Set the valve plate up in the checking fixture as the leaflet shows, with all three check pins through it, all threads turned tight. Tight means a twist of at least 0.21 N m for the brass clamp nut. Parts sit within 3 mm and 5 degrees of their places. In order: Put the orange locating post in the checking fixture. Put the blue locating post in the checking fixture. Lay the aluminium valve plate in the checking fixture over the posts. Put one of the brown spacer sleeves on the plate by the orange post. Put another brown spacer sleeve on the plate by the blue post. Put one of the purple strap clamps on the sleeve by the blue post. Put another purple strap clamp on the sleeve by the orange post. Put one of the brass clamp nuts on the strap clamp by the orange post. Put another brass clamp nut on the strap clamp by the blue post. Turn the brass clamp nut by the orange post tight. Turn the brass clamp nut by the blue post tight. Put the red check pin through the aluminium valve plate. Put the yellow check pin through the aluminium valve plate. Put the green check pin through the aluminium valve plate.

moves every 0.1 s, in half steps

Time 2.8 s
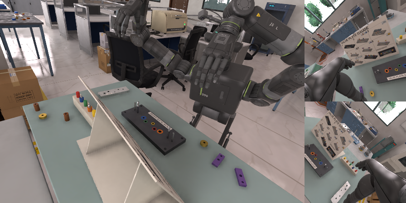C532 R480540456500600500443500418096t515488623i521606624m504606625r487607622l472604602e489555520 L550553380500600500557500582096t515512623i521394624m504394625r487393622l472396602e634538382

R504498501 L503498500
B504498496
B515493485
R499498499 B529486470
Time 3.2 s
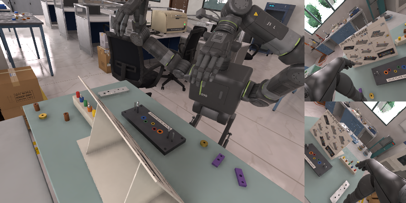C532 R478539458499600500441500419096t515488623i521606624m504606625r487607622l472604602e487555520 L545553380499600500559500581096t515512623i521394624m504394625r487393622l472396602e630538380

B541480456
B549476449
B552474446
B551474447
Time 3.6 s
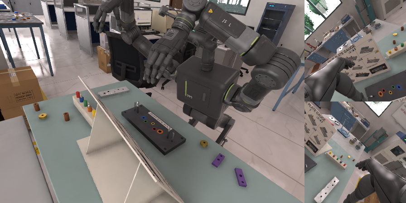C532 R452540468501600500430501429096t515488623i521606624m504606625r487607622l472604602e474555528 L507554380500600500570499571096t515512623i521394624m504394625r487393622l472396602e595538369

B543478454
B532484465
B518491480
hold
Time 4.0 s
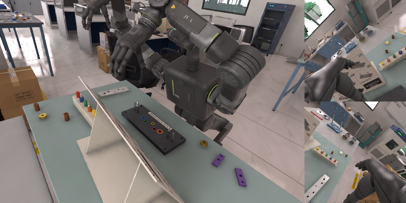C532 R439540477501600500424501436096t515488623i521606624m504606625r487607622l472604602e465555536 L486554385501600500576499565096t515512623i521394624m504394625r487393622l472396602e569538365

hold
L507498499
hold
hold
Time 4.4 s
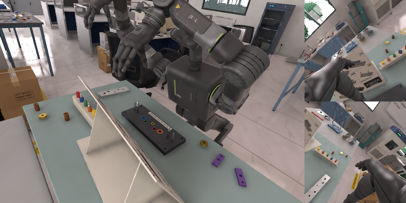C532 R441540476500600500424500435096t515488623i521606624m504606625r487607622l472604602e465555536 L488553385500600500576500565096t515512623i521394624m504394625r487393622l472396602e570538365

hold
hold
hold
hold
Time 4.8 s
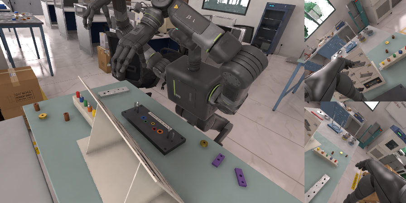C532 R440540476500600500424500435096t515488623i521606624m504606625r487607622l472604602e465555536 L488553385500600500576500565096t515512623i521394624m504394625r487393622l472396602e569538365

hold
hold
E507504
E529517
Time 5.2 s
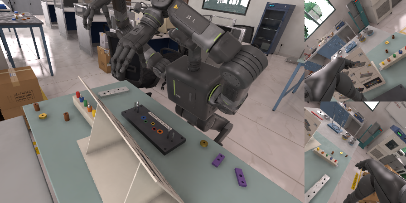C532 R440540476500600500424500435096t515488623i521606624m504606625r487607622l472604602e465555536 L487554385500600500576500565096t515512623i521394624m504394625r487393622l472396602e569538365

E560534
E587549
E596554
E581546
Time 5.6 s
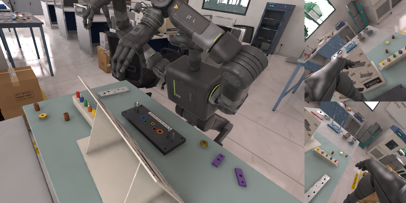C532 R440540476500600500424500435096t515488623i521606624m504606625r487607622l472604602e465555536 L488553385500600500576500565096t515512623i521394624m504394625r487393622l472396602e569538365

E551529
hold
hold
hold
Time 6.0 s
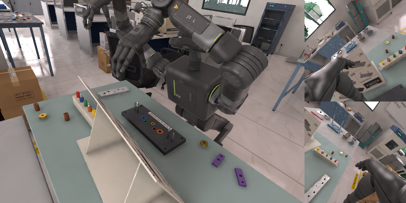C532 R440540476500600500424500435096t515488623i521606624m504606625r487607622l472604602e465555536 L488553385500600500576500565096t515512623i521394624m504394625r487393622l472396602e569538365

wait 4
Rr500497501
Ri501500500m501500500r500476499l501488505
Ri502500500m502500500r501442481l505457504
Rr502439455l507437481
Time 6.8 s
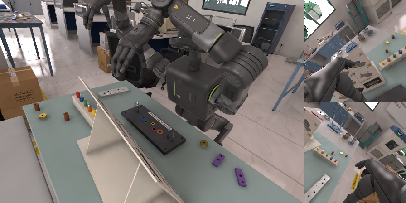C532 R440540476500600500424500435096t515488623i522605624m505606625r487564614l475577609e465555536 L487553385500600500576500565096t515512623i521394624m504394625r487393622l472396602e569538365

Ri502500500r503460449l506449455
Rl502476457
Rr501499487l500498476
Rl500500494
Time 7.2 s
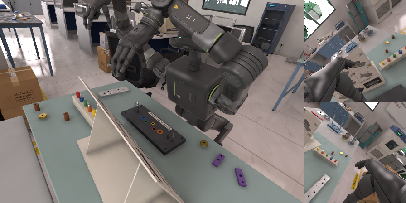C532 R440540476500600500424500435096t515488623i524605624m506606625r490540570l478539563e465555536 L487553385500600500576500565096t515512623i521394624m504394625r487393622l472396602e569538365

R504502492t500503501i500493501m500496500r500501496l501501496
R506518467500504500500t500509501i500488501m500491500
R507536439500506500500t500511501i500486501m500488500
R508550419500508500500t500511501i500488500m500488500r500500499l500500499
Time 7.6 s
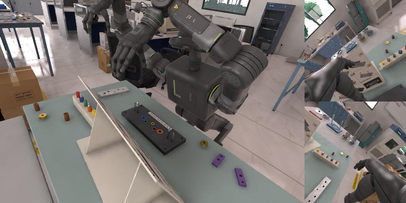C532 R440545469500600500422500437082t515497624i524592626m506596625r490541566l479540560e464556534 L488553385500600500576500565096t515512623i521394624m504394625r487393622l472396602e569538365

R508558409500510500500t500511500i500489500m500488500
R509560404500512500500t500512500i500489500m500488500
R509560404500514500500t500511500i500489500m501488500e487494460
R509558404498514501500t500511500i500488500m501488500
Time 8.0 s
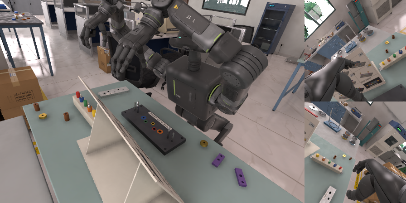C532 R441557450501600500417501444055t515510625i524578626m506582625r490540566l479539560e460556527 L487554385500600500576500565096t515512623i521394624m504394625r487393622l472396602e569538365

R509560404498514501500t500511500i500495500m500488500
R510560406500514500500t500510500i500494500m500495500
R509560407500514500500t500508500m500495500
R507560405498514501500t500503499i500494499m500497499e491492431
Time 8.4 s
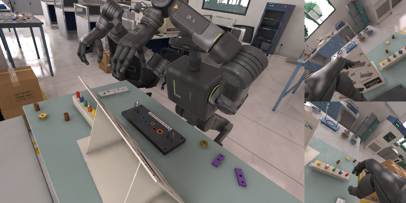C532 R442570431501600500412501453036t515521625i524571626m506573625r490540566l479539560e457555516 L487554385500600500576500565096t515512623i521394624m504394625r487393622l472396602e569538365

R507560405498512501500t500499500i500499500m500499500e495492426
R510560406500512500500t500504499i500498499m500498499
R508562409500512500500t501514498i499495499m500494499r500500498l500500498
R508568412498512501500t500501500i500501500m500499500r499500500l501500500
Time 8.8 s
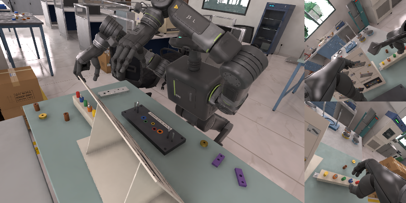C532 R442583412501600500408501460024t516529623i523567625m506568624r490540565l479539559e456554500 L488554385500600500576500565096t515512623i521394624m504394625r487393622l472396602e569538365

R507572425498512501500m500501501l500500501
R506572449498508501500t499493501r500500501l500500501
R504562471498506501500e496516469
R502548489
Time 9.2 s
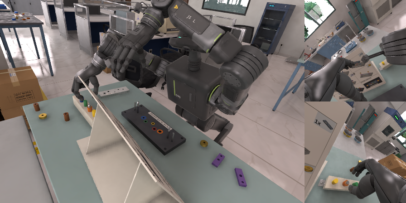C532 R443597402500600500406500466033t515523624i524570625m506571625r490540566l479539560e455558490 L488553385500600500576500565096t515512623i521394624m504394625r487393622l472396602e569538365

R503530498500502500500
R501518502
R501506502
hold
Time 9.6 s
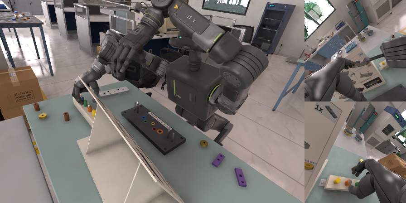C532 R443600402500600500406500466033t515523624i524570625m506571625r490540566l479539560e454559489 L488554385500600500576500565096t515512623i521394624m504394625r487393622l472396602e569538365

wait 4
R503496501
hold
hold
R504496502
hold
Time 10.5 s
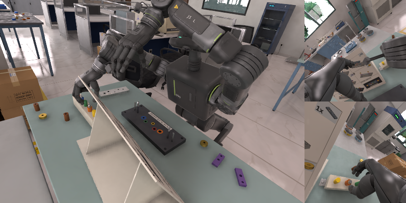C532 R443600402500600500406500466033t515523624i524570625m506571625r490540566l479539560e454559489 L488554385500600500576500565096t515512623i521394624m504394625r487393622l472396602e569538365

hold
R503514501
R504534502t500501500i500499500m500499500
R505546504t500505500i500496500m500495500
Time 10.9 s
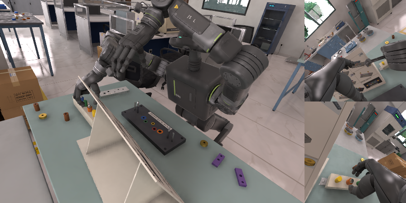C532 R443604402500600500406500466032t515523624i524570625m506570625r490540566l479539560e454560489 L488553385500600500576500565096t515512623i521394624m504394625r487393622l472396602e569538365

R504542502
R503526501t500505500i500495500m500495500
Rt500504500i500495500m500495500
Rt500504500i500495500m500495500
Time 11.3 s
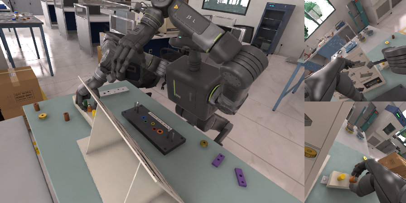C532 R443609402500600500406500466020t515529624i524564625m506564626r490540566l479539560e452563490 L488553385500600500576500565096t515512623i521394624m504394625r487393622l472396602e569538365

Rt500504500i500495500m500495500
R503498501t500504500i500495500m500494500
Rt500499500i500495500m500499500 L503498501
Rt500501500i500499500m500498499
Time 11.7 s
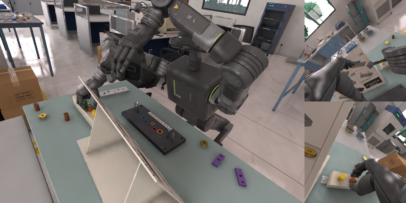C532 R443609402500600500406500466015t515530625i524559626m507560626r490540566l479539560e452563489 L488553385500600500576500565096t515512623i521394624m504394625r487393622l472396602e569538365

R503494501t500507498i499499499m500497498r500500499l500500499
R503480501t501511497i499498499m500496498r500500497l501500497
R505462504
R512446511i499496499m499495499r500500497e511476505
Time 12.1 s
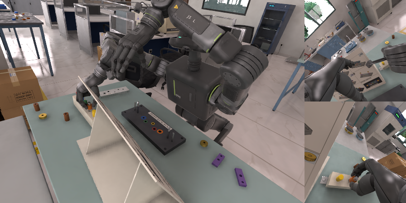C532 R444605403500600500406500466013t515532624i524561626m507560626r490540563l479539557e453562490 L488554385500600500576500565096t515512623i521394624m504394625r487393622l472396602e569538365

R528442522i499495498m499495498r500500497l501500498e511472516
R550450541t500509498i499494498m499494498l500500498e511472526
R569466557t501511497m500494497r500500497l500500498e508478536
R583480567r500500497l500500498e507480539
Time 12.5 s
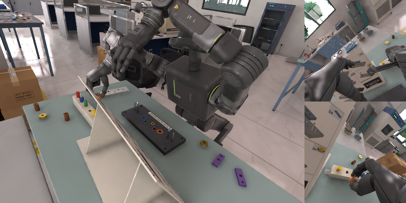C532 R454597411500600500406500466013t515532624i524560625m506559625r490540560l479539555e455557495 L488553385500600500576500565096t515512623i521394624m504394625r487393622l472396602e569538365

R594490566l500501498e509480530
R603496551t500511497r500501497l500501498e514476510
R610498529l500501498e521470481
R614500499e530464448
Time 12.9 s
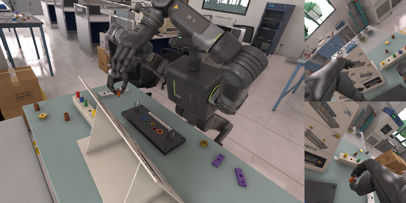C532 R474596419500600499406500466013t515532624i524560625m506559625r490541557l479541552e458552498 L488554385500600500576500565096t515512623i521394624m504394625r487393622l472396602e569538365

R612498472e539460422
R606498449r499501499l500501499e546462405
R598498435e553470398
R594500428e559476399
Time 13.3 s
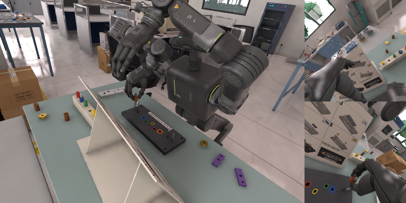C532 R494596408500600500406500466013t515532624i524560625m506559625r490542556l478542551e466544480 L488553385500600500576500565096t515512623i521394624m504394625r487393622l472396602e569538365

R590500426r500502499
R587496425
R587500428
R583510433
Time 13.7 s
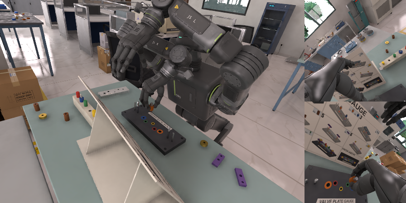C532 R511597393500600501406500466013t515532624i524560625m506559625r490543556l478542551e479541461 L488553385500600500576500565096t515512623i521394624m504394625r487393622l472396602e569538365

R573522440
R549534459e545512449
R530540477
R512534492
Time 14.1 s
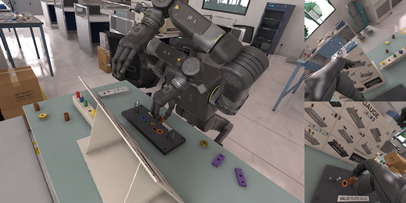C532 R520604385500600501406500466013t515532624i524560625m506559625r490543556l478542551e489544449 L488554384500600500576500565096t515512623i521394624m504394625r487393622l472396602e569538365

R503524501
R499514503
R501506504
hold
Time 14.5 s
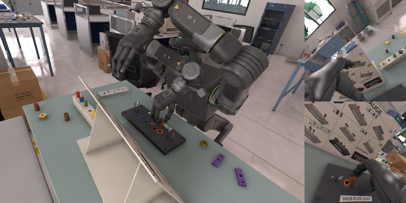C532 R520607385500600500406500466013t515532624i524560625m506559625r490543556l478542551e489545448 L488553385500600500576500565096t515512623i521394624m504394625r487393622l472396602e569538365

hold
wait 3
R498498504
hold
hold
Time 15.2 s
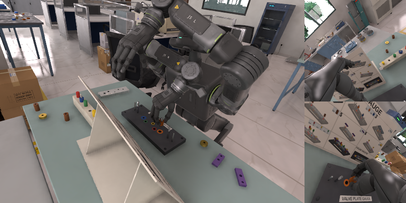C532 R520607385500600500406500466013t515532624i524560625m506559625r490543556l478542551e488545448 L488553384500600500576500565096t515512623i521394624m504394625r487393622l472396602e569538365

hold
R502510503499500503500
R502524503
R502530503
R499526503498500501500
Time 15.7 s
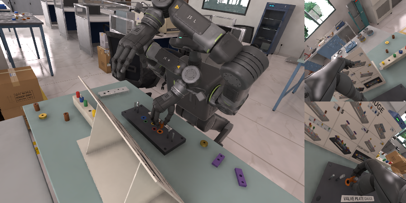C532 R520611385499600500406499466013t515532624i524560625m506559625r490543556l478542551e489547447 L488553384500600500576500565096t515512623i521394624m504394625r487393622l472396602e569538365

R499520503
R501516504e490518490
hold
R499502503
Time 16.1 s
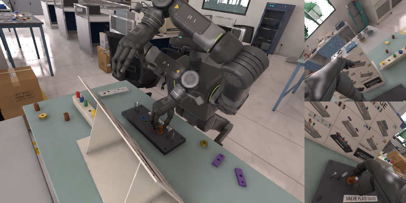C532 R520615385499600500406499466013t515532624i524560625m506559625r490543556l478542551e487549445 L488553385500600500576500565096t515512623i521394624m504394625r487393622l472396602e569538365

hold
hold
hold
R501504502
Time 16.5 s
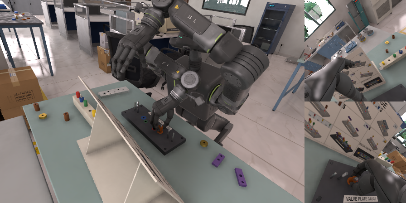C532 R520615385499600499406499466013t515532624i524560625m506559625r490543556l478542551e487549445 L488554384500600500576500565096t515512623i521394624m504394625r487393622l472396602e569538365

R501512502t500509498i499496499m500496499
Rt500503500i500499500m500499500
Rt500499500i500501500m500501500
Rt500499500i500501500
Rt500498499i500502499m500502499
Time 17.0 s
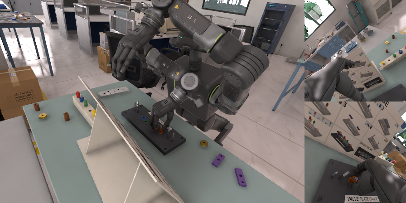C532 R520617385499600499406499466016t515530625i524561626m506561626r490543556l478542551e487550445 L488553384500600500576500565096t515512623i521394624m504394625r487393622l472396602e569538365

Rt500498500i500502500m500502500
Rt500494500i500506500m500508500r500499501l500499501
Rt500495500m500507500r500499502
Rt500497500r500498506l501498505
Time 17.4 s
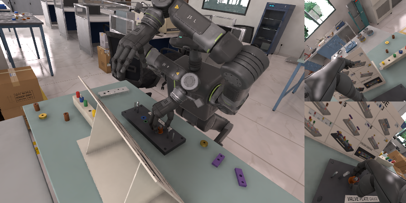C532 R520617385499600499406499466026t515526624i524566625m506567626r490542557l478541552e487550444 L488553384500600500576500565096t515512623i521394624m504394625r487393622l472396602e569538365

Ri500502500m500501500r500499504l501499504
Rr500498507
Rr500499505l501499503
R499484503
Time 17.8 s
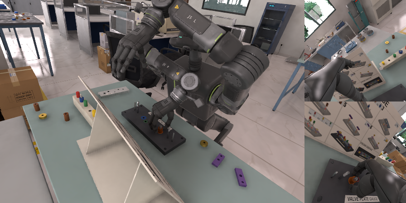C532 R520617385499600499406499466028t515525624i524568625m506568625r490540564l479540556e487550444 L488553384500600500576500565096t515512623i521394624m504394625r487393622l472396602e569538365

R499460503r500500502l500499503
R496432505500494500500t500498500i500503500m500503500
R488414508500486500500
R470412513500480500500t500498500i500502500l500501501
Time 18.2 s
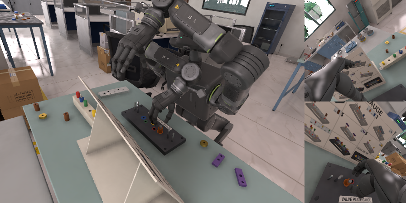C532 R519606385499600500407499462031t515524624i524570625m506570625r490540566l478538559e486546449 L488553384500600500576500565096t515512623i521394624m504394625r487393622l472396602e569538365

R449424521500476500500
R423446529500472500500e431494576
R402468538500468500500
R390484542500466500500
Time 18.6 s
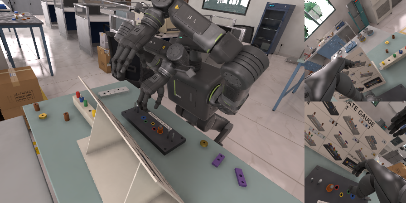C532 R506594390499600499416499446033t515523624i524571625m506571626r490540566l478539560e474545463 L488554384500600500576500565096t515512623i521394624m504394625r487393622l472396602e569538365

R387494544500466500500
R390498542500464500500
R390498542500464500500e430554606
R389498540501462502500e443554605
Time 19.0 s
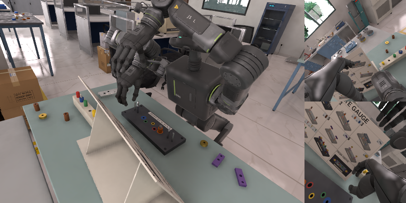C532 R483594399500600499432499427033t515523624i524571625m506571626r490540566l478539560e458555484 L488554385500600500576500565096t515512623i521394624m504394625r487393622l472396602e569538365

R387498541501462502500
R389498540500464500500
R389498540500464500500
R389498540500464500500
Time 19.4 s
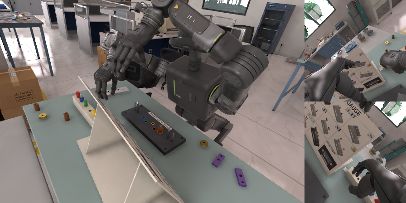C532 R461594408500600499452499412033t515523624i524571625m506571626r490540566l478539560e450567503 L488553385500600500576500565096t515512623i521394624m504394625r487393622l472396602e569538365

R390498542501464502500e489542558
R392500540501468502500
R397500537499470503500
R412506531498474501500
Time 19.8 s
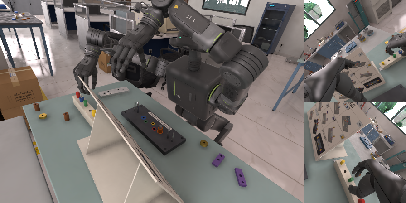C532 R439594416500600500473500404033t515523624i524571625m506571626r490540566l478539560e449574512 L488553385500600500576500565096t515512623i521394624m504394625r487393622l472396602e569538365

R429514524500480500500
R455520516500488500500
R483524507501494502500
R499520503
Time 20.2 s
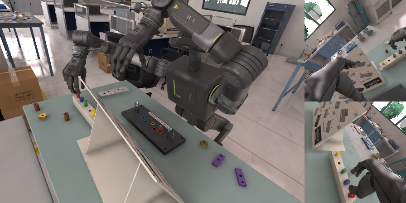C532 R428598420500600499483499402033t515523624i524571625m506571626r490540566l478539560e448579514 L487554385500600500576500565096t515512623i521394624m504394625r487393622l472396602e569538365

R504514499
hold
hold
hold
hold
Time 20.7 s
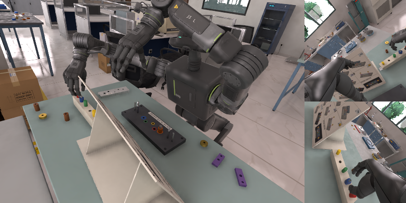C532 R428600420500600500483500402033t515523624i524571625m506571626r490540566l478539560e448580515 L488553385500600500576500565096t515512623i521394624m504394625r487393622l472396602e569538365

hold
R506498498
hold
R506498498
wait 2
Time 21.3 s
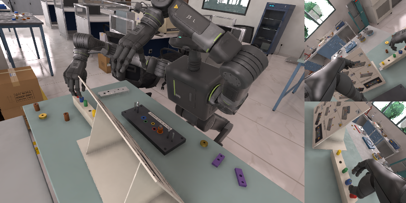C532 R429600420500600500483500402033t515523624i524571625m506571626r490540566l478539560e448580515 L488553385500600500576500565096t515512623i521394624m504394625r487393622l472396602e569538365

hold
R503518501
R503536501t500503500i500497500m500497500
R503544501t500506500i500495500m500495500e498514508
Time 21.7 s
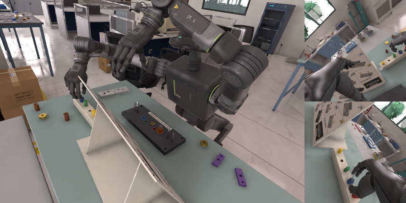C532 R429605420500600500483500402030t515524624i524569625m506570626r490540566l478539560e447582515 L488553385500600500576500565096t515512623i521394624m504394625r487393622l472396602e569538365

R503534501i500495500m500495500
R504520499t500505500i500495500m500494500
Rt500504500i500495500m500494500
Rt500504500i500495500m500494500
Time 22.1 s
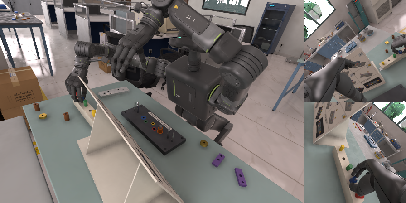C532 R429609420500600500483500401018t515530624i524563625m506563626r490540566l478539560e447583517 L488553385500600500576500565096t515512623i521394624m504394625r487393622l472396602e569538365

Rt500504500i500495500m500494500
Rt500500499i500495500m500499500
Ri500494500m500500499
Rt500502500i500499500m500497499
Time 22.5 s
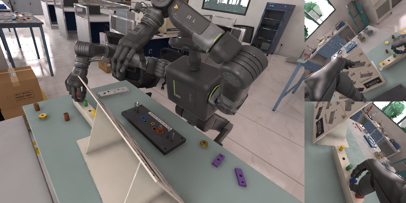C532 R429609420500600500483500402015t515530624i524558626m506561626r490540566l478539560e447583517 L488553385500600500576500565096t515512623i521394624m504394625r487393622l472396602e569538365

R503488501t501508499i499499499m500495499l501500499
R503474501t501512497i499498498m500494498r500500497l501500497
R509456499500498500500t501511497
R522444497500494500500i499495499r500500497
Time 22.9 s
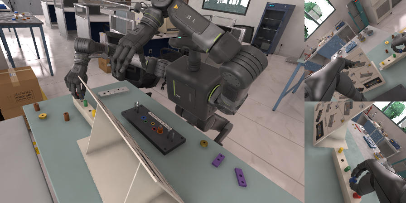C532 R430604420500600500483500401013t515532624i524559625m507560626r490540563l479539557e448582516 L487553385500600500576500565096t515512623i521394624m504394625r487393622l472396602e569538365

R549444493500488500500i499495499m499493498r500500497l500500498
R577456488500484500500t501511497i499494498m499493497r500500497l500500498
R600472482500482500500t501512497m499492497l501501498e503480486
R614484482500478500500t501513497r500500497l501501498e503480486
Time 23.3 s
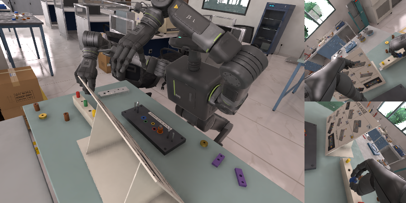C532 R445597417500600499495499400012t515532624i524558625m506560626r490540560l479540555e448578513 L488553385500600500576500565096t515512623i521394624m504394625r487393622l472396602e569538365

R620492480500476500500l500501498
R618498482500476500500m500493497r500501497l500500498
R620498480500476500500
R620498483500476500500l500501498
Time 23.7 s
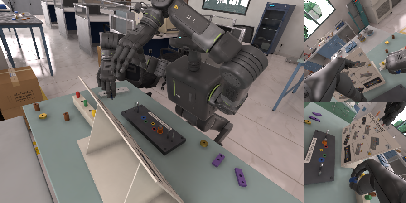C532 R468596412500600500511500401012t515532625i524558625m506560626r491541557l479540552e448575509 L488554385500600500576500565096t515512623i521394624m504394625r487393622l472396602e569538365

R620498483500476500500e504478456
R618496482500476500500r499501499
R616502481500478500500
R611512482501480497500
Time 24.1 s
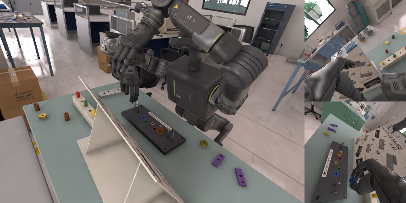C532 R491597408499600500527500404012t515532625i524558625m506560626r490541556l478542551e449571499 L488553385500600500576500565096t515512623i521394624m504394625r487393622l472396602e569538365

R590524486501484497500t500512496r500502499
R563538493500488500500
R537540497500492500500
R514534500
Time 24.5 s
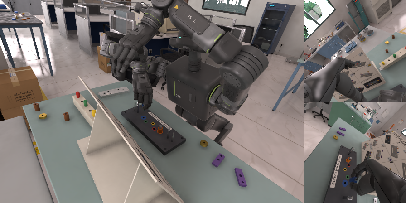C532 R503604406500600500534500406012t515532624i524558625m506560626r490543556l478542551e449571491 L488553385500600500576500565096t515512623i521394624m504394625r487393622l472396602e569538365

R504522499
R500512500
Re499498506
hold
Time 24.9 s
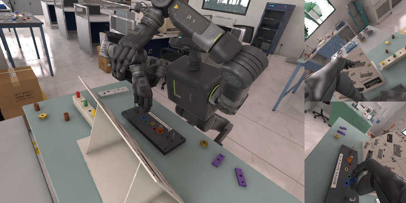C532 R502607406500600500534500406012t515532624i524558625m506560626r490543556l478542551e449573491 L488553385500600500576500565096t515512623i521394624m504394625r487393622l472396602e569538365

hold
R501500502
hold
hold
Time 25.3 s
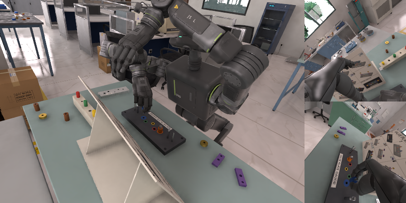C532 R502607406500600500534500406012t515532624i524558625m506560626r490543556l478542551e449572491 L488554385500600500576500565096t515512623i521394624m504394625r487393622l472396602e569538365

Rm500492496
hold
hold
R501498502
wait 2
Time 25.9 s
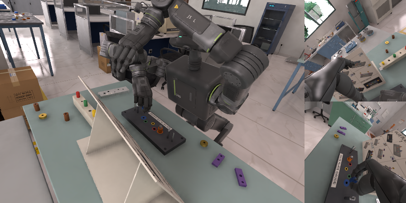C532 R502607406500600500534500406012t515532625i524558625m506559626r490543556l478542551e449572492 L488553385500600500576500565096t515512623i521394624m504394625r487393622l472396602e569538365

hold
R504510502499500506500
R504524502498500511500
R506530501
R503528501499500506500
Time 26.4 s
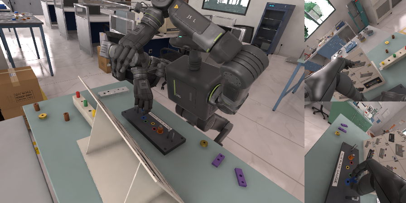C532 R502611406495600499534501406012t515532625i524558625m506559625r490543556l478542551e449573491 L488553385500600500576500565096t515512623i521394624m504394625r487393622l472396602e569538365

R503520501
R501516502
hold
R501502502
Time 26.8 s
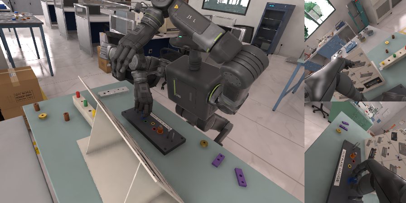C532 R502615407494600499534501406012t515532625i524558625m506559626r490543556l478542551e448575491 L488553385500600500576500565096t515512623i521394624m504394625r487393622l472396602e569538365

Ri499496499
hold
hold
R503506501
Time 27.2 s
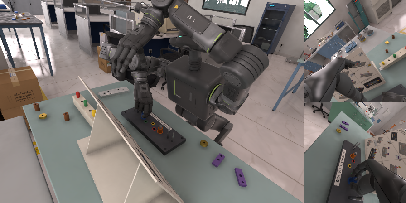C532 R502615407494600499534501406012t515532624i524558625m506559626r490543556l478542551e448575491 L488553385500600500576500565096t515512623i521394624m504394625r487393622l472396602e569538365

R503514501t500509497i499497499m500494497
Rt500503499i500499500m500498499
Rt500499500i500501500m500501500
Rt500499500i500502500m500501500
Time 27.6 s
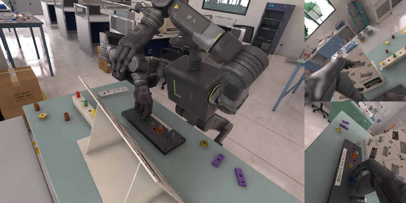C532 R502617406494600499534501406014t515531624i524559625m506560626r490543556l478542551e448576491 L488553385500600500576500565096t515512623i521394624m504394625r487393622l472396602e569538365

Rt500498500i500502500m500502500
Rt500498500i500503500m500502500
Rt500495500i500506500m500507500r500499501l500499501
Ri500507500r500499502l501498503
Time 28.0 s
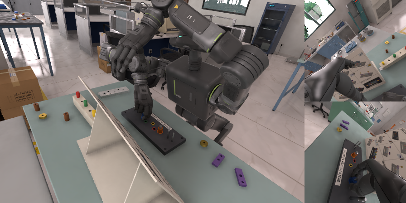C532 R502617406494600499534501406020t515528625i524562625m506563626r490543556l478541551e448576491 L488553385500600500576500565096t515512623i521394624m504394625r487393622l472396602e569538365

Rr500498506l500498505
Rt500499500i500503500r500499504
Rr500497504 L519496492
Rr500498503l501500502 L548492474
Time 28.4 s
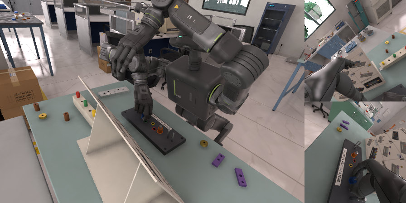C532 R502617407494600499534501406028t515525625i524568625m506568626r490541561l478539556e448576491 L488553384500600500576500565096t515512623i521394624m504394625r487393622l472396602e570538364

Rr500499503 L578486454
Rr500500502l501500502 L597484443
R502484499r500500502l500500502 L605484437e590520458
R500460500r500500502e506478501 L608484435
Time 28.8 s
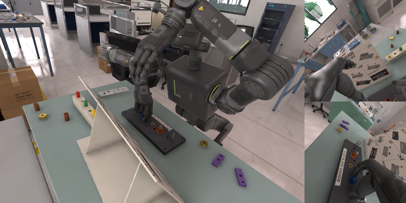C532 R502616406494600499534501406029t515525625i524568625m506568626r490539564l479539558e448575491 L505551373500600500576500565096t515512623i521394624m504394625r487393622l472396602e585541355

R497436507500498500500t500495500i500505500m500505500l500500502 L605484437
R490422514502496499500t500490500i500511500m500511500r500501501 L605484437
R477424530501494497500t500485500i500516500m500516500 L603488439e582532475
R460438552501494497500t500485500i500515500m500515500 L597496443e580534479
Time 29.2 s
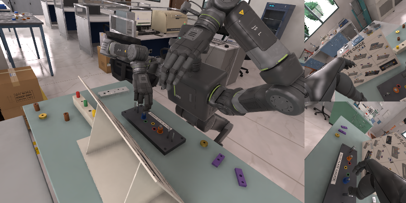C532 R500603409495600499536501407047t515516625i524578626m506578626r490540566l479539560e449570494 L526549360500600500576500565096t515512623i521394624m504394625r487393622l472396602e602547349

R442460571501492497500 L580510454
R431480584502490499500 L554526470
R426494590502490499500 L529530485
R424498594502490499500 L511516495
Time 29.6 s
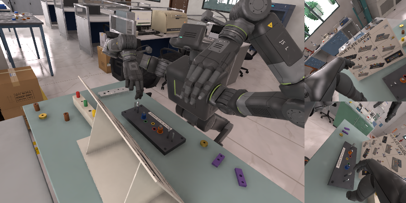C532 R488597424496600499542501409066t514506625i524587625m506588626r490540566l479539560e448576512 L538553352500600500576500565096t515512623i521394624m504394625r487393622l472396602e613555345

R425498595501490497500e513540600
R425498595501488497500e520536596
R425498593502488499500e524530588
R426500590502490499500e528524576
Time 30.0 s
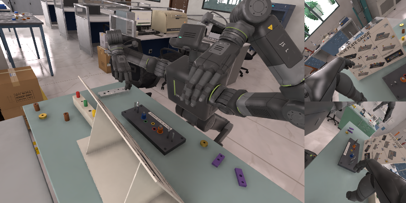C532 R474597443498600499549500413067t514506625i524587625m506588626r490540566l479539560e452584532 L538553352500600500576500565096t515512623i521394624m504394625r487393622l472396602e613555345

R428504589502492499500
R432512585502492499500
R445524572502492499500
R461538549502494499500
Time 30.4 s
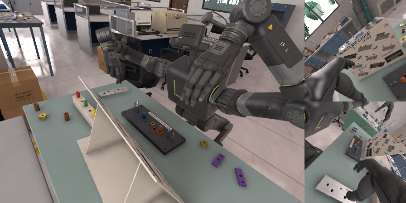C532 R460600460499600499554499416067t514506625i524587625m506588626r490540566l479539560e459589545 L538553352500600500576500565096t515512623i521394624m504394625r487393622l472396602e613555345

R479542526502496499500
R492536510
R499524503
R503514501
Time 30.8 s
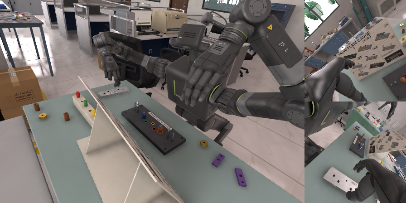C532 R458607464500600499555499417067t514506625i524587625m506588626r490540566l479539560e461591549 L538553352500600500576500565096t515512623i521394624m504394625r487393622l472396602e613555345

R503506501
hold
hold
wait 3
L506496501
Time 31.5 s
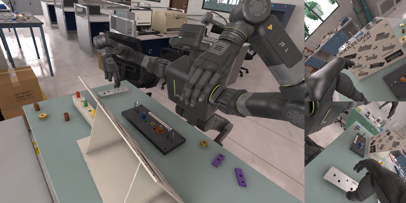C532 R458608464500600500555500417067t514506625i524587625m506588626r490540566l479539560e461592549 L538553352500600500576500565096t515512623i521394624m504394625r487393622l472396602e613555345

hold
hold
hold
R502530503
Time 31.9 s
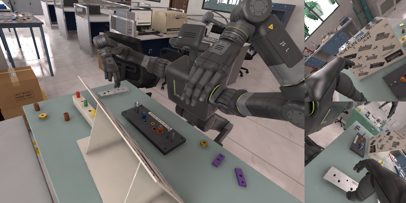C532 R458609464500600499555500417067t514506625i524587625m506588626r490540566l479539560e461592549 L538553352500600500576500565096t515512623i521394624m504394625r487393622l472396602e613555345

R502560503t501503500i500497500m500497500
R501570504t501505500i500495500m500495500
R502556503 L501498502
R501532502t500504500i500495500m500495500
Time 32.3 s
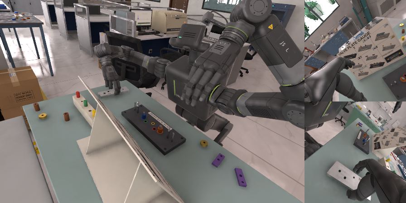C532 R458621464500600500555500417058t515510625i524583625m506583626r490540566l479539560e464594553 L538553352500600500576500565096t515512623i521394624m504394625r487393622l472396602e613555345

R503512501t500504500i500495500m500494500
Ri500495500
Rt500504500i500495500m500494500
Rt500504500i500495500m500494500
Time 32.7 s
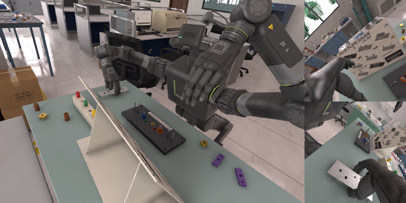C532 R458622464500600500555500417049t515514625i524577626m506577626r490540566l479539560e464594553 L538553352500600500576500565096t515512623i521394624m504394625r487393622l472396602e613555345

Rt500504500i500499500m500499500
Rt500506499i500497499m500497498l500500499
Rt501518497i499492499m500491497r500500498l500500498
Rt502529493i499486497m499485495r500500497l501500497
Rt502531492i498484497m499484495
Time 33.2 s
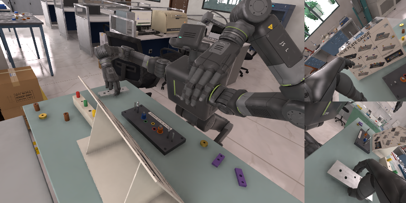C532 R458622464500600500555500417045t515516624i524576625m506576625r490540564l479539558e464594553 L538553352500600500576500565096t515512623i521394624m504394625r487393622l472396602e613555345

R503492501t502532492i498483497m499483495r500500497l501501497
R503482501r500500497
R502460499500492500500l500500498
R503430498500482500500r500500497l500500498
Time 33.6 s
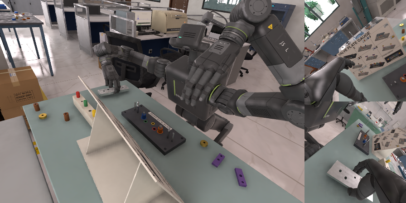C532 R458618464500600500558500418044t515516625i523575626m506575625r491540561l479540555e464594552 L538553352500600500576500565096t515512623i521394624m504394625r487393622l472396602e613555345

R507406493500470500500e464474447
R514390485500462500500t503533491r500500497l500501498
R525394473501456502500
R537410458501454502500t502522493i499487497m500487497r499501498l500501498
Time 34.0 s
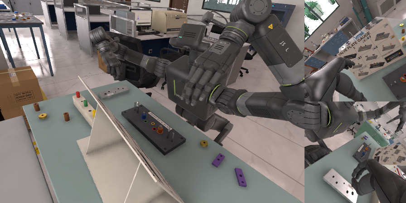C532 R461598460500600500577500436000t518546617i522560622m505560620r491540558l479541553e456588540 L538553352500600500576500565096t515512623i521394624m504394625r487393622l472396602e613555345

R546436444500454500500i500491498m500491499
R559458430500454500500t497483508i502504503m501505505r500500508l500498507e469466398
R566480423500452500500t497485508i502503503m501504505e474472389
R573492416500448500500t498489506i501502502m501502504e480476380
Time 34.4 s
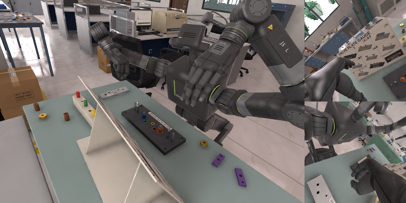C532 R472590446500600500594500465010t515536624i524561625m506560625r490540565l479539558e448582520 L538553352500600500576500565096t515512623i521394624m504394625r487393622l472396602e613555345

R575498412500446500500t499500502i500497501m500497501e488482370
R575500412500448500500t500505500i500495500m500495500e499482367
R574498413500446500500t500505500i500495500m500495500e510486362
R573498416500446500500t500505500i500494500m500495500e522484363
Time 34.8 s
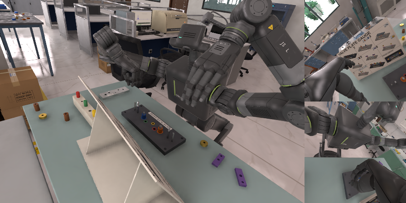C532 R486590428500600500600500502001t515539624i524556626m507554625r490540566l478539559e447578493 L538553352500600500576500565096t515512623i521394624m504394625r487393622l472396602e613555345

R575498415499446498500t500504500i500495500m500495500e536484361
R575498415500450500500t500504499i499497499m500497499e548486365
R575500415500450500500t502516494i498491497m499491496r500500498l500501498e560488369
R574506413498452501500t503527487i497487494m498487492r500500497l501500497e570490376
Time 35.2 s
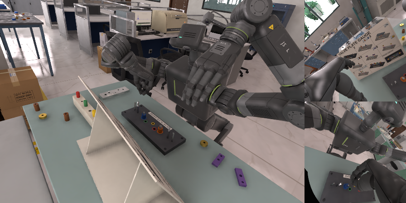C532 R500590410500600501593499537000t515544624i523551625m506550625r490540565l478539558e455575466 L539553352500600500576500565096t515512623i521394624m504394625r487393622l472396602e613555345

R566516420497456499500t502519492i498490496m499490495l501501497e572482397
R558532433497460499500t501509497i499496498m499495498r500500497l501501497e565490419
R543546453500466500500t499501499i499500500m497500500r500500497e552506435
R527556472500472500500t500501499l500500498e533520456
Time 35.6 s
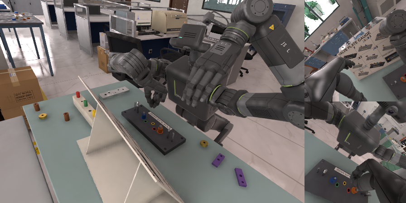C532 R511598397500600501580499560000t516543624i524552625m506550625r491540561l479540555e468573448 L539553352500600500576500565096t515512623i521394624m504394625r487393622l472396602e613555345

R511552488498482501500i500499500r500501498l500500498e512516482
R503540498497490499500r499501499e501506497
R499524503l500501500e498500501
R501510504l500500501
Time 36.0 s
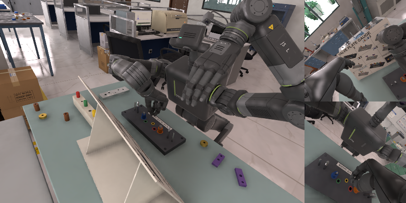C532 R511605395500600500576500565000t516543623i524552626m505550625r490541560l479541554e469575446 L539553352500600500576500565096t515512623i521394624m504394625r487393622l472396602e613555345

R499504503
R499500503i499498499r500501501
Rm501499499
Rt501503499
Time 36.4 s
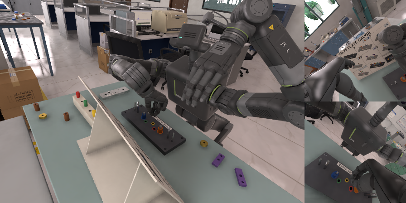C532 R511606395501600500576500565000t516543623i524552625m506550625r490541561l478540555e469575446 L539553352500600500576500565096t515512623i521394624m504394625r487393622l472396602e613555345

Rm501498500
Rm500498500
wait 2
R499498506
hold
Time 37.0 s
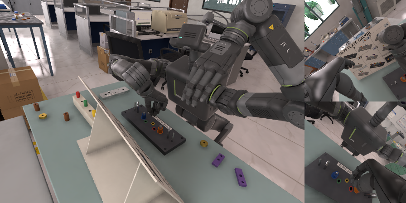C532 R511606396500600500576500565000t516543623i524552625m506550625r490542561l478540555e469575446 L539553352500600500576500565096t515512623i521394624m504394625r487393622l472396602e613555345

hold
hold
R492478510500530500500m500499499
R485458520500558500500t500494501i501507501m500508501r500499501l501500501e461478553
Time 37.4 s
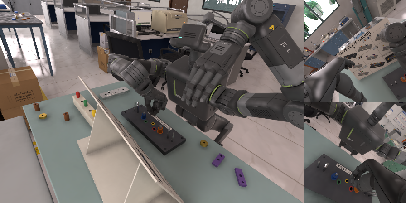C532 R510604397500600500583500555000t516543623i524552625m506550625r490542561l478540555e467575447 L539553351500600500576500565096t515512623i521394624m504394625r487393622l472396602e613555345

R475454534500576500500t500476502i501524502m501519502r500499503l501499503e445472582
R471468542500576500500t500466502i503533501m502537502r500499505e443480593
R466482543500578500500t500470500i500523500m500529500l500499503e443486605
R466486543500576500500i498515498m499519498e452488606
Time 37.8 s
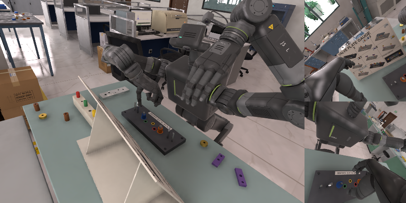C532 R504598404500600500600500505057t516511625i526582627m507584627r490540565l479539558e457570466 L538553352500600500576500565096t515512623i521394624m504394625r487393622l472396602e613555345

R466492543500576500500t499493499l500500502e459488610
R469496543499574498500e468490609
R468498542499576498500i500502500e478488612
R468498542500576500500
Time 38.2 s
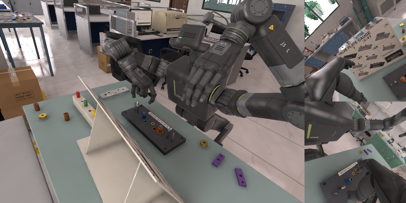C532 R498598412500600500589500455066t515506625i524587625m506587625r490540566l479539560e451568488 L539553352500600500576500565096t515512623i521394624m504394625r487393622l472396602e613555345

R470496540500576500500
R471496539500576500500
R471498539500574500500e511480594
R470498538500574500500e518476587
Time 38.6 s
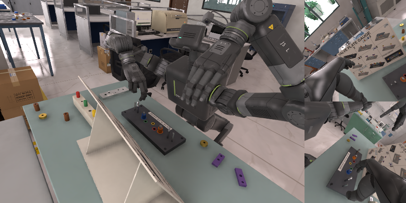C532 R492597420500600500555500416066t515506625i524587626m506587625r490540566l479539560e451565508 L538553352500600500576500565096t515512623i521394624m504394625r487393622l472396602e613555345

R473498538500576500500
R472498536500576500500
R472498536500576500500
R472498536500576500500e516494545
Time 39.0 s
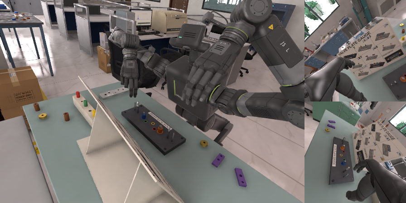C532 R486597427500600500506500400066t515506625i524587626m506587625r490540566l479539560e456561523 L538553352500600500576500565096t515512623i521394624m504394625r487393622l472396602e613555345

R474498537500576500500e508502529
R473498535500576500500e503504515
R472498536500576500500e501502504
R472498536500576500500e503494498
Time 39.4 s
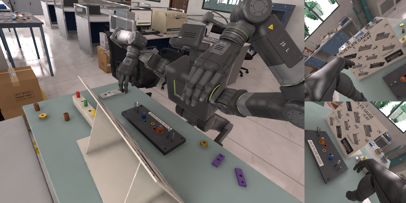C532 R481598434500600499456499410066t515506625i524587626m506587625r490540566l479539560e457562527 L538553352500600500576500565096t515512623i521394624m504394625r487393622l472396602e613555345

R472496536502576499500e499492488
R472498536502576499500e502486482
R472498536503576501500e504478481
R473498538501576502500e512468482
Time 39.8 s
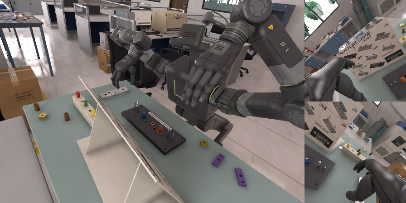C532 R475597442500600500417500445066t515506625i524587626m506587625r490540566l479539560e458559525 L538553352500600500576500565096t515512623i521394624m504394625r487393622l472396602e613555345

R473498538501576502500e512468482
R471498539500576500500e512472482
R470498540502576499500e509476482
R470500540502576499500e506480481
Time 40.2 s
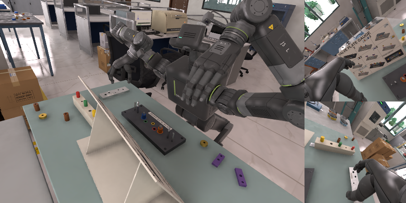C532 R469597449500600500400500494066t515506625i524587626m506587625r490540566l479539560e460554523 L538553352500600500576500565096t515512623i521394624m504394625r487393622l472396602e613555345

R468502542502576499500e506484484
R468504542500576500500e506486488
R466508543501576502500e512480496
R468516542501576502500e519472499
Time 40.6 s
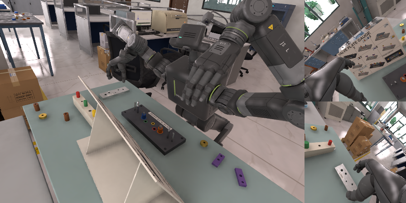C532 R462599458500600500411500545066t515506625i524587626m506587625r490540566l479539560e461551521 L538553352500600500576500565096t515512623i521394624m504394625r487393622l472396602e613555345

R472528536500574500500e514478493
R479538529500568500500e503490486
R488538518500544500500e494502485
R496532508
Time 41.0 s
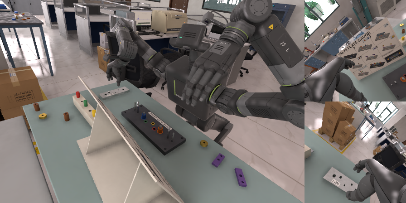C532 R459606463500600500435500576066t515506625i524587626m506587625r490540566l479539560e463548519 L538553352500600500576500565096t515512623i521394624m504394625r487393622l472396602e613555345

R501520502
R503510501
R501502502500500500500
hold
hold
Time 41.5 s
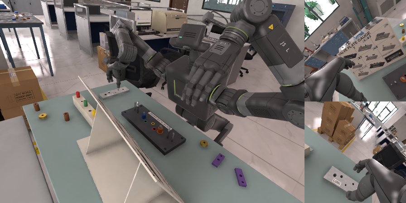C532 R459608463500600500435500576066t515506625i524587626m506587625r490540566l479539560e462549519 L538553352500600500576500565096t515512623i521394624m504394625r487393622l472396602e613555345

R502530499
R502560499500498500500t500502500i500498500m500497500
R503572501t500504500i500496500m500495500
R501558502i500496500m500495500
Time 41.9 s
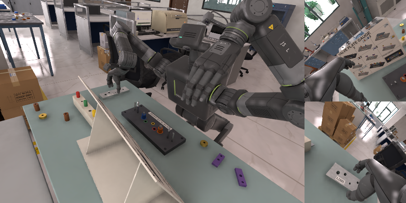C532 R459618462500600500434500575062t515508625i524586626m506585625r490540566l479539560e459553517 L538553352500600500576500565096t515512623i521394624m504394625r487393622l472396602e613555345

R501534502t500504500i500496500m500495500
Rt500504500i500496500m500495500
Ri500495500m500495500
Rt500504500i500495500m500495500
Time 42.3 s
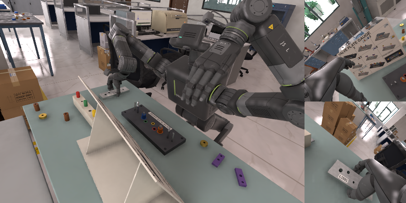C532 R459622462500600500434500575052t515512625i524580626m506579625r490540566l479539560e458554516 L538553352500600500576500565096t515512623i521394624m504394625r487393622l472396602e613555345

Rt500504500i500495500m500495500
R501498502t500504500i500495500m500500499
Rt500499500i500494500m500501500
R503498501t500511498i499495499m500494498r500500499l500500499
Rt501523496i499489498m500488498r500500497l500500497
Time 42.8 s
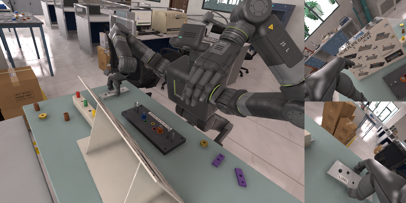C532 R459622462500600500434500575048t515514625i524576626m506577625r490540566l479539560e458554516 L538553352500600500576500565096t515512623i521394624m504394625r487393622l472396602e613555345

Rt502533492i498485497m500484496l501500497
Ri499485497r500500497
Rt503533491i498483496m499483495r500500497l501501498
R500498500l501500498
Rr500500497l500500498
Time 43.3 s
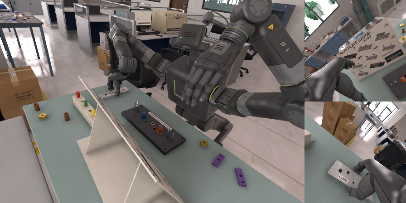C532 R459622462500600500434500575044t515516624i523575625m506576625r490540561l479540555e458554515 L538553352500600500576500565096t515512623i521394624m504394625r487393622l472396602e613555345

Rr500500497l500500498
R501494502
R501484502r500501497l500501498
R507464500e514480503
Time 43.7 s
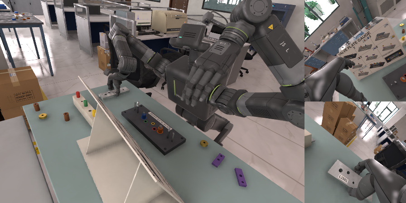C532 R459622462500600500434500575044t515516625i523575625m506575625r490540558l479540553e458554516 L538553352500600500576500565096t515512623i521394624m504394625r487393622l472396602e613555345

R518440495
R539426486r500501499l500501499
R564428473
R580442457
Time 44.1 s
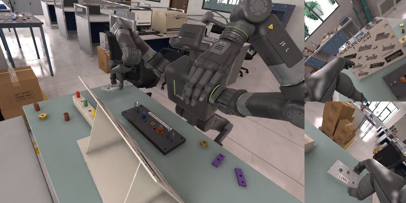C532 R465609459500600500434500575044t516516625i523575625m506575625r490542557l478541552e463546513 L538553352500600500576500565096t515512623i521394624m504394625r487393622l472396602e613555345

R583456438t502532491r499501499l500501499
R580466423
R576474413e547458395
R570480411499492498500e549468398
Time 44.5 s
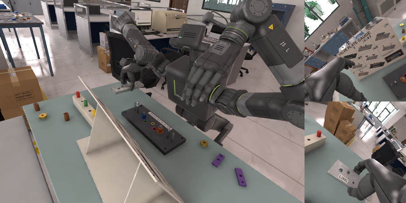C532 R481602444500600501434499575044t515516625i523575625m506575625r490542556l478542551e470536494 L538553352500600500576500565096t515512623i521394624m504394625r487393622l472396602e613555345

R562482411499480498500
R556484415499460498500
R550486424500442500500
R543488436498430501500
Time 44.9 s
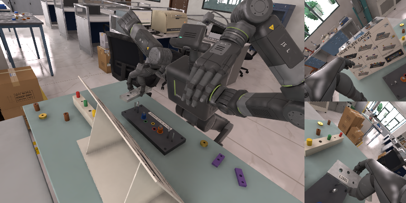C532 R492600427500600501418499557044t515516625i523575625m506575625r490542556l478542551e478534478 L539553352500600500576500565096t515512623i521394624m504394625r487393622l472396602e613555345

R541488440497426499500
R538488442499426498500
R538488442499426498500
R538488442498426501500e500508483
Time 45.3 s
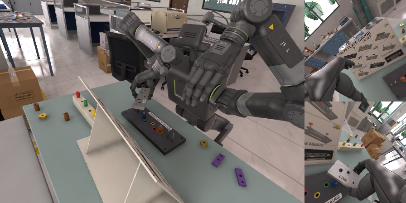C532 R500598414500600501400500510044t515516625i523575625m506575625r490542556l478542551e478535473 L539553352500600500576500565096t515512623i521394624m504394625r487393622l472396602e613555345

R540490441498426501500e499510484
R540494441498428501500e493514483
R541502440499428498500e487524477
R537514448499434498500e481528479
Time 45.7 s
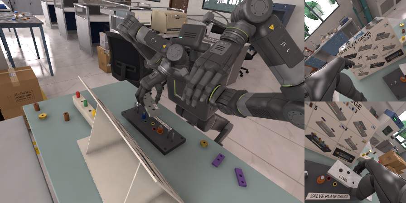C532 R508598402499600501408500460044t515516625i523575625m506575625r490542556l478542551e477538469 L539553352500600500576500565096t515512623i521394624m504394625r487393622l472396602e613555345

R527530462499444498500e478532481
R516534477497460499500
R505530494497480499500
R501520502t501532491i499483496r500501500
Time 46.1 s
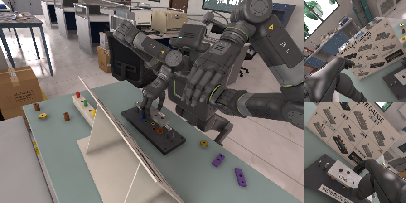C532 R511604395500600500424500435044t515516625i523575625m506575625r490542556l478542551e474543466 L538553352500600500576500565096t515512623i521394624m504394625r487393622l472396602e613555345

R499510503
R499504503
hold
hold
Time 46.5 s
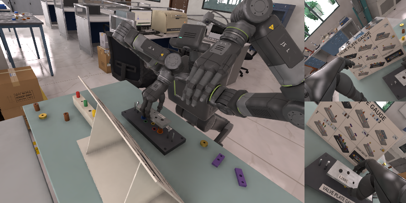C532 R511606395500600500424500435044t514516624i523575625m506575625r490543556l478542551e473544465 L539553352500600500576500565096t515512623i521394624m504394625r487393622l472396602e613555345

hold
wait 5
R499502503504502502500
R499508503505502504500
R499510503
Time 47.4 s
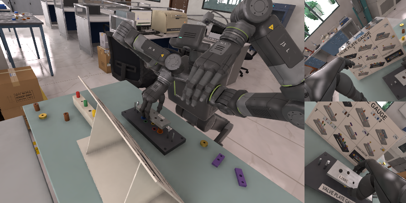C532 R511607396499600502423500436044t514516624i524575625m506575625r490543556l478542551e474544464 L539553352500600500576500565096t515512623i521394624m504394625r487393622l472396602e613555345

R499510503501502502500
R499510503
R499512503
hold
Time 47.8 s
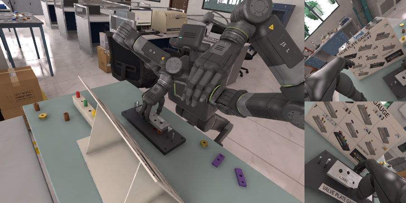C532 R511610396498600502423500437044t514516624i524575625m506575625r490543556l478542551e474545463 L539553352500600500576500565096t515512623i521394624m504394625r487393622l472396602e613555345

hold
hold
hold
hold
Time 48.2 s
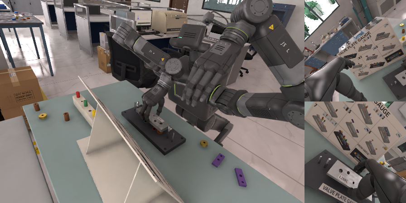C532 R511611396498600502423500437044t514516624i524575625m506575625r490543556l478542551e474545463 L539553352500600500576500565096t515512623i521394624m504394625r487393622l472396602e613555345

R501504502t503533491i499484497
R501512502t502525495i499488498m500487497
Rt501509499i500496499m500496499
Rt500499500i499500500m500501500
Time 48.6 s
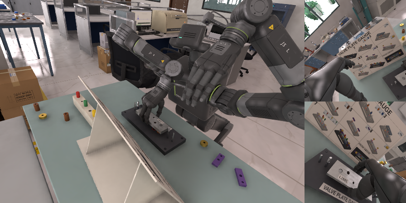C532 R511613395498600503423500437046t515515625i524576625m506576626r490543556l478542551e474546462 L539553352500600500576500565096t515512623i521394624m504394625r487393622l472396602e613555345

Rt500499500i500501500
Rt500498500i500502500m500502500
Rt500498500i500502500m500502500
Rt500495500i500506500m500505500r500499501l500499501
Ri500506500m500506500r500500503l501498504
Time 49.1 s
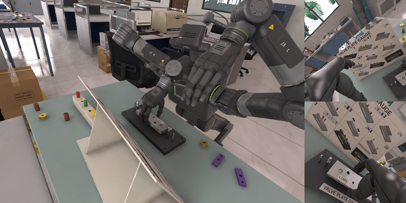C532 R511612395498600502423500437055t514511625i524581626m506581626r490543556l478542551e474546462 L539553352500600500576500565096t515512623i521394624m504394625r487393622l472396602e613555345

Rt500497500i500504500m500504500r500498506l500499503
Rr500499504l501498505
Rt501501500r500497504l500500503
Rr500498504l500500503
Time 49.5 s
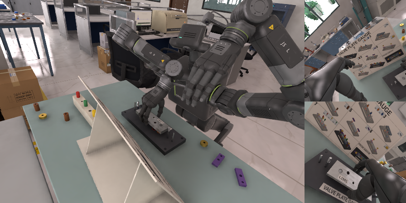C532 R511612395498600502423500437059t515510625i524583626m506583626r490540562l478540556e474546462 L539553352500600500576500565096t515512623i521394624m504394625r487393622l472396602e613555345

R499486503l500500502
R499466503
R493446505t500505500i500495500m500494500r500501502l501499502
R484440509500498500500t500511500i500489500m500489500e495480532
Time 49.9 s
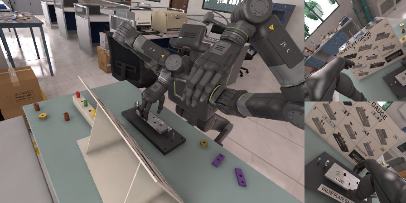C532 R510605396498600502423500437054t515512625i524581626m506581626r490540565l478539559e474545464 L539553352500600500576500565096t515512623i521394624m504394625r487393622l472396602e613555345

R460444513499496498500t500511500i500488500m500488500
R434458521499496498500t500503499i500498499m500498499
R411474525500496500500t501514497i499493499m500493498r500500498l500500499
R396488525500494500500t500503500i500498500m500498500r501500500l500500501
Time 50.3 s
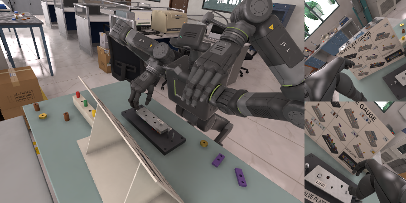C532 R496598399498600502425500434032t516524623i523571625m506571624r490540565l479539559e467545475 L538553352500600500576500565096t515512623i521394624m504394625r487393622l472396602e613555345

R391496522500494500500t500509499i500494500m500494499r500500499l500500499
R388498517497494499500t499497501i501501500m500501501r500500501l500500501e454538571
R389496511498494501500i500501500
R386496503498494501500
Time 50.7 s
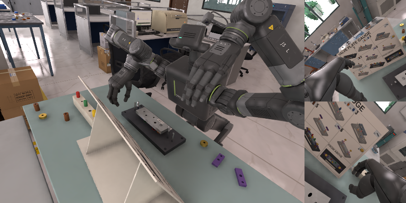C532 R474598402499600501428500431031t515524624i524570625m506570625r490540566l478539560e458552489 L539553352500600500576500565096t515512623i521394624m504394625r487393622l472396602e613555345

R387498498500494500500
R386500496499492498500t500499500
R387498495e481532525
R388496492498494501500e486526515
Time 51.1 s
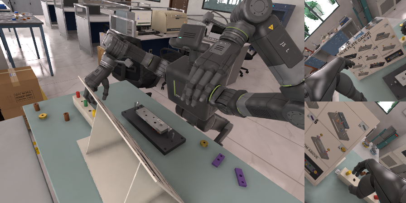C532 R451598402500600501431501428032t515523624i523571625m506571625r490540566l478539560e453560496 L538553352500600500576500565096t515512623i521394624m504394625r487393622l472396602e613555345

R388498489498494501500e488524508
R388498489498494501500e489526498
R391506490498494501500e490524490
R398512490498494501500
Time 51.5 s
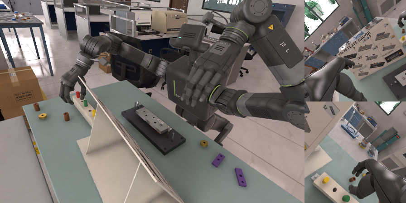C532 R429599400500600501434501425033t515523624i523571625m506571625r490540566l478539560e451565496 L538553352500600500576500565096t515512623i521394624m504394625r487393622l472396602e613555345

R418524493
R444536497498496501500
R470540499
R487536502
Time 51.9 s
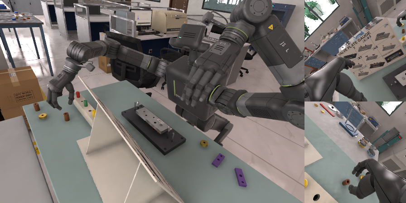C532 R418606399500600500436500423033t515523624i523571625m506571625r490540566l478539560e449570495 L538553352500600500576500565096t515512623i521394624m504394625r487393622l472396602e613555345

R498524501
R501512502
R503504501500500500500
hold
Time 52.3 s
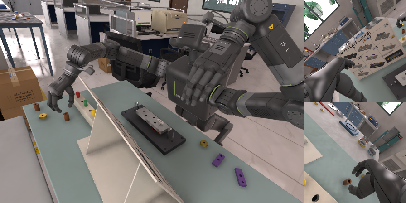C532 R418609399500600500436500423033t515523624i523571625m506571625r490540566l478539560e448572495 L539553352500600500576500565096t515512623i521394624m504394625r487393622l472396602e613555345

hold
R501498502
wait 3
R501518502
R501536502t500502500i500498500m500497500
R501544502t500504500i500496500m500495500
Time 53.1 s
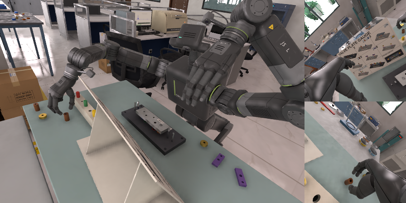C532 R419613399500600500436500423032t515523624i523570625m506570625r490540566l478539560e448574495 L539553352500600500576500565096t515512623i521394624m504394625r487393622l472396602e613555345

R499534503i500496500m500495500e498508504
R502520503t500504500i500496500m500495500e499502503
Rt500503500i500496500m500495500e500500500
Rt500503500i500496500m500495500
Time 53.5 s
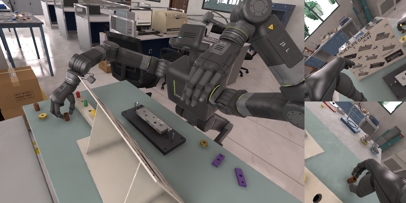C532 R418618399500600500436500423022t515528624i523565625m506564625r490540566l478539560e448575496 L538553352500600500576500565096t515512623i521394624m504394625r487393622l472396602e613555345

Rt500503500i500496500m500495500
Rt500504500i500496500m500495500
Ri500496500m500495500
Rt500499500i500495500m500499500
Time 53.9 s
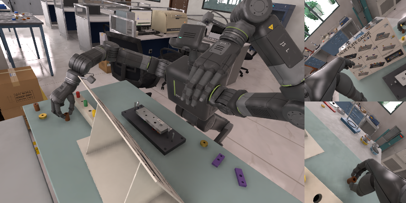C532 R418618399500600500436500423015t515530624i524561625m506559626r490540566l478539560e448575496 L538553352500600500576500565096t515512623i521394624m504394625r487393622l472396602e613555345

R502496499t500503499i500499500m500498499
Rt501508498i499498499m500497498r500500498l501500498
Rt501512497m500496498r500500497
Rt501509498l501500497
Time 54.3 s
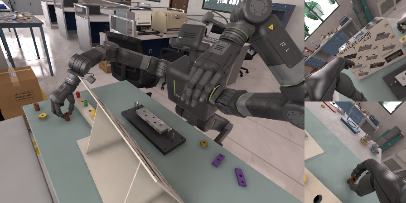C532 R419618399500600500436500423013t515531624i523561626m506558625r490540565l479539558e448575495 L538553352500600500576500565096t515512623i521394624m504394625r487393622l472396602e613555345

Rt500508498i500496498r500500497
Ri500495498m500496498r500500497l501500497
R501494502
R501486502r500500497l500500498
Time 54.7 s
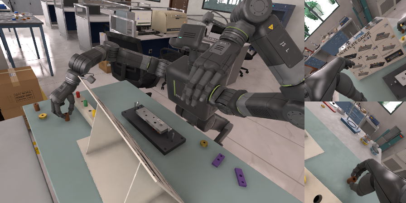C532 R419617399500600500436500423013t515532624i524560625m507558625r490540561l479539555e448575495 L538553352500600500576500565096t515512623i521394624m504394625r487393622l472396602e613555345

R507472503r500500497l500500498
R515454504
R535444505r500501498l500501498
R563440507
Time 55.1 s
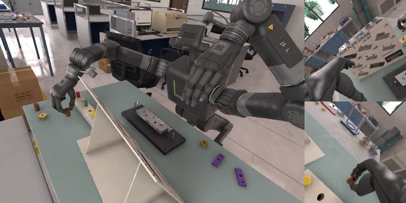C532 R421610399500600500436500423013t515532624i524560625m507558625r491540558l479540553e448572496 L538553352500600500576500565096t515512623i521394624m504394625r487393622l472396602e613555345

R590450511
R607460514r499501499l500501499e512464511
R614472514t501509498i499495499m499495499e512468506
R616476513t501511497m499495498l500501499e513468501
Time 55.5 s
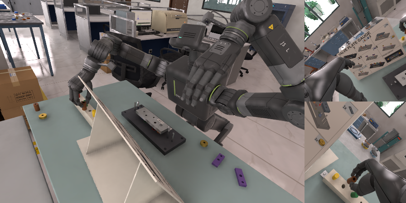C532 R441602400499600500436499424013t515532624i524560625m506558625r490541557l478541552e451565498 L539553352500600500576500565096t515512623i521394624m504394625r487393622l472396602e613555345

R616478513i499494499r500501499l500501499e514468493
R616476513e515468487
R615476508r500501499e519466478
R613478502r500501499e525460466
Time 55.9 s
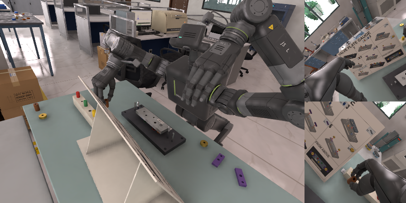C532 R464598402499600500436499424012t516532624i524560626m506557625r490542556l478542551e454559496 L539553352500600500576500565096t515512623i521394624m504394625r487393622l472396602e613555345

R615476494e531454457
R616474486
R612474476
R608474467
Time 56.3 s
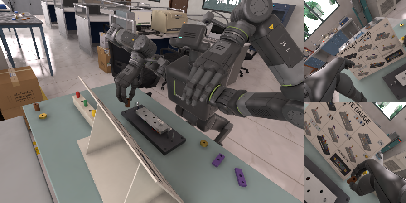C532 R487593398499600500436500423012t516532624i524560626m506557625r490543556l478542551e461550485 L539553352500600500576500565096t515512623i521394624m504394625r487393622l472396602e613555345

R605474459e557460424
R604474453t500509498m500496499e566462423
R600474448499500498500t500507498i498496498m501497499e570468422
R601474445e573476423
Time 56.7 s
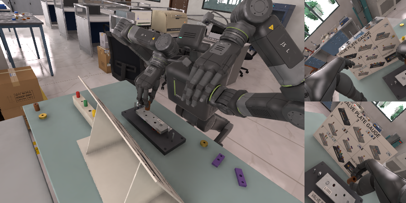C532 R507588388500600501436500424012t515532624i524560626m506558626r490543556l478542551e473542469 L539553352500600500576500565096t515512623i521394624m504394625r487393622l472396602e613555345

R596480449e575482429
R589492453e573490433
R570508464e556498447
R546524475e536506461
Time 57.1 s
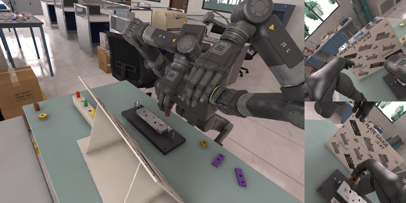C532 R525587378500600501436500424013t515531624i523560625m507558626r490543556l478542551e487539456 L539553352500600500576500565096t515512623i521394624m504394625r487393622l472396602e613555345

R525534487e516510474
R509532496
R502520503t500509498i500495499
R501512504
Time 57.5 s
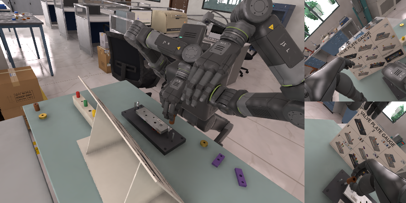C532 R528593376500600500436500424013t515531624i523560625m507558626r490543556l478542551e488541453 L538553352500600500576500565096t515512623i521394624m504394625r487393622l472396602e613555345

Rm499496498
Rt501510497
hold
hold
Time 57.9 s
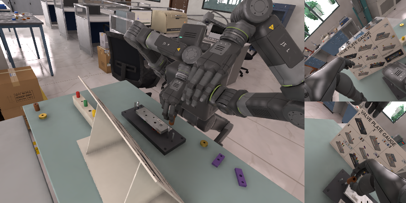C532 R528594376500600500436500423012t515532624i524560625m506558625r490543556l478542551e488541452 L539553352500600500576500565096t515512623i521394624m504394625r487393622l472396602e613555345

Rt501507498
hold
R498498504t500507498m500497499
hold
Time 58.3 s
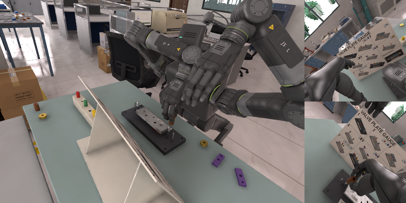C532 R528594376500600500436500423012t516532624i524560625m506558625r490543556l478542551e488541453 L539553352500600500576500565096t515512623i521394624m504394625r487393622l472396602e613555345

R498498504
hold
hold
R499504506497500502500
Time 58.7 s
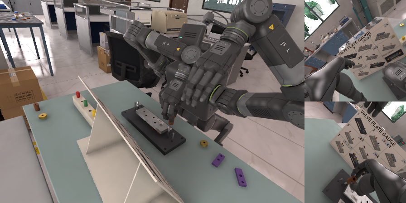C532 R528594376500600500436500424013t515532624i524560625m506558626r490543556l478542551e488541453 L539553352500600500576500565096t515512623i521394624m504394625r487393622l472396602e613555345

R497510509492500503500
R497514509
R499512506
R501512502
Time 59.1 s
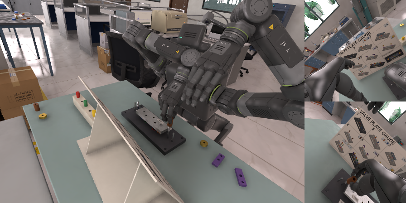C532 R527597377499600497436497424013t515532624i524560625m506558626r490543556l478542551e487541453 L539553352500600500576500565096t515512623i521394624m504394625r487393622l472396602e613555345

R501512502
hold
R499502503
hold
hold
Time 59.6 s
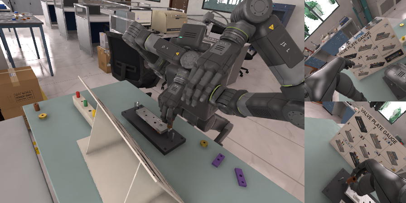C532 R527598377499600497436497424013t515532624i524560625m506558626r490543556l478542551e487542453 L539553352500600500576500565096t515512623i521394624m504394625r487393622l472396602e613555345

R501516504
R501534504
R499544503e492524481
R501544502e487534477
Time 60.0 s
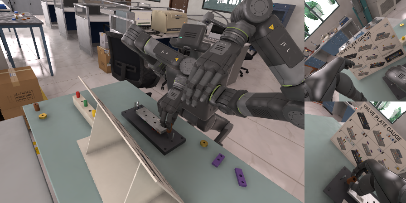C532 R527605377499600497436497424013t515532624i524560625m506558626r490543556l478542551e486544451 L539553352500600500576500565096t515512623i521394624m504394625r487393622l472396602e613555345

R499544503e487534477
R499542503
R499526503498500501500
R501516504t501506499i499496499m500498499
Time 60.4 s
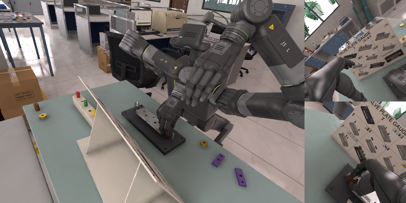C532 R527613377499600496436496424013t515532624i524560625m506558626r490543556l478542551e484549448 L539553352500600500576500565096t515512623i521394624m504394625r487393622l472396602e613555345

Rt500502500i500499500m500499500
Rt500499500i500501500m500501500
R499496503t500499500i500501500m500501500
Rt500498500i500502500m500502500
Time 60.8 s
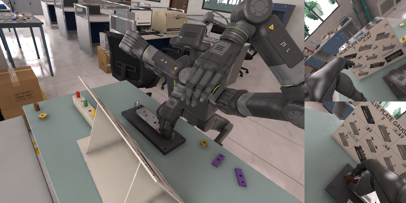C532 R527613377499600496436496424016t515530624i524562626m506559626r490543556l478542551e484550448 L539553352500600500576500565096t515512623i521394624m504394625r487393622l472396602e613555345

Rt500498500i500502500m500503500
Rt500494500i500506500m500507500r500499502l500499501
Rt500496500m500508500r500497503l500500503
Rt500498500r500498506l500499504
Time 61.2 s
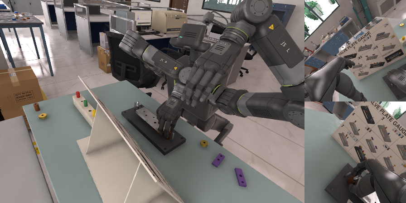C532 R527613377499600496436496424027t515525624i524567626m506566626r490541558l478542553e484550448 L539553352500600500576500565096t515512623i521394624m504394625r487393622l472396602e613555345

Rr500499504l501498506
Rr500500503
Rr500501504l500499502
Rr500500504l500500502
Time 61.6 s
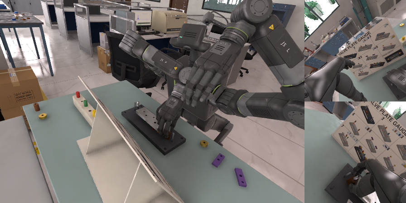C532 R527613377499600496436496424027t515526624i524568626m506568626r490540563l478540557e484550448 L539553352500600500576500565096t515512623i521394624m504394625r487393622l472396602e613555345

hold
R501486502r500500502
R501464502
R499446503l501499501
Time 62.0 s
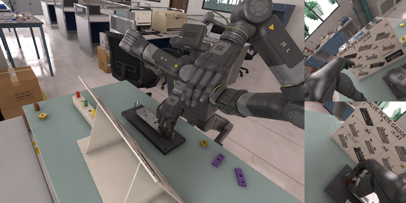C532 R527609377499600496436496424027t515526624i524568626m506568626r490540566l478540559e484549448 L539553352500600500576500565096t515512623i521394624m504394625r487393622l472396602e613555345

R499440503
R490446510t500497500i499503500m500503500
R472460519500502500500
R447474532500504500500e465490544
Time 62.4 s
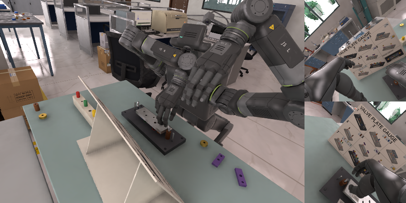C532 R524600379499600496435496424032t515524624i523571626m506571626r490540566l479539560e482546452 L539553352500600500576500565096t515512623i521394624m504394625r487393622l472396602e613555345

R421484547500506500500
R403492557502506499500
R395496563502506499500m500500499
R392498562502506499500e432520585
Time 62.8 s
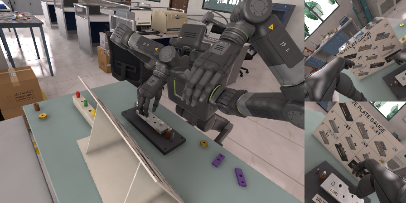C532 R505598390499600497432497427033t515523624i523571626m506571625r490540566l479539560e470547466 L538553352500600500576500565096t515512623i521394624m504394625r487393622l472396602e613555345

R391498560500508500500e440520590
R389498554501508502500e446524588
R388498548501508502500e453530583
R385498541502508499500e460534576
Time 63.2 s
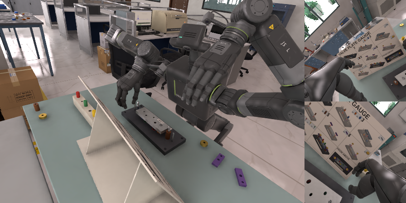C532 R483598401499600497428497430033t515523624i523571626m506571625r490540566l479539560e459552485 L539553352500600500576500565096t515512623i521394624m504394625r487393622l472396602e613555345

R380498534502510499500e466536570
R380496527500510500500e473534560
R378498521501508502500e478532549
R378498513501508502500e483528536
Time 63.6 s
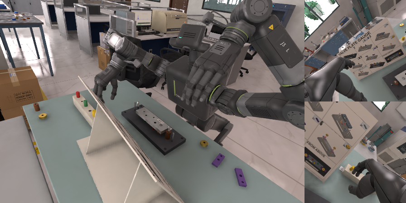C532 R459598406500600498424499435033t515523624i523571626m506571625r490540566l479539560e454559497 L538553352500600500576500565096t515512623i521394624m504394625r487393622l472396602e613555345

R376498510500510500500
R378498509500510500500
R378498509500508500500
R379498511501508502500
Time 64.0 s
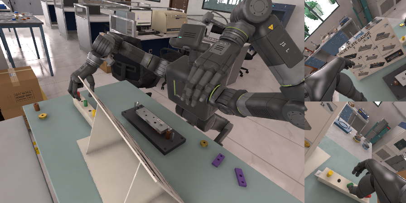C532 R434598408500600499420500439033t515523624i523571626m506571625r490540566l479539560e451564502 L538553352500600500576500565096t515512623i521394624m504394625r487393622l472396602e613555345

R379498511501508502500e494514499
R378496509498510501500
R378496509498508501500
R378498509500508500500
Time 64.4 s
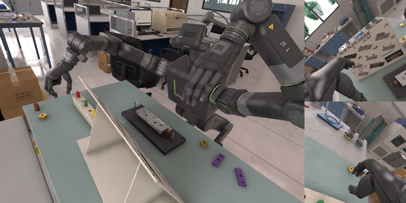C532 R409598410500600499417500444033t515523624i523571626m506571625r490540566l479539560e450567500 L539553352500600500576500565096t515512623i521394624m504394625r487393622l472396602e613555345

R379498508501508502500
R381502507501508502500
R388508507499506503500
R407522506498506501500
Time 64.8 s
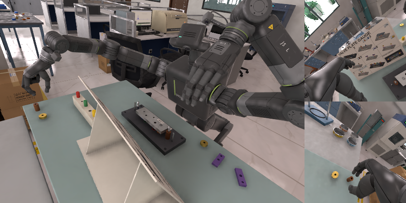C532 R386600412500600500415501448033t515523624i523571626m506571625r490540566l479539560e449570490 L538553352500600500576500565096t515512623i521394624m504394625r487393622l472396602e613555345

R435536504
R464540501499504503500
R486534500499502503500e497510492
R498522501e496504498
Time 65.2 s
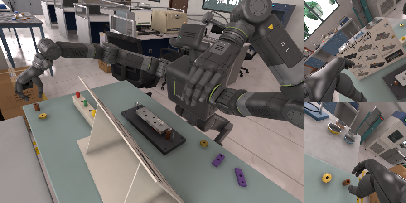C532 R379608413500600500413500450033t515523624i523571626m506571625r490540566l479539560e449574485 L538553352500600500576500565096t515512623i521394624m504394625r487393622l472396602e613555345

R501512502
R503504501
R503502501
hold
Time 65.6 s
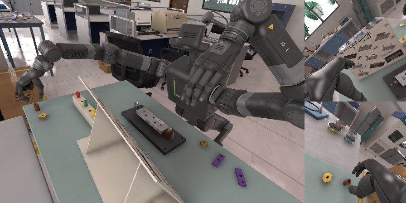C532 R379609413500600500413500450033t515523624i523571626m506571625r490540566l479539560e449575486 L538553352500600500576500565096t515512623i521394624m504394625r487393622l472396602e613555345

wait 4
R504496502
R506496501
hold
hold
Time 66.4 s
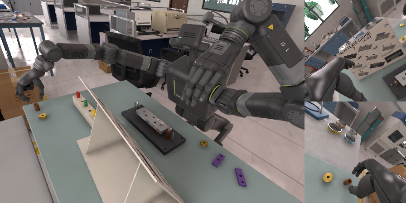C532 R379609413500600500413500450033t515523624i523571626m506571625r490540566l479539560e449575486 L538553352500600500576500565096t515512623i521394624m504394625r487393622l472396602e613555345

R501498502
hold
R501502502
R501518502
R501536502t500503500i500496499m500498500
R501542502t500505500i500493499m500496500
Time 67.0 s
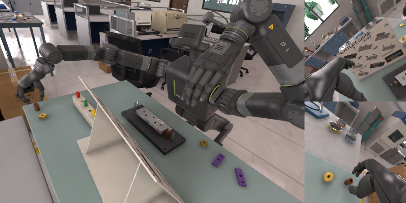C532 R379613413500600500413500450032t515523624i523570626m506571625r490540566l479539560e448577487 L538553352500600500576500565096t515512623i521394624m504394625r487393622l472396602e613555345

R501534502t500505500m500496500
R501518502t500505500m500496500
Rt500504500i500497500m500495500
Rt500504500i500497500
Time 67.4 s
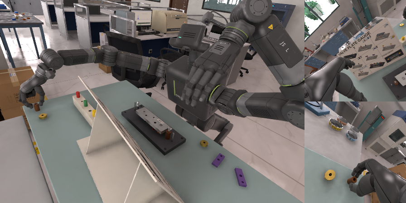C532 R379618413500600500413500450020t515529624i523564625m506565625r490540566l479539560e447579488 L538553352500600500576500565096t515512623i521394624m504394625r487393622l472396602e613555345

Rt500504500i500497500m500495500
Rt500505500i500496500m500495500
Rt499500500i500501500
Rt500501499i500501500m501500500
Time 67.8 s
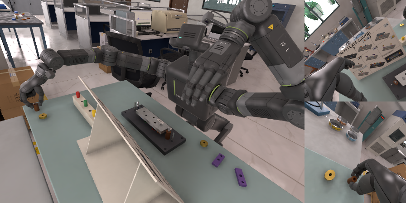C532 R379618413500600500413500450015t515532625i524562625m506561626r490540566l479539560e447579488 L538553352500600500576500565096t515512623i521394624m504394625r487393622l472396602e613555345

R503494501t500506498i500499499m500499499l500500499
R503488501t501511497i500496499m500497498r500500497l500500498
R507470503t501507498i500497499l501500497
R515452504t501507498i499496499r500500497
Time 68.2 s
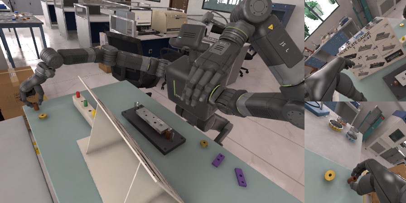C532 R379616412500600500413500450013t515533624i524562625m506561625r490540564l479539558e448578488 L538553352500600500576500565096t515512623i521394624m504394625r487393622l472396602e613555345

R537440504t501507498r500500497l501501497
R566440503r500500497
R591448505t501508498m500496498l500500498e503464544
R605460508502500499500t501509498i500496499m500495498r500500497l500500498e504468548
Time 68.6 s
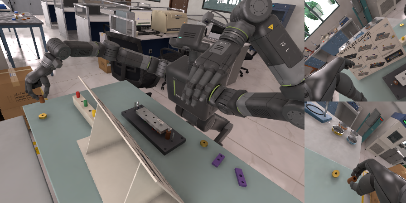C532 R391605413499600500413499450013t515533624i523562625m506561625r490540561l479540555e448572494 L538553352500600500576500565096t515512623i521394624m504394625r487393622l472396602e613555345

R612470508t501510497i500495499l500500498e508470543
R617476507t501511497i499495499r500501497l500501498
R617476507m499495498l500501498
R617476507
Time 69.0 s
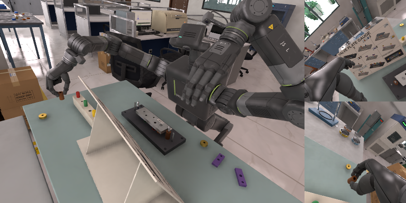C532 R413600413499600500413500450013t515534624i524562625m507561625r490541558l479540553e450567502 L538553352500600500576500565096t515512623i521394624m504394625r487393622l472396602e613555345

R617474507t501510497r499501498l500501499
R618474506e513470508
R615476505e514468500
R618476506i499494498r500502499l500501499e515466494
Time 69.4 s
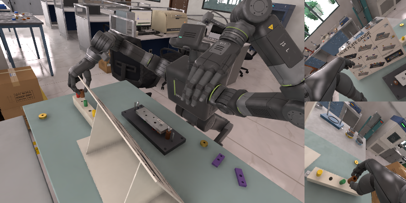C532 R436595414499600500413499450013t515534624i523562625m506561625r490542556l478541551e452561505 L538553352500600500576500565096t515512623i521394624m504394625r487393622l472396602e613555345

R615476505e515468487
R617474507e518466483
R617476507e520464476
R617476507e523460474
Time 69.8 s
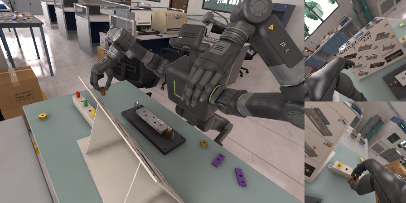C532 R459591415500600500413500450012t515534624i523562625m506561625r490543556l478542551e456555502 L538553352500600500576500565096t515512623i521394624m504394625r487393622l472396602e613555345

R618476506e527456469
R617476507e531456464
R609482507e534458462
R602492507e534462462
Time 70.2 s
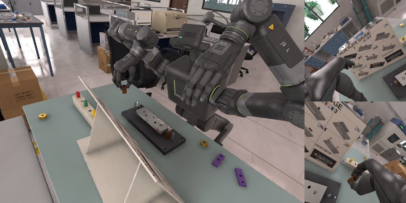C532 R482586415499600500413500450012t515534624i523562625m506561625r490543556l478542551e462546495 L539553352500600500576500565096t515512623i521394624m504394625r487393622l472396602e613555345

R582508507e527474465
R557526505e515488473
R531534503
R511532502
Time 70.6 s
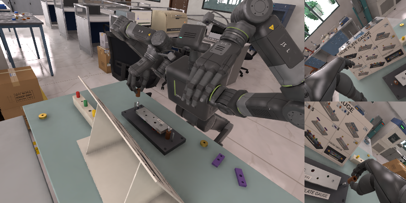C532 R494591415500600500413500450012t515534624i523562625m506561625r490543556l478542551e466542489 L539553352500600500576500565096t515512623i521394624m504394625r487393622l472396602e613555345

R502520503
R501512504
hold
hold
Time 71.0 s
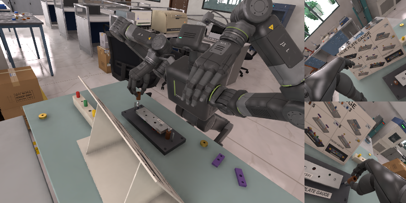C532 R495594415500600500413500450012t515534624i523562625m506561625r490543556l478542551e465543488 L539553352500600500576500565096t515512623i521394624m504394625r487393622l472396602e613555345

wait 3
R499498503
R497500502
hold
R499498503
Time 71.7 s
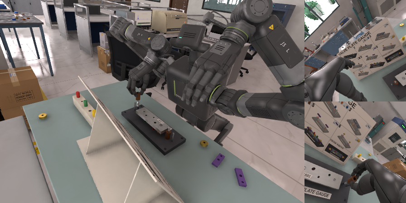C532 R494594415500600500413500450012t515534624i523562625m506561625r490543556l478542551e465543488 L539553352500600500576500565096t515512623i521394624m504394625r487393622l472396602e613555345

hold
hold
R503504505494500502500
R505512507489500502500t500509497
R505514507
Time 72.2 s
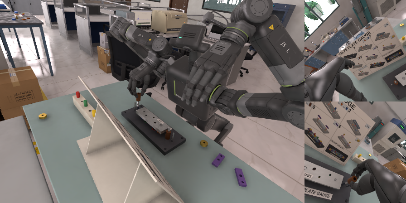C532 R495596415499600496413497450013t515534624i523561625m506561625r490543556l478542551e465543489 L539553352500600500576500565096t515512623i521394624m504394625r487393622l472396602e613555345

R502512506
R499512503
R501512502
R501508502
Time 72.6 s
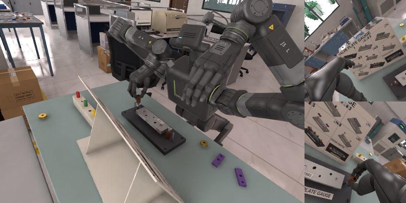C532 R495598416499600496413497450013t514533624i523561625m506561625r490543556l478542551e464544489 L539553352500600500576500565096t515512623i521394624m504394625r487393622l472396602e613555345

hold
hold
hold
R499516503
R499534503
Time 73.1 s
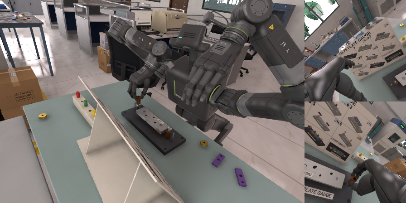C532 R495601416499600496413497450013t514533624i523561625m506561625r490543556l478542551e464545488 L539553352500600500576500565096t515512623i521394624m504394625r487393622l472396602e613555345

R499544503
R499542503e496508488
R501544504e494510487
R502540503
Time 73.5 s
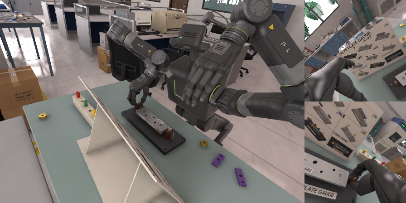C532 R495610416499600496413497450013t515534624i523561625m506561625r490543556l478542551e462547486 L539553352500600500576500565096t515512623i521394624m504394625r487393622l472396602e613555345

R502530503
R499516503t501507498i500496499m500496499
R499504503t500502500i500499500m500499500
Rt500499500i500501500m500501500
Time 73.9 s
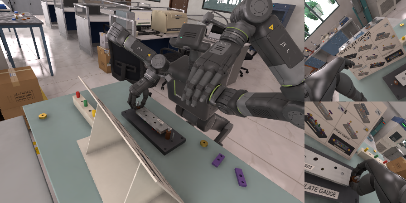C532 R495613416499600496413497450014t514533624i524562625m506561625r490543556l478542551e461549484 L539553352500600500576500565096t515512623i521394624m504394625r487393622l472396602e613555345

Rt500499500i500501500m500501500
Rt500498500i500502500m500502500
Rt500498500i500503500m500503500
Rt500495500i500505500m500505500r500499501l500499501
Ri500503500r500499502
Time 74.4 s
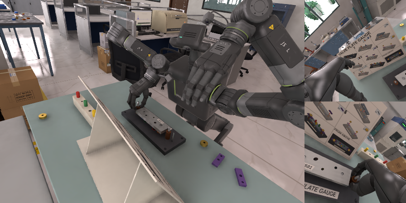C532 R495613416499600496413497450020t514530624i523565625m506565625r490543556l478542551e461549484 L539553352500600500576500565096t515512623i521394624m504394625r487393622l472396602e613555345

Rt501496500i500502500r500498506l501498505
Rr500499504l501499504
Rr500498507l501498506
Rm500501500r500499505 Li501500500r500508501l500501501
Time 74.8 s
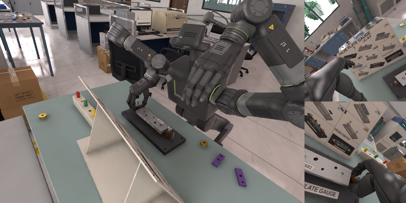C532 R495613416499600496413497450026t515526624i524567625m506567625r490541561l479540556e461549484 L539553352500600500576500565096t515512623i521394624m504394625r487393622l472396602e613555345

Rl500499504 Li502500500m501500500r500538496l502520507
Rr500500502 Lm502500500r502563471l505552499
Li502500500r502555450l507563472
Rr500500501 Lr502529451l505543453
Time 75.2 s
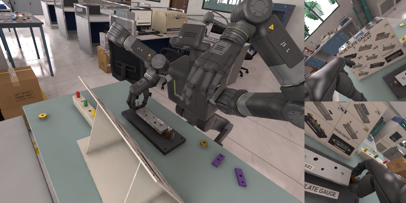C532 R495613416499600496413497450027t515526624i524567625m506568625r490540566l478539559e461549484 L539553352500600500576500565096t515512623i523395624m506394625r489454596l476446602e613555345

Lr501506471l502516460
Ll500500483
Lr501499497l501500497
L512510504500508500500t500495501i500509501m500506500r500500498l501499497
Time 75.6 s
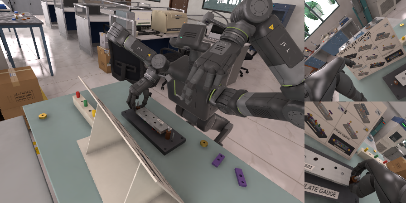C532 R495613416499600496413497450027t515526624i524567625m506568625r490540566l478539560e461549484 L539553352500600500576500565096t515512623i524395624m506394625r490460567l478461563e613555345

L533530506500524500500t500489501i500514501m500511500r500500499
R501486502 L556552507500542500500t500489501i500514500m500512500
R501464502 L572566509500558500500t500487500i500511500m500512500l500500499
R501446502498500501500 L577572510500566500500t500488500i500512500m500512500
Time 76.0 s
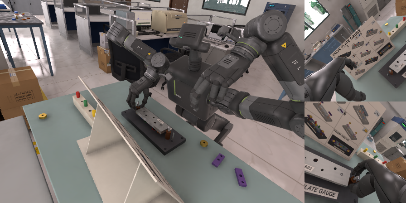C532 R495610416499600496413497450027t515526624i524567625m506568625r490540566l478539560e462548485 L548563352500600500590500543076t515500624i524411625m506407625r490460566l479461560e624566343

R501440504 L576572511501570502500t500487500i500513500m500512500
R497434509500494500500 L573572511501570502500t500487500i500512500m500512500
R494424519502482499500e499490552 L569572508500570500500t500488500i500505500m500512500
R484424540503470501500e487504580 L564576509500572500500t500490500i500505500m500507500
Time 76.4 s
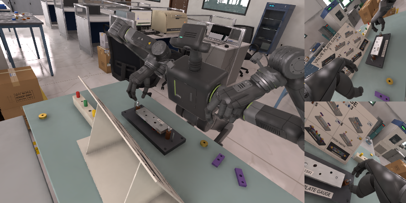C532 R495597417499600496416497446027t515526624i524567625m506568625r490540566l478539560e463545491 L563578353500600500600500497046t515484624i524424625m506422625r490460566l479461560e641584345

R473438567501462502500e474528607 L554580509500572500500t500498500m500505500
R464460593503456501500e465556629 L545588508500570500500t500498500i500503500m500503500
R458480609503450501500e467580646 L533596506499568498500t500498500i500502500l500500499
R456494613503448501500e480596647 L522594504499560498500t501487498i499506499m500507498r500500498l500500498
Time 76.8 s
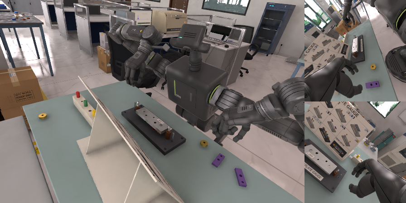C532 R489588433500600497435498424027t515526624i524567625m506568625r490540566l478539560e458555516 L572595354500600500587500451038t515480624i524428625m506427625r490460566l479461560e651594352

R456502613503450501500e497604643 L514586503500550500500t500499500i500501500m500501500r500499500l501500500
R460508598504458499500 L507566503500534500500i500499500
R472516575503468501500 L503544501500518500500r500500501l500500501
R482516549503480501500 L502528499
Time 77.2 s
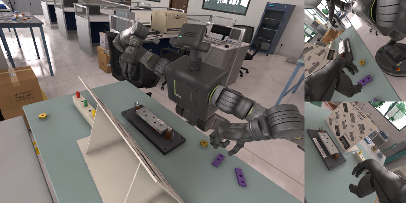C532 R482590452500600499460499408027t515526624i524567625m506568625r490540566l478539560e459574541 L574610355500600501572500431035t515478624i524428625m506429625r490459566l479461560e654596354

R493508525 L500514500
hold
L501500502
hold
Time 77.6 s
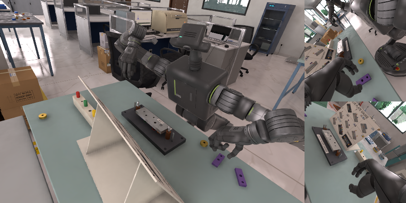C532 R481591455500600500463500407027t515526624i524567625m506568625r490540566l478539560e460576544 L574612355500600501572500430036t515479624i524428625m506428625r490460566l478461560e655596355

hold
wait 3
L498498501
R501500502
hold
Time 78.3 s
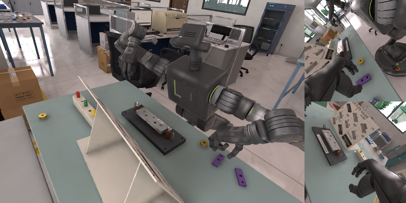C532 R481592455500600500463500407027t515526624i524567625m506568625r490540566l478539560e460576544 L574612355500600501572500430036t515479624i524428625m506428625r490460566l478461560e655596355

hold
hold
L502522503502498503500e511512509
L502546503505498507500t500496500i500502500m500503500e521520520
L502554503t500494500i500504500m500505500e523518523
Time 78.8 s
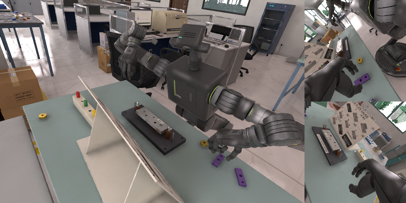C532 R481592455500600500463500407027t515526624i524567625m506568625r490540566l478539560e460577544 L574616355498600502572503431035t515478624i524428625m506429625r490460566l478461560e657598357

L501542502i500504500e516510516
L502524503t500495500i500504500m500505500e510504508
Lt500496500i500504500m500505500e505502504
Lt500496500i500504500m500505500
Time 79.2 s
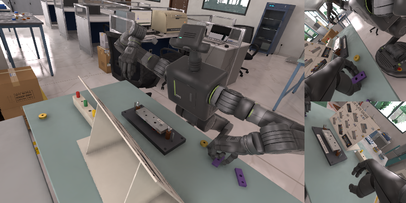C532 R481591455500600500463500407027t515526624i524567625m506568625r490540566l478539560e460577544 L574622355497600503572504431024t515473624i524433625m506435625r490460566l478461560e658599359

Lt500495500i500505500m500505500
Lt500495500i500505500m501500500
R500498500 Lt500500499i500505500
Lt500495499i500501500m500503499
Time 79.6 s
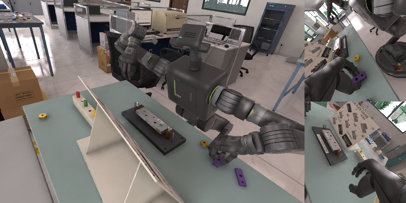C532 R481592455500600500463500407027t515526624i524567625m506568625r490540566l478539560e460577544 L574622355497600503572504431020t515472625i524437626m507436626r490460566l478461560e658599359

L498498501t501488496i499504498m499508497r500500498l501500498
L500490500t502480494i499506497m499510496r500500497
L493476505500496500500t502479493i499508497l501500497
L481458515500488500500t502481494r500500497
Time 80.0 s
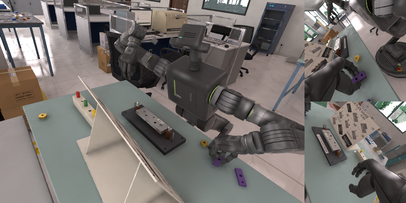C532 R481592455500600500463500407027t515526624i524567625m506568625r490540566l478539560e460577543 L574620355498600503573504432017t515470624i524438625m506438625r490460564l479461558e658599358

L461452532500478500500i498509497m500509496r500500497l501500497
L438454548500468500500r500500497
L420460560499460498500r500500497l500500498
L408466568501456497500t501481494r500500497l500500498
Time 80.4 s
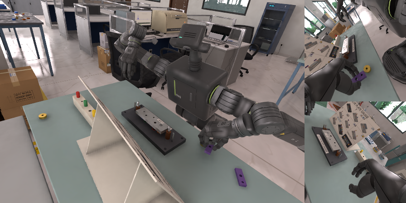C532 R481591455500600500463500407027t515526624i524567625m506568625r490540566l478539560e460577543 L563612363498600502585503447017t515470624i523438625m506438625r490460560l479461555e653596353

L405468570502452499500
L405470570500450500500r500499498l500499498e416446449
L405470573500448500500e399428448
L405472573500446500500e382410455
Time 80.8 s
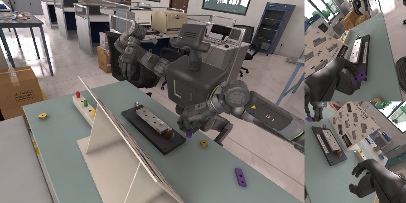C532 R481591455500600500463500407027t515526624i524567625m506568625r490540566l478539560e460576544 L544606377499600501598501478017t515470624i523438625m506438625r490460558l479460552e636585342

L405472570500446500500r500499499l500499499e362400469
L405470570500446500500e350390487
L406470572500446500500e341386510
L408472571500446500500r499499499l500499499e342388536
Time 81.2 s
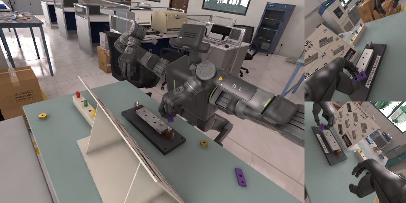C532 R481592455500600500463500407027t515526624i524567625m506568625r490540566l478539560e460577543 L526601392500600501599500515017t515470624i523438625m506438625r490459557l478459552e607564340

L408472571500448500500e348392558
L406472572500450500500e355402578
L410472570500452500500r500498499e367420589
L413478565500458500500e382440593
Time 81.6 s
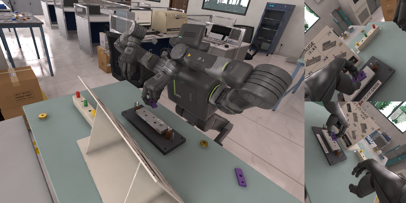C532 R481592455500600500463500407027t515526624i524567625m506568625r490540566l478539560e460576544 L507596406500600500588499547017t515470624i523438625m506438625r490458556l478458551e578544355

L425486557500466500500
L443498544498474501500
L464510529498482501500
L485516513
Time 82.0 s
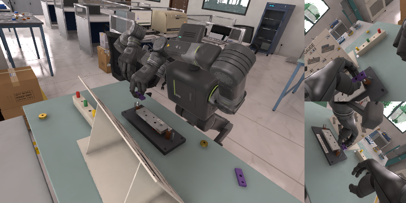C532 R480592456500600500463500407027t515526624i524567625m506568625r490540566l478539560e460576543 L494595416501600499577500564017t515470624i523438625m506438625r490457556l478458551e562538369

L498516501
L504512499
L504504499501500502500
hold
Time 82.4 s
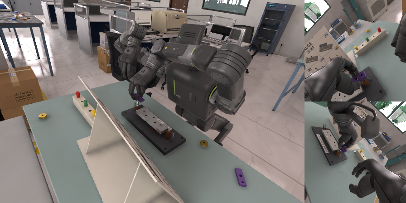C532 R481592455500600500463500407027t515526624i524567625m506568625r490540566l478539560e460576543 L494598416500600500577500564017t515470624i523438625m506438625r490457556l478458551e561539369

hold
hold
hold
Lt500482494m499510496
hold
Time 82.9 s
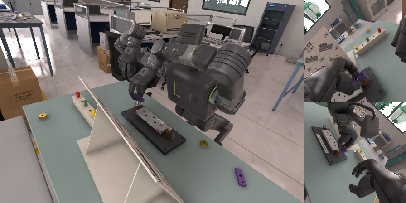C532 R481592455500600500463500407027t515526624i524567625m506568625r490540566l478539560e460576544 L494598416500600500576500564017t515470624i523438625m506438625r490457556l478458551e561539369

L506498498
hold
hold
hold
L503502501494502499500
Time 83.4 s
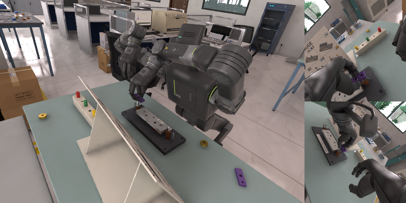C532 R481592455500600500463500407027t515526624i524567625m506568625r490540566l478539560e460576544 L494598416500600500576500564017t514470624i523438625m506438625r490457556l478458551e561539369

L503508501490502500500
L503512501
L503510501
L503510501
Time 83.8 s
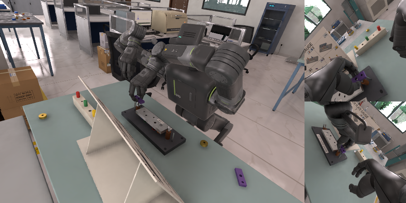C532 R480592456500600500463500407027t515526624i524567625m506568625r490540566l478539560e460576544 L494601416500600495577503564017t514470624i523438625m506438625r490457556l478458551e560539370

L503512501
hold
hold
hold
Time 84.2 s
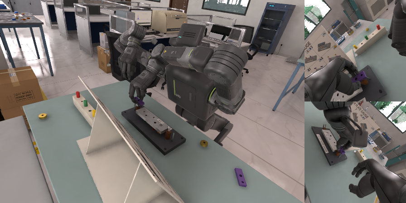C532 R480592455500600500463500407027t515526624i524567625m506568625r490540566l478539560e460576543 L494603416500600496577503564017t514470624i523438625m506438625r490457556l478458551e559540370

L503518501
L503536501e488508501
L503536501
L503518501t501486496i500506498m500508497
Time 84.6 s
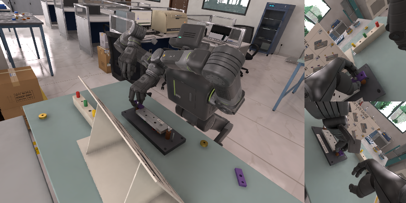C532 R480592455500600500463500407027t515526624i524567625m506568625r490540566l478539560e460576543 L494608416500600496577503564017t514470624i523438625m506438625r490457556l478458551e558541370

Lt500495499i500502499m500503499
L504496499t500501500i500499500m500499500
Lt500501500i499499500m500499500
Lt500502500i500498500m500498500
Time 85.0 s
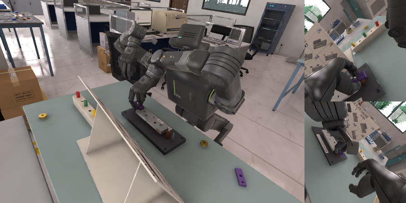C532 R481592455500600499463500407027t515526624i524567625m506568625r490540566l478539560e460576543 L494609416500600496577503564020t514471624i523436625m506436626r490457556l478458551e557541370

Lt500502500i500498500m500498500
Lt500504500i500496500m500496500
Li500497500m500495500r500501501l500501501
Lr500501502
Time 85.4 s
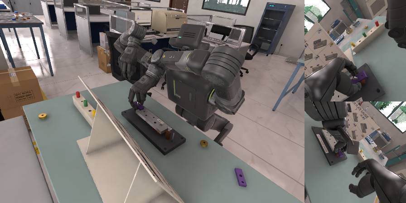C532 R481592455500600500463500407027t515526624i524567625m506568625r490540566l478539560e460576543 L494608416500600496577503564027t514475624i523432625m506432626r490457556l478458551e557541370

Lt501501500i500499500r500502506l501502505
Lr500501504l501501503
L502490499r500502507l501501506
L503476501i501499500
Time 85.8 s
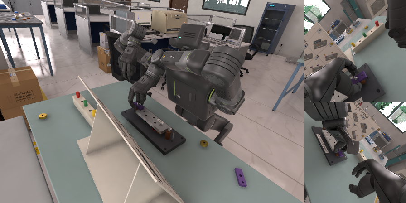C532 R481592455500600500463500407027t515526624i524567625m506568625r490540566l478539560e460576543 L494608416500600496577503564029t515475624i523432625m506430626r490459561l479460555e558541370

L503464501r500501505l500501504
L503462501r500500502l500500502
L512464492500502500500t500503500i500497500m500497499l500500501
L526468482500506500500
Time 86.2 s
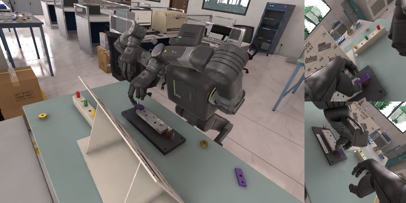C532 R481592456500600499463500407027t515526624i524567625m506568625r490540566l478539560e460576543 L495601416500600496577503563031t515476624i524430625m506430626r490460566l478461559e560539370

L548476464500510500500
L569484448500514500500e580510440
L584490435502516499500e602520430
L592496429502518499500e616534425
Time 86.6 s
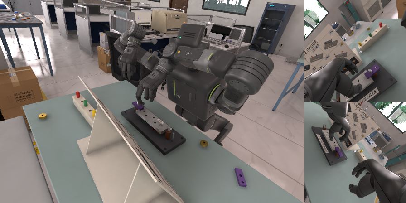C532 R481592455500600499463500407027t515526624i524567625m506568625r490540566l478539560e460576543 L506598406500600496582503557036t515478624i524428625m506427625r490460566l478461559e575541359

L594500428502520499500e624552427
L595500427502522499500e634566434
L595498427502524499500e640580445
L594496428502524499500e644588459
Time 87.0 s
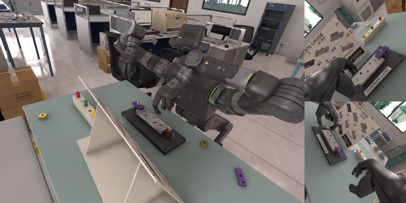C532 R481592455500600499463500407027t515526624i524567625m506568625r490540566l478539560e460577544 L524598391500600497590502544036t515478624i524428625m506427625r490460566l478461559e601553345

L595498427501524497500e644594476
L593498426499524498500e639600494
L593498427499524498500e632602511
L593498427502524499500
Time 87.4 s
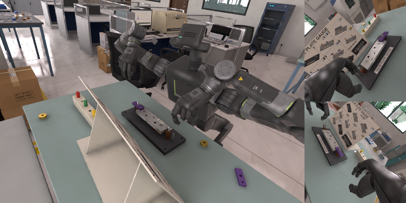C532 R481592455500600500463500407027t515526624i524567625m506568625r490540566l478539560e460577544 L542598376500600498596501528036t515478624i524428625m506427625r490460566l478461559e629573342

L595498427502524499500
L595498427502526499500
L595498427499526498500
L594498428499524498500
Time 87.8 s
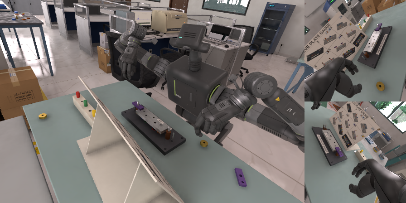C532 R481591455500600500463500407027t515526624i524567625m506568625r490540566l478539560e460577544 L560598361500600499599500512036t515478624i524428625m506427625r490460566l478461559e649592350

L592498429499522498500
L592500429501522497500
L588508430500522500500e524540532
L581520437500520500500e522538529
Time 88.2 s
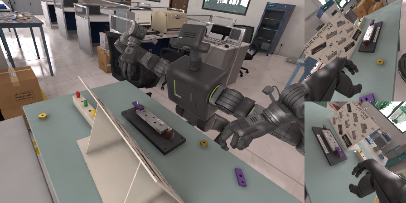C532 R481591455500600500463500407027t515526624i524567625m506568625r490540566l478539560e460577544 L578599346500600500600500497036t515478624i524428625m506427625r490460566l478461559e658602358

L564536451499516498500e518534526
L542550469499512498500
L520552484499508498500
L507540495
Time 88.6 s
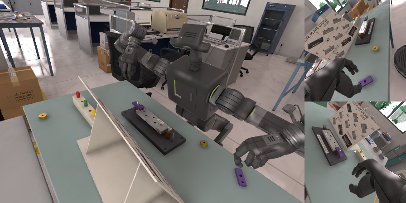C532 R481591455500600500463500407027t515526624i524567625m506568625r490540566l478539560e460576544 L588608338500600500599500488036t515478624i524428625m506427625r490460566l478461559e662608364

L500524500
L499514503
hold
hold
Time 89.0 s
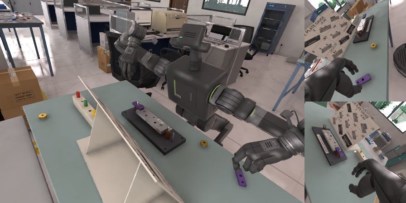C532 R481591455500600500463500407027t515526624i524567625m506568625r490540566l478539560e460576544 L588612338500600500599500487036t515478624i524428625m506427625r490460566l478461559e663609365

hold
hold
L498498501
L497498502
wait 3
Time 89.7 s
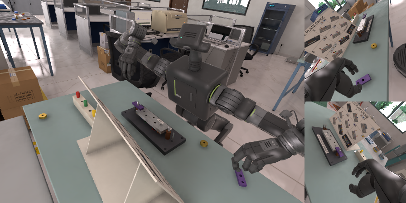C532 R481591455500600500463500407027t515526624i524567625m506568625r490540566l478539560e460576544 L588612338500600500599500487036t515478624i524428625m506427625r490460566l478461559e663609365

L499522503501504504500
L499544503501508509500t500497500i500502500m500502500
L499554503t500495500i500504500m500504500e511530526
L499544503t500495500e510520522
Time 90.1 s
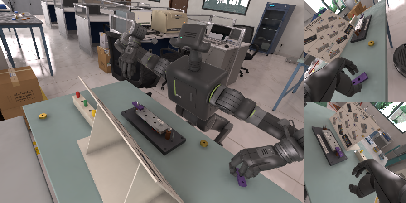C532 R481591455500600500463500407027t515526624i524567625m506568625r490540566l478539560e460576544 L587620339496600501599504484030t515475624i524431625m506430625r490460566l478461559e665612369

L498524501t500496500i500504500m500504500e506512513
L501510502500500500500t500496500i500504500m500504500
Li500504500m500504500
Lt500496500i500504500m500504500
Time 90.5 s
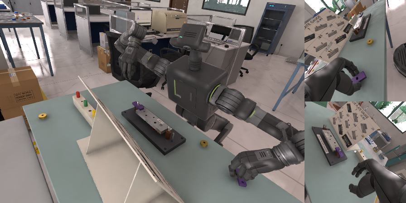C532 R481591455500600500463500407027t515526624i524567625m506568625r490540566l478539560e460576544 L588622339496600500599504484022t515472624i524435625m506434625r490460566l478461559e665614370

L498500501t500496500i500504500m500504500
Lt500495500i500504500m500504500
Lt501500500i500499500m500502500
Lt501492498i499502499m500502499
Lt502485495i499505498m500505497r500500497l500500498
Lt502480493i499509497m500507496l501500497
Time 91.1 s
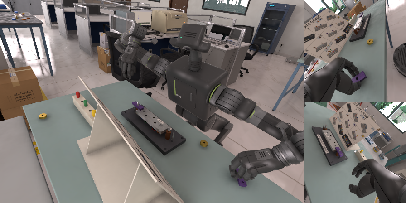C532 R481592455500600500463500407027t515526624i524567625m506568625r490540566l478539560e460576544 L587622339496600500599504484018t515470624i524437625m506437625r490460565l478461559e665614370

L500496500r500500497
L500488500m500508497r500500497l501499498
L493474505500498500500t501483495r500500497l501500498
L482460512500492500500l500500498
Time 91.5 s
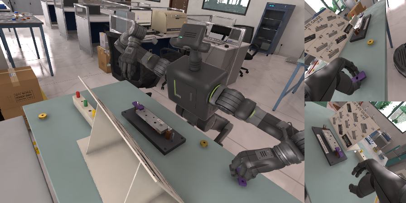C532 R481591455500600500463500407027t515526624i524567625m506568625r490540566l478539560e460576544 L587620339496600501599504484017t515469624i524437625m507437625r490460561l479460556e665613369

L461450524500482500500r500500497l500500498
L438448538502474499500
L422452549502468499500r500499497l500499498
L413458553502464499500
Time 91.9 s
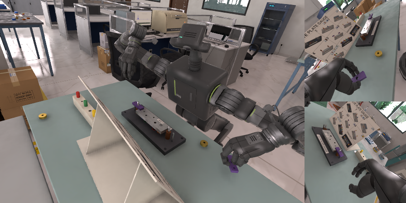C532 R481591455500600500463500407027t515526624i524567625m506568625r490540566l478539560e460576544 L576611345497600501600503500017t515469624i524437625m507437625r490460559l479460553e662607363

L409462555502462499500
L406464557502460499500r499499499l500499498
L406464557502460499500
L406462557500458500500
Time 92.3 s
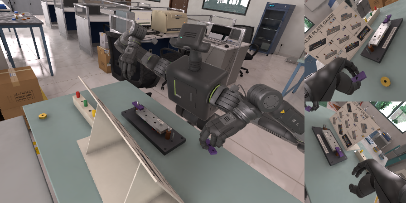C532 R481591455500600500463500407027t515526624i524567625m506568625r490540566l478539560e460576544 L559604357498600500597501526017t515469624i524437625m507437625r490459557l478459551e651594351

L406462557500458500500t502483495r500499499e392396438
L406462557500460500500e381384454
L411464554502462499500
L415470553502466499500
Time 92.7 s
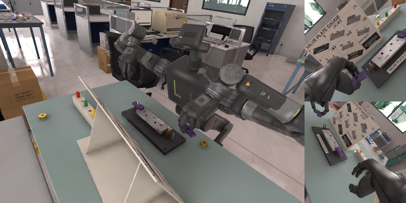C532 R481592455500600500463500407027t515526624i524567625m506568625r490540566l478539560e460576543 L540597368499600500586501551017t515469624i524437625m507437625r490458556l478458551e627572342

L425480547500472500500
L441492538500478500500
L464504525500486500500
L484514511
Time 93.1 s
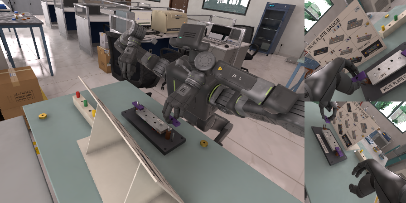C532 R480592455500600500463500407027t515526624i524567625m506568625r490540566l478539560e460576544 L528595376500600500577500564017t515469624i524437625m507437625r490458556l478458551e608559342

L498518504
L504512499
L504504499
hold
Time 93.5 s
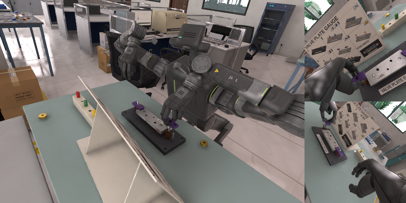C532 R481592455500600500463500407027t515526624i524567625m506568625r490540566l478539560e460576544 L527598376500600500577500564017t515469624i524437625m507437625r490458556l478458551e607560342

hold
hold
Lt503483495m499509497r500499500
hold
L504498499
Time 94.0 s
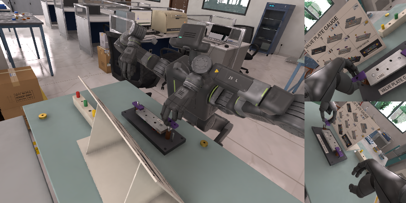C532 R481592455500600500463500407027t515526624i524567625m506568625r490540566l478539560e460576544 L527598376500600500577500564017t515469624i524437625m506437625r490457556l478458551e607560342

Le507496503
hold
hold
hold
hold
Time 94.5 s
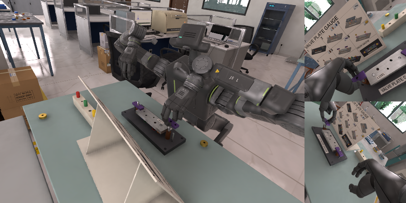C532 R481592455500600500463500407027t515526624i524567625m506568625r490540566l478539560e460576544 L528598376500600500577500564017t516469624i524437625m506437625r490457556l478458551e608560342

L501504502498504501500
L502510503495508503500
L502512503
L503510501
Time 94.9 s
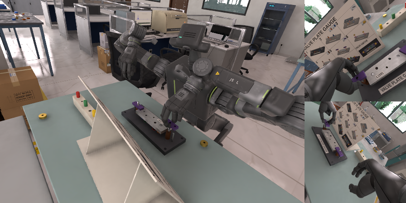C532 R481592455500600500463500407027t515526624i524567625m506568625r490540566l478539560e460576544 L528601376499600498579502561017t516469624i524437625m506437625r490457556l478458551e609561341

L503512501
L501512502
hold
hold
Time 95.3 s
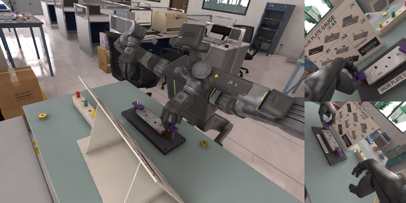C532 R481592455500600500463500407027t515526624i524567625m506568625r490540566l478539560e460576544 L528603376498600498579503561017t516469624i524437625m506437625r490457556l478458551e608562341

L503498501
hold
hold
L501518502t501482494
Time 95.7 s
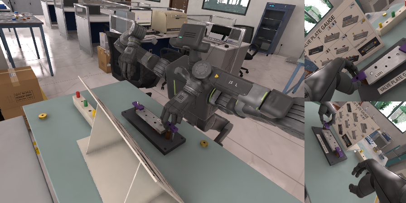C532 R481592455500600500463500407027t515526624i524567625m506568625r490540566l478539560e460576544 L528603376498600498579503561017t516469624i524437625m506437625r490457556l478458551e609562341

L501536502
L503536501
L502518499t501487496i499506498m500506497
Lt500496499i500502499m500502499
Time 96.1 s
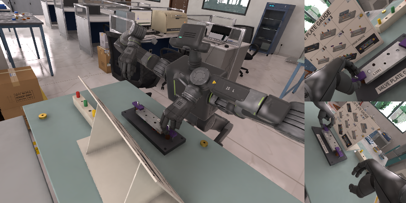C532 R481592455500600500463500407027t515526624i524567625m506568625r490540566l478539560e460576544 L528609376499600498579502561017t515469624i524437625m506437625r490457556l478458551e608564340

Lt500501500i500499500m500499500
L501496502t500501500i500498500m500499500
Lt500501500i500498500m500498500
Lt500502500i500497500m500498500
Lt500505500i500496500m500496500r500501501l500501501
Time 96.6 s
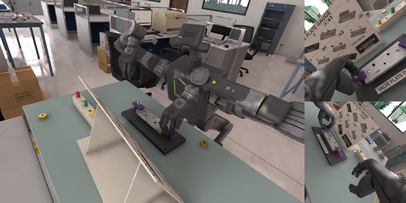C532 R481592455500600500463500407027t515526624i524567625m506568625r490540566l478539560e460576544 L528609376499600498579502561022t515472624i524434625m506435625r490457556l478458551e608564340

Lm500496500r500500503
Lt500503500r500501504l500501504
Lr500503504l500501503
Lr500502506l501501506
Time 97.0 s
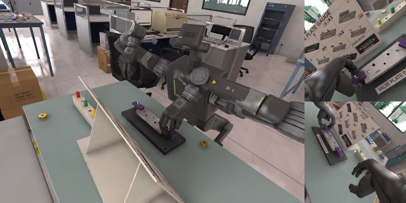C532 R481592455500600500463500407027t515526624i524567625m506568625r490540566l478539560e460576544 L528609376499600498579502561030t515476624i524431625m507431625r490459560l478460554e608564340

L503490501i499500501
L503476501r500500504l501501504
L503464501l500500502
L501460502
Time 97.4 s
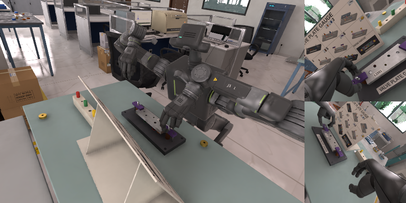C532 R481592455500600500463500407027t515526624i524567625m506568625r490540566l478539560e460576544 L528605376498600498579503561030t515476624i524431626m507431625r490460565l479461559e608563340

L513464501500512500500t500505500i500494500m500495501r500500501l500500501e525496507
L532468500500534500500t500506500m500494501e558522504
L551478496500552500500m500495500e588552500
L561484497502566499500e596570502
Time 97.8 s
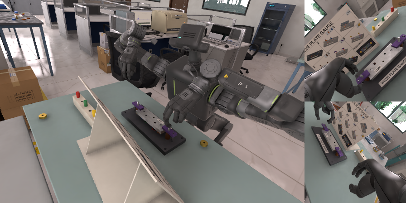C532 R480591455500600499463500407027t515526624i524567625m506568625r490540566l478539560e460577544 L533599376498600498589502545040t515481624i524426626m507426626r490460566l479461560e618567341

L565494496501572497500e596574509
L564496497499576498500
L562498499499574498500
L559498498501574497500
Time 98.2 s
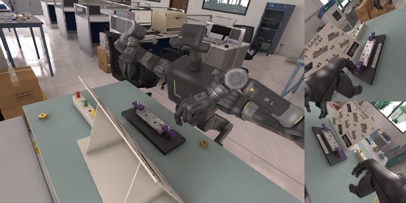C532 R481592455500600500463500407027t515526624i524567625m506568625r490540566l478539560e460577544 L545598375499600499600501497042t515482624i524425626m507425625r490460566l479461560e635581343

L559500498501576497500
L559504498499576498500
L558512499500574500500
L558520499502574499500
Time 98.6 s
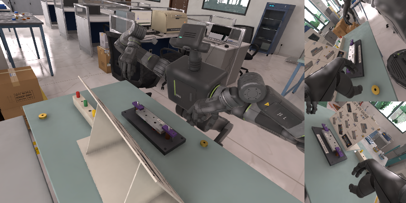C532 R481592455500600500463500407027t515526624i524567625m506568625r490540566l478539560e460577544 L557600374499600499586500448042t515482624i524425626m507425625r490460566l479461560e642588346

L550532499501574497500
L538546498499570498500
L523550501500556500500
L510542500500530500500
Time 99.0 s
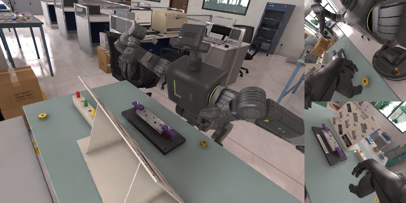C532 R481592455500600500463500407027t515526624i524567625m506568625r490540566l478539560e460577544 L565608374500600500553500415042t515482624i524425626m507425625r490460566l479461560e644591347

L503526501
L501514502
L501506502
hold
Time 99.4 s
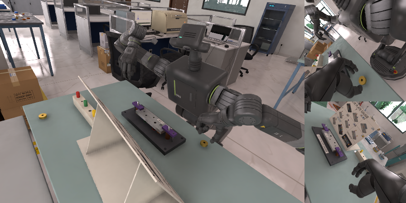C532 R481591455500600500463500407027t515526624i524567625m506568625r490540566l478539560e460577544 L565612374500600500550500413042t515482624i524425626m507425625r490460566l479461560e645592347

hold
hold
L502520503
L502542503t500496500i500504500m500503500
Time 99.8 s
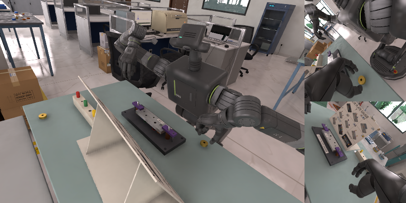C532 R481592455500600500463500407027t515526624i524567625m506568625r490540566l478539560e460576544 L565615374500600500550500413042t515482624i524425626m507425625r490460566l479461560e645592347

L502550503t500494500i500506500m500505500
L501540502t500494500i500506500
L501524502t500495500i500507500m500505500
L501508502t500496500i500507500m500505500
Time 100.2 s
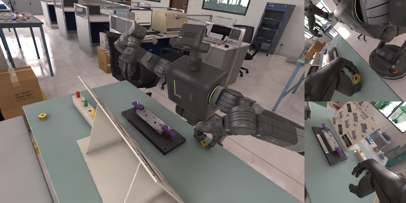C532 R481592455500600500463500407027t515526624i524567625m506568625r490540566l478539560e460577544 L565622374500600500550500413028t515475625i524433626m507431625r490460566l479461560e648594349

Lt500496500i500507500m500505500
Lt500495500m500505500
Lt500500499i500501499m500505500
Lt500497499i500504499m500501500
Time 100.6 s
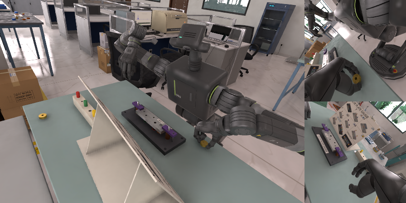C532 R481592455500600500463500407027t515526624i524567625m506568625r490540566l478539560e460577544 L565622374500600500550500413024t515475625i524436626m507436626r490460566l479461560e648594349

Lt501492498i499506498m500502499r500500498l500500499
L501490502t501490498r500500497l501500497
L498480501500498500500
L487462502500488500500r500500497
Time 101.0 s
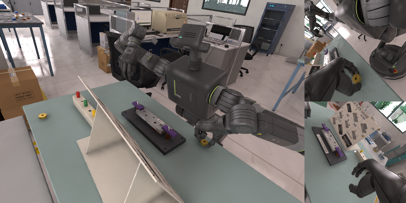C532 R481592455500600500463500407027t515526624i524567625m506568625r490540566l478539560e460577544 L565620374500600500551500414023t515474624i524437626m507435625r490460563l479461557e647594349

L471450503500474500500m500503499r500500497l500500497
L446438503500458500500
Re501500502 L423432504500444500500t501491498r500500497e451460471
L407432506500436500500t501490498i499506498m499504498r500500497l501499498e437446468
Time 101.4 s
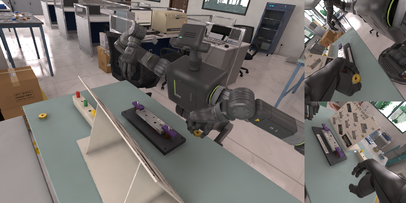C532 R481592455500600500463500407027t515526624i524567625m506568625r490540566l478539560e460576544 L553608375500600500575500433023t515474624i524437626m507435625r490460560l479461554e640589345

L401434508500432500500t501489498l501499498
L402440506500434500500r500499498
L407446506499438503500l500499498
L421464506499452503500r499499499
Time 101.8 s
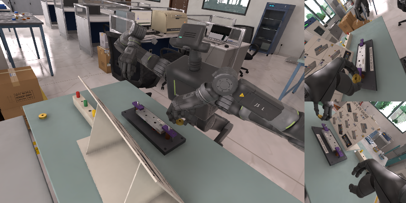C532 R481592455500600500463500407027t515526624i524567625m506568625r490540566l478539560e460576544 L534597376500600500596500471022t515473624i524437625m506435625r491459558l479460552e625577340

L440482505499464503500
L468502503500480500500r499499499l499499499
L488514501e496492501
L500514500e504498502
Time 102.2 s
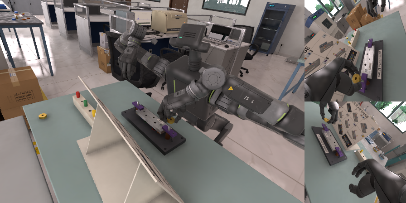C532 R481592455500600500463500407027t515526624i524567625m506568625r490540566l478539560e460576544 L527598377501600500599500483022t515473624i524437625m506435625r490459557l478458551e618572339

L503508501t500489497r500498499
hold
hold
Lt501493498i499505499m501503499
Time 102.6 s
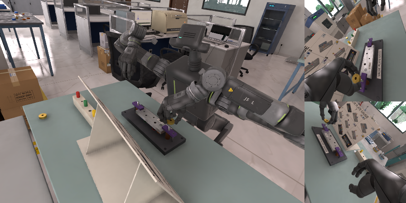C532 R481592455500600500463500407027t515526624i524567625m506568625r490540566l478539560e460577544 L527598376500600500599500483022t514473624i524437626m506435625r490457556l478458551e619572339

Ll501500501
Lr500500501
L503502501498500501500
L504508502497500502500
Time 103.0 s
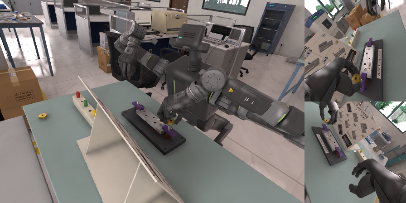C532 R481592455500600500463500407027t515526624i524567625m506568625r490540566l478539560e460577544 L527599376500600500599500483023t515474624i524437626m507435625r490457557l478458552e619572339

L504512502497500502500
L503512501
L501512502
L501512502
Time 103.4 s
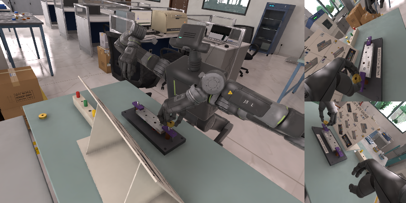C532 R481592455500600500463500407027t515526624i524567625m506568625r490540566l478539560e460577544 L528602377499600499598501483023t515474624i524437626m507435625r490457557l478458552e620573339

L501510502
hold
hold
hold
L503504501
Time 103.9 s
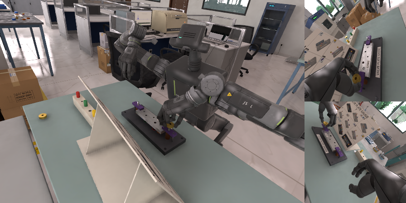C532 R481592455500600500463500407027t515526624i524567625m506568625r490540566l478539560e460577544 L528603377499600499598501483023t515474624i524437626m507435625r490457557l478458552e620574339

L503510501
L503512501
L501510502t501494499i500504499m500502499
Lt500498500i500501500m500501500
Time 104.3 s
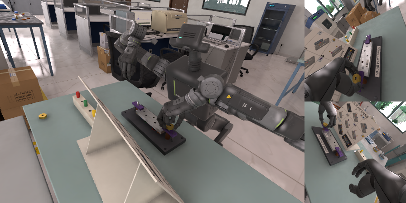C532 R481592455500600500463500407027t515526624i524567625m506568625r490540566l478539560e460577544 L528605377499600499599501483023t515473624i524437626m507435625r490457557l478458552e620575339

L503500501t500501500i500499500m500499500
L503498501t500501500
Lt500502500i499498500m500498500
Lt500503500i500498500m500498500
Lt500505500i500494500m500495500r500501501l500501501
Lt500503500i500492499r500502504l501502503
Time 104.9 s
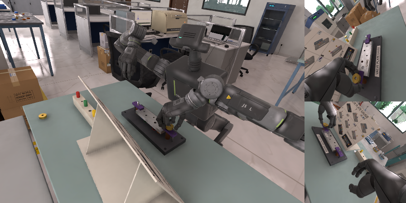C532 R481592455500600500463500407027t515526624i524567625m506568625r490540566l478539560e460577544 L528605377499600499599501483032t514478624i524432626m507430625r490457558l478459552e620575339

Li500494499r500500504l500501502
Li500498499r500500504l501501506
R492494496t500494500i500506500m500506500 Lr500500503
R474484484t500492500i500508500m500507500
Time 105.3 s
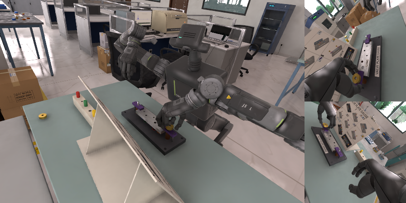C532 R480591455500600500463500407032t515523624i524570625m506571625r490540566l478539560e460576543 L528605377499600499599501483036t514479624i524428625m507428625r490458563l479460558e620575339

R451480468 Lr500500502l500500502
R429484454500502500500e488488472 Lr500500502
R414492442500504500500
R406496438498506501500 Lr500501501
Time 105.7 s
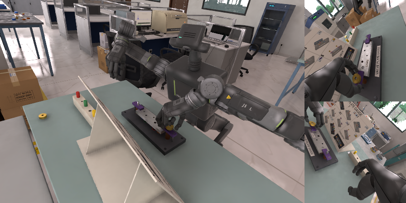C532 R465589445501600500462500408042t515518624i524575625m506575625r490540566l478539560e457575538 L528605376499600499599501483036t514479624i524428625m507428625r490458565l478460559e620575339

R404498435 Lr500501501
R401498434498504501500
R401498434500506500500 Lr500501501
R401498434e484490441
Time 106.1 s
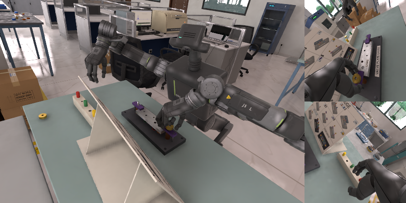C532 R445589432502600500459501409042t515518624i524575625m506575625r490540566l478539560e453574527 L528605377499600499599501483036t514479624i524428625m507428625r490460566l478460559e620575339

R401498434499506503500e486486437
R401496434e488488433
R404496435499506503500e488490423
R403500436498506501500e490494419
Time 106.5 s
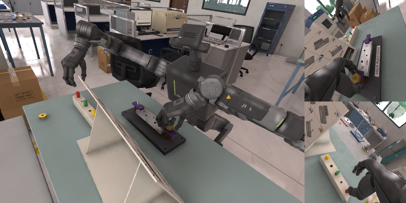C532 R425589420501600501456501410042t515518624i524575625m506575625r490540566l478539560e450572514 L528606377499600499599501483036t514479624i524428625m507428625r490460566l478460559e620575339

R400496433e495492411
R400496433498504501500e501492402
R405504437499506503500
R409516439499506503500
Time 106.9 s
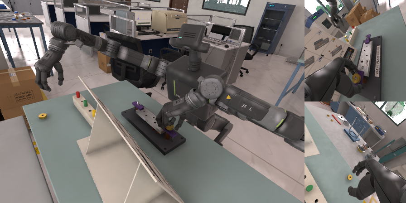C532 R405590407501600500453501412042t515518624i524575625m506575625r490540566l478539560e449570495 L528606376499600499599501483036t514479624i524428625m507428625r490460566l478460559e620575339

R420536448
R438562460498504501500
R457578473
R478580486498504501500
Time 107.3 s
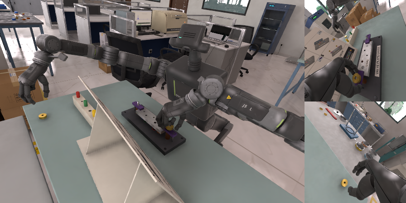C532 R393602400501600500451501413042t515518624i524575625m506575625r490540566l478539560e450575480 L528606376499600499599501483036t514479624i524428625m507428625r490460566l478460559e620575339

R492566496e490532510
R498548501e493522515
R501526502
R503512501498500501500
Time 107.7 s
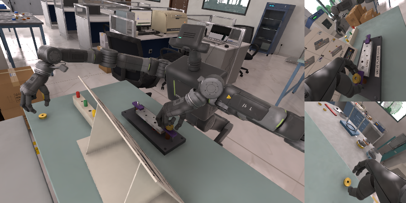C532 R392611399501600500450500413042t515518624i524575625m506575625r490540566l478539560e448580482 L528605377499600499599501483036t514479624i524428625m507428625r490460566l478460559e620575339

R503506501
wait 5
R502496503
hold
hold
hold
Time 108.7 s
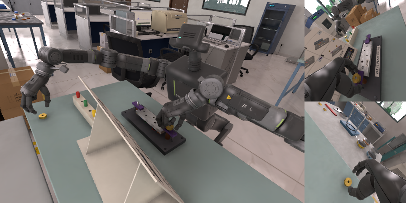C532 R392612399500600499450500413042t515518624i524575625m506575625r490540566l478539560e448580483 L528605376499600499599501483036t514479624i524428625m507428625r490460566l478460559e620575339

R504520502
R504542502t500504500i500498500m500497500
R504552502t500506500i500495500m500495500
R501542502
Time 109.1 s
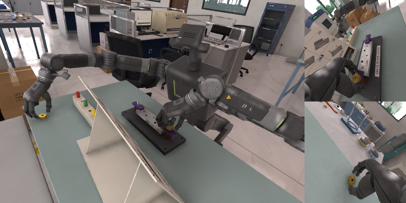C532 R393620399500600500450500413035t515522624i524572625m506572625r490540566l478539560e447584485 L528606376499600499599501483036t514479624i524428625m507428625r490460566l478460559e620575339

R503522501501500502500t500504500i500495500m500495500
R501508502t500504500i500495500m500495500
Rm500495500
Rt500504500i500495500m500495500
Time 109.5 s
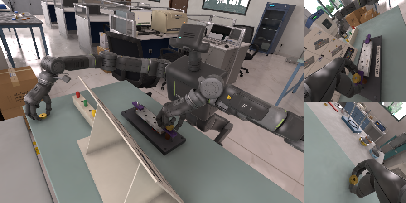C532 R393622399500600500450500413026t515526624i524567625m506566626r490540566l478539560e447585485 L528605376499600499599501483036t514479624i524428625m507428625r490460566l478460559e620575339

Rt500504500i500495500m500498500
Rt500499500i500495500m501500500
Rt500503499i500499500m500498499
R501494502t501508498i499498499m500496498r500500498l501501499
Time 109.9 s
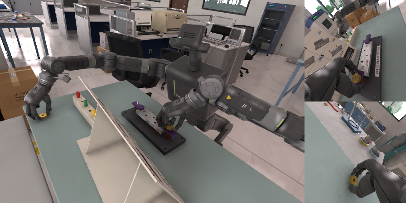C532 R393622399500600500450500413025t515525624i524564626m506565625r490540566l478539560e447585485 L528605376499600499599501483036t514479624i524428625m507428625r490460566l478460559e620575339

R501486502t501510498r500500497l501500497
R503468501t501507499m500497499
R504448502500498500500t500507499m500496499r500500497l500500497
R507424503500496500500i500497499r500500497l500500497
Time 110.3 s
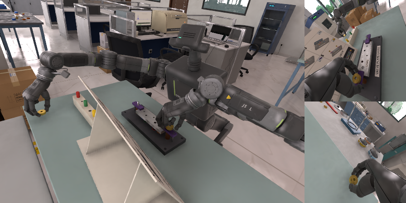C532 R393615399500600500451500413023t515527624i523565625m506565625r490540562l479539556e447583484 L528605376499600499599501483036t514479624i524428625m507428625r490460566l478460559e620575339

R509404503500494500500e516452474
R518390505500494500500t500508498r500500497l501501498e520446476
R528386505500492500500t501509497i500496499m500495498l501501498e523442477
R543394509500492500500t501510497r500501497 L501498502
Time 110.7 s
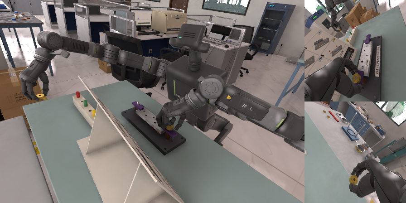C532 R397594400500600500455500411023t515527624i524565625m506565625r490540559l479540553e450573480 L528605376499600499599501483036t514479624i524428625m507428625r490460566l478460559e620575339

R560408512500492500500i499496499l500501498
R577434517500492500500
R591462520500492500500t501509498r499501498
R602484522500492500500e490498563
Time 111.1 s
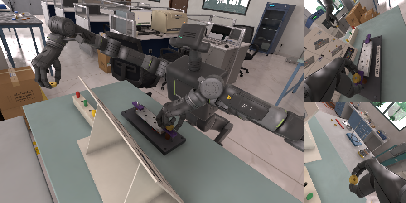C532 R412583402499600500460500408023t515527624i524565625m506565625r490541557l479541552e451567487 L528605376499600499599501483036t514479624i524428625m507428625r490460566l478460559e620575339

R611494523499490498500l500501499e493496563
R616498524501490497500
R618498523501490497500r500502499
R620500522502490499500
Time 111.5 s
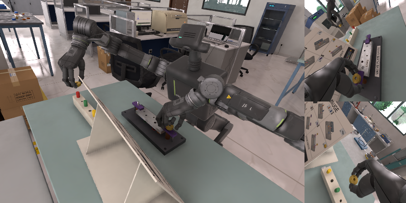C532 R435583406500600500466500406023t515527624i523565625m506565625r490542556l478542551e450567499 L528605377499600499599501483036t514479624i524428625m507428625r490460566l478460559e620575339

R618500523500490500500
R618496523499490498500e505488521
R618498523501490497500e507484517
R620498522501490497500e508480509
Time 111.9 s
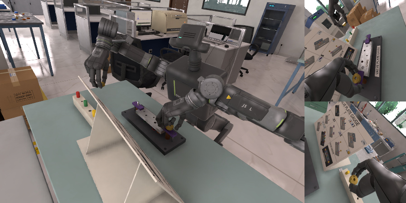C532 R459583410500600500473500404023t515527624i523565625m506565625r490543556l478542551e451565505 L528605376499600499598501483036t514479624i524428625m507428625r490460566l478460559e620575339

R620498522500490500500
R615498523500492500500
R617502522502492499500
R608514520501492497500
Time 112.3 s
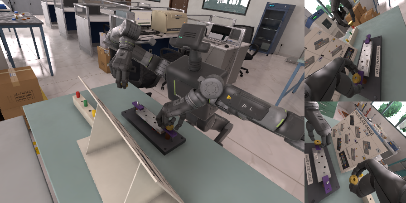C532 R482583413500600500478500402023t515527624i523565625m506565625r490543556l478542551e453561504 L528605376499600499599501483036t514479624i524428625m507428625r490460566l478460559e620575339

R596530519499492498500e508486490
R572548516500494500500e501496494
R544558511500494500500e497508495
R521554505
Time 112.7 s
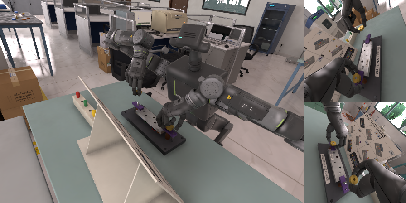C532 R495593415499600500482500402023t515527624i523565625m506565625r490543556l478542551e453560503 L528605376499600499599501483036t514479624i524428625m507428625r490460566l478460559e620575339

R507542503
R502522503
R501510502
hold
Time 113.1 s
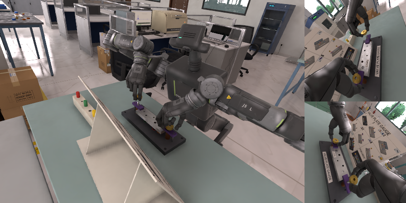C532 R495598415500600500483500402023t515527624i523565625m506565625r490543556l478542551e452562502 L528605376499600499598501483036t514479624i524428625m507428625r490460566l478460559e620575339

R499500503
hold
hold
R501498502
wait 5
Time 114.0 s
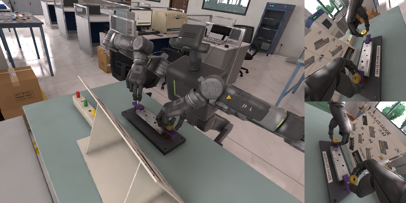C532 R495598415500600500483500402023t515527624i523565625m506565625r490543556l478542551e452562502 L528605376499600499599501483036t514479624i524428625m507428625r490460566l478460559e620575339

R499506503498500501500
R499512503497500502500
R499514503
R501512502
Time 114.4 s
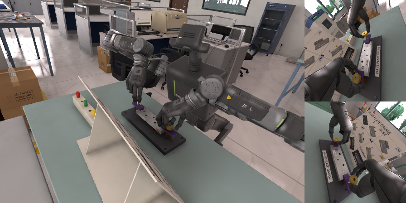C532 R495601415499600499483498402023t515527624i523565625m506565625r490543556l478542551e451563503 L528605376499600499599501483036t514479624i524428625m507428625r490460566l478460559e620575339

R500512500
R501512502
R501508502
hold
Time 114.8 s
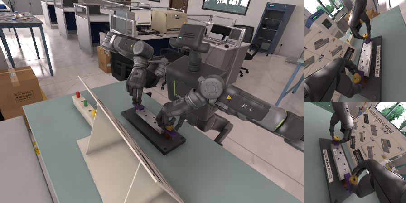C532 R495603415499600499483498402023t515527624i523565625m506565625r490543556l478542551e451565503 L528605376499600499599501483036t514479624i524428625m507428625r490460566l478460559e620575339

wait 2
R499502503
R499508503
R499512503
R501510502t500507499i500497499m500496499
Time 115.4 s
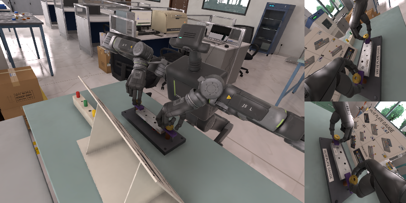C532 R495605415499600499483498402023t515527624i523565625m506565625r490543556l478542551e451565503 L528605376499600499599501483036t514479624i524428625m507428625r490460566l478460559e620575339

Rt500502500i500499500m500499500
Rt500499500i500501500m500501500
Ri500502500m500502500
Rt500499500i500503500m500502500
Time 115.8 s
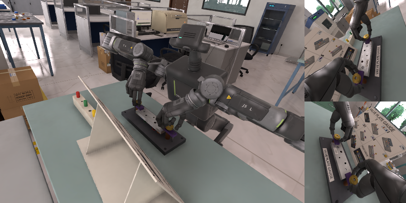C532 R495606415499600499483498402026t515525624i524566625m506566625r490543556l478542551e450566502 L528605376499600499599501483036t514479624i524428625m507428625r490460566l478460559e620575339

Rt500498500i500503500m500503500
Rt500496500i500504500m500504500
hold
Rt500498500i500503500m500503500r500499502l500499501
Rr500498506l501498505 L501498502500484500500
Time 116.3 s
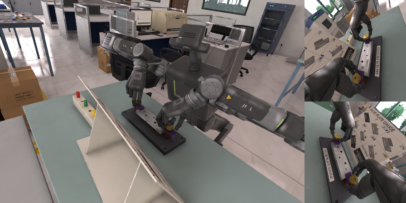C532 R495606415499600499483498402034t515522624i524570625m506571625r490543556l478542551e450566502 L528605376499600499599501483036t514479624i524428625m507428625r490460566l478460559e620575339

Rr500499504l500499504 L500496500502458499500
R499496503500484500500r500497504l501498504 L502496499502428499500
R499496503503454498500r500498504l501498503 L500496500502406499500e465444509
R499496503503426498500l501498503 L499496503500398500500
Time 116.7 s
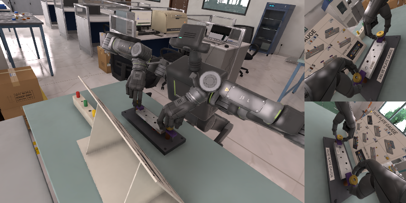C532 R495605415499600499495499400035t515522624i524571625m506572625r490540562l479539556e450568503 L528605376500600500597500525036t514479624i524428625m507428625r490460566l478460559e617570339

R499498503502406499500l500500502e479572490 L498496504500396500500
R499498503500394500500r500500502 L499498503500394500500e412418527
R498500501500388500500l500501501 L500498500500392500500
R500496500500386500500r500501501l500500501 L501496502497392499500e401420544
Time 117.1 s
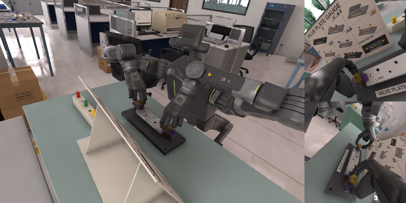C532 R494605415500600501559501419035t515522624i524571625m506572625r490539565l479539558e446581499 L528605376500600501557500582036t514479624i524428625m507428625r490460566l478460559e602554344

R504498502500384500500r500501501l500500501 L502498503499390498500
R503498501500384500500 L501498502499396498500
R501498502500386500500e519512404 L501498502500410500500e431464538
R503500501500392500500t500505500i500496500m500495500 L501498502500434500500t501495500i500504500m500505500
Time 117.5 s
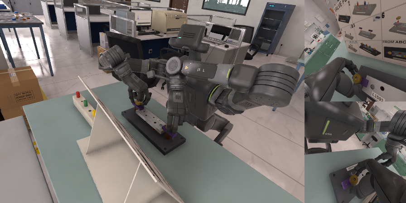C532 R494605415500600501599500485035t515522624i524572625m506572625r490540566l478539559e447587482 L527605376500600500491500600036t514479624i524428625m507428625r490460566l479460559e585544353

R503498501498404501500e528496420 L503498501500464500500t501490500i500509500
R503500501498430501500t500505500i500496500m500495500 L503498501500488500500t501495500i500509500m500505500
R501498502500462500500t500504500i500496500m500495500 Lt500496500i500504500m500505500
R501498502t500504500i500496500m500495500 Lt500495499i499500500m500502500
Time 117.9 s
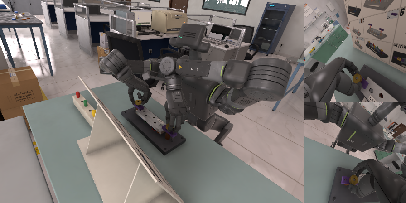C532 R495605415500600500594500535026t515526624i524567625m506566626r490540566l478539559e451587470 L528605376500600500475500597025t515474625i524435625m507434625r490460566l479460559e582542355

Rt500499500i500496500m500499500 Lt501483495i498506498m499507497r500500498l500500498
Rt500510497i499496499m500494497r500500499 Lt502475492i498510497m499509496r500500497
R501498502498504501500t502523493i498491497m499488495r500500497l501501498 L501500502500504500500i499511497m499510496l501500497
R501498502499530503500t503534486i498486494m499483492 L503498501500530500500t503474490i499512496m500511495r500500497
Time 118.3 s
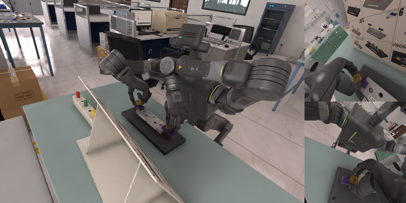C532 R495605415500600500594500535022t516528624i523564625m506565625r490540565l479539559e451587469 L528605376500600500476500597021t515472624i524436625m506436625r490460564l478460557e582542355

R501498502501562502500t503530488i498487495m499485493r500500497l501501497e480494552 L503498501500562500500t503471488i498514495m500512494r500500497l501499498
R503498501500592500500t502523492i499490497m500487495r500500497 L503498501500592500500t504469487i498515495m500513494l501499498
R503498501500610500500l500500498 L501498502500610500500r500500497l500500498e588554452
R501498502498620501500t503524492i498489497r500500497l500500498e480478608 L503498501500620500500l500500498
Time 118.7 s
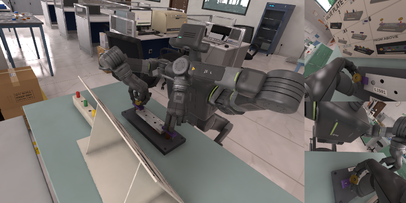C532 R495605415500600501598501480021t515529624i524564625m506565625r490540561l479540556e447586483 L528605376501600500530500595020t515471624i525436625m506436624r490460561l479460555e594548348

R501498502498622501500t503524492l500500498 L501498502501622502500t503471489i497514495m499512495r500499497l500500498
R500498500497620499500r500501497l500501498 L501498502501620502500
R500498500499618498500t503527490i498487496m500485494l500501498e508446572 L501498502500620500500t502474490i497513495m499511495r500499498l500499498e594590474
R500498500499614498500r500501498l500501498 L501498502498614501500r500499498
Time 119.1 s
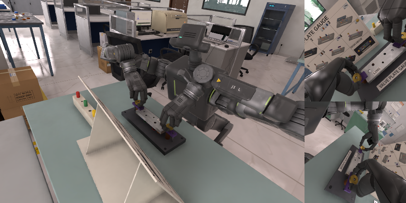C532 R495605415499600500552501415021t516529624i524564625m506565625r490541558l479541553e447578501 L528605376501600500590499543020t516470624i524435625m505436624r490459558l479459552e614566340

R501498502499610498500i498488496r500501498l500501498e524424527 L501498502498610501500t501475491
R501498502499610498500t502526490m499486494 L500498500500610500500t501474490i498514495r499499499l500499499
R501498502500610500500 L500498500500610500500t502472489i498515495m500512495r499499499
R500498500500612500500t503524492i498490497m499487495r499501499 L501498502501612502500m500513495r499498499
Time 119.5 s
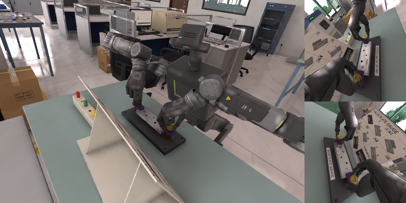C532 R495605415500600500481500402020t515529624i524564625m506565625r490542557l478542551e452563503 L528605376501600500595499470020t515470624i524435625m505436624r490458556l478458551e619577338

R498498501500618500500e552410428 L501498502499618503500t502471489
R498498501500622500500r499501499 L501498502500622500500
R499498503500622500500 L501498502500622500500t502472489
R499498503500624500500e579430407 L499498503500624500500e396504489
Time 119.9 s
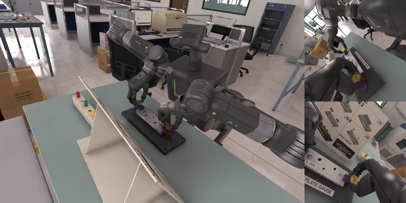C532 R495605415500600500415500447021t516528624i524564625m506564625r490543556l478542551e462547487 L528605376500600500544500410020t515470624i524435625m505435625r489457556l478458551e606581335

R499498503500622500500t502523492i498491497m500489495e586438417 L501498504498622501500t502474490m501513494
R499498503500618500500 L501498504498618501500
R499498503500606500500t502522493 L502498503500606500500
R501498504500582500500t501514497i499495499m499493498 L502498503499582498500t501484495i498508497m500508497e427498511
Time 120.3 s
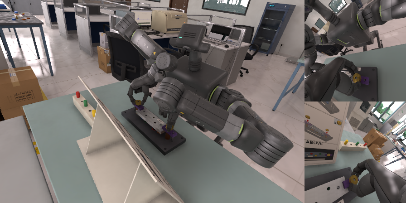C532 R495605415500600500403500523021t515528624i524563625m507564625r490543556l478542551e476538472 L528605376499600501466501406020t514471624i524436625m507435625r489457556l478458551e585581335

R502498503500546500500t500503500i500499500m500499500 L502498503497544499500t501497500i500501500m499501500
Rt501500500i500501500m500501500 L502496503497516499500t501500500i500499500m499499500
Rt501499500i500502500m500502500 Lt501501500i500498500m499498500
R501500502501486497500t501498500i500502500 L501498502500486500500t501500499i500497500m500498500
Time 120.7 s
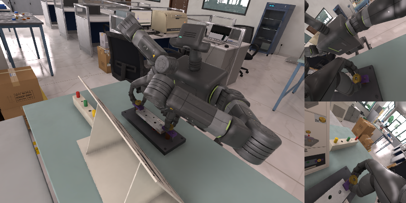C532 R495605415499600500409499542025t515526625i524565625m506566626r490543556l478542551e479537468 L528605376500600501448500415024t514473624i524435625m506434625r489457556l478458551e581580337

R499498503499456498500i500502500m500502500 L501498502500456500500t501501499i500497500m500497500
R499498503499424498500t500495500i500506500m500505500r500499502l500499502e466508543 L501498502498424501500t501505499i500495500m500495500r500502502l500501502
R502498503500400500500t499497499i500505500r500499504l501498503 L499498503498398501500t501505500i500497500r500501504l500501503e591498491
R502498503500386500500r501497505l501498506 L501498504500384500500m501498500r500502507l501502506
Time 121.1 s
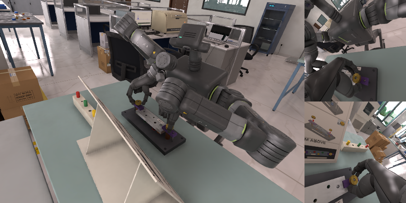C532 R495605415500600500400500499033t516522625i524570625m506570626r490542558l478541553e473539476 L528605376500600500490499400033t515477623i524430625m505429625r490458558l478459552e592580335

R499498503500378500500r500499506l500499504e424548587 L499498503500378500500t500501501i500499501l501501503e612496503
R499498503499378498500l500500503 L499496503501378502500r500501503l501502504
R501498504499380498500r500500504l500500502 L499496503501380502500r500500502l501501503
R499500503500380500500r500500502e434588587 L501498502501380502500t500499500r500500502e577488517
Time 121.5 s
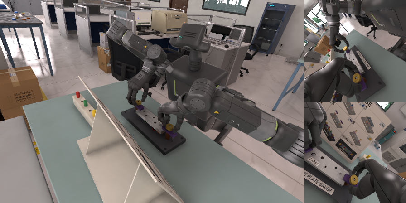C532 R495605415501600501434501425034t515522624i524571625m506571626r490540564l478540557e459551493 L528605376500600500567500426034t515478624i524429626m506429625r490459563l479461557e612580336

R498498501498386501500r500500502 L499498503500386500500r500500502
R499498503499392498500l501500501 L501498504500392500500r500500502l500500501
R499498503499394498500r500500501 L501498504500394500500l500500501
R498498501499392498500e466596499 L501498502500392500500e485450510
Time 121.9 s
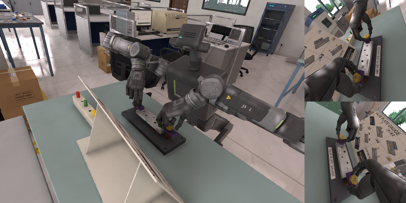C532 R495605416500600501503501400034t515522624i524571625m506571626r490540565l479540559e450567505 L528605376501600500600499493034t515478624i524429626m506429625r490459565l479461559e619575338

R500498500499392498500l500499501 L498496501500392500500
R498500501500390500500 L498496501500390500500
R501498502498388501500 L499496503500388500500e414416520
R501498502500382500500 L502498503500380500500r500501500
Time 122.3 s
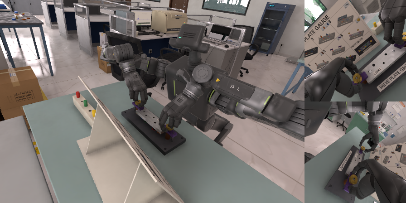C532 R494605415500600501570501429034t515522624i524571625m506571626r490540566l479539560e446581497 L528605376501600500579499562034t515478624i524429626m507429625r490459566l479461560e609561341

R501498502500378500500 L501498502498376501500e389410543
R501500502500376500500 L501498502499376498500
R503500501500384500500t500505500i500495500m500494499 L501498502499386498500t500495500i500506499m500504500e403440550
R503498501500398500500t500509500 L502498503501400497500
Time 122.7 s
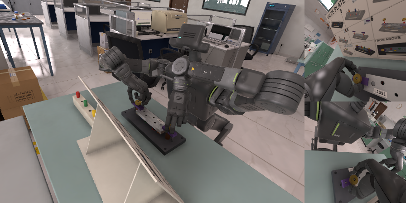C532 R494605415501600500600499503033t515523624i524570625m506570626r490540566l479539560e448587478 L528605376500600500508500600032t515477624i524430626m506430625r490460566l479461560e589546350

R503498501498426501500t500504500 L502498503500426500500i500506500m500504500
R501498502499464503500t500503500i500495500m500495500 L501498502500462500500t500501500i500504500m500504500
Rt500504499i499498500m500498500 L501498502m500504500
Rt501518495i498492498m500493497r500500498l501501498 Lt501494499m500501500
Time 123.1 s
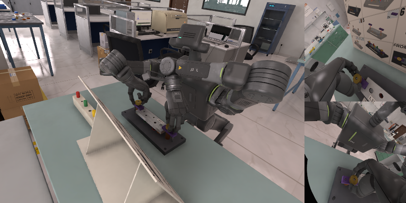C532 R495605415500600500593500536024t516526624i524565626m506565626r490540566l479539560e451588469 L528605376500600500475500597026t514476624i524436625m506435625r490460566l479461560e582543354

Rt502528490i498488496m499489495r500500497 Lt502481495i498508497m499506497r500499498l500500498
Rt502528490m499488495l501500497 Lt503469489i497514495m499512494r500500497l501500497
Rt502528490i498486496m500487495r500500497l501500497 Lt504467487i497516494m499514493
R503498501500518500500t502528489m500486494r500500497e494494516 L501498502500518500500i498517494m500514494r500500497l501499497
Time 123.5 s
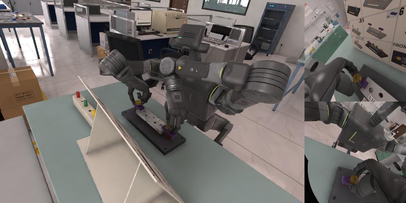C532 R494605415500600500594500535021t516529624i524564625m505565625r490540563l479539557e451588469 L528605376500600500475500597021t514472624i523436625m506437624r490460563l479461557e582543354

R503498501500548500500l500500498 L501498502500548500500t505472490i498516495m500512496r500500497
R503498501500582500500t501522493i499490497m500489496r500500497l500500498 L500496500500582500500t504479493i498513496m500508497l501499498
R503498501498604501500t501524491i498489496m500488495l500500498e473492594 L500498500500604500500r500500497l500500498e581544456
R503498501498616501500t500520493i499491497m500490496r500501497l500501498 L501498502501616502500l500500498
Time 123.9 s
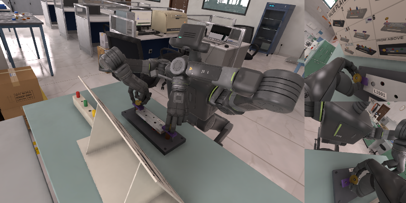C532 R495605416499600501599501488021t516529624i524564625m506565625r490540559l479539554e447586481 L528605376501600500522500597021t514472624i524436625m506436624r490460560l479460554e591548349

R501498502497622499500t500519494l500501498e486470607 L501498502501622502500t503481494i498511496m500507497r500499497l500500498
R500498500499622498500t501520493r500501498 L501498502500622500500t503480494i498512496m500508497l500499498
R500498500499620498500t501519494i498493498m500491497r500501498 L501498502500620500500t503477492i498514495m500509496r500499498e598588474
R500498500499616498500t501523492i498490497m499488496l500501499e514436559 L501498502500616500500t503471489i498518494m500513495r500499499
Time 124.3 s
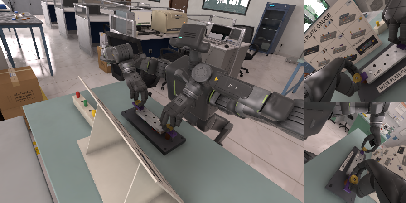C532 R495606416500600501559501419021t516529624i525564625m506565625r490541557l479540552e446579500 L528605376501600500587499550021t515472624i523435625m506436624r490459557l478459552e612565340

R500498500499612498500t501522493i498491497m499489496r499501499 L501498502500612500500t503470489r500499499l500499499
R500498500500608500500t501525491i498489496m499487495r499502499 L502498503501610502500t504470488m500513494r500499499
R498498501500608500500t502528490i497488496m500486494 L502498503501608502500i497518493r500499499
R498498501500610500500t502529489i497487496e536416461 L502498503500610500500t504473490i497517494m500512495r499499499
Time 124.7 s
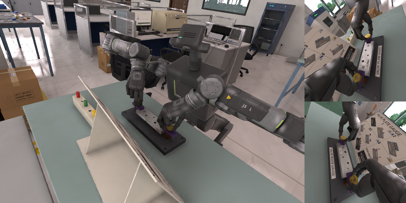C532 R495606415500600501488501401021t516529624i524563625m506565625r490543556l478541551e451566503 L528605376500600500597500477020t514471624i524435625m506436624r490458556l478458551e620577338

R498498501500616500500m500486494 L502498503499614498500t504475491m500511495
R498498501501622502500 L502498503499620498500
R498498501501624502500t501528489e568416405 L502498503502624499500t503476491i497517494r500499500
R498498504501624502500t501527490i498488496e580420408 L502498503502626499500t503476492
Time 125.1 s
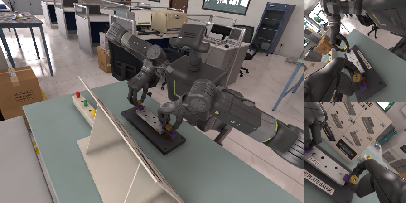C532 R495606415501600500420500440021t516529624i524563625m506565625r490543556l478541551e461548488 L527605376499600500552500414020t514471624i524435625m506436624r490457556l478458551e608581335

R498498504500622500500e583434416 L502498503499624498500m500511496
R498498504501622502500t501526490i498490496m499488495 L502498503499622498500
R499498506503610501500t501526491 L504498502498612497500e398500507
R501498504502596499500t501521493i498492497m499490496 L504498502498596497500t504481494i498513496m500509496
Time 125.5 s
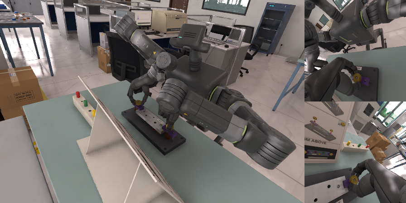C532 R495606415500600499401500516021t515528624i524563625m506565625r490543556l478541551e475539472 L527605376499600501474501403021t513471624i523435625m506436625r490457556l478458551e587582335

R502498506502562499500t500508498i500497499m500496499 L504496502498562497500t502492498i499505499m500504499
R502498506502528499500t500499500i500501500m501500500 L504498502499528498500t501500500i500499500m500500499
Rm501501500 Lt500501500i500498500m500499500
R502498503502496499500t500499500i500502501m500502500 L504498502497496499500t500501500i500498500m500498500
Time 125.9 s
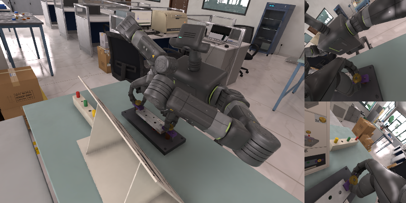C532 R494605415499600500409500542025t515525624i524564625m506566625r490543556l478541551e478538468 L528605376499600502449501414024t513474624i523434626m506434625r490457556l478458551e581582336

R502498503502468499500t500499500i500502501m500503500 L501498502497470499500t500501500i500498500m500498500
R502500503499436498500t500496500i500506500m500505500r500499501l500500501e475504534 L501498502499438498500t501504500i500495500m500495500r500501501l500500501e553496493
R502500503499408498500r500498504 L501498502499408498500t502505500i500496500m500495500r500502503l501502503
R502498503500390500500r500499503l501498505 L501496504500388500500t502503500r500503505l500501503
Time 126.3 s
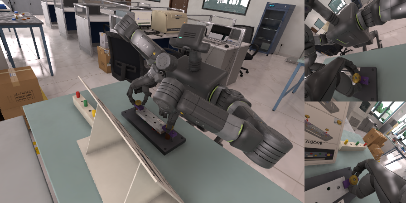C532 R495606415500600500400500506032t515523624i524569625m506570625r490542557l478541552e474539474 L528606376500600500483500401032t514477624i523430625m506430625r490458557l478459552e590581335

R499498503500382500500t500499500r500499507l500499503e427542582 L501496504500380500500r500502506l501502505e609496500
R499498503500380500500r500499505l501497504 L499496503500380500500m501500500r500500504
R499498503500378500500t500501500r500500504l501498503 L499498503500378500500r500500502l500500503
R501498504500378500500r500500502l501499503e430586592 L499498503501380502500r500500502l500500502e585488517
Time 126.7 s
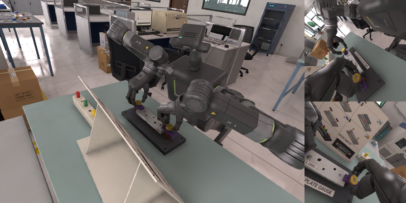C532 R495606415500600501427500431034t515522624i524571625m506571625r490540563l479538557e460549491 L528605376500600499561499420034t515478624i523429626m506428625r490459563l478461557e610580335

R499498503499382498500r500500502 L499498503501382502500r500500502
R499498503499388498500 L501496504500388500500r500500502l501501502
R498498501499394498500l500500501 L501496504500394500500r500500502l501500501
R498498501499394498500r500500501 L501498502500394500500l501500501e491456511
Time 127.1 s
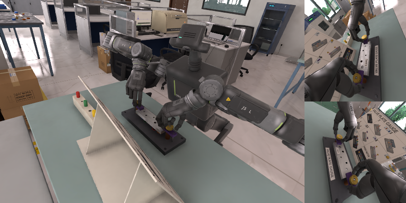C532 R495605415500600501497501400034t515522624i524571625m506571625r490541565l479539558e450566504 L528605376500600500599499486034t515478624i523429626m507428625r490460565l479461559e619576338

R498498501500394500500 L501498502500394500500
R499498503500392500500l500501501 L501498502500390500500
R501500502500388500500 L499498503500386500500e421418516
R501500502499384498500 L498498501500384500500
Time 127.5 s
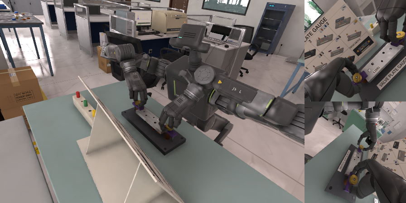C532 R495605415500600501564501424034t515523624i524571625m506571625r490541566l478539560e446579499 L528606376500600500582499557034t515478624i523429626m507428625r490460566l479461559e610564340

R501498502498380501500 L499496503500380500500
R501498502498378501500e513528396 L501498502499378498500e386420547
R503498501500380500500t500503500i499498500m500497500 L501498502499380498500t500497500i500504500m500503500
R503498501500392500500t500505500i499496500m500495500e528506403 L501498502499392498500t500496500i500505500m500505500e414448547
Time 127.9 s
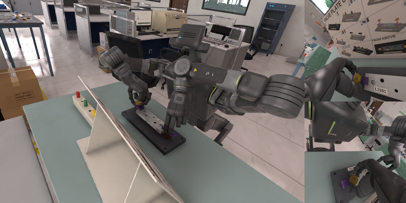C532 R494605415500600500600500495033t515523624i524571625m506571625r490541566l478539560e448585480 L528605376500600500516500599033t515477624i523429626m507429625r490460566l479461559e590548349

R503498501500412500500 L502498503499412498500t500496500i500505500e442450550
R501498502499448503500t500505500i500496500m500495500 L502498503500448500500t500499500i500506500m500505500
Rt500502500i500496500m500495500 L502496503500480500500t500501500m500505500
R501498502t499500500m499500500 Lt501497500i500502500m500501500
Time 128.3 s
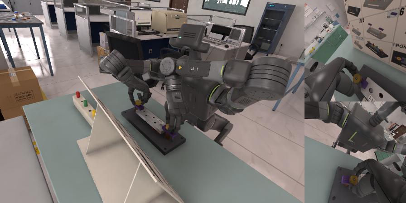C532 R495605415500600500593500536024t515527625i523566625m506566626r490541566l478539560e451585470 L528605376500600500475500597025t515475624i524435626m507435625r490460566l479461559e583541356

Rt500502499i500501500m500499499 Lt501487497i499506498m499504498r500500498l500500498
Rt501515496i499495499m500493497r500500498l501500499 Lt501484496i499507497m499505497r500500497
R501498502500500500500t502527491i499490497m500488495r500500497l501500497 Ll501500497
R501498502500508500500t502525492i499489497 L501498502500508500500t502482495i499510497m500507498r500500497
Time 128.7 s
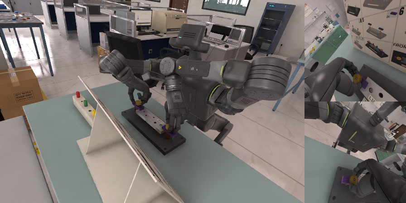C532 R494606415500600500594500535022t515529624i523565625m506565625r490541565l479539559e451585470 L528605376501600500475500597022t515473624i524436625m506436624r490460563l479461557e583542356

R501498502500536500500m499488495r500500497 L501498502500536500500t502479493i498511496m500508497r500500497l501499498
R502498503500568500500r500500497l501500498 L501498502500568500500l500500498e548518474
R502498503500598500500l501501498e474492589 L501498502500596500500t502478493i498513496m500509496r500500497l500500498
R501498502500614500500m500488496r500500497l501501498 L501496502501614502500l500500498
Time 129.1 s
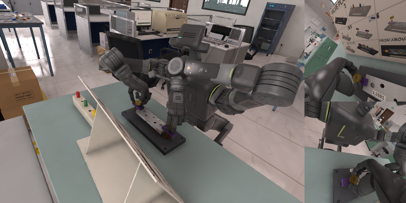C532 R494606415500600501600500496021t515529624i524564625m506565625r490540561l479540556e448585480 L528606376501600500515500599021t515472624i523436625m506437624r490460560l479460555e591545351

R501498502500620500500t503525491i498489496m500487495l500500498e483476606 L503498501501620502500r500499497l500499498
R501498502497622499500t504528490i498488496m500486495r500501497l500500498 L503498501500622500500t502475491i498515495m500511495l500499498
R501498502497620499500t503525491i498489496m500487495l500500498 L501498502498620501500t503472489i497516494m499513495r500499498l500499498e601592467
R501498502499618498500t504528489i498488496m499486494r500501497l500501498e513438569 L501498502498618501500t503469488i497518494m499514495r500499498
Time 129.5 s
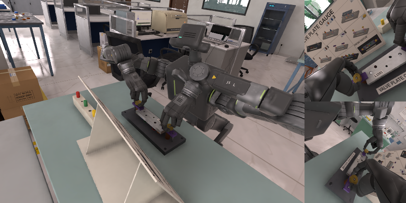C532 R495606415500600500565500424020t515529624i524564625m506565625r490541558l479540553e446579500 L528606376501600500582499557020t515472624i524436625m506437624r490459558l479459552e610561341

R501498502500614500500i498487496 L501498502501614502500m499514494l500499499
R501498502500610500500t502521493i498491497m499489496r500501498l500501498 L503498501500610500500t503470488r499499499
R500498500500606500500e527426493 L501498502500608500500t503472489i498517494m500512494r499498499
R500498500499606498500t502523491i498489496m500488495r499501499l500501499 L501498502500606500500t502475491i498516494m500511495
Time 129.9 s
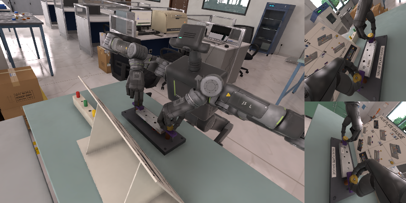C532 R495606416500600501496501400020t516529624i524565625m505565625r490542556l478541551e451565505 L528605376500600499599500484020t515471624i524436626m505437624r490458556l478458551e620575339

R500498500500610500500t501518494i498491497m501491496r499501499 L501498502500608500500t502477492i497514495m500510496
R500498500500616500500e554412427 L501498502500616500500t501479493
R500498500500620500500t501520493m500490496r500501500 L501498502500620500500m500510496
R499498503500624500500t501522493i499490497e577420408 L501498502500624500500t501480493
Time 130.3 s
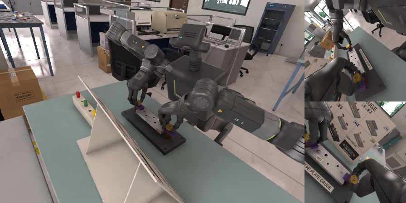C532 R495606415501600500427501432021t516529624i523565625m506564625r490543555l478542551e461548492 L528605376499600500560500420020t515471624i523436625m505436625r490457556l478458551e611579336

R499498503500624500500t502526491i499488497m499488496 L501498502499624498500
R499498503500624500500t502529489i498487496m500486495 L501498502499626498500e386502496
R499498503500618500500t503532487i497485495m500485494 L501498502499618498500t501479493
R499498503501604502500t503531487i497486495e563472440 L502498503499604498500t501478492i498515495m500511495e405496510
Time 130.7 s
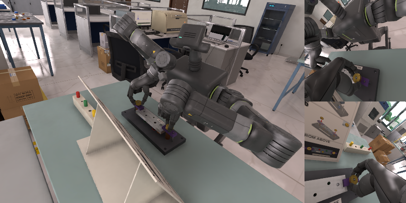C532 R495606415500600500400500507020t516529624i523564625m506564625r490543556l478542551e474538475 L528606376499600501483501402020t515471624i523436625m505436625r490457556l478458551e590580335

R499498503500578500500t501518495i499492498m499492497 L502498503499580498500t501487497i499508498m500506498
R499498503500542500500t500502500i501499500m500499500 L501496502499544498500t501499500i500501500m500501500
Rt500499500i501501500m500501500 Lt501501500i500499500m500499500
Rt500499500i500502500m500502500 Lt501501500i500498500m500498500
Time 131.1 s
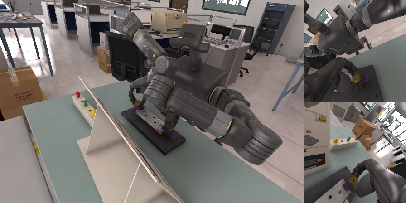C532 R494606415499600500409499542023t515526625i524564625m506564625r490543556l478542551e481536469 L528605376500600501448501415023t514473624i524435626m505435625r490457556l478458551e581580337

R502498503499484498500t501499500i500503500m500502500 L502498503497482499500t500501500i500498500m500498500
R501498502499452498500t500499500i500503500m500503500 L502498503497452499500t500502500i500497500m500498500
R501498502499420498500t500496499i500505500m500505500r500499502l500499501e466506545 L501498502500422500500t501505500i500495500m500495500r500501502l500501501e569496491
R502500503500396500500r500498506l501498505 L501498502500396500500m501495500r500502506l500501503
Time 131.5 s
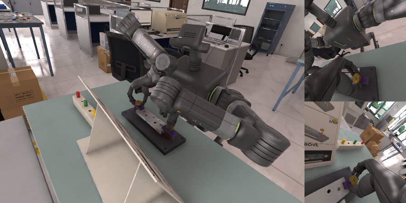C532 R494606415500600500401500516029t516524625i524568625m506568625r490543556l478542551e477536474 L528606376500600500474500404029t514475624i523431626m505432625r490457556l478458551e588580335

R502498503500384500500t500498500m500503500r500499504l500498504 L499496503500382500500t501503500m501497500r500501504
R501498504500378500500r500497505l501498504e420550589 L501498504500378500500r501503504l501502506e610498504
R499498503499380498500r500498504l500499504 L499498503500380500500r501502504l501501503
R499498503499378498500 L499498503498378501500l500500503
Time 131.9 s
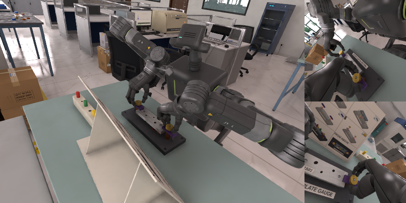C532 R495606415500600500421501439034t515522625i524571625m506571625r490540562l478539556e463545490 L528606376501600500552499415035t515478624i523429626m506429625r490460562l478461557e609579335

R499498503500380500500r500500502l500501503e432588585 L499496503499380503500t500499500r500500502l500500502e576486518
R499498503498386501500r500500502l501500502 L501496504501386502500r499500502
R499498503499392498500r500501502 L501496504501392502500r499499502l501501502
R498498501499394498500i500501500e459598521 L499498503500394500500
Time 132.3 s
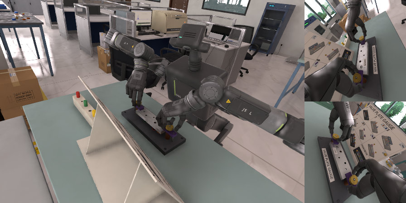C532 R495606415500600501488501401034t515522625i524571625m506571625r490539565l479539559e452562504 L528606376500600499597500477034t515478624i523429626m506429625r490461565l478461559e620576338

R498498501499394498500e459614487 L498498501500394500500e481450508
R498500501500392500500e467614459 L499498503500390500500
R499500503500386500500 L501496502500386500500
R501498502500382500500 L501496502500382500500e409408526
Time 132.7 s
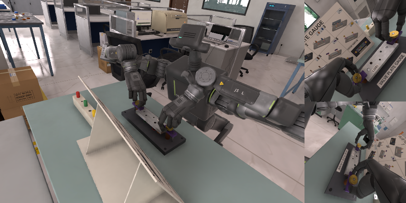C532 R494606415500600501558501418034t515522625i524572625m506571625r490540566l479539560e446582499 L528606376501600500587500549034t515477624i523429626m506429625r490460566l479461559e613564341

R501498502500380500500 L501498502500380500500
R503498501500376500500 L501498502500376500500e386412547
R501500502500376500500t500502500m500499500e520514399 L499498503500376500500i500502500m500501500
R503498501500386500500t500506500i500494500m500495500 L501498502499386498500t500496500i500506500m500505500
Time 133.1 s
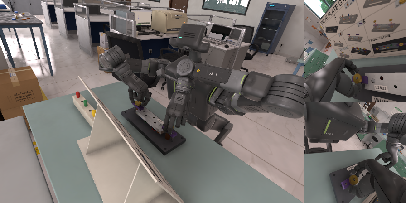C532 R494606415500600501599500488034t515523625i524572625m506571625r490540566l479539560e447588481 L528606376500600500523500597034t515477624i523429626m506429625r490460566l479461559e593547349

R503498501498402501500i500491500e530496416 L502498503499402498500
R503498501498434501500t499505500i500496500m500495500 L502498503499434498500i500506500m500505500
Rt499502500i500496500m500495500 L502498503500468500500t500501500i500505500m500505500
R501498502501494502500t500509497i499497499m500496498r500500499 Lt500495499i500503499m500502499
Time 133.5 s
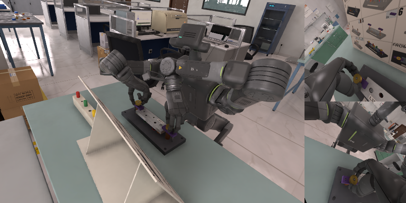C532 R495606415500600500594500535025t516527625i524566625m506566626r490540566l479539560e451588469 L528605376500600499475501597025t515475624i524435626m506435625r490460566l479461559e582542355

R501498502t501522493i498490497m500491496r500500497l500500498 Lt502482495i499509497m500507497r500500498l500499498
Rt503533487i498485495m499486493 Lt503470490i498514494m499512494r500500497l501500497
Rt503533487i498485495m499485494r500500497l501500497 Lt504468488i498516494m499513494
Rt502533486i498484494m499484493r500500497l501501497 Lt504470489i497517494m499513494r500500497l501500497
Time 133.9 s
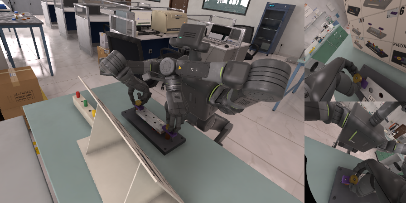C532 R494606415500600500594500535020t516529624i524564625m505565625r490540563l479539558e451588469 L528606376500600500475500597021t514472624i524436625m506437624r490460563l479461557e582542355

R503498501500524500500i497485495 L500496500500524500500t503478493i498513496m500509497r500500497
R503498501500556500500t502531487r500500497l500500498 L500496500500556500500t504476492i497514496m500509497l500500498
R503498501500588500500t502530488i497486495m501486494r500500497l500500498e473494577 L501498502500588500500t503477493i498513496r500500497l500500498e564530466
R503498501498608501500t503528489i497487496m501487495l500500498 L501498502500608500500l500500498
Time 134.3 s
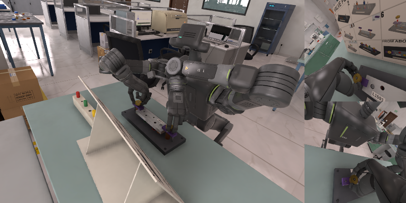C532 R494606415500600501600500503020t515529624i524564625m505564625r490540560l479539555e448587477 L528606376501600500507500600021t514472624i524436625m505437624r490460560l479461555e588545351

R501498502498618501500t502520493i498491497m501491496r500501497l500501498 L501498502500618500500t503481494i498512496m501507497r500499497l500499498
R501498502499622498500t502517495i498492498m500492497l500501498e487474604 L501498502501622502500t503483495l500499498e610584451
R501498502499620498500t502516495i498493498m500493497 L501498502500622500500r500499498
R501498502497620499500r500501499l500501499e506448576 L502498503500620500500i499511496r500499499l500499499
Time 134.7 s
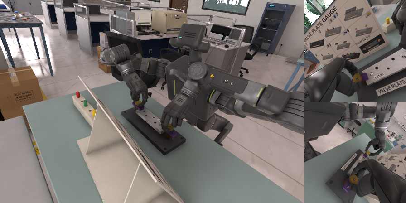C532 R495606415500600501571501429021t515529624i524565625m506565625r490541557l478541552e446582497 L528605376500600500578500563021t515472624i523435626m506436625r490459557l478460552e609560342

R500498500499614498500l500501499e515434553 L502498503500614500500t502479493i498514495m500509496l500499499
R500498500499610498500t502521493i498490497m500490497r499501499 L502498503501610502500t502475491i498516494m499511495r500499499
R501498502500608500500r499501499 L502498503501608502500t503471489i497519494m499514494r500499499
R501498502500610500500t502525491i498488496m500489496r499502499 L502498503500610500500t504470488
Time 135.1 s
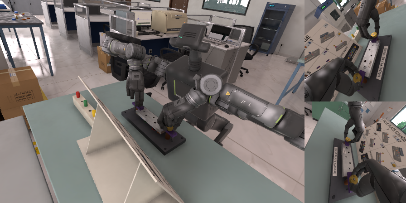C532 R495606416500600500503500400021t515529624i524565625m506565625r490542556l478542551e449569504 L528606376500600499600500492020t514471624i524435625m505436624r490458556l478459551e620575338

R500498500500614500500t503527490i498486496m500487495e536416451 L502498503502612499500i497519493r499498499
R500498500500618500500t504529489i498485495m500486494 L502498503501618497500
R498498501500620500500t503525491i498488496m500488495 L502498503501622497500t503474490i497519493m500512495
R498498501500624500500t503522493i498490497m500490496e569418406 L502498503502626499500t503476491i497518493e408508483
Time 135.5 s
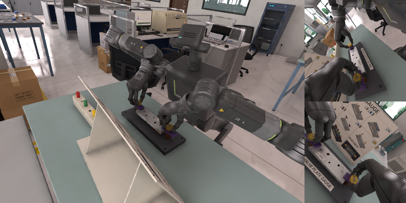C532 R495606415501600500431501427020t515529624i524564625m506564625r490543556l478542551e457553492 L527606376499600499565500424020t515470623i524435626m505437624r490457556l478459551e612580336

R499498503500624500500t502521493m500492497e582418412 L503498505502624499500t503478492i497517494m500511496
R499498503501624502500t502524492i498490497m500491497 L503498505501624497500m500510496
R499498503500618500500t502526491i498489496m500490496e572460421 L503498505498620497500t503479493
R499498503500608500500 L502498503499610496500i497516495
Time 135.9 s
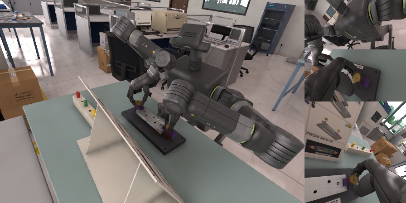C532 R495606415500600500400500501021t515528624i524564625m506564625r490543556l478542551e472540475 L527606376498600500489500401020t514471624i524435625m505436625r490457556l478459551e592581335

R499498503500590500500t502518494i499492497m500493497 L504496502499590496500t503485496i498511497m501507497e417498511
R499498503500554500500t501506499i500498500m500498499 L504498502499556496500t501495499i500503499m500502499
R501498504502522499500t501500500i500501500m500501500 L504498502498526497500t500500499i500499500m500499500
R502498503501504497500t501499500i500503500m500502500 L504496502499506498500t500501500i500498500m500499500
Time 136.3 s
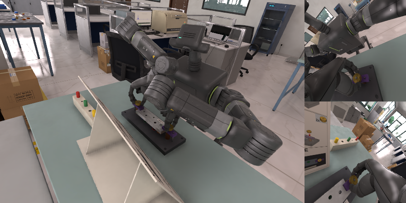C532 R494606415499600500409499542023t514526625i524564625m506565625r490543556l478542551e478539468 L527606376499600501449500414023t514473624i524434626m505435625r490457556l478459551e581581336

R501498502501492497500t501499500i500503500m500502500 L504498502499492498500t500501500i500498500m500498500
R501498502499462498500t501499499i500503500m500503500 L501498502499464498500t500501500i500498500m500498500
R501498502499430498500t501495499i500505500m500505500r500499502l500499501 L501498502499432498500t501504500i500495500m500495500r500501502l500500501e558498492
R502500503499402498500r500498504l501498503 L502496503499402498500i500496500m501495500r500502504l500500503
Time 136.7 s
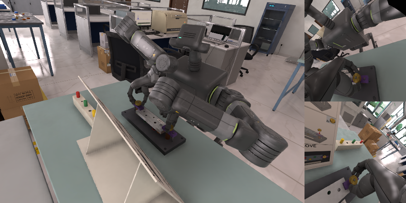C532 R495606415500600500402500520029t515524624i524568625m506568625r490543556l478541551e475540471 L528606376499600500469500405028t513475624i524431626m505432625r490457556l478459551e586581335

R502498503500386500500t500497500r501497505l501498506e438528572 L502496503500386500500r501503505l500501503e604496496
R501498504500380500500r500499506l500500504 L501498504500380500500m501499500r500501506l501502505
R499498503500380500500t500501500l500500502e427558591 L499496503500380500500t501500501l501501503
R499500503500380500500t500501500r500500504l500500502 L499498503500378500500r500500504
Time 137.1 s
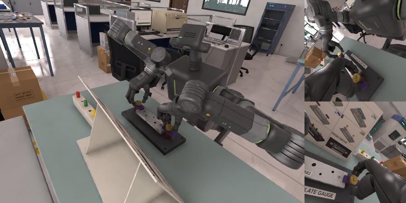C532 R495606415500600500417500444035t515521624i524571625m506571625r490541563l478540556e462547487 L528606376500600499547499412034t514478624i524428626m506428625r490459563l478460556e607580335

R499498503500380500500r500500502 L499496503501380502500l500500502e580484520
R499498503500384500500r500500502 L501498504501384502500r500500502
R499498503499390498500r500500502l501500502 L501496504501392502500r500500502
R499498503499394498500 L501498504500394500500l500500501
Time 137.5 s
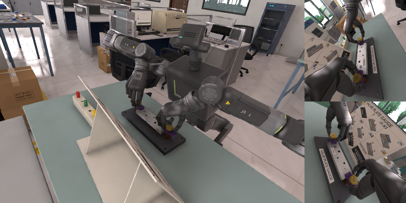C532 R495606415500600501482501402034t515522624i524571625m506571625r490541565l478540558e451564502 L528606376500600499596500471034t515477625i524428626m506429625r490459565l478460558e620577338

R498498501499394498500 L501498502500394500500l501500501e487456509
R498498501499392498500 L499498503500392500500
R499500503500390500500 L499496503500390500500e442426511
R501500502500388500500 L499496503500386500500l500501501
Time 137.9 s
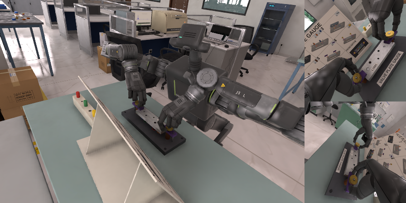C532 R495606415500600501552501415034t515522624i524571625m506571625r490541566l479540559e447577502 L528606376500600500590500543034t515477625i524428626m506429625r490460566l479460559e614566340

R501498502500384500500 L500496500500382500500e402408531
R501498502500380500500 L500498500500380500500
R501498502498376501500e515526395 L501498502499376498500e388418548
R503498501498382501500t500503500i499497500m500496500 L502498503499382498500t500494500i500505500m500504501
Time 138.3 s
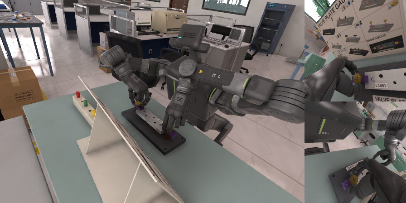C532 R494606415500600500598500479034t515522624i524571625m506571625r490541566l479540559e447585484 L528606376500600500531500595034t515477625i524428626m506429625r490460566l478461560e594550347

R503498501500396500500t500509500i499492500m500495500e529506407 L502498503499396498500i500506500
R503500501500420500500i500497500 L502498503500420500500t500494500i500506500m500505500
R501498502500456500500t499503500i500497500m500495500 L501498502500456500500t500500499i500506500m500506500
Rt499501500m500499500 Lt501492498i499503499m500504498r500500499l500500499
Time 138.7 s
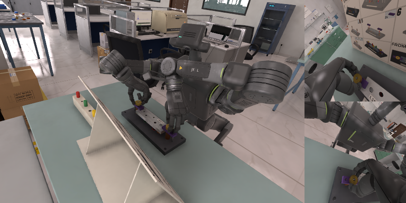C532 R494606415501600500594499535025t516527624i524567625m506566625r490541566l479540559e451586470 L528605376500600500476500597025t514474625i524435626m506434626r490460566l478461560e582543354

Rt500515495i499493498m500493497r500500498l500500499 Lt502480494i498507497m500507496r500500497l501499498
Rt502527490i498488496m500488494r500500497l500500497 L501498502500500500500t504470490i498511496m499510495l501500497
R503498501499502503500t502528489i498488496m500487494 L501498502500502500500t504466487i498514495m499512495r500500497l501499497
R503498501499526503500t501528489i498487496m499486494r500500497 L503498501500526500500i498515495m499513495r500500497
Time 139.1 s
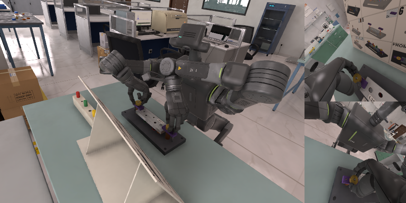C532 R494606416500600500594500535021t517529624i523564624m506565625r490540564l479540557e451586470 L528606376500600500475500597020t514471624i524436625m506436624r490460563l479461557e582543354

R503498501500558500500r500500497l501501498e481496550 L503498501500558500500t504467486i498516494m500514494r500500497l501500498
R503498501500590500500t501530488i498486496m499485494l501501498 L502498499500590500500t504468487i498516495r500500497l500500498e565532465
R502498499500610500500r500500497l501501498 L502498499500610500500t504469488i498515495m500512495r500500497l500500498
R502498499498620501500l500500498 L502496499501620502500t503474490i498513496m500510496l500500498
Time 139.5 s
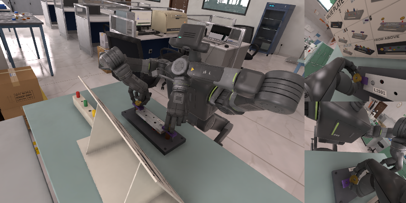C532 R495606416499600501598501482020t516530624i524564625m505565625r490541561l479541555e447585484 L528606376501600500528500596020t514471624i524436625m506436624r490460560l479460554e593549348

R502498499500622500500r500500497l500500498e490472602 L500498500500622500500t502479493i498510497m500508497r500499497l500499498e609584454
R501498497500622500500 L501498502500622500500t502483495i498508498m500506498l500499498
R499498498497618499500r500501497l500501498e511440575 L501498502498618501500t502481494i498509498m500507498
R499498498497612499500 L503498501501614502500t502484496i498508498m500506498r499499498l500499499
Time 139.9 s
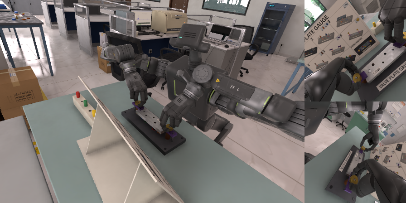C532 R495606416500600501554501416020t516529624i524563625m505565625r490541558l479541552e447577501 L528606376501600500589499545021t514471624i524435625m506435625r490459557l479459552e613566340

R498498501498610501500e524426527 L501498502500612500500l500499499
R497498499500610500500t501529488i498488496m500486494r499501499l500501499 L500498500500608500500t502482495i498510497m500508497r500499499
R498498501500610500500 L501498502500610500500t501480493i498511496m500509496r500498499
R498498501500614500500t501528489r500502499e541414450 L501498502501612502500
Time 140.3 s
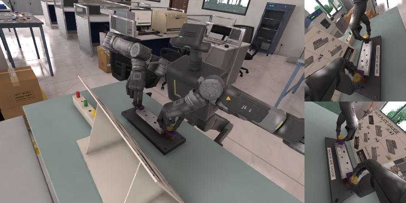C532 R495606415501600500482500402020t516529624i524564625m506565625r490542556l478542551e452563503 L528606376501600500596499472021t515471624i524434626m506435625r490458556l478458551e619577338

R498498501501616502500 L501498502500616500500
R497498502501620502500e565410414 L501498502498620501500t501478492i499513496m500510496
R497498502501624502500 L501498504498624501500
R498498504501624502500e578432405 L501498504500624500500t502475490i498516495m500513495e398504490
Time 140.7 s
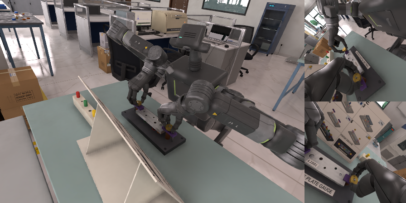C532 R495606415501600500417501444020t517529624i524563625m506565625r490543556l478542551e463546488 L528606376500600500547500412020t514470624i524435625m506435625r490457556l478458551e607581335

R498498504501624502500t500527489m500487495e582440412 L501498504500624500500t502481494i498512497m500510497
R499498506500620500500e580454426 L501498504500620500500
R499498506500606500500 L502496503498606501500t503481494i498511497
R499498506500586500500t500519494i499493498m500491497 L502498503497586499500t502487497i499507498m500506498
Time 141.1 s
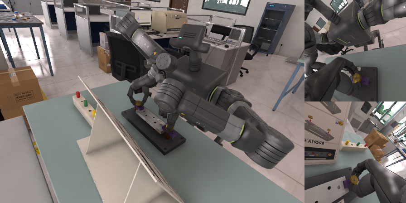C532 R495606415500600499402500521020t516529624i524563625m506565625r490543556l478542551e477537472 L528606376499600501468501405020t513471624i524436625m506435625r490457556l478458551e586581335

R499498506502552499500t500504499i500498499m500498499 L502498503497550499500t501496499i500501499m500501499
R502498506t501500500i500501500m500501500 Lt500500499i500499500m500499500
Rt501500500i500502500m499502500 Lt500500499i500498500m500498500
R502498503501488497500t501500500i500503500m499502500 L501498502500488500500t500501500i500497500m500497500
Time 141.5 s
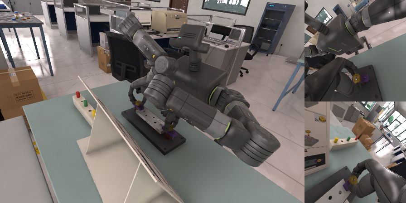C532 R494606415499600500410499543025t516526624i524565625m506566625r490543556l478542551e480536469 L528606376500600500448500414024t513474624i524435625m506434625r490457556l478458551e580582336

R501500502501458497500t500499500i500503500m500503500 L501498502500458500500t500501500i500497500m500497500e535494495
R501500502499428498500t499496499i500505500m500504500r500499502l500499501 L499498503500426500500t501505500i500495500m500495500r500501502l500501501
R501498504500400500500r500496503l501498505e450514558 L499496503500400500500t502504500m500497500r500504504l501503503
R501498504500386500500t499497500r500499505l500499503 L499498503500386500500r500501505l501502505
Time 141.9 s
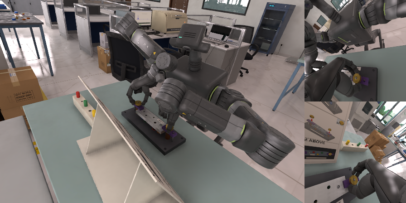C532 R495606415500600500400500501032t516523624i524569625m506570625r490542557l478541552e474538476 L528606376500600500489500401033t513477624i524430625m506429625r490458557l478460552e591581335

R501498504500380500500m500501500r500499503l501498505 L501496502500380500500r500501503l500501503e610498502
R501500502499380498500t499500501i500501501r499501505l500500503e423562592 L501498502500378500500r500500506l500500502
R499498503499378498500r500499505l500500503 L499498503501378502500i499500500l500500502
R499496503500378500500l500500502 L499496503499380503500r500501505e579488519
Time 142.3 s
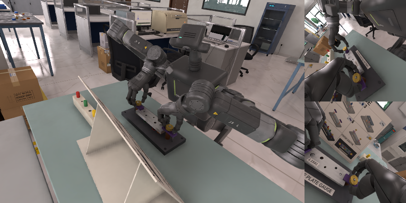C532 R495606415501600501432501426035t515522624i524571626m506571625r490541563l478540557e460549494 L528606376500600500566500425034t514478624i524429625m506429625r490460564l478461556e612580335

R499498503498386501500r500500502 L501496504500388500500r500500502
R499498503499390498500r500500501 L499496503500390500500l500500502
R499500503499394498500r500500501l500500501 L499498503500392500500e510464510
R498498501499396498500e467596501 L499498503501394502500
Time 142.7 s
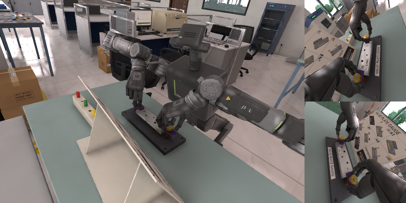C532 R495606415500600501502501400034t515522625i524571626m506571625r490540565l478540558e450566505 L528606376500600499600500491034t514478624i523429625m506429625r490460566l478461558e619576338

R500498500500394500500 L501498502500394500500l501500501
R501498502500390500500l501499501 L501498502500390500500l501500501
R501500502500386500500 L499498503500386500500e413416518
R501500502500382500500 L499498503500382500500
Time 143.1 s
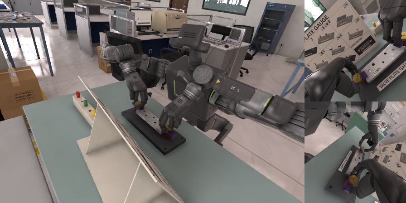C532 R495606415500600501569501427034t515522625i524571626m506571625r490540566l479539560e446581498 L528606376500600500579500561034t514478624i523429625m506429625r490460566l479461559e609563341

R501498502500378500500 L501496502499378498500
R501498502499378498500e516522397 L501496502499378498500e388422548
R501498502499384498500t500506500i499493500m500496500 L501498502499384498500t501495500i500504500m500505500
R501498502498396501500 L502498503499396498500e422448549
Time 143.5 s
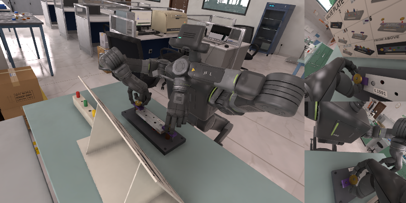C532 R494606415501600500600499501033t515523625i524570626m506570625r490540566l479539560e448586479 L528606376500600500510500600033t515477624i523430625m506430625r490460566l479461559e589547350

R503498501499424503500t500506500i500493500m500496501 L502498503500422500500i500504500e451454546
R503498501499460503500t500505499i500498499m500495500 L501496502500458500500t500501500i500504500m500505500
Rt500500499m500495500 Li500504500
Rt501512497i499493498m500496498r500500499l500500499 L501500502t500499500i500499500m501500500
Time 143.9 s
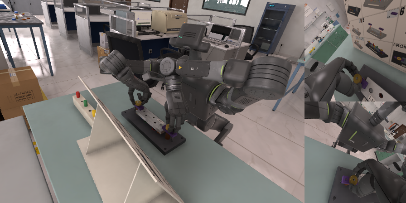C532 R495606415500600500594500535024t515526625i524565625m506565626r490540566l479539560e451586470 L528606376500600500475500597026t515476624i523435625m506435626r490460566l479461559e583541356

R501498502500500500500t502524493i498487497m500492496r500500497l500500497 Lt501488498i500504499m500504498r500500499l500500499
Rt502526492m500491496 Lt502479494i499507497m500507496r500500497l500500497
R501498502i498487496m500491496r500500497l501500497 Lt501484496i499506498m500507497
R501498502500514500500t502523492i498488496r500500497l501501497 L501498502500514500500t502481494i499508497m500509496r500500497
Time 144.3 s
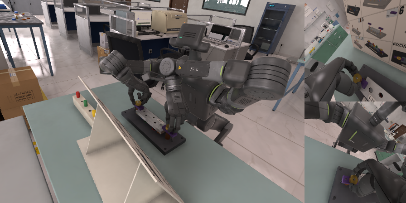C532 R494606415500600500594500535021t515529624i524564626m506565625r490540563l479539557e451587470 L528606376501600500475500597022t515473624i523435625m506436625r490460564l479461557e582541356

R503498501500546500500t502521493r500500497 L501498502500544500500t502478493i499510497m500510496r500500497l501499498
R501498502500580500500t502520494i498490497m500492497r500500497l500500498e476496567 L501498502500578500500l501499498e556526469
R501498502500604500500t503519494m500493497r500500497l500500498 L500498500501604502500t503477492i498511497m499511496r500500497l501499498
R501498502500614500500t503518494l500500498e478482602 L501496502501616502500t503476492i498512497m499512496r500500497l500500498e599562449
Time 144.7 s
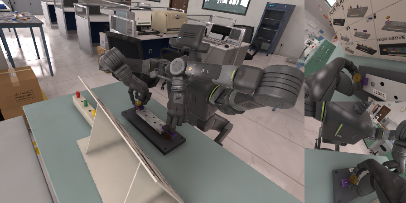C532 R495606416500600501599500490021t514528624i524563626m506565625r491540560l479540554e447586481 L528606376501600500520500598021t515472624i524435625m506436624r490460561l479460555e592546350

R500498500500622500500t503520494m499492497r500501498l500501498 L501498502500622500500l500500498
R500498500498620501500t503521494i498489497 L501498502498620501500t503473490i498514496m500513495r500499497l500500498
R501498502498618501500t503521493r499501498l500501499e502456581 L501498502498618501500t503471489i498516495m500514494l500499498e599594468
R500498500499612498500t503522493i498487496m500491497r499501499l500501499e513436561 L501498502500614500500t503470488i498516494m500515493
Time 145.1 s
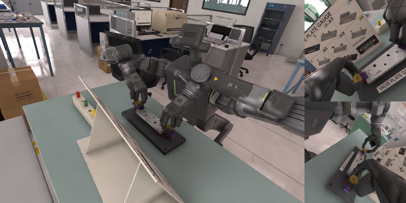C532 R495606415499600501561501420021t515529624i524564626m506565625r490541557l479541552e446579500 L528606376500600500585500552021t515471624i523435625m506436625r490459557l479460552e612563341

R500498500499608498500t502523492 L501498502500610500500t503471489r499499499
R501498502499608498500r500502499l500501499 L499498503501606502500t502472490i498515495m499514494l500499499
R501498502500606500500t502522493i498488496e526426489 L501498504501606502500t502473490m499513494r499499499
R501498502500608500500t502521493m500492497 L502498503500606500500t502474490i498514495r500498499
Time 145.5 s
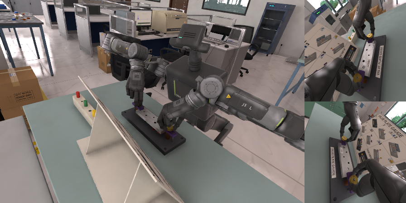C532 R495606415501600500492500400021t515529624i524564626m506565625r490542556l478542551e451566504 L528606376500600500598500482020t515471624i524435625m505437625r490458556l478458551e620575338

R498498501500612500500 L502498503500612500500m500512495
R499498503500616500500t503520494e553414425 L502498503499618498500t503475491
R499498503500620500500i498489497 L502498503499622498500
R499498503501624502500m499493497e576422402 L502498503500624500500e402504485
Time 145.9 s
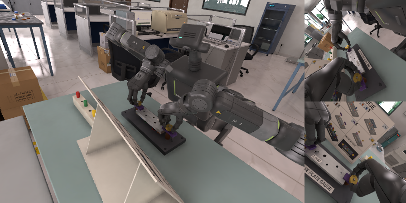C532 R495606415501600500424501435021t516528624i524564626m506565625r490543556l478542551e460549490 L527606376500600500557500418020t514471624i524435625m505436625r490457556l478458551e610580335

R501498502501624502500e582432407 L502498503500624500500
R499498503500622500500e584444418 L504498502499624498500
R499498503500614500500t502519494i498490497m500494498 L504498502499614498500
R499498503500600500500t501518495 L504496502499600498500t504477492i498514496
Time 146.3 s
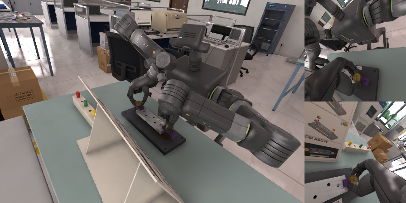C532 R495606415500600500401500511021t516528625i524563626m506564625r490543556l478542551e475538474 L527606376499600501479501402020t513471624i524435625m505436625r490457556l478458551e589580335

R499498503500570500500t501509498i499495499m500497499 L504498502497572499500t502488497i499506498m500506498
R501498504500536500500t501500500i500501500m499500500 L504496502496538498500t501500500i500499500m500500501
Rt501500500m500501500 Lt500501500m500499500
Rt501499500i500502500m500502500 Lt500501500i500498500m500498500
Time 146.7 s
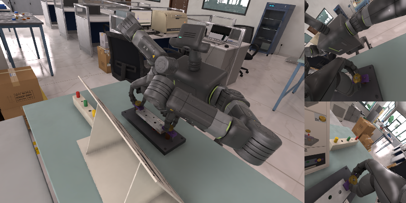C532 R495606415499600500410499543024t516526625i525565626m505565625r490543556l478542551e479537468 L528606376499600501448501414024t513474624i524434625m505435626r490457556l478458551e581581336

R501500502499478498500t500499500i500502500m500503500 L501498502497478499500t500501499i500498500m500498499e518494498
R501500502499446498500t500497500i500503500m500504500 L501498502497446499500t501502499i500496500m500497499
R499498503499414498500t500495499i499507499m500505500r500498503l500499501e460512547 L501498502499414498500t501504500i500496501m501495500r500501502l500501501e575496489
R499498503500392500500t499497499i499506499r500498507l501498505 L502498503500394500500i500497500r500502506l501502505
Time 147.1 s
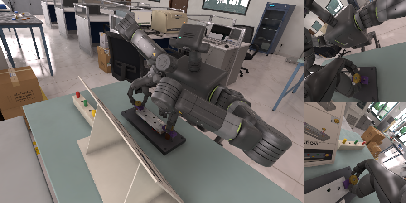C532 R495606415500600500401500512030t516523625i525568626m505569625r490542556l478542551e475538473 L528606376500600500478500403030t514476623i524430625m505431625r490457556l478458551e589580335

R501498502500382500500i499503499m501502500l500498504e431534579 L499498503500382500500t501502501r500502504l500502504e608496498
R501498502500378500500r500499503l501498506 L499498503500378500500r500501507l501502506
R499498503500378500500r500500502e424566594 L499496503498378501500r500501505
R501498504499380498500r500500502l501500504 L499498503498380501500r500501505l501500504
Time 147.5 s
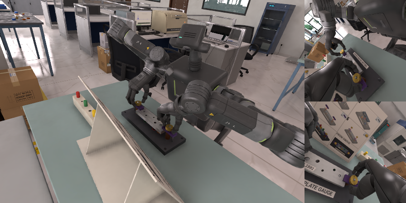C532 R495606415500600501424501436034t515522624i524571625m506571625r490540562l479539557e461547490 L528606376501600499556499417034t515478624i524429625m506429625r490459564l479461557e610579335

R501498504499382498500r500500502l500500502 L499498503501382502500r500500502l500500502
R499498503497388499500r500500502e451586570 L501498504501388502500r500500501e549480518
R498498501497392499500r500500502l500500501 L502498503501392502500
R498498501499394498500e465590519 L502496503500394500500
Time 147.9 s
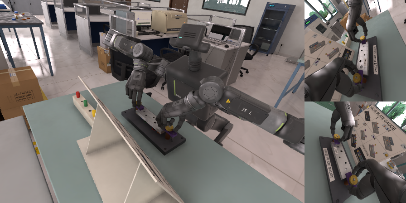C532 R495606415500600500491500400034t515522624i524571625m506571625r490540565l479539559e451564504 L528606376500600500598500480034t515478624i524429625m506429625r490460566l478461559e620576338

R498498501500394500500e468596488 L499496503500392500500
R498500501500392500500 L498498501500390500500
R501498502500388500500 L498498501500388500500e428420515
R501498502500384500500 L501498502500386500500
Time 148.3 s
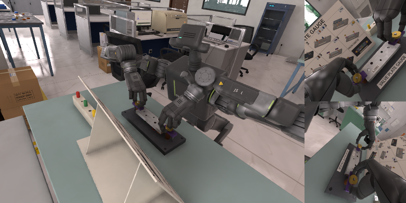C532 R494606415500600501560501420034t515522624i524571625m506571625r490540566l479539560e446580500 L528606376500600500586500552034t515478624i524429625m506429625r490460566l478461559e612564341

R501498502500382500500 L501496502500382500500e395406538
R501500502500378500500 L501498502500378500500
R501498502499378498500t500501500m500499500 L499498503499376498500t500498500m500502500e388424553
R503498501500388500500t500506500i500494500m500496500 L502498503501388497500t500495500i500504501m500505500
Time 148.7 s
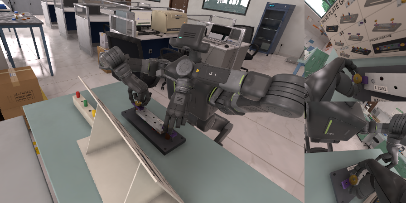C532 R494606415500600500599500489034t515522624i524571625m506571625r490540566l479539560e447587481 L528606376500600500521500598034t515478624i524429625m506429626r490460566l478461559e592547349

R503498501498404501500t500509500i500491500e529502415 L502496503499404498500t500495500m500505500
R503498501499438503500t500503500i500497500m500496500 L502498503500438500500t500495500i500505500m500505500
Ri500496500m500496500 L501498502500472500500t501499500i500504500
R501498502501494502500t500498500i500501500m500496500 Lt501493499i499504499m500503499r500500499
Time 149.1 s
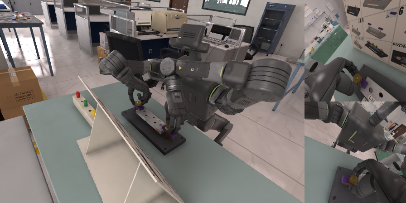C532 R495606415500600500594500535025t515526624i524566625m506567625r490540566l479539560e451587469 L528606376500600500475500597025t514474625i524434626m506435626r490460566l478461559e582542355

R501498502500500500500t500510498i499495499m500497499r500500499l500500499 Lt502481494i498509497m500508496r500500497l500499498
Rt502523493i499490497m500492496r500500497l500500497 Lt504469488i498514495m500513494l501500497
Rt503533487i498484495m499486493l501500497 Lt504467487i498515495m499513494r500500497l501499497
R501498502500502500500m499485493r500500497 L501498502500502500500t504467486i498516494m499514494r500500497l501499498
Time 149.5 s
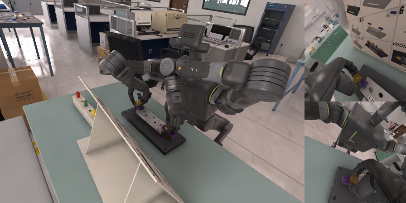C532 R494606415500600500594500535021t516529624i524565625m506566625r490540564l479539557e451587469 L528606376500600500475500597020t514472624i524436625m506437624r490460563l479461557e582542355

R503498501500526500500i497484495m499484494r500500497l501501497 L501498502500526500500t504468487l501499498
R504498502501558502500 L503498501500558500500t504469488i498515495r500500497l500500498
R502498503499590503500t503530488i497484494r500500497e473492581 L503498501500590500500t504470488m500513495l500500498e566532462
R501498502498610501500t503530488m500486494r500500497l500500498 L502498499500610500500t503472489i498514495m500512495r500499497l500500498
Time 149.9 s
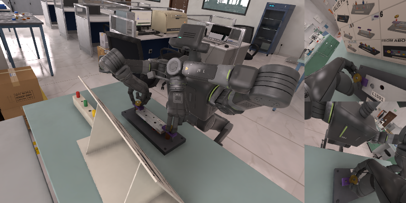C532 R495606415499600501600501502020t515529624i523564625m505564625r490540561l479540555e448587478 L528606376501600500508500600020t514471624i525436625m505437624r490460560l479460554e589546351

R501498502497620499500t503528489i498485495m500487494l500500498e478480610 L501498502501620502500t503474490i497513496m500511496l500499498e606568449
R500498500499622498500t504527490i498486496r500501497l500500498 L501498502501622502500t503476491i497512496m500510496r500499498l500499498
R500498500500620500500i498487496m500488495l500501498 L501498502500620500500t503477492r499499498
R500500500500618500500t504525491e508444575 L501498502498620501500t502478493i498512496m500510496l500499499e594592474
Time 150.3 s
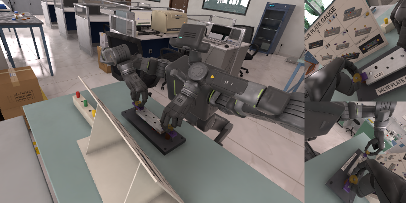C532 R495606415500600501569501428020t515529624i524564625m505564625r490541557l479540552e446582498 L528606376501600500579499562020t515471624i524436625m505436625r490459557l478459552e609561341

R500498500499614498500m500489495r499501499 L501498502498616501500t502479493r500499499
R501498502499610498500t503524492i498488496m500490496l500501499e522426531 L501498502501612502500m500509496r500499499
R500500500500608500500r499501499 L501498502500608500500
R500498500500608500500t502524492r500501499 L501498502500606500500t502476492i498513496m500511496
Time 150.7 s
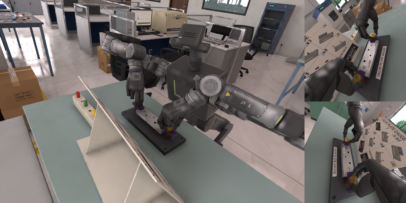C532 R495606415500600501501501400021t515529624i524564625m505564625r490542556l478542551e450567504 L528606376500600500599500490020t515471624i524435625m505436625r490458556l478458551e620575338

R499498503500608500500 L501498502500608500500t502475491
R499500503500614500500e547414434 L501498502500614500500t501475491i498514496
R498500501500620500500 L502498503500620500500m500511495r500499500
R498498501500624500500t503525491i498487496r500501500 L502498503498622501500i498515495
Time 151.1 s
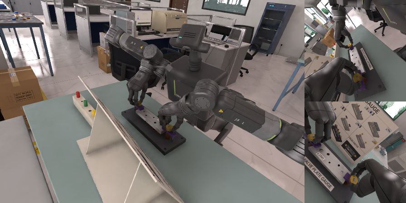C532 R495606415501600500431501427020t514529624i524564625m505564625r490543556l478542551e458551492 L528606376500600500565500424020t517470624i524434626m505436625r490457556l478458551e612580336

R499498503501624502500e579426407 L502498503500624500500t499477492e400504489
R499498503501624502500e585434412 L502498503500626500500
R499498506501622502500 L503498505499624498500t495478492i498515495m501510496
R499498506500610500500t509525491i497490496 L505498504497612499500
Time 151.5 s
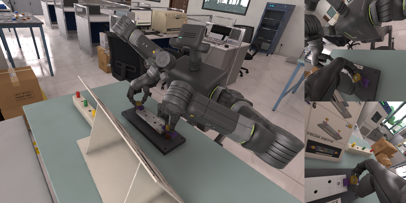C532 R495606415500600500400500501020t509529624i525562625m506565625r490543556l478542551e473539475 L528606376499600501489501401019t520470624i524436625m505436625r490457556l478458551e592580335

R499500506502590499500t508517495i498493497m500493497e541490450 L499498503497590499500t495485495i499509497m501508497e417500511
R501498504501554497500t504505499i499498499m500498499 L499498503499554498500t499495499i500502500m500503499
R501498504499524498500t502499500i500500501m500501500 L498498504497524499500t500501501i500497501m499501500
Rt502498500i500501500m500502500 Lt499502500i500496501m499499500
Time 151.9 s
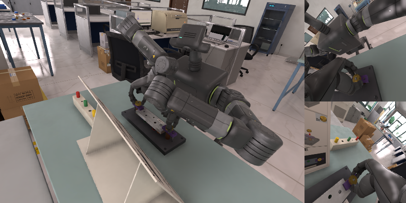C532 R495606415499600500409499542021t508528623i524564625m506564624r490543556l478542551e478537469 L528606376500600501448501414020t522471624i524436625m505435625r490457556l478458551e581581336

R501500502501500497500t502498500i500501500m500503500 L499498503497498499500t498502500i500496500m500498500
R503500501501498497500t502498500i500502499m500503500 Lt498502500i500496500m500497500
R501500502502488499500t503495500i500506500m500506500r500499502l500499501 L501498502500486500500t497505500i500495500m500495500r500501502l500501501
R501500502500454500500t505496501m500504501r500497503l500498504 L499500503498454501500t495506500m501496500r500502503l500502503
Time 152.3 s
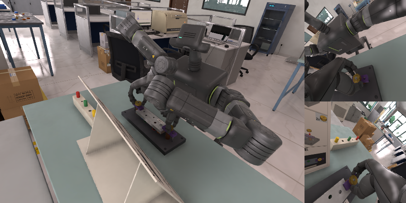C532 R494606415500600500408500540028t510524623i525566625m506568624r490543556l478542551e478538469 L528606376500600501451501413027t520474625i524431625m504432625r490457556l478458551e581581336

R502500503500420500500t505504501i499498501m501498501r500497510l501497509 L501500502498420501500t494496500i500504500m502504500r500503510l501503508e571500490
R502498503499400498500t504505501i499496501m501496501 L502498503500400500500t496494500m502505500
R501498504500404500500t502506500i499495500m501495500e448522562 L502496503500404500500t498494500i500506500m501505500
R499498503500438500500t501506500i500496500m500495500 L499498503501438502500t500499499i499501499m500501499
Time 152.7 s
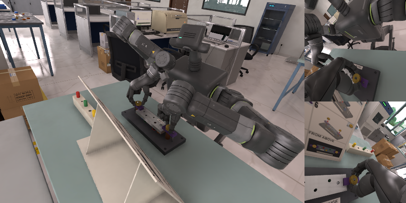C532 R495606415500600500402500481025t515526625i524566626m507567626r490540566l479539560e470541479 L528606376500600500509500400024t514473625i524435626m506433626r490460566l479461559e597581334

R499498503500476500500t501514497i499493498m499494498r500500499l500501499 L498498501501476502500t502486496i499506498m500507497r500500499l500499499
Rt501526491i498487495m499489495r500500497l501500497 Lt504474491i498511496m499512495r500500497l501500497
Rt502532487i498483494m499486493 Lt503476492
Rt501529489i498486495m500489495r500500497l501500497 Lt504474490i498513496m499513494r500500497l501500497
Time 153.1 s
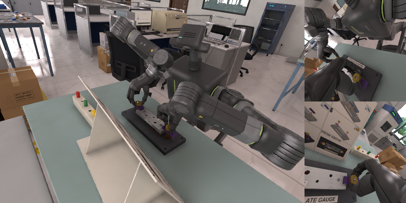C532 R495607415500600501404500470021t516528624i524564625m506564625r490540564l479539557e468542481 L528606376500600501519501402021t515471624i524435625m506434625r490460564l479461557e600581334

Rt501530488i498484495m500487495r500500497l501500497 Lt504471489i498515496m500515494r500500497
Lt504470488i498515495l500500498
R499498503498516501500t501531488r500500497l500500498 L499496503500516500500t504471488r500500497l500500498
R499498503498542501500i497483494r500500497l500500498 L499498503499542498500i497514495l500500498e461498500
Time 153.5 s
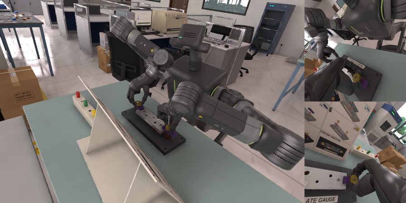C532 R495606415500600500403500474021t516529624i524564625m506564625r490540561l480539555e469541480 L528606376499600501516501401020t515470624i525436625m506434625r490460561l479461555e599581334

R500498500500562500500 L499498503499562498500t504475491i497512496m499513495r500500497l500499498
R499498503500570500500t503531487r500501498l500501498 L501498504500570500500t501481493i497509497m499510496r500499497l500499498
R499498506500572500500 L502498503500572500500t499478492i498512496m500510496e434498507
R499498506500572500500t509531488i497486495m499485494 L502498503498570501500t497475490i498514495m501510495l500499499
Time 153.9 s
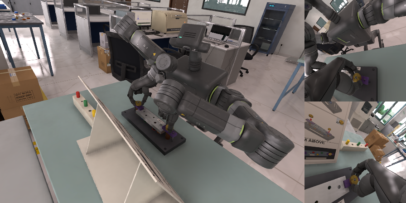C532 R495607415500600499402500518019t508530624i524562625m506565625r491540558l479540552e475539472 L527606376499600501471501404019t521470624i523434625m505436625r490460557l479460552e587581335

R500498507500554500500t512531488m499485493r499501499l500501499 L502496503497554499500t495473489i498516495m501512495r499499499l500499499
R502496506500528500500t515530488 L501496504500528500500
R503496508502510499500t517530488m499484493l500501499 Lt493474490i498513496m500514494r500499499l500499499
Rt518530488r500501499l500501499 Lr500498499
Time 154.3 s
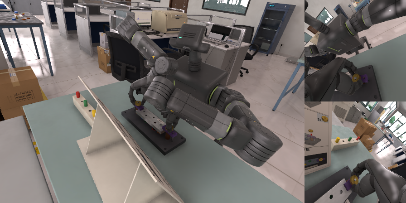C532 R495607415500600500409500541019t506530623i524562625m506565625r490541557l478541551e478538468 L528606376500600501449501414018t522469623i523437625m506435625r490459557l478459551e581581336

R502498506
Rt511522493i498488496m500491496 Lt496482493i499508497m500509496r500499500
Rt502506499i499496499m500499500 Lt498494498i500502499m500502499r500501500
Rt498499500i500499500m500502501r500499501l500499501 Lt500500499i500499500m500499500
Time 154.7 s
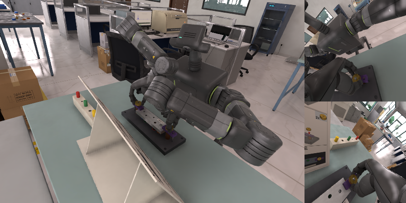C532 R495607416500600500409500541019t509530624i525564626m505563625r490542556l478542551e478538468 L528606376500600501449501414018t522470624i523437625m505435625r490458556l478458551e581581336

Rt498499500i500501500m500503501 Lt499501500i500498500m500498500r500501500
Rt499499500i500502500m500503500 Lt499501500i500498500m500498500
Rt500498500i500502500m500503500 Lt499502500i500498500m500497500
Rt503494500i500506500m501507500r500500502l501500501 Lt497505500i500495500m500495500r500501502l500501501
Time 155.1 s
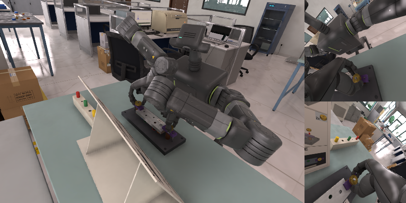C532 R495606415500600500409500542025t506527624i525566626m505567625r490541557l478541552e478539468 L528606376500600501449501414024t523472624i523434625m505432625r490459556l478458551e581581336

Rt506493500i499505500r500498503l500500503 Lt494506500i500495500r500503503l501503503
Rt507496500m501506500r500499505l501499503 Lt493505501r500501506l500501504
Rm501505501l501498504 L501498502i500498501m501499501l500501503
R499498503m501505501r500500503l501498503 Lr500500503l500500506
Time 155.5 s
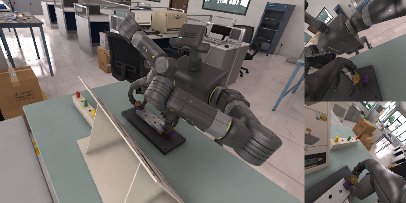C532 R495606415500600500409500542035t513522624i524571626m506572625r490540562l479539556e478538468 L528606376500600501449501414035t516478624i524429625m506428625r490460562l478460555e581581336

Rt502500501r500500502l501499503 Lt499500500m501500500r500500502
Rr500500502l500500502 Lr500500502
Rm500499500r500500502 Lr500500502
R499494503m499497500l500500501 L499494503r500500502
R502480503r500501501l500500501 L499480503r500500502
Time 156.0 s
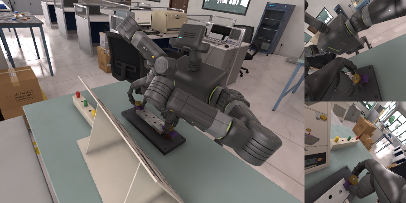C532 R495606415500600500409500542036t515522625i524571626m507573626r490539565l479539558e478538468 L528606376500600501449501414034t515478624i524429626m507428625r490460564l478460559e581581336

R498464504500496500500t500503500i500498500m500497500r500501501l500500501 L501462502498494501500
R486450505498484501500t500505499i500497499m500498499 L504442499498470501500e521470502
R467448508500472500500t501512498i500494499m500495499r500500499l500501499e482490549 L510430493500444500500e546466500
R440454512500456500500t500501500i500499500m500498500r500500501l500500501 L517434479500428500500e567472498
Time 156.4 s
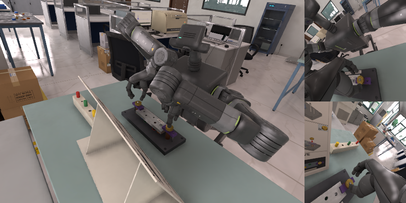C532 R492598416500600500406500533027t515527624i524568625m506570625r490540565l479539559e477537474 L528597375499600500466500406034t515478624i524429626m507428625r490460566l478460559e585576337

R414466516500444500500 L526446467500424500500e578484497
R394484519500434500500 L532466458500424500500e591496498
R388494521500430500500 L534480455500426500500e593504501
R391498522498428501500 L540492448500426500500e595512505
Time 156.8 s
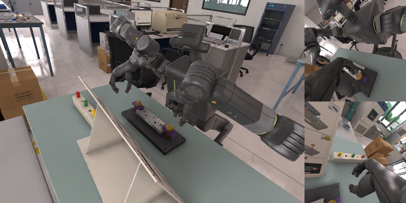C532 R473594419501600500400501491028t515525625i524568625m506569625r490540566l478539560e464543493 L534589367499600500517500401034t515478624i524429626m507428625r490460566l478460559e603574336

R390498520498426501500 L541500447500428500500e593520509
R392496519498426501500 L538510452500436500500e583522511
R392500519500426500500 L529518461500448500500
R389498518498426501500 L517512479500470500500
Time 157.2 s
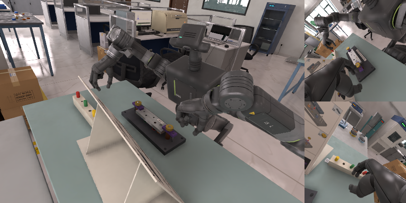C532 R451594423501600500417501444028t515525625i524568625m506569625r490540566l478539560e455558514 L541591357499600500558501419034t515478624i524429626m507428625r490460566l478460559e620579338

R387502519498426501500
R390500520498432501500
R397504520498438501500
R418510515499452503500 L501498502
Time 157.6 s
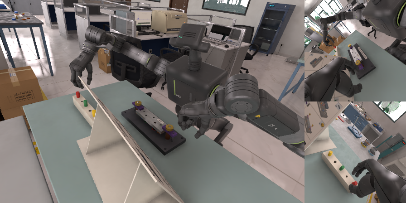C532 R429594427501600500451501413028t515525625i524568625m506569625r490540566l478539560e452571522 L541591356500600500562500422034t515478624i524429626m507428625r490460566l478460559e622579338

R442518511499466503500e494518499
R471524508499480503500
R492524503
R503516501
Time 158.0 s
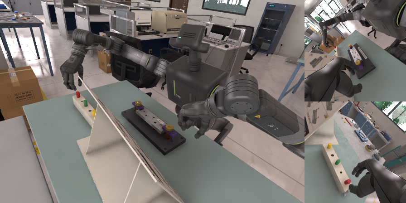C532 R421599429500600500466500406028t515525625i524568625m506569625r490540566l478539560e451574523 L541592356500600500562500421034t515478624i524429626m507428625r490460566l478460559e621580338

R503508501
hold
hold
hold
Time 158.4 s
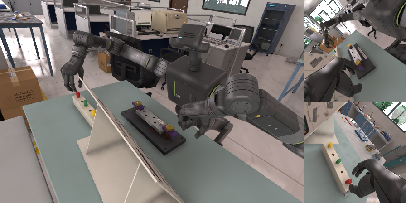C532 R422600428500600500466500406028t515525625i524568625m506569625r490540566l478539560e451575523 L542591356500600500562500421034t515478624i524429626m507428625r490460566l478460559e621580338

R503520501
R504540502t500503500i500497500m500497500
R502550503502502499500t500506500i500495500m500495500
R501538502i500495500m500495500
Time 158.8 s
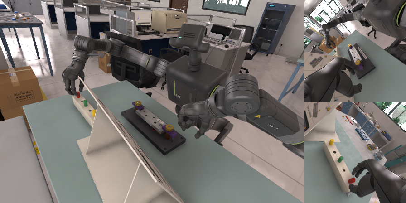C532 R422607428500600500466500406024t515528625i524566626m506566625r490540566l478539560e451577524 L541592356500600500562500421034t515478624i524429626m507428625r490460566l478460559e621580338

R501522502t500505500i500494500m500495500
Rt500505500i500495500m500495500
R501498502t500505500i500494500m500495500
Rt500505500i500494500m500495500
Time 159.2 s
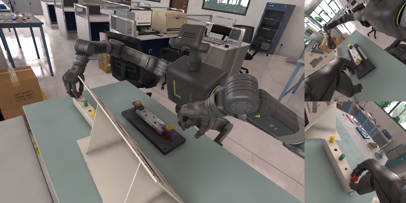C532 R422610429500600500465500406012t515533625i524560626m506560626r490540566l478539560e450578525 L542591356500600500562500421034t515478624i524429626m507428625r490460566l478460559e621580338

Rt500501500i500494500m500494500
R503486501t500505498i500498499m500498499r500500499l501500499
R503464501t501510497i499498498m500497498r500500497l501501498
R501444502t501512496i499498498l501500497
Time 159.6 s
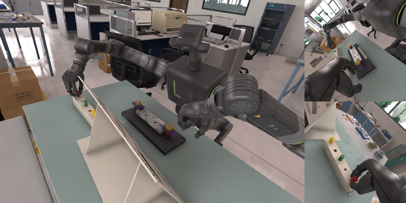C532 R422607428500600501465501406009t515534625i524558626m507559626r490540565l479539559e450578524 L541592356500600500562500421034t515478624i524429626m507428625r490460566l478460559e621580338

R501436502t501511497i499496499m499495498r500500497l501500497e504474488
R507434500500494500500i499494499r500500497l501500497e505470487
R518430495500488500500i499494498r500500497
R540440484500480500500r500500497l500500498
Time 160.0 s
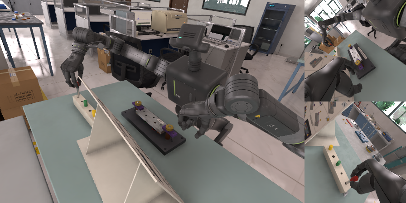C532 R423595428500600501469501405008t515535624i524558626m506559626r490540562l480539556e451572521 L542592356500600500562500421034t515478624i524429626m507428625r490460566l478460559e621580338

R568448472500472500500r500500497l500500498
R593468465500466500500
R605482462500464500500r500501497l500501498e500484471
R610494458500462500500e499486467
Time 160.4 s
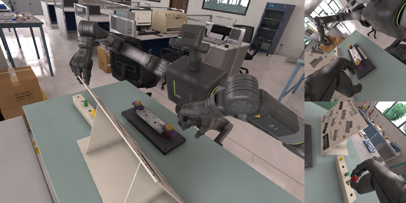C532 R439588421500600501490501401008t515535624i524557625m506559626r491540559l479539553e451569516 L542591356500600500562500421034t515478624i524429626m507428625r490460566l478460559e621580338

R611498457500460500500e499486460
R611502457499458498500r499501499l500501499e497492453
R611498457499456498500
R611496457499456498500
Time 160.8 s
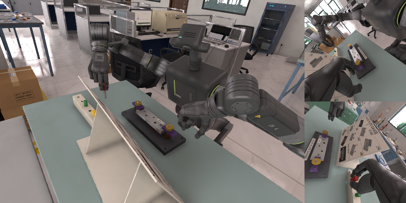C532 R461588412500600500518500402008t515535624i524557625m506559626r490541557l479541552e451566507 L542591356500600500562500421034t515478624i524429626m507428625r490460566l478460559e621579338

R613498459500456500500r500501499l500501499 L501498502
R611498457500456500500e507490425
R611498457500456500500e511488424
R610498458499458498500e516488421
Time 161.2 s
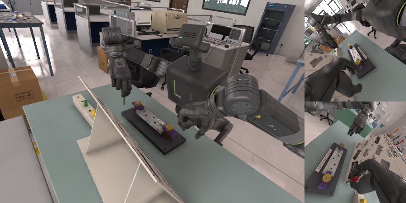C532 R483588402499600501547501412008t515535624i524557625m506559626r490542556l478542551e451564493 L542592356500600500562500421034t515478624i524429626m507428625r490460566l478460559e621580338

R610496458499460498500e520492413
R608500460499462498500e525494410
R605500462499466498500e530492416
R591508466499472498500
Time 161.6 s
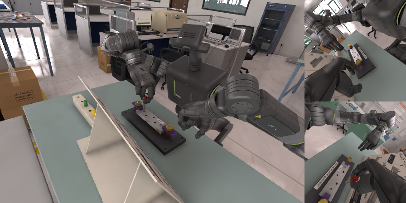C532 R504588393500600501569501427008t515535624i524557625m506559626r490542556l478542551e456562476 L542591355499600500562501421034t515478624i524429626m507428625r490460566l478460559e621579338

R569516477500478500500
R543520485500484500500
R519522496
R506518501
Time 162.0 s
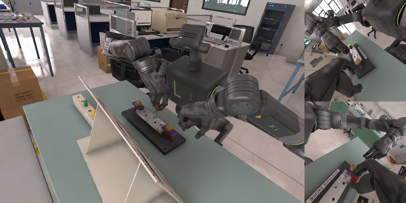C532 R514592389500600501577501436008t515535624i524557625m506559626r490542556l478542551e459564467 L542592355500600500562501421034t515478624i524429626m507428625r490460566l478460559e621580338

R501512504
hold
R499500503
Rt500509497m500495497r500501499
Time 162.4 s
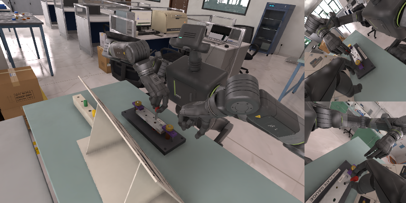C532 R514594389500600501577501436008t515535624i524557625m506559626r490542556l478542551e458565468 L542592356499600500562501421034t515478624i524429626m507428625r490460566l478460559e621580338

hold
hold
hold
hold
R498496504
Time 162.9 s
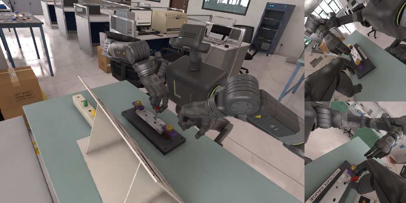C532 R514594389500600501577501436008t515535624i524557625m506559625r490543556l478542551e458565468 L542592356499600500562501421034t515478624i524429626m507428625r490460566l478460559e621580338

hold
hold
hold
R502506503497500499500
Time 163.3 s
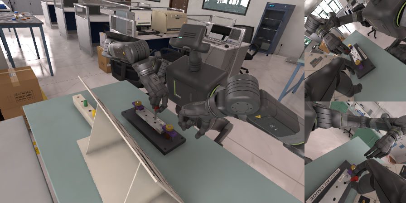C532 R514594389500600501577501436008t515535624i524557625m506559625r490543556l478542551e458565468 L542592356500600500562501421034t515478624i524429626m507428625r490460566l478460559e621580338

R502514503
R501520504499500498500
R501516504
R501514504
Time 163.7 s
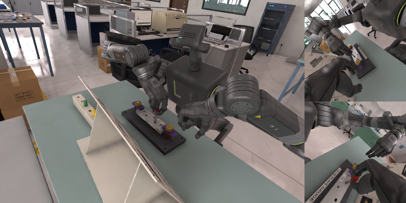C532 R514597389501600500577499436008t515535624i524557625m506559625r490543556l478542551e457567468 L542592356500600500562501421034t515478624i524429626m507428625r490460566l478460559e621580338

R499512503
R499508503
hold
hold
hold
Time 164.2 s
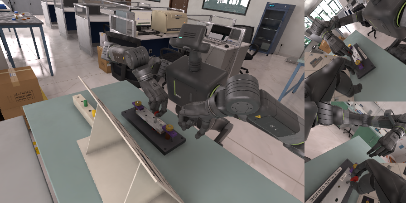C532 R514599389501600500577500436008t515535624i524557625m506559625r490543556l478542551e456568468 L542592356499600500562501421034t515478624i524429626m507428625r490460566l478460559e621580338

R501516502e500500500
R499534503
R499544503
R499542503
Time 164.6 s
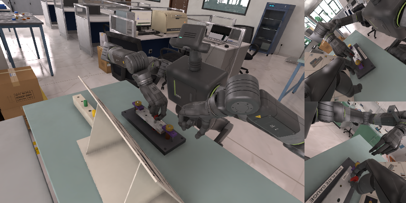C532 R514605389501600500577500436008t515535624i524557625m506559625r490543556l478542551e456570469 L542592356499600500562501421034t515478624i524429626m507428625r490460566l478460559e621580338

R499530503
R502516503t500507498i499496499m500497499
Rt500502500i500499500m500499500
Rt500499500i500501500m500501500
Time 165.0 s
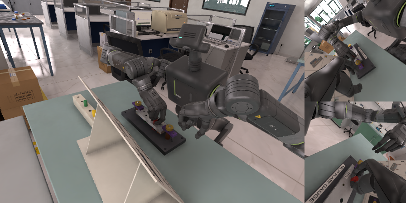C532 R514609389501600500577499436009t515535624i524557625m506559625r490543556l478542551e455572469 L542592356499600500562501421034t515478624i524429626m507428625r490460566l478460559e621580338

R499498503t500499500i500502500m500501500
Rt500498500i500502500m500502500
Rt500498500i500503500m500503500
Rt500495500i500507500m500506500r500499501l500499501
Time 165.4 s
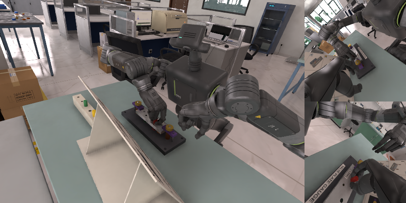C532 R514609389501600500577500436014t514532625i524560625m506562625r490543556l478542551e455572469 L542592355500600500562501421034t515478624i524429626m507428625r490460566l478460559e621580338

Rt500495500r500499502
Rr500499505l500498505
Rr500499504l500499504
Rt501499500r500499507l501498504
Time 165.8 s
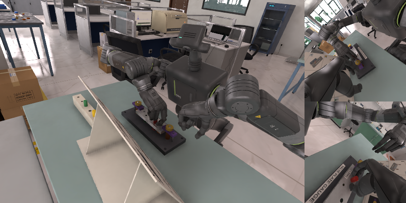C532 R514609389501600500577500436023t514528625i524566625m506566625r490541560l478540555e455572469 L542592356499600500562501421034t515478624i524429626m507428625r490460566l478460559e621580338

Rl501498503
Rr500499505l501499503
hold
R501484502
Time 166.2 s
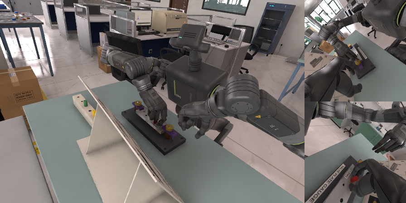C532 R514609389501600500577500436024t515527625i524566625m506566625r490540566l479538558e455572469 L542592356499600500562501421034t515478624i524429626m507428625r490460566l478460559e621580338

R501462502l500501501
R497440507t500497500i499503500m501503500
R489424512500502500500e506468513
R471424522500506500500t500498500e501466526
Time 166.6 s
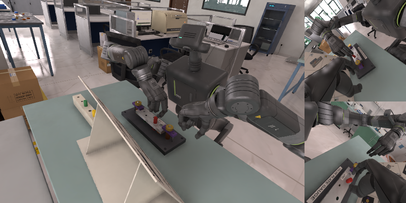C532 R513597390501600500576500435029t515525625i523569625m507569625r490540566l479539559e456568469 L542592355499600500562501421034t515478624i524429626m507428625r490460566l478460559e621580338

R452434536500506500500m500501500e492478542
R431456548500506500500e481494557
R413474557498506501500
R402488555500508500500
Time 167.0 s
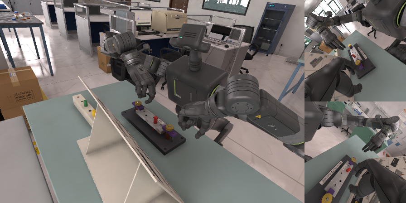C532 R499589400500600499573499432029t515525625i523569625m506569625r490540566l479539559e453565481 L542592356499600500562501421034t515478624i524429626m507428625r490460566l478460559e621579338

R397496544500508500500
R391498524500508500500e483522543
R389500504501508502500e491514523
R388500485501508502500e498508497
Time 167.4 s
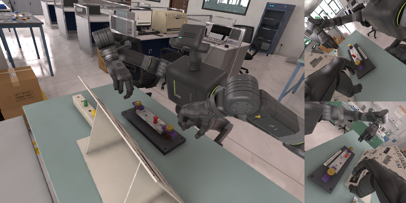C532 R477589404501600499569499427029t515525625i523569625m506569625r490540566l479539559e450570490 L542592356500600500562501421034t515478624i524429626m507428625r490460566l478460559e621580338

R392498470501506502500e502508472
R398504461500506500500e505510458
R404512459500506500500e508508451
R421524467499506503500
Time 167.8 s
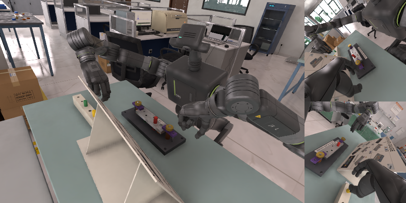C532 R456591396501600500566499425029t515525625i523569625m506569625r490540566l479539559e450572484 L542591356499600500562501421034t515478624i524429626m507428625r490460566l478460559e621579338

R446538479499504503500
R472542490
R488536496498502501500
R498524501
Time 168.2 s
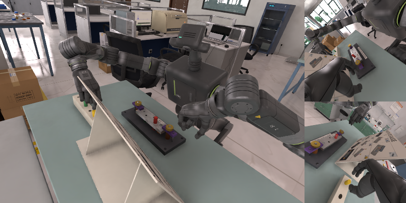C532 R451599394500600499564499424029t515525625i523569625m506569625r490540566l479539559e450576481 L542592356500600500562501421034t515478624i524429626m507428625r490460566l478460559e622580338

R502512503
R501506504
hold
hold
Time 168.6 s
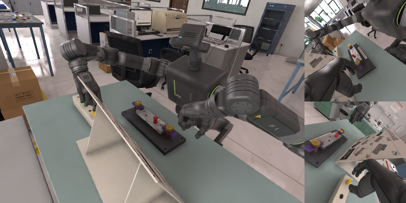C532 R451600394500600499564499423029t515525625i523569625m506569625r490540566l479539559e449577482 L542592356499600500562501421034t515478624i524429626m507428625r490460566l478460559e622579338

hold
R501518502
R501540502502500499500t500504500i500497500m500497500
R499548503t500506500i500495500m500495500e495520506
R499538503500500500500t500506500i500495500m500495500
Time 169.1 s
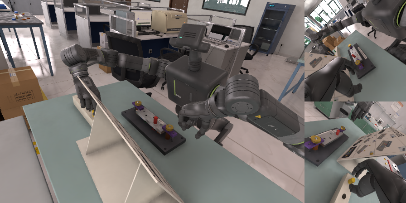C532 R451607394500600500564500423024t515528625i523567626m506567625r490540566l479539559e448580483 L542592356500600500562501421034t515478624i524429626m507428625r490460566l478460559e621580338

R501520502t500505500i500495500m500495500
Rt500505500i500495500m500495500
Rt500505500i500495500m500495500
Rt500505500i500494500m500495500
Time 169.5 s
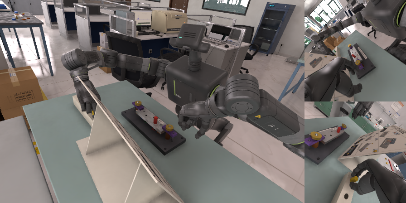C532 R451610394500600500564500423013t515533625i523561626m506560625r490540566l479539559e448581483 L542591356499600500562501421034t515478624i524429626m507428625r490460566l478460559e621580338

Rt500500499i500494500m500495500
Ri500496500m500499500
Rt500507498i500498499m500498499r500500499
Rt501514497i500498498m500498498r500500497l500500498
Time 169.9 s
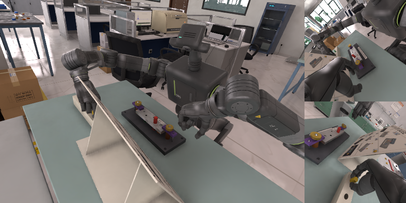C532 R451610394500600500564500423011t515532624i524557626m507558626r490540566l479539559e448581483 L542592356500600500562501421034t515478624i524429626m507428625r490460566l478460559e621580338

R501486504t501512497l501500497
R501464504t501509498i499498499r500500497
R501444502t501507498i499497499m499496498r500500497l501500498
R501436502l500500498
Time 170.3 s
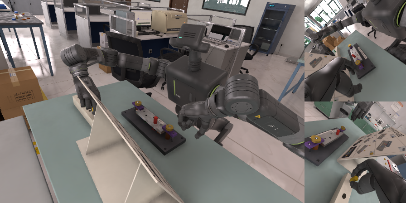C532 R451604394500600500564500423009t515535624i524559626m507559625r491540562l479539556e449578482 L542592356500600500562501421034t515478624i524429626m507428625r490460566l478460559e621580338

R508434504500498500500r500500497l500500498
R516430509500494500500e514462485
R537436516500490500500
R566450525500488500500i499496499r499501499l500501499
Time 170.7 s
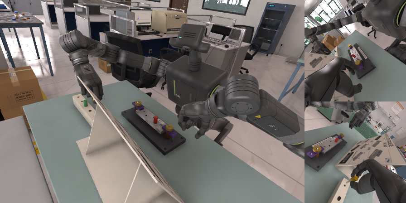C532 R454591395500600500567500426009t515535624i524559625m506559625r491540560l479539554e451572480 L542592356500600500562501421034t515478624i524429626m507428625r490460566l478460559e622579338

R590468532500486500500
R603482536500484500500l500501499e497492524
R612492532500482500500r500501499l500501499e499492513
R616498524500482500500t501508497i499495498m500495498e502492506
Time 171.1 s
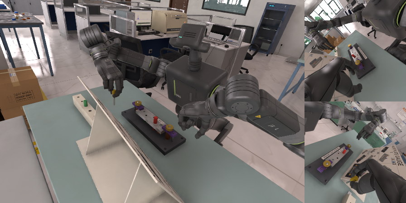C532 R474587400500600500574500433009t515535624i524558626m506559625r490541559l478541553e451569485 L542591356500600500562501421034t515478624i524429626m507428625r490460566l478460559e622579338

R618500513502480499500t501509497r500501498l500501498e508490483
R618498502501480497500r500501498
R616498493499482498500t501508498i499496499m500496499
R611502489499484498500t500506499i499497499m500497499r500501500l501500500
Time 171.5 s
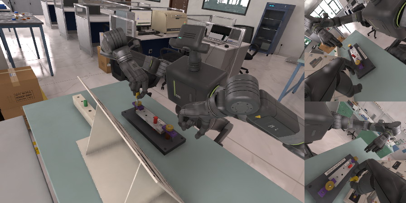C532 R497587400500600500583500443009t515535624i524558625m506559625r490542557l478542551e453567479 L542592355499600500562501421034t515478624i524429626m507428625r490460566l478460559e621580338

R596506487500488500500t500507499i499496499m500496499e522488454
R575516489500490500500r500500501l501499501e517494461
R547520494499494498500e509502477
R522524500e499512491
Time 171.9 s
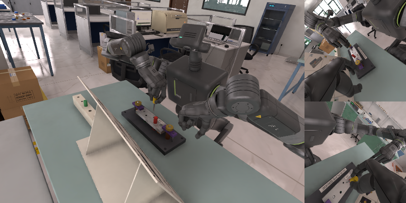C532 R513590397500600500586500450009t515535625i523558625m506559626r490542558l479541552e456566472 L542592356499600500562501421034t515478624i524429626m507428625r490460566l478460559e621580338

R503518501
R498512504
R499504503
hold
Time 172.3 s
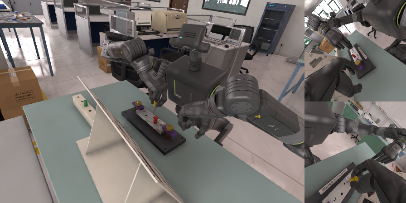C532 R513593397500600500586500450009t515535625i523558625m506559626r490542558l479541552e455567472 L542592356500600500562500421034t515478624i524429626m507428625r490460566l478460559e621579338

hold
R499498503
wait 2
R499506506499500503500
R497514507498500504500
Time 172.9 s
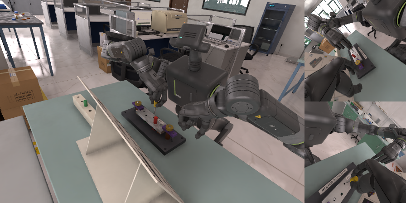C532 R513593397500600500586500450009t515535625i523558625m506559626r490542558l479541552e455567472 L542592356500600500562501421034t515478624i524429626m507428625r490460566l478460559e621579338

R497518507498500504500
R498516504
R499514503
R501514502
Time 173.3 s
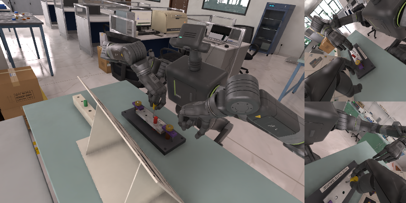C532 R513597398498600499586501450009t515535625i523558625m506559626r490542558l479541552e454569473 L542592356499600500562501421034t515478624i524429626m507428625r490460566l478460559e621579338

hold
R501502504
hold
R499498503
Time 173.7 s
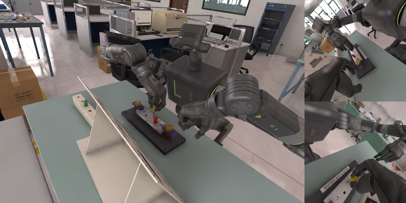C532 R513599398498600499586501450009t515535625i523558625m506559626r490542558l479541552e454570473 L542592356499600500562501421034t515478624i524429626m507428625r490460566l478460559e621579338

hold
R499508503
R499524503
R499538503e494516502
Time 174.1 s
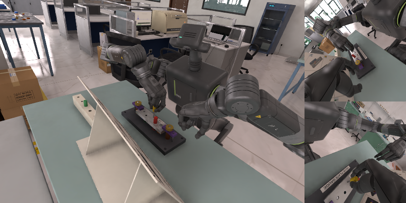C532 R513601398498600499586501450009t515535625i523558625m506559626r490542558l479541552e454571473 L542592356499600500562501421034t515478624i524429626m507428625r490460566l478460559e621579338

R499544503e494516502
R501536504
R501524504
Rt500504499i500498499m500498499
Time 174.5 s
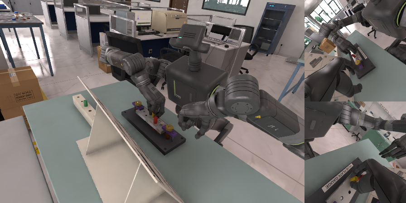C532 R513608398498600499586501450009t515535625i523558625m506559626r490542558l479541552e452574473 L542592355499600500562501421034t515478624i524429626m507428625r490460566l478460559e621580338

Rt500499500i500499500m500499500
R501498502i500501500m500501500
Rt500498500i500502500m500502500
Rt500498500i500503500m500503500
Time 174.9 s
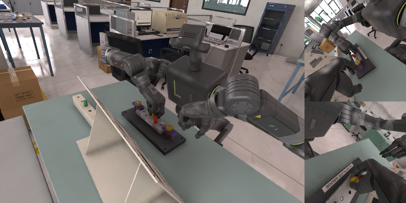C532 R513609398498600499586501450012t515533625i524559626m506560626r490542558l479541552e452574473 L542592356499600500562501421034t515478624i524429626m507428625r490460566l478460559e621580338

Rt500497500i500503500m500503500
Rt500493500i500507500m500506500r500500502l500499502
Rt500495500i500505500l500499503
Rt500497499r500499506
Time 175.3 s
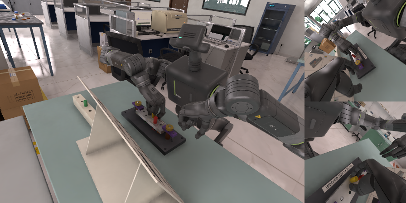C532 R513609398498600499586501450023t515527625i524565625m506566626r490542559l479540554e452574473 L542592356500600500562501421034t515478624i524429626m507428625r490460566l478460559e621580338

hold
Rr500499505l500500502
Rr500500502
Rr500500502l500500502
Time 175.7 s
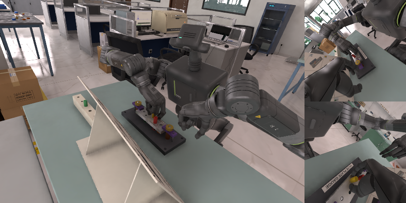C532 R513609398498600499586501450024t515527624i524566626m506567626r490541565l478540557e452574473 L542592356500600500562501421034t515478624i524429626m507428625r490460566l478460559e621580338

Rl500500502
R499494503
R499474503l500500502
R498452504500502500500t500498500i500503500m500502500
R489440505500514500500
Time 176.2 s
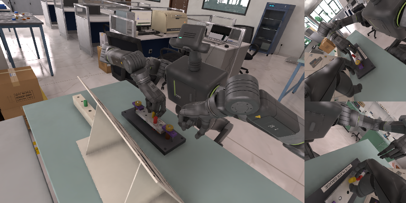C532 R512604398498600499586501449025t515527624i524566626m506567626r490541566l478540559e453572473 L542592356500600500562501421034t515478624i524429626m507428625r490460566l478460559e621580338

R473440507500530500500l501499501
R445450511499546498500e493466556
R418464515499556498500e489472576
R403480518499564498500e489478586
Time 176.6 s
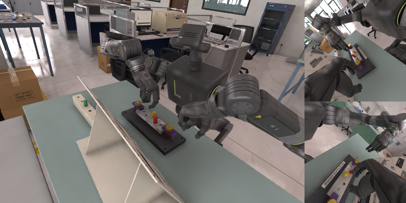C532 R503595399499600499569500428029t515525624i524569626m506569626r490541566l479539560e452566483 L542591356499600500562501421034t515478624i524429626m507428625r490460566l478460559e621579338

R399492519500570500500
R400496518500572500500
R402496516500572500500
R405498517500572500500
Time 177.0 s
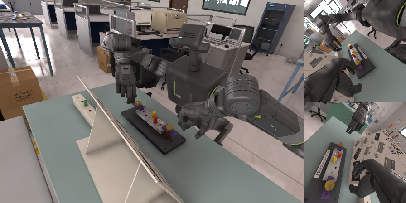C532 R483594403499600500527500404029t515525624i524569626m506569626r490540566l479539560e452563498 L542592356499600500562501421034t515478624i524429626m507428625r490460566l478460559e621580338

R405498517500572500500e508480548
R405498517500572500500
R403498518498572501500
R402498516500572500500
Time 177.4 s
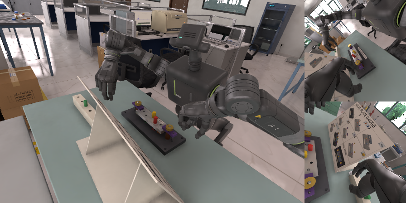C532 R464594406500600500478500402029t515525624i524569626m506569626r490541566l479539560e453560506 L542591356499600500562501421034t515478624i524429626m507428625r490460566l478460559e621580338

R399498516500572500500
R398500517500570500500e508484502
R403504518501562502500
R421510516501550502500
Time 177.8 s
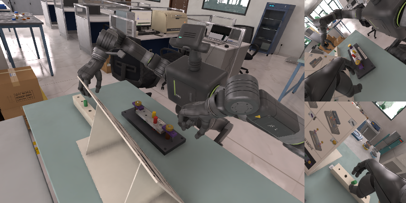C532 R444594410500600500436500423029t515525624i524569626m506569626r490541566l479539560e455558508 L542592356500600500562501421034t515478624i524429626m507428625r490460566l478460559e621580338

R444518510501536502500
R470524506500520500500
R488524504500508500500
R499518503
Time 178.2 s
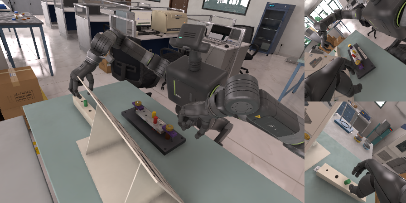C532 R436599411500600500424500435029t515525624i524569626m506569626r490540566l479539560e454559507 L542592356500600500562500421034t515478624i524429626m507428625r490460566l478460559e621580338

R501510502
hold
hold
hold
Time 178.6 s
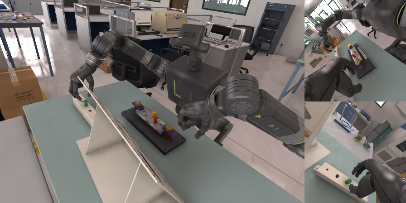C532 R436600411500600500424500435029t515525624i524569626m506569626r490541566l479539560e454559507 L542592356500600500562500421034t515478624i524429626m507428625r490460566l478460559e621580338

R503520501
R503540501t500503500i500497500m500496499
R501548502500502500500t500505500i500494500m500494499e494512499
R499538503
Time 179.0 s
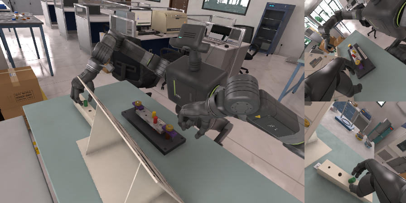C532 R436608411500600500423500436022t515528624i524565626m506564625r490541566l479539560e453561507 L541592356500600500562500421034t515478624i524429626m507428625r490460566l478460559e621580338

R501520502t500504500i500494500m500495500
Rt500504500i500494500m500496500
Rt500504500i500494500m500496500
Rt500504500i500494500m500495500
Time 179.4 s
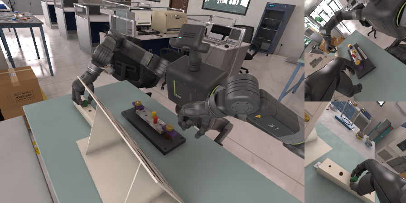C532 R436610411500600500423500436012t515532624i524559626m506560625r490541566l479539560e452562507 L542591356499600500562501421034t515478624i524429626m507428625r490460566l478460559e621580338

Rt500502500i500494499m500496500
Rt500499500i500499499m500496500
Rt501504499i499497499m500500499l500500499
R502486503t501509498i499496499m500499499r500500498l500501498
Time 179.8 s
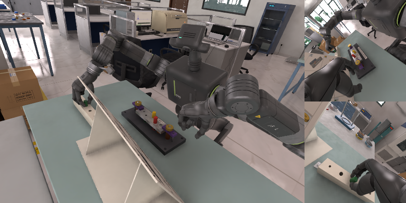C532 R436610411500600500423500436010t515532625i524557626m506557625r490540566l479539560e452562507 L542592356500600500562501421034t515478624i524429626m507428625r490460566l478460559e621580338

R502464503t501510497m500499499r500500497l500500497
R501444502m500497499l501500497
R501436502i498494498r500500497l501500497
R506436501m500496498r500500497e513474494
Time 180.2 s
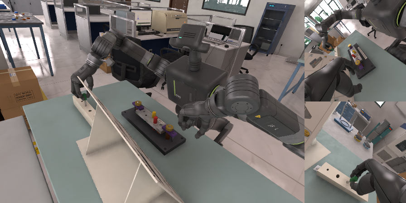C532 R436599411500600500423500436009t514534624i524557626m506558625r491540562l479539556e454559507 L542592356500600500562500421034t515478624i524429626m507428625r490460566l478460559e621580338

R514434500l500500498e515470494
R537438497t502508498i499494498r500500497l500500498
R563450493t502509498m500497499l500500498
R586466492r499500497l500501498
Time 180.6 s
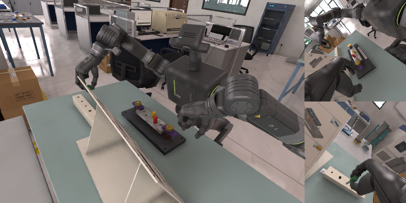C532 R445589410500600500423500436008t514534624i524556626m506557625r491540559l479539554e457553505 L542592356500600500562500421034t515478624i524429626m507428625r490460566l478460559e621580338

R600480490r499501498l500501498
R606492488e522466472
R610496487e527462469
R610498487r500501499l500501499e529462465
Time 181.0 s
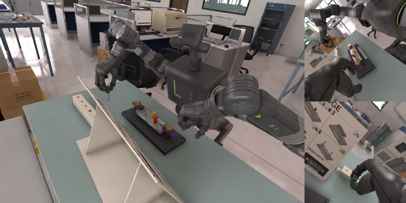C532 R466587406500600500423500436008t514534624i524556626m506557625r490541557l479540552e461546500 L542592356500600500562501421034t515478624i524429626m507428625r490460566l478460559e621579338

R610500487e522476454
R609498488e519486446
R609498488r500501499l500501499
R606500488
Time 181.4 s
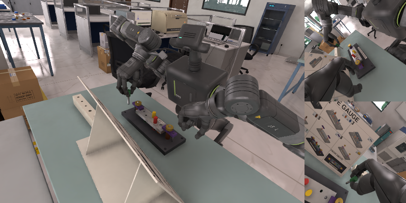C532 R487587403500600500423500436008t514534624i524556626m506557625r490542556l478542551e466542490 L542592355500600500562501421034t515478624i524429626m507428625r490460566l478460559e621580338

R601500489e530486438
R588508493e521496442
R567516495
R542520498
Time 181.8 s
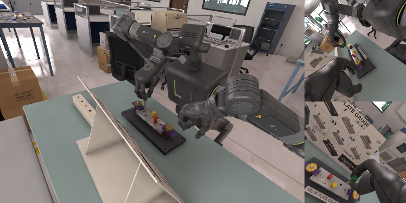C532 R503590400500600500423500436008t514534624i524556626m506557625r490542556l478542551e471539479 L542591355499600500562501421034t515478624i524429626m507428625r490460566l478460559e621579338

R519522499
R504518502
R499512503
hold
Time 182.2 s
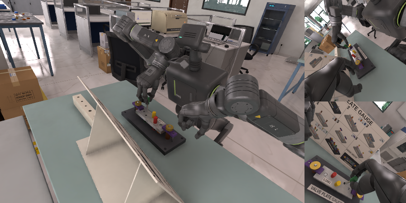C532 R505593400500600500423500436008t514534624i524556626m506557625r490542556l478542551e472540476 L542592356500600500562500421034t515478624i524429626m507428625r490460566l478460559e621579338

hold
hold
R499498503
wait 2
R498506504496500501500
R498514504491500501500t503509498m499496498r500501500
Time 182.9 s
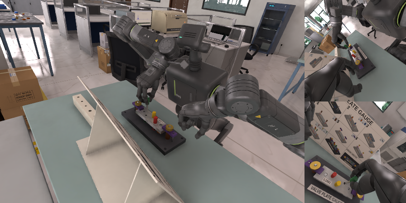C532 R505594400500600500423500436008t514534624i524556626m506557625r490542556l478542551e471540476 L542592356499600500562501421034t515478624i524429626m507428625r490460566l478460559e621579338

R499516506
R501514504
R499512503499500498500
R499514503
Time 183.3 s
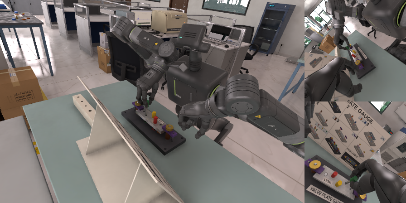C532 R504597400500600496423497436008t515534625i524557626m506557624r490543556l478542551e470541477 L542592356499600500562501421034t515478624i524429626m507428625r490460566l478460559e621579338

R499508503
hold
hold
R499516503
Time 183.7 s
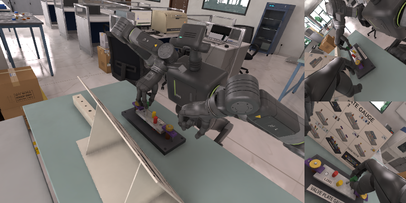C532 R504599400500600496423498436008t515534625i524557626m506557624r490543556l478542551e470542476 L542592356499600500562501421034t515478624i524429626m507428625r490460566l478460559e621579338

R499534503
R499546503t502509497m500498499e496510488
R501542502
R502528503
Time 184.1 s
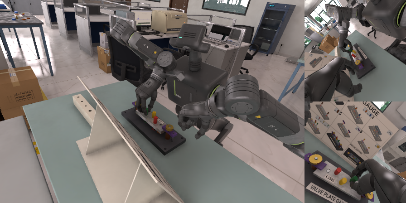C532 R504607400500600496423498436008t515534624i524557626m506557624r490543556l478542551e469544474 L542592355499600500562501421034t515478624i524429626m507428625r490460566l478460559e621580338

R501516504t501507498i499495498
R499504503t500502500i499498500m500499500
R499498503t500499500i500501500m500501500
Rt500499500
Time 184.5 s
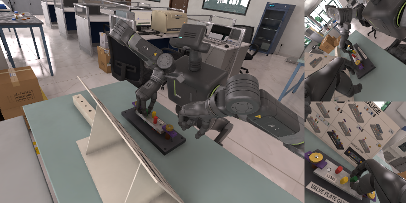C532 R504608400500600496423498436010t515533625i525558626m506557625r490543556l478542551e469544474 L542591356499600500562501421034t515478624i524429626m507428625r490460566l478460559e621580338

Rt500498500i500502500m500502500
Rt500498500i500503500m500503500
Rt501495500i500507499m500507500r500499501l500499501
Rt501495500i499508499m500507500r500500503
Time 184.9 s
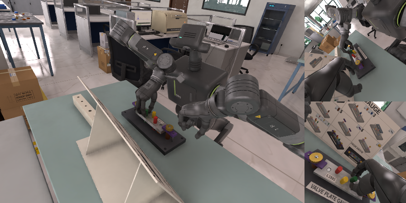C532 R504608400500600496423498436018t515529625i525562626m506562625r490543557l478542551e469544474 L542592356500600500562501421034t515478624i524429626m507428625r490460566l478460559e621580338

Rt500497500r500498506l501498505
Rt500499500i499503500m501503501r500499504l501499504
Rr500498506l501498506
Rr500499505
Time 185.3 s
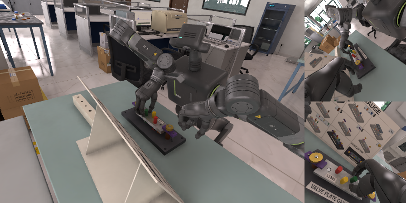C532 R504608400500600496423498436025t515527625i523567625m506566625r490541563l479539557e469544474 L542592356500600500562501421034t515478624i524429626m507428625r490460566l478460559e621580338

Rr500499503l500499504
Rr500500502
R499484503
R499462503
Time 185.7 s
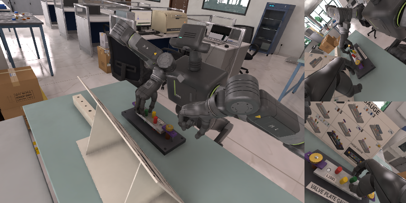C532 R504607400500600496423498436025t515527625i523567625m507567625r490540566l478539559e469544474 L542592355500600500562501421034t515478624i524429626m507428625r490460566l478460559e621580338

R497440507
R494428512
R481428522t500495500i500505500m500505500
R469438536501500502500t500489500i500511500m500511500
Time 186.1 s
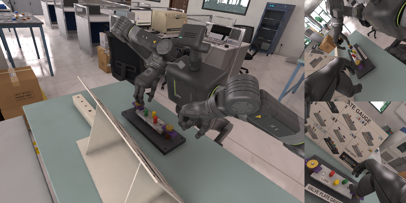C532 R502594403500600496423498436029t515525625i523569625m507569626r490540566l478539560e469541480 L542592356499600500562501421034t515478624i524429626m507428625r490460566l478460559e621580338

R454454553503500501500t500484500i500515500m500516500e478500571
R443472569t500486500i500513500m500513500e470512584
R434484577e464526593
R431494579503498501500e463536594
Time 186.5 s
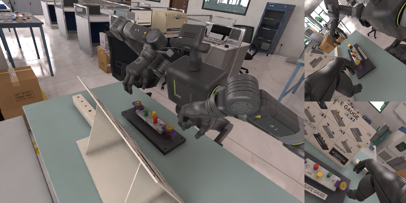C532 R491588416500600497423498436059t515510625i523584625m507584626r490540566l478539560e464544496 L542592356499600500562501421034t515478624i524429626m507428625r490460566l478460559e621580338

R433500575e469540589
R438504572503500501500e474542586
R448508562e481542571
R459514550503500501500e487536555
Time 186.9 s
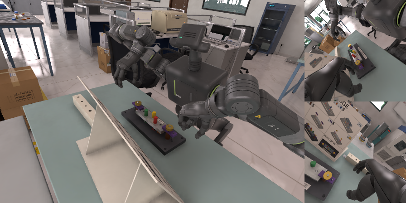C532 R479590430500600499424499435060t515509625i523584625m507584626r490540566l478539560e459552513 L542592356500600500562501421034t515478624i524429626m507428625r490460566l478460559e621580338

R474514533
hold
R498500504
hold
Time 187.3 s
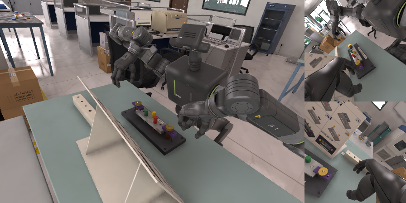C532 R477591433500600500424500435060t515509625i523584625m507584626r490540566l478539560e458555518 L542592356499600500562501421034t515478624i524429626m507428625r490460566l478460559e621580338

hold
hold
hold
hold
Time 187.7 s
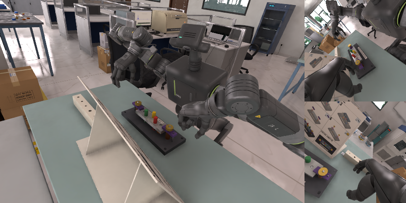C532 R477591433500600500424500435060t515509625i523584625m507584626r490540566l478539560e458555518 L542592356500600500562501421034t515478624i524429626m507428625r490460566l478460559e621580338

hold
hold
hold
hold
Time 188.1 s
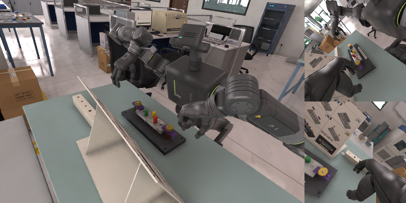C532 R477591433500600500424500435060t515509625i523584625m507584626r490540566l478539560e458555518 L542592356500600500562501421034t515478624i524429626m507428625r490460566l478460559e621580338

done
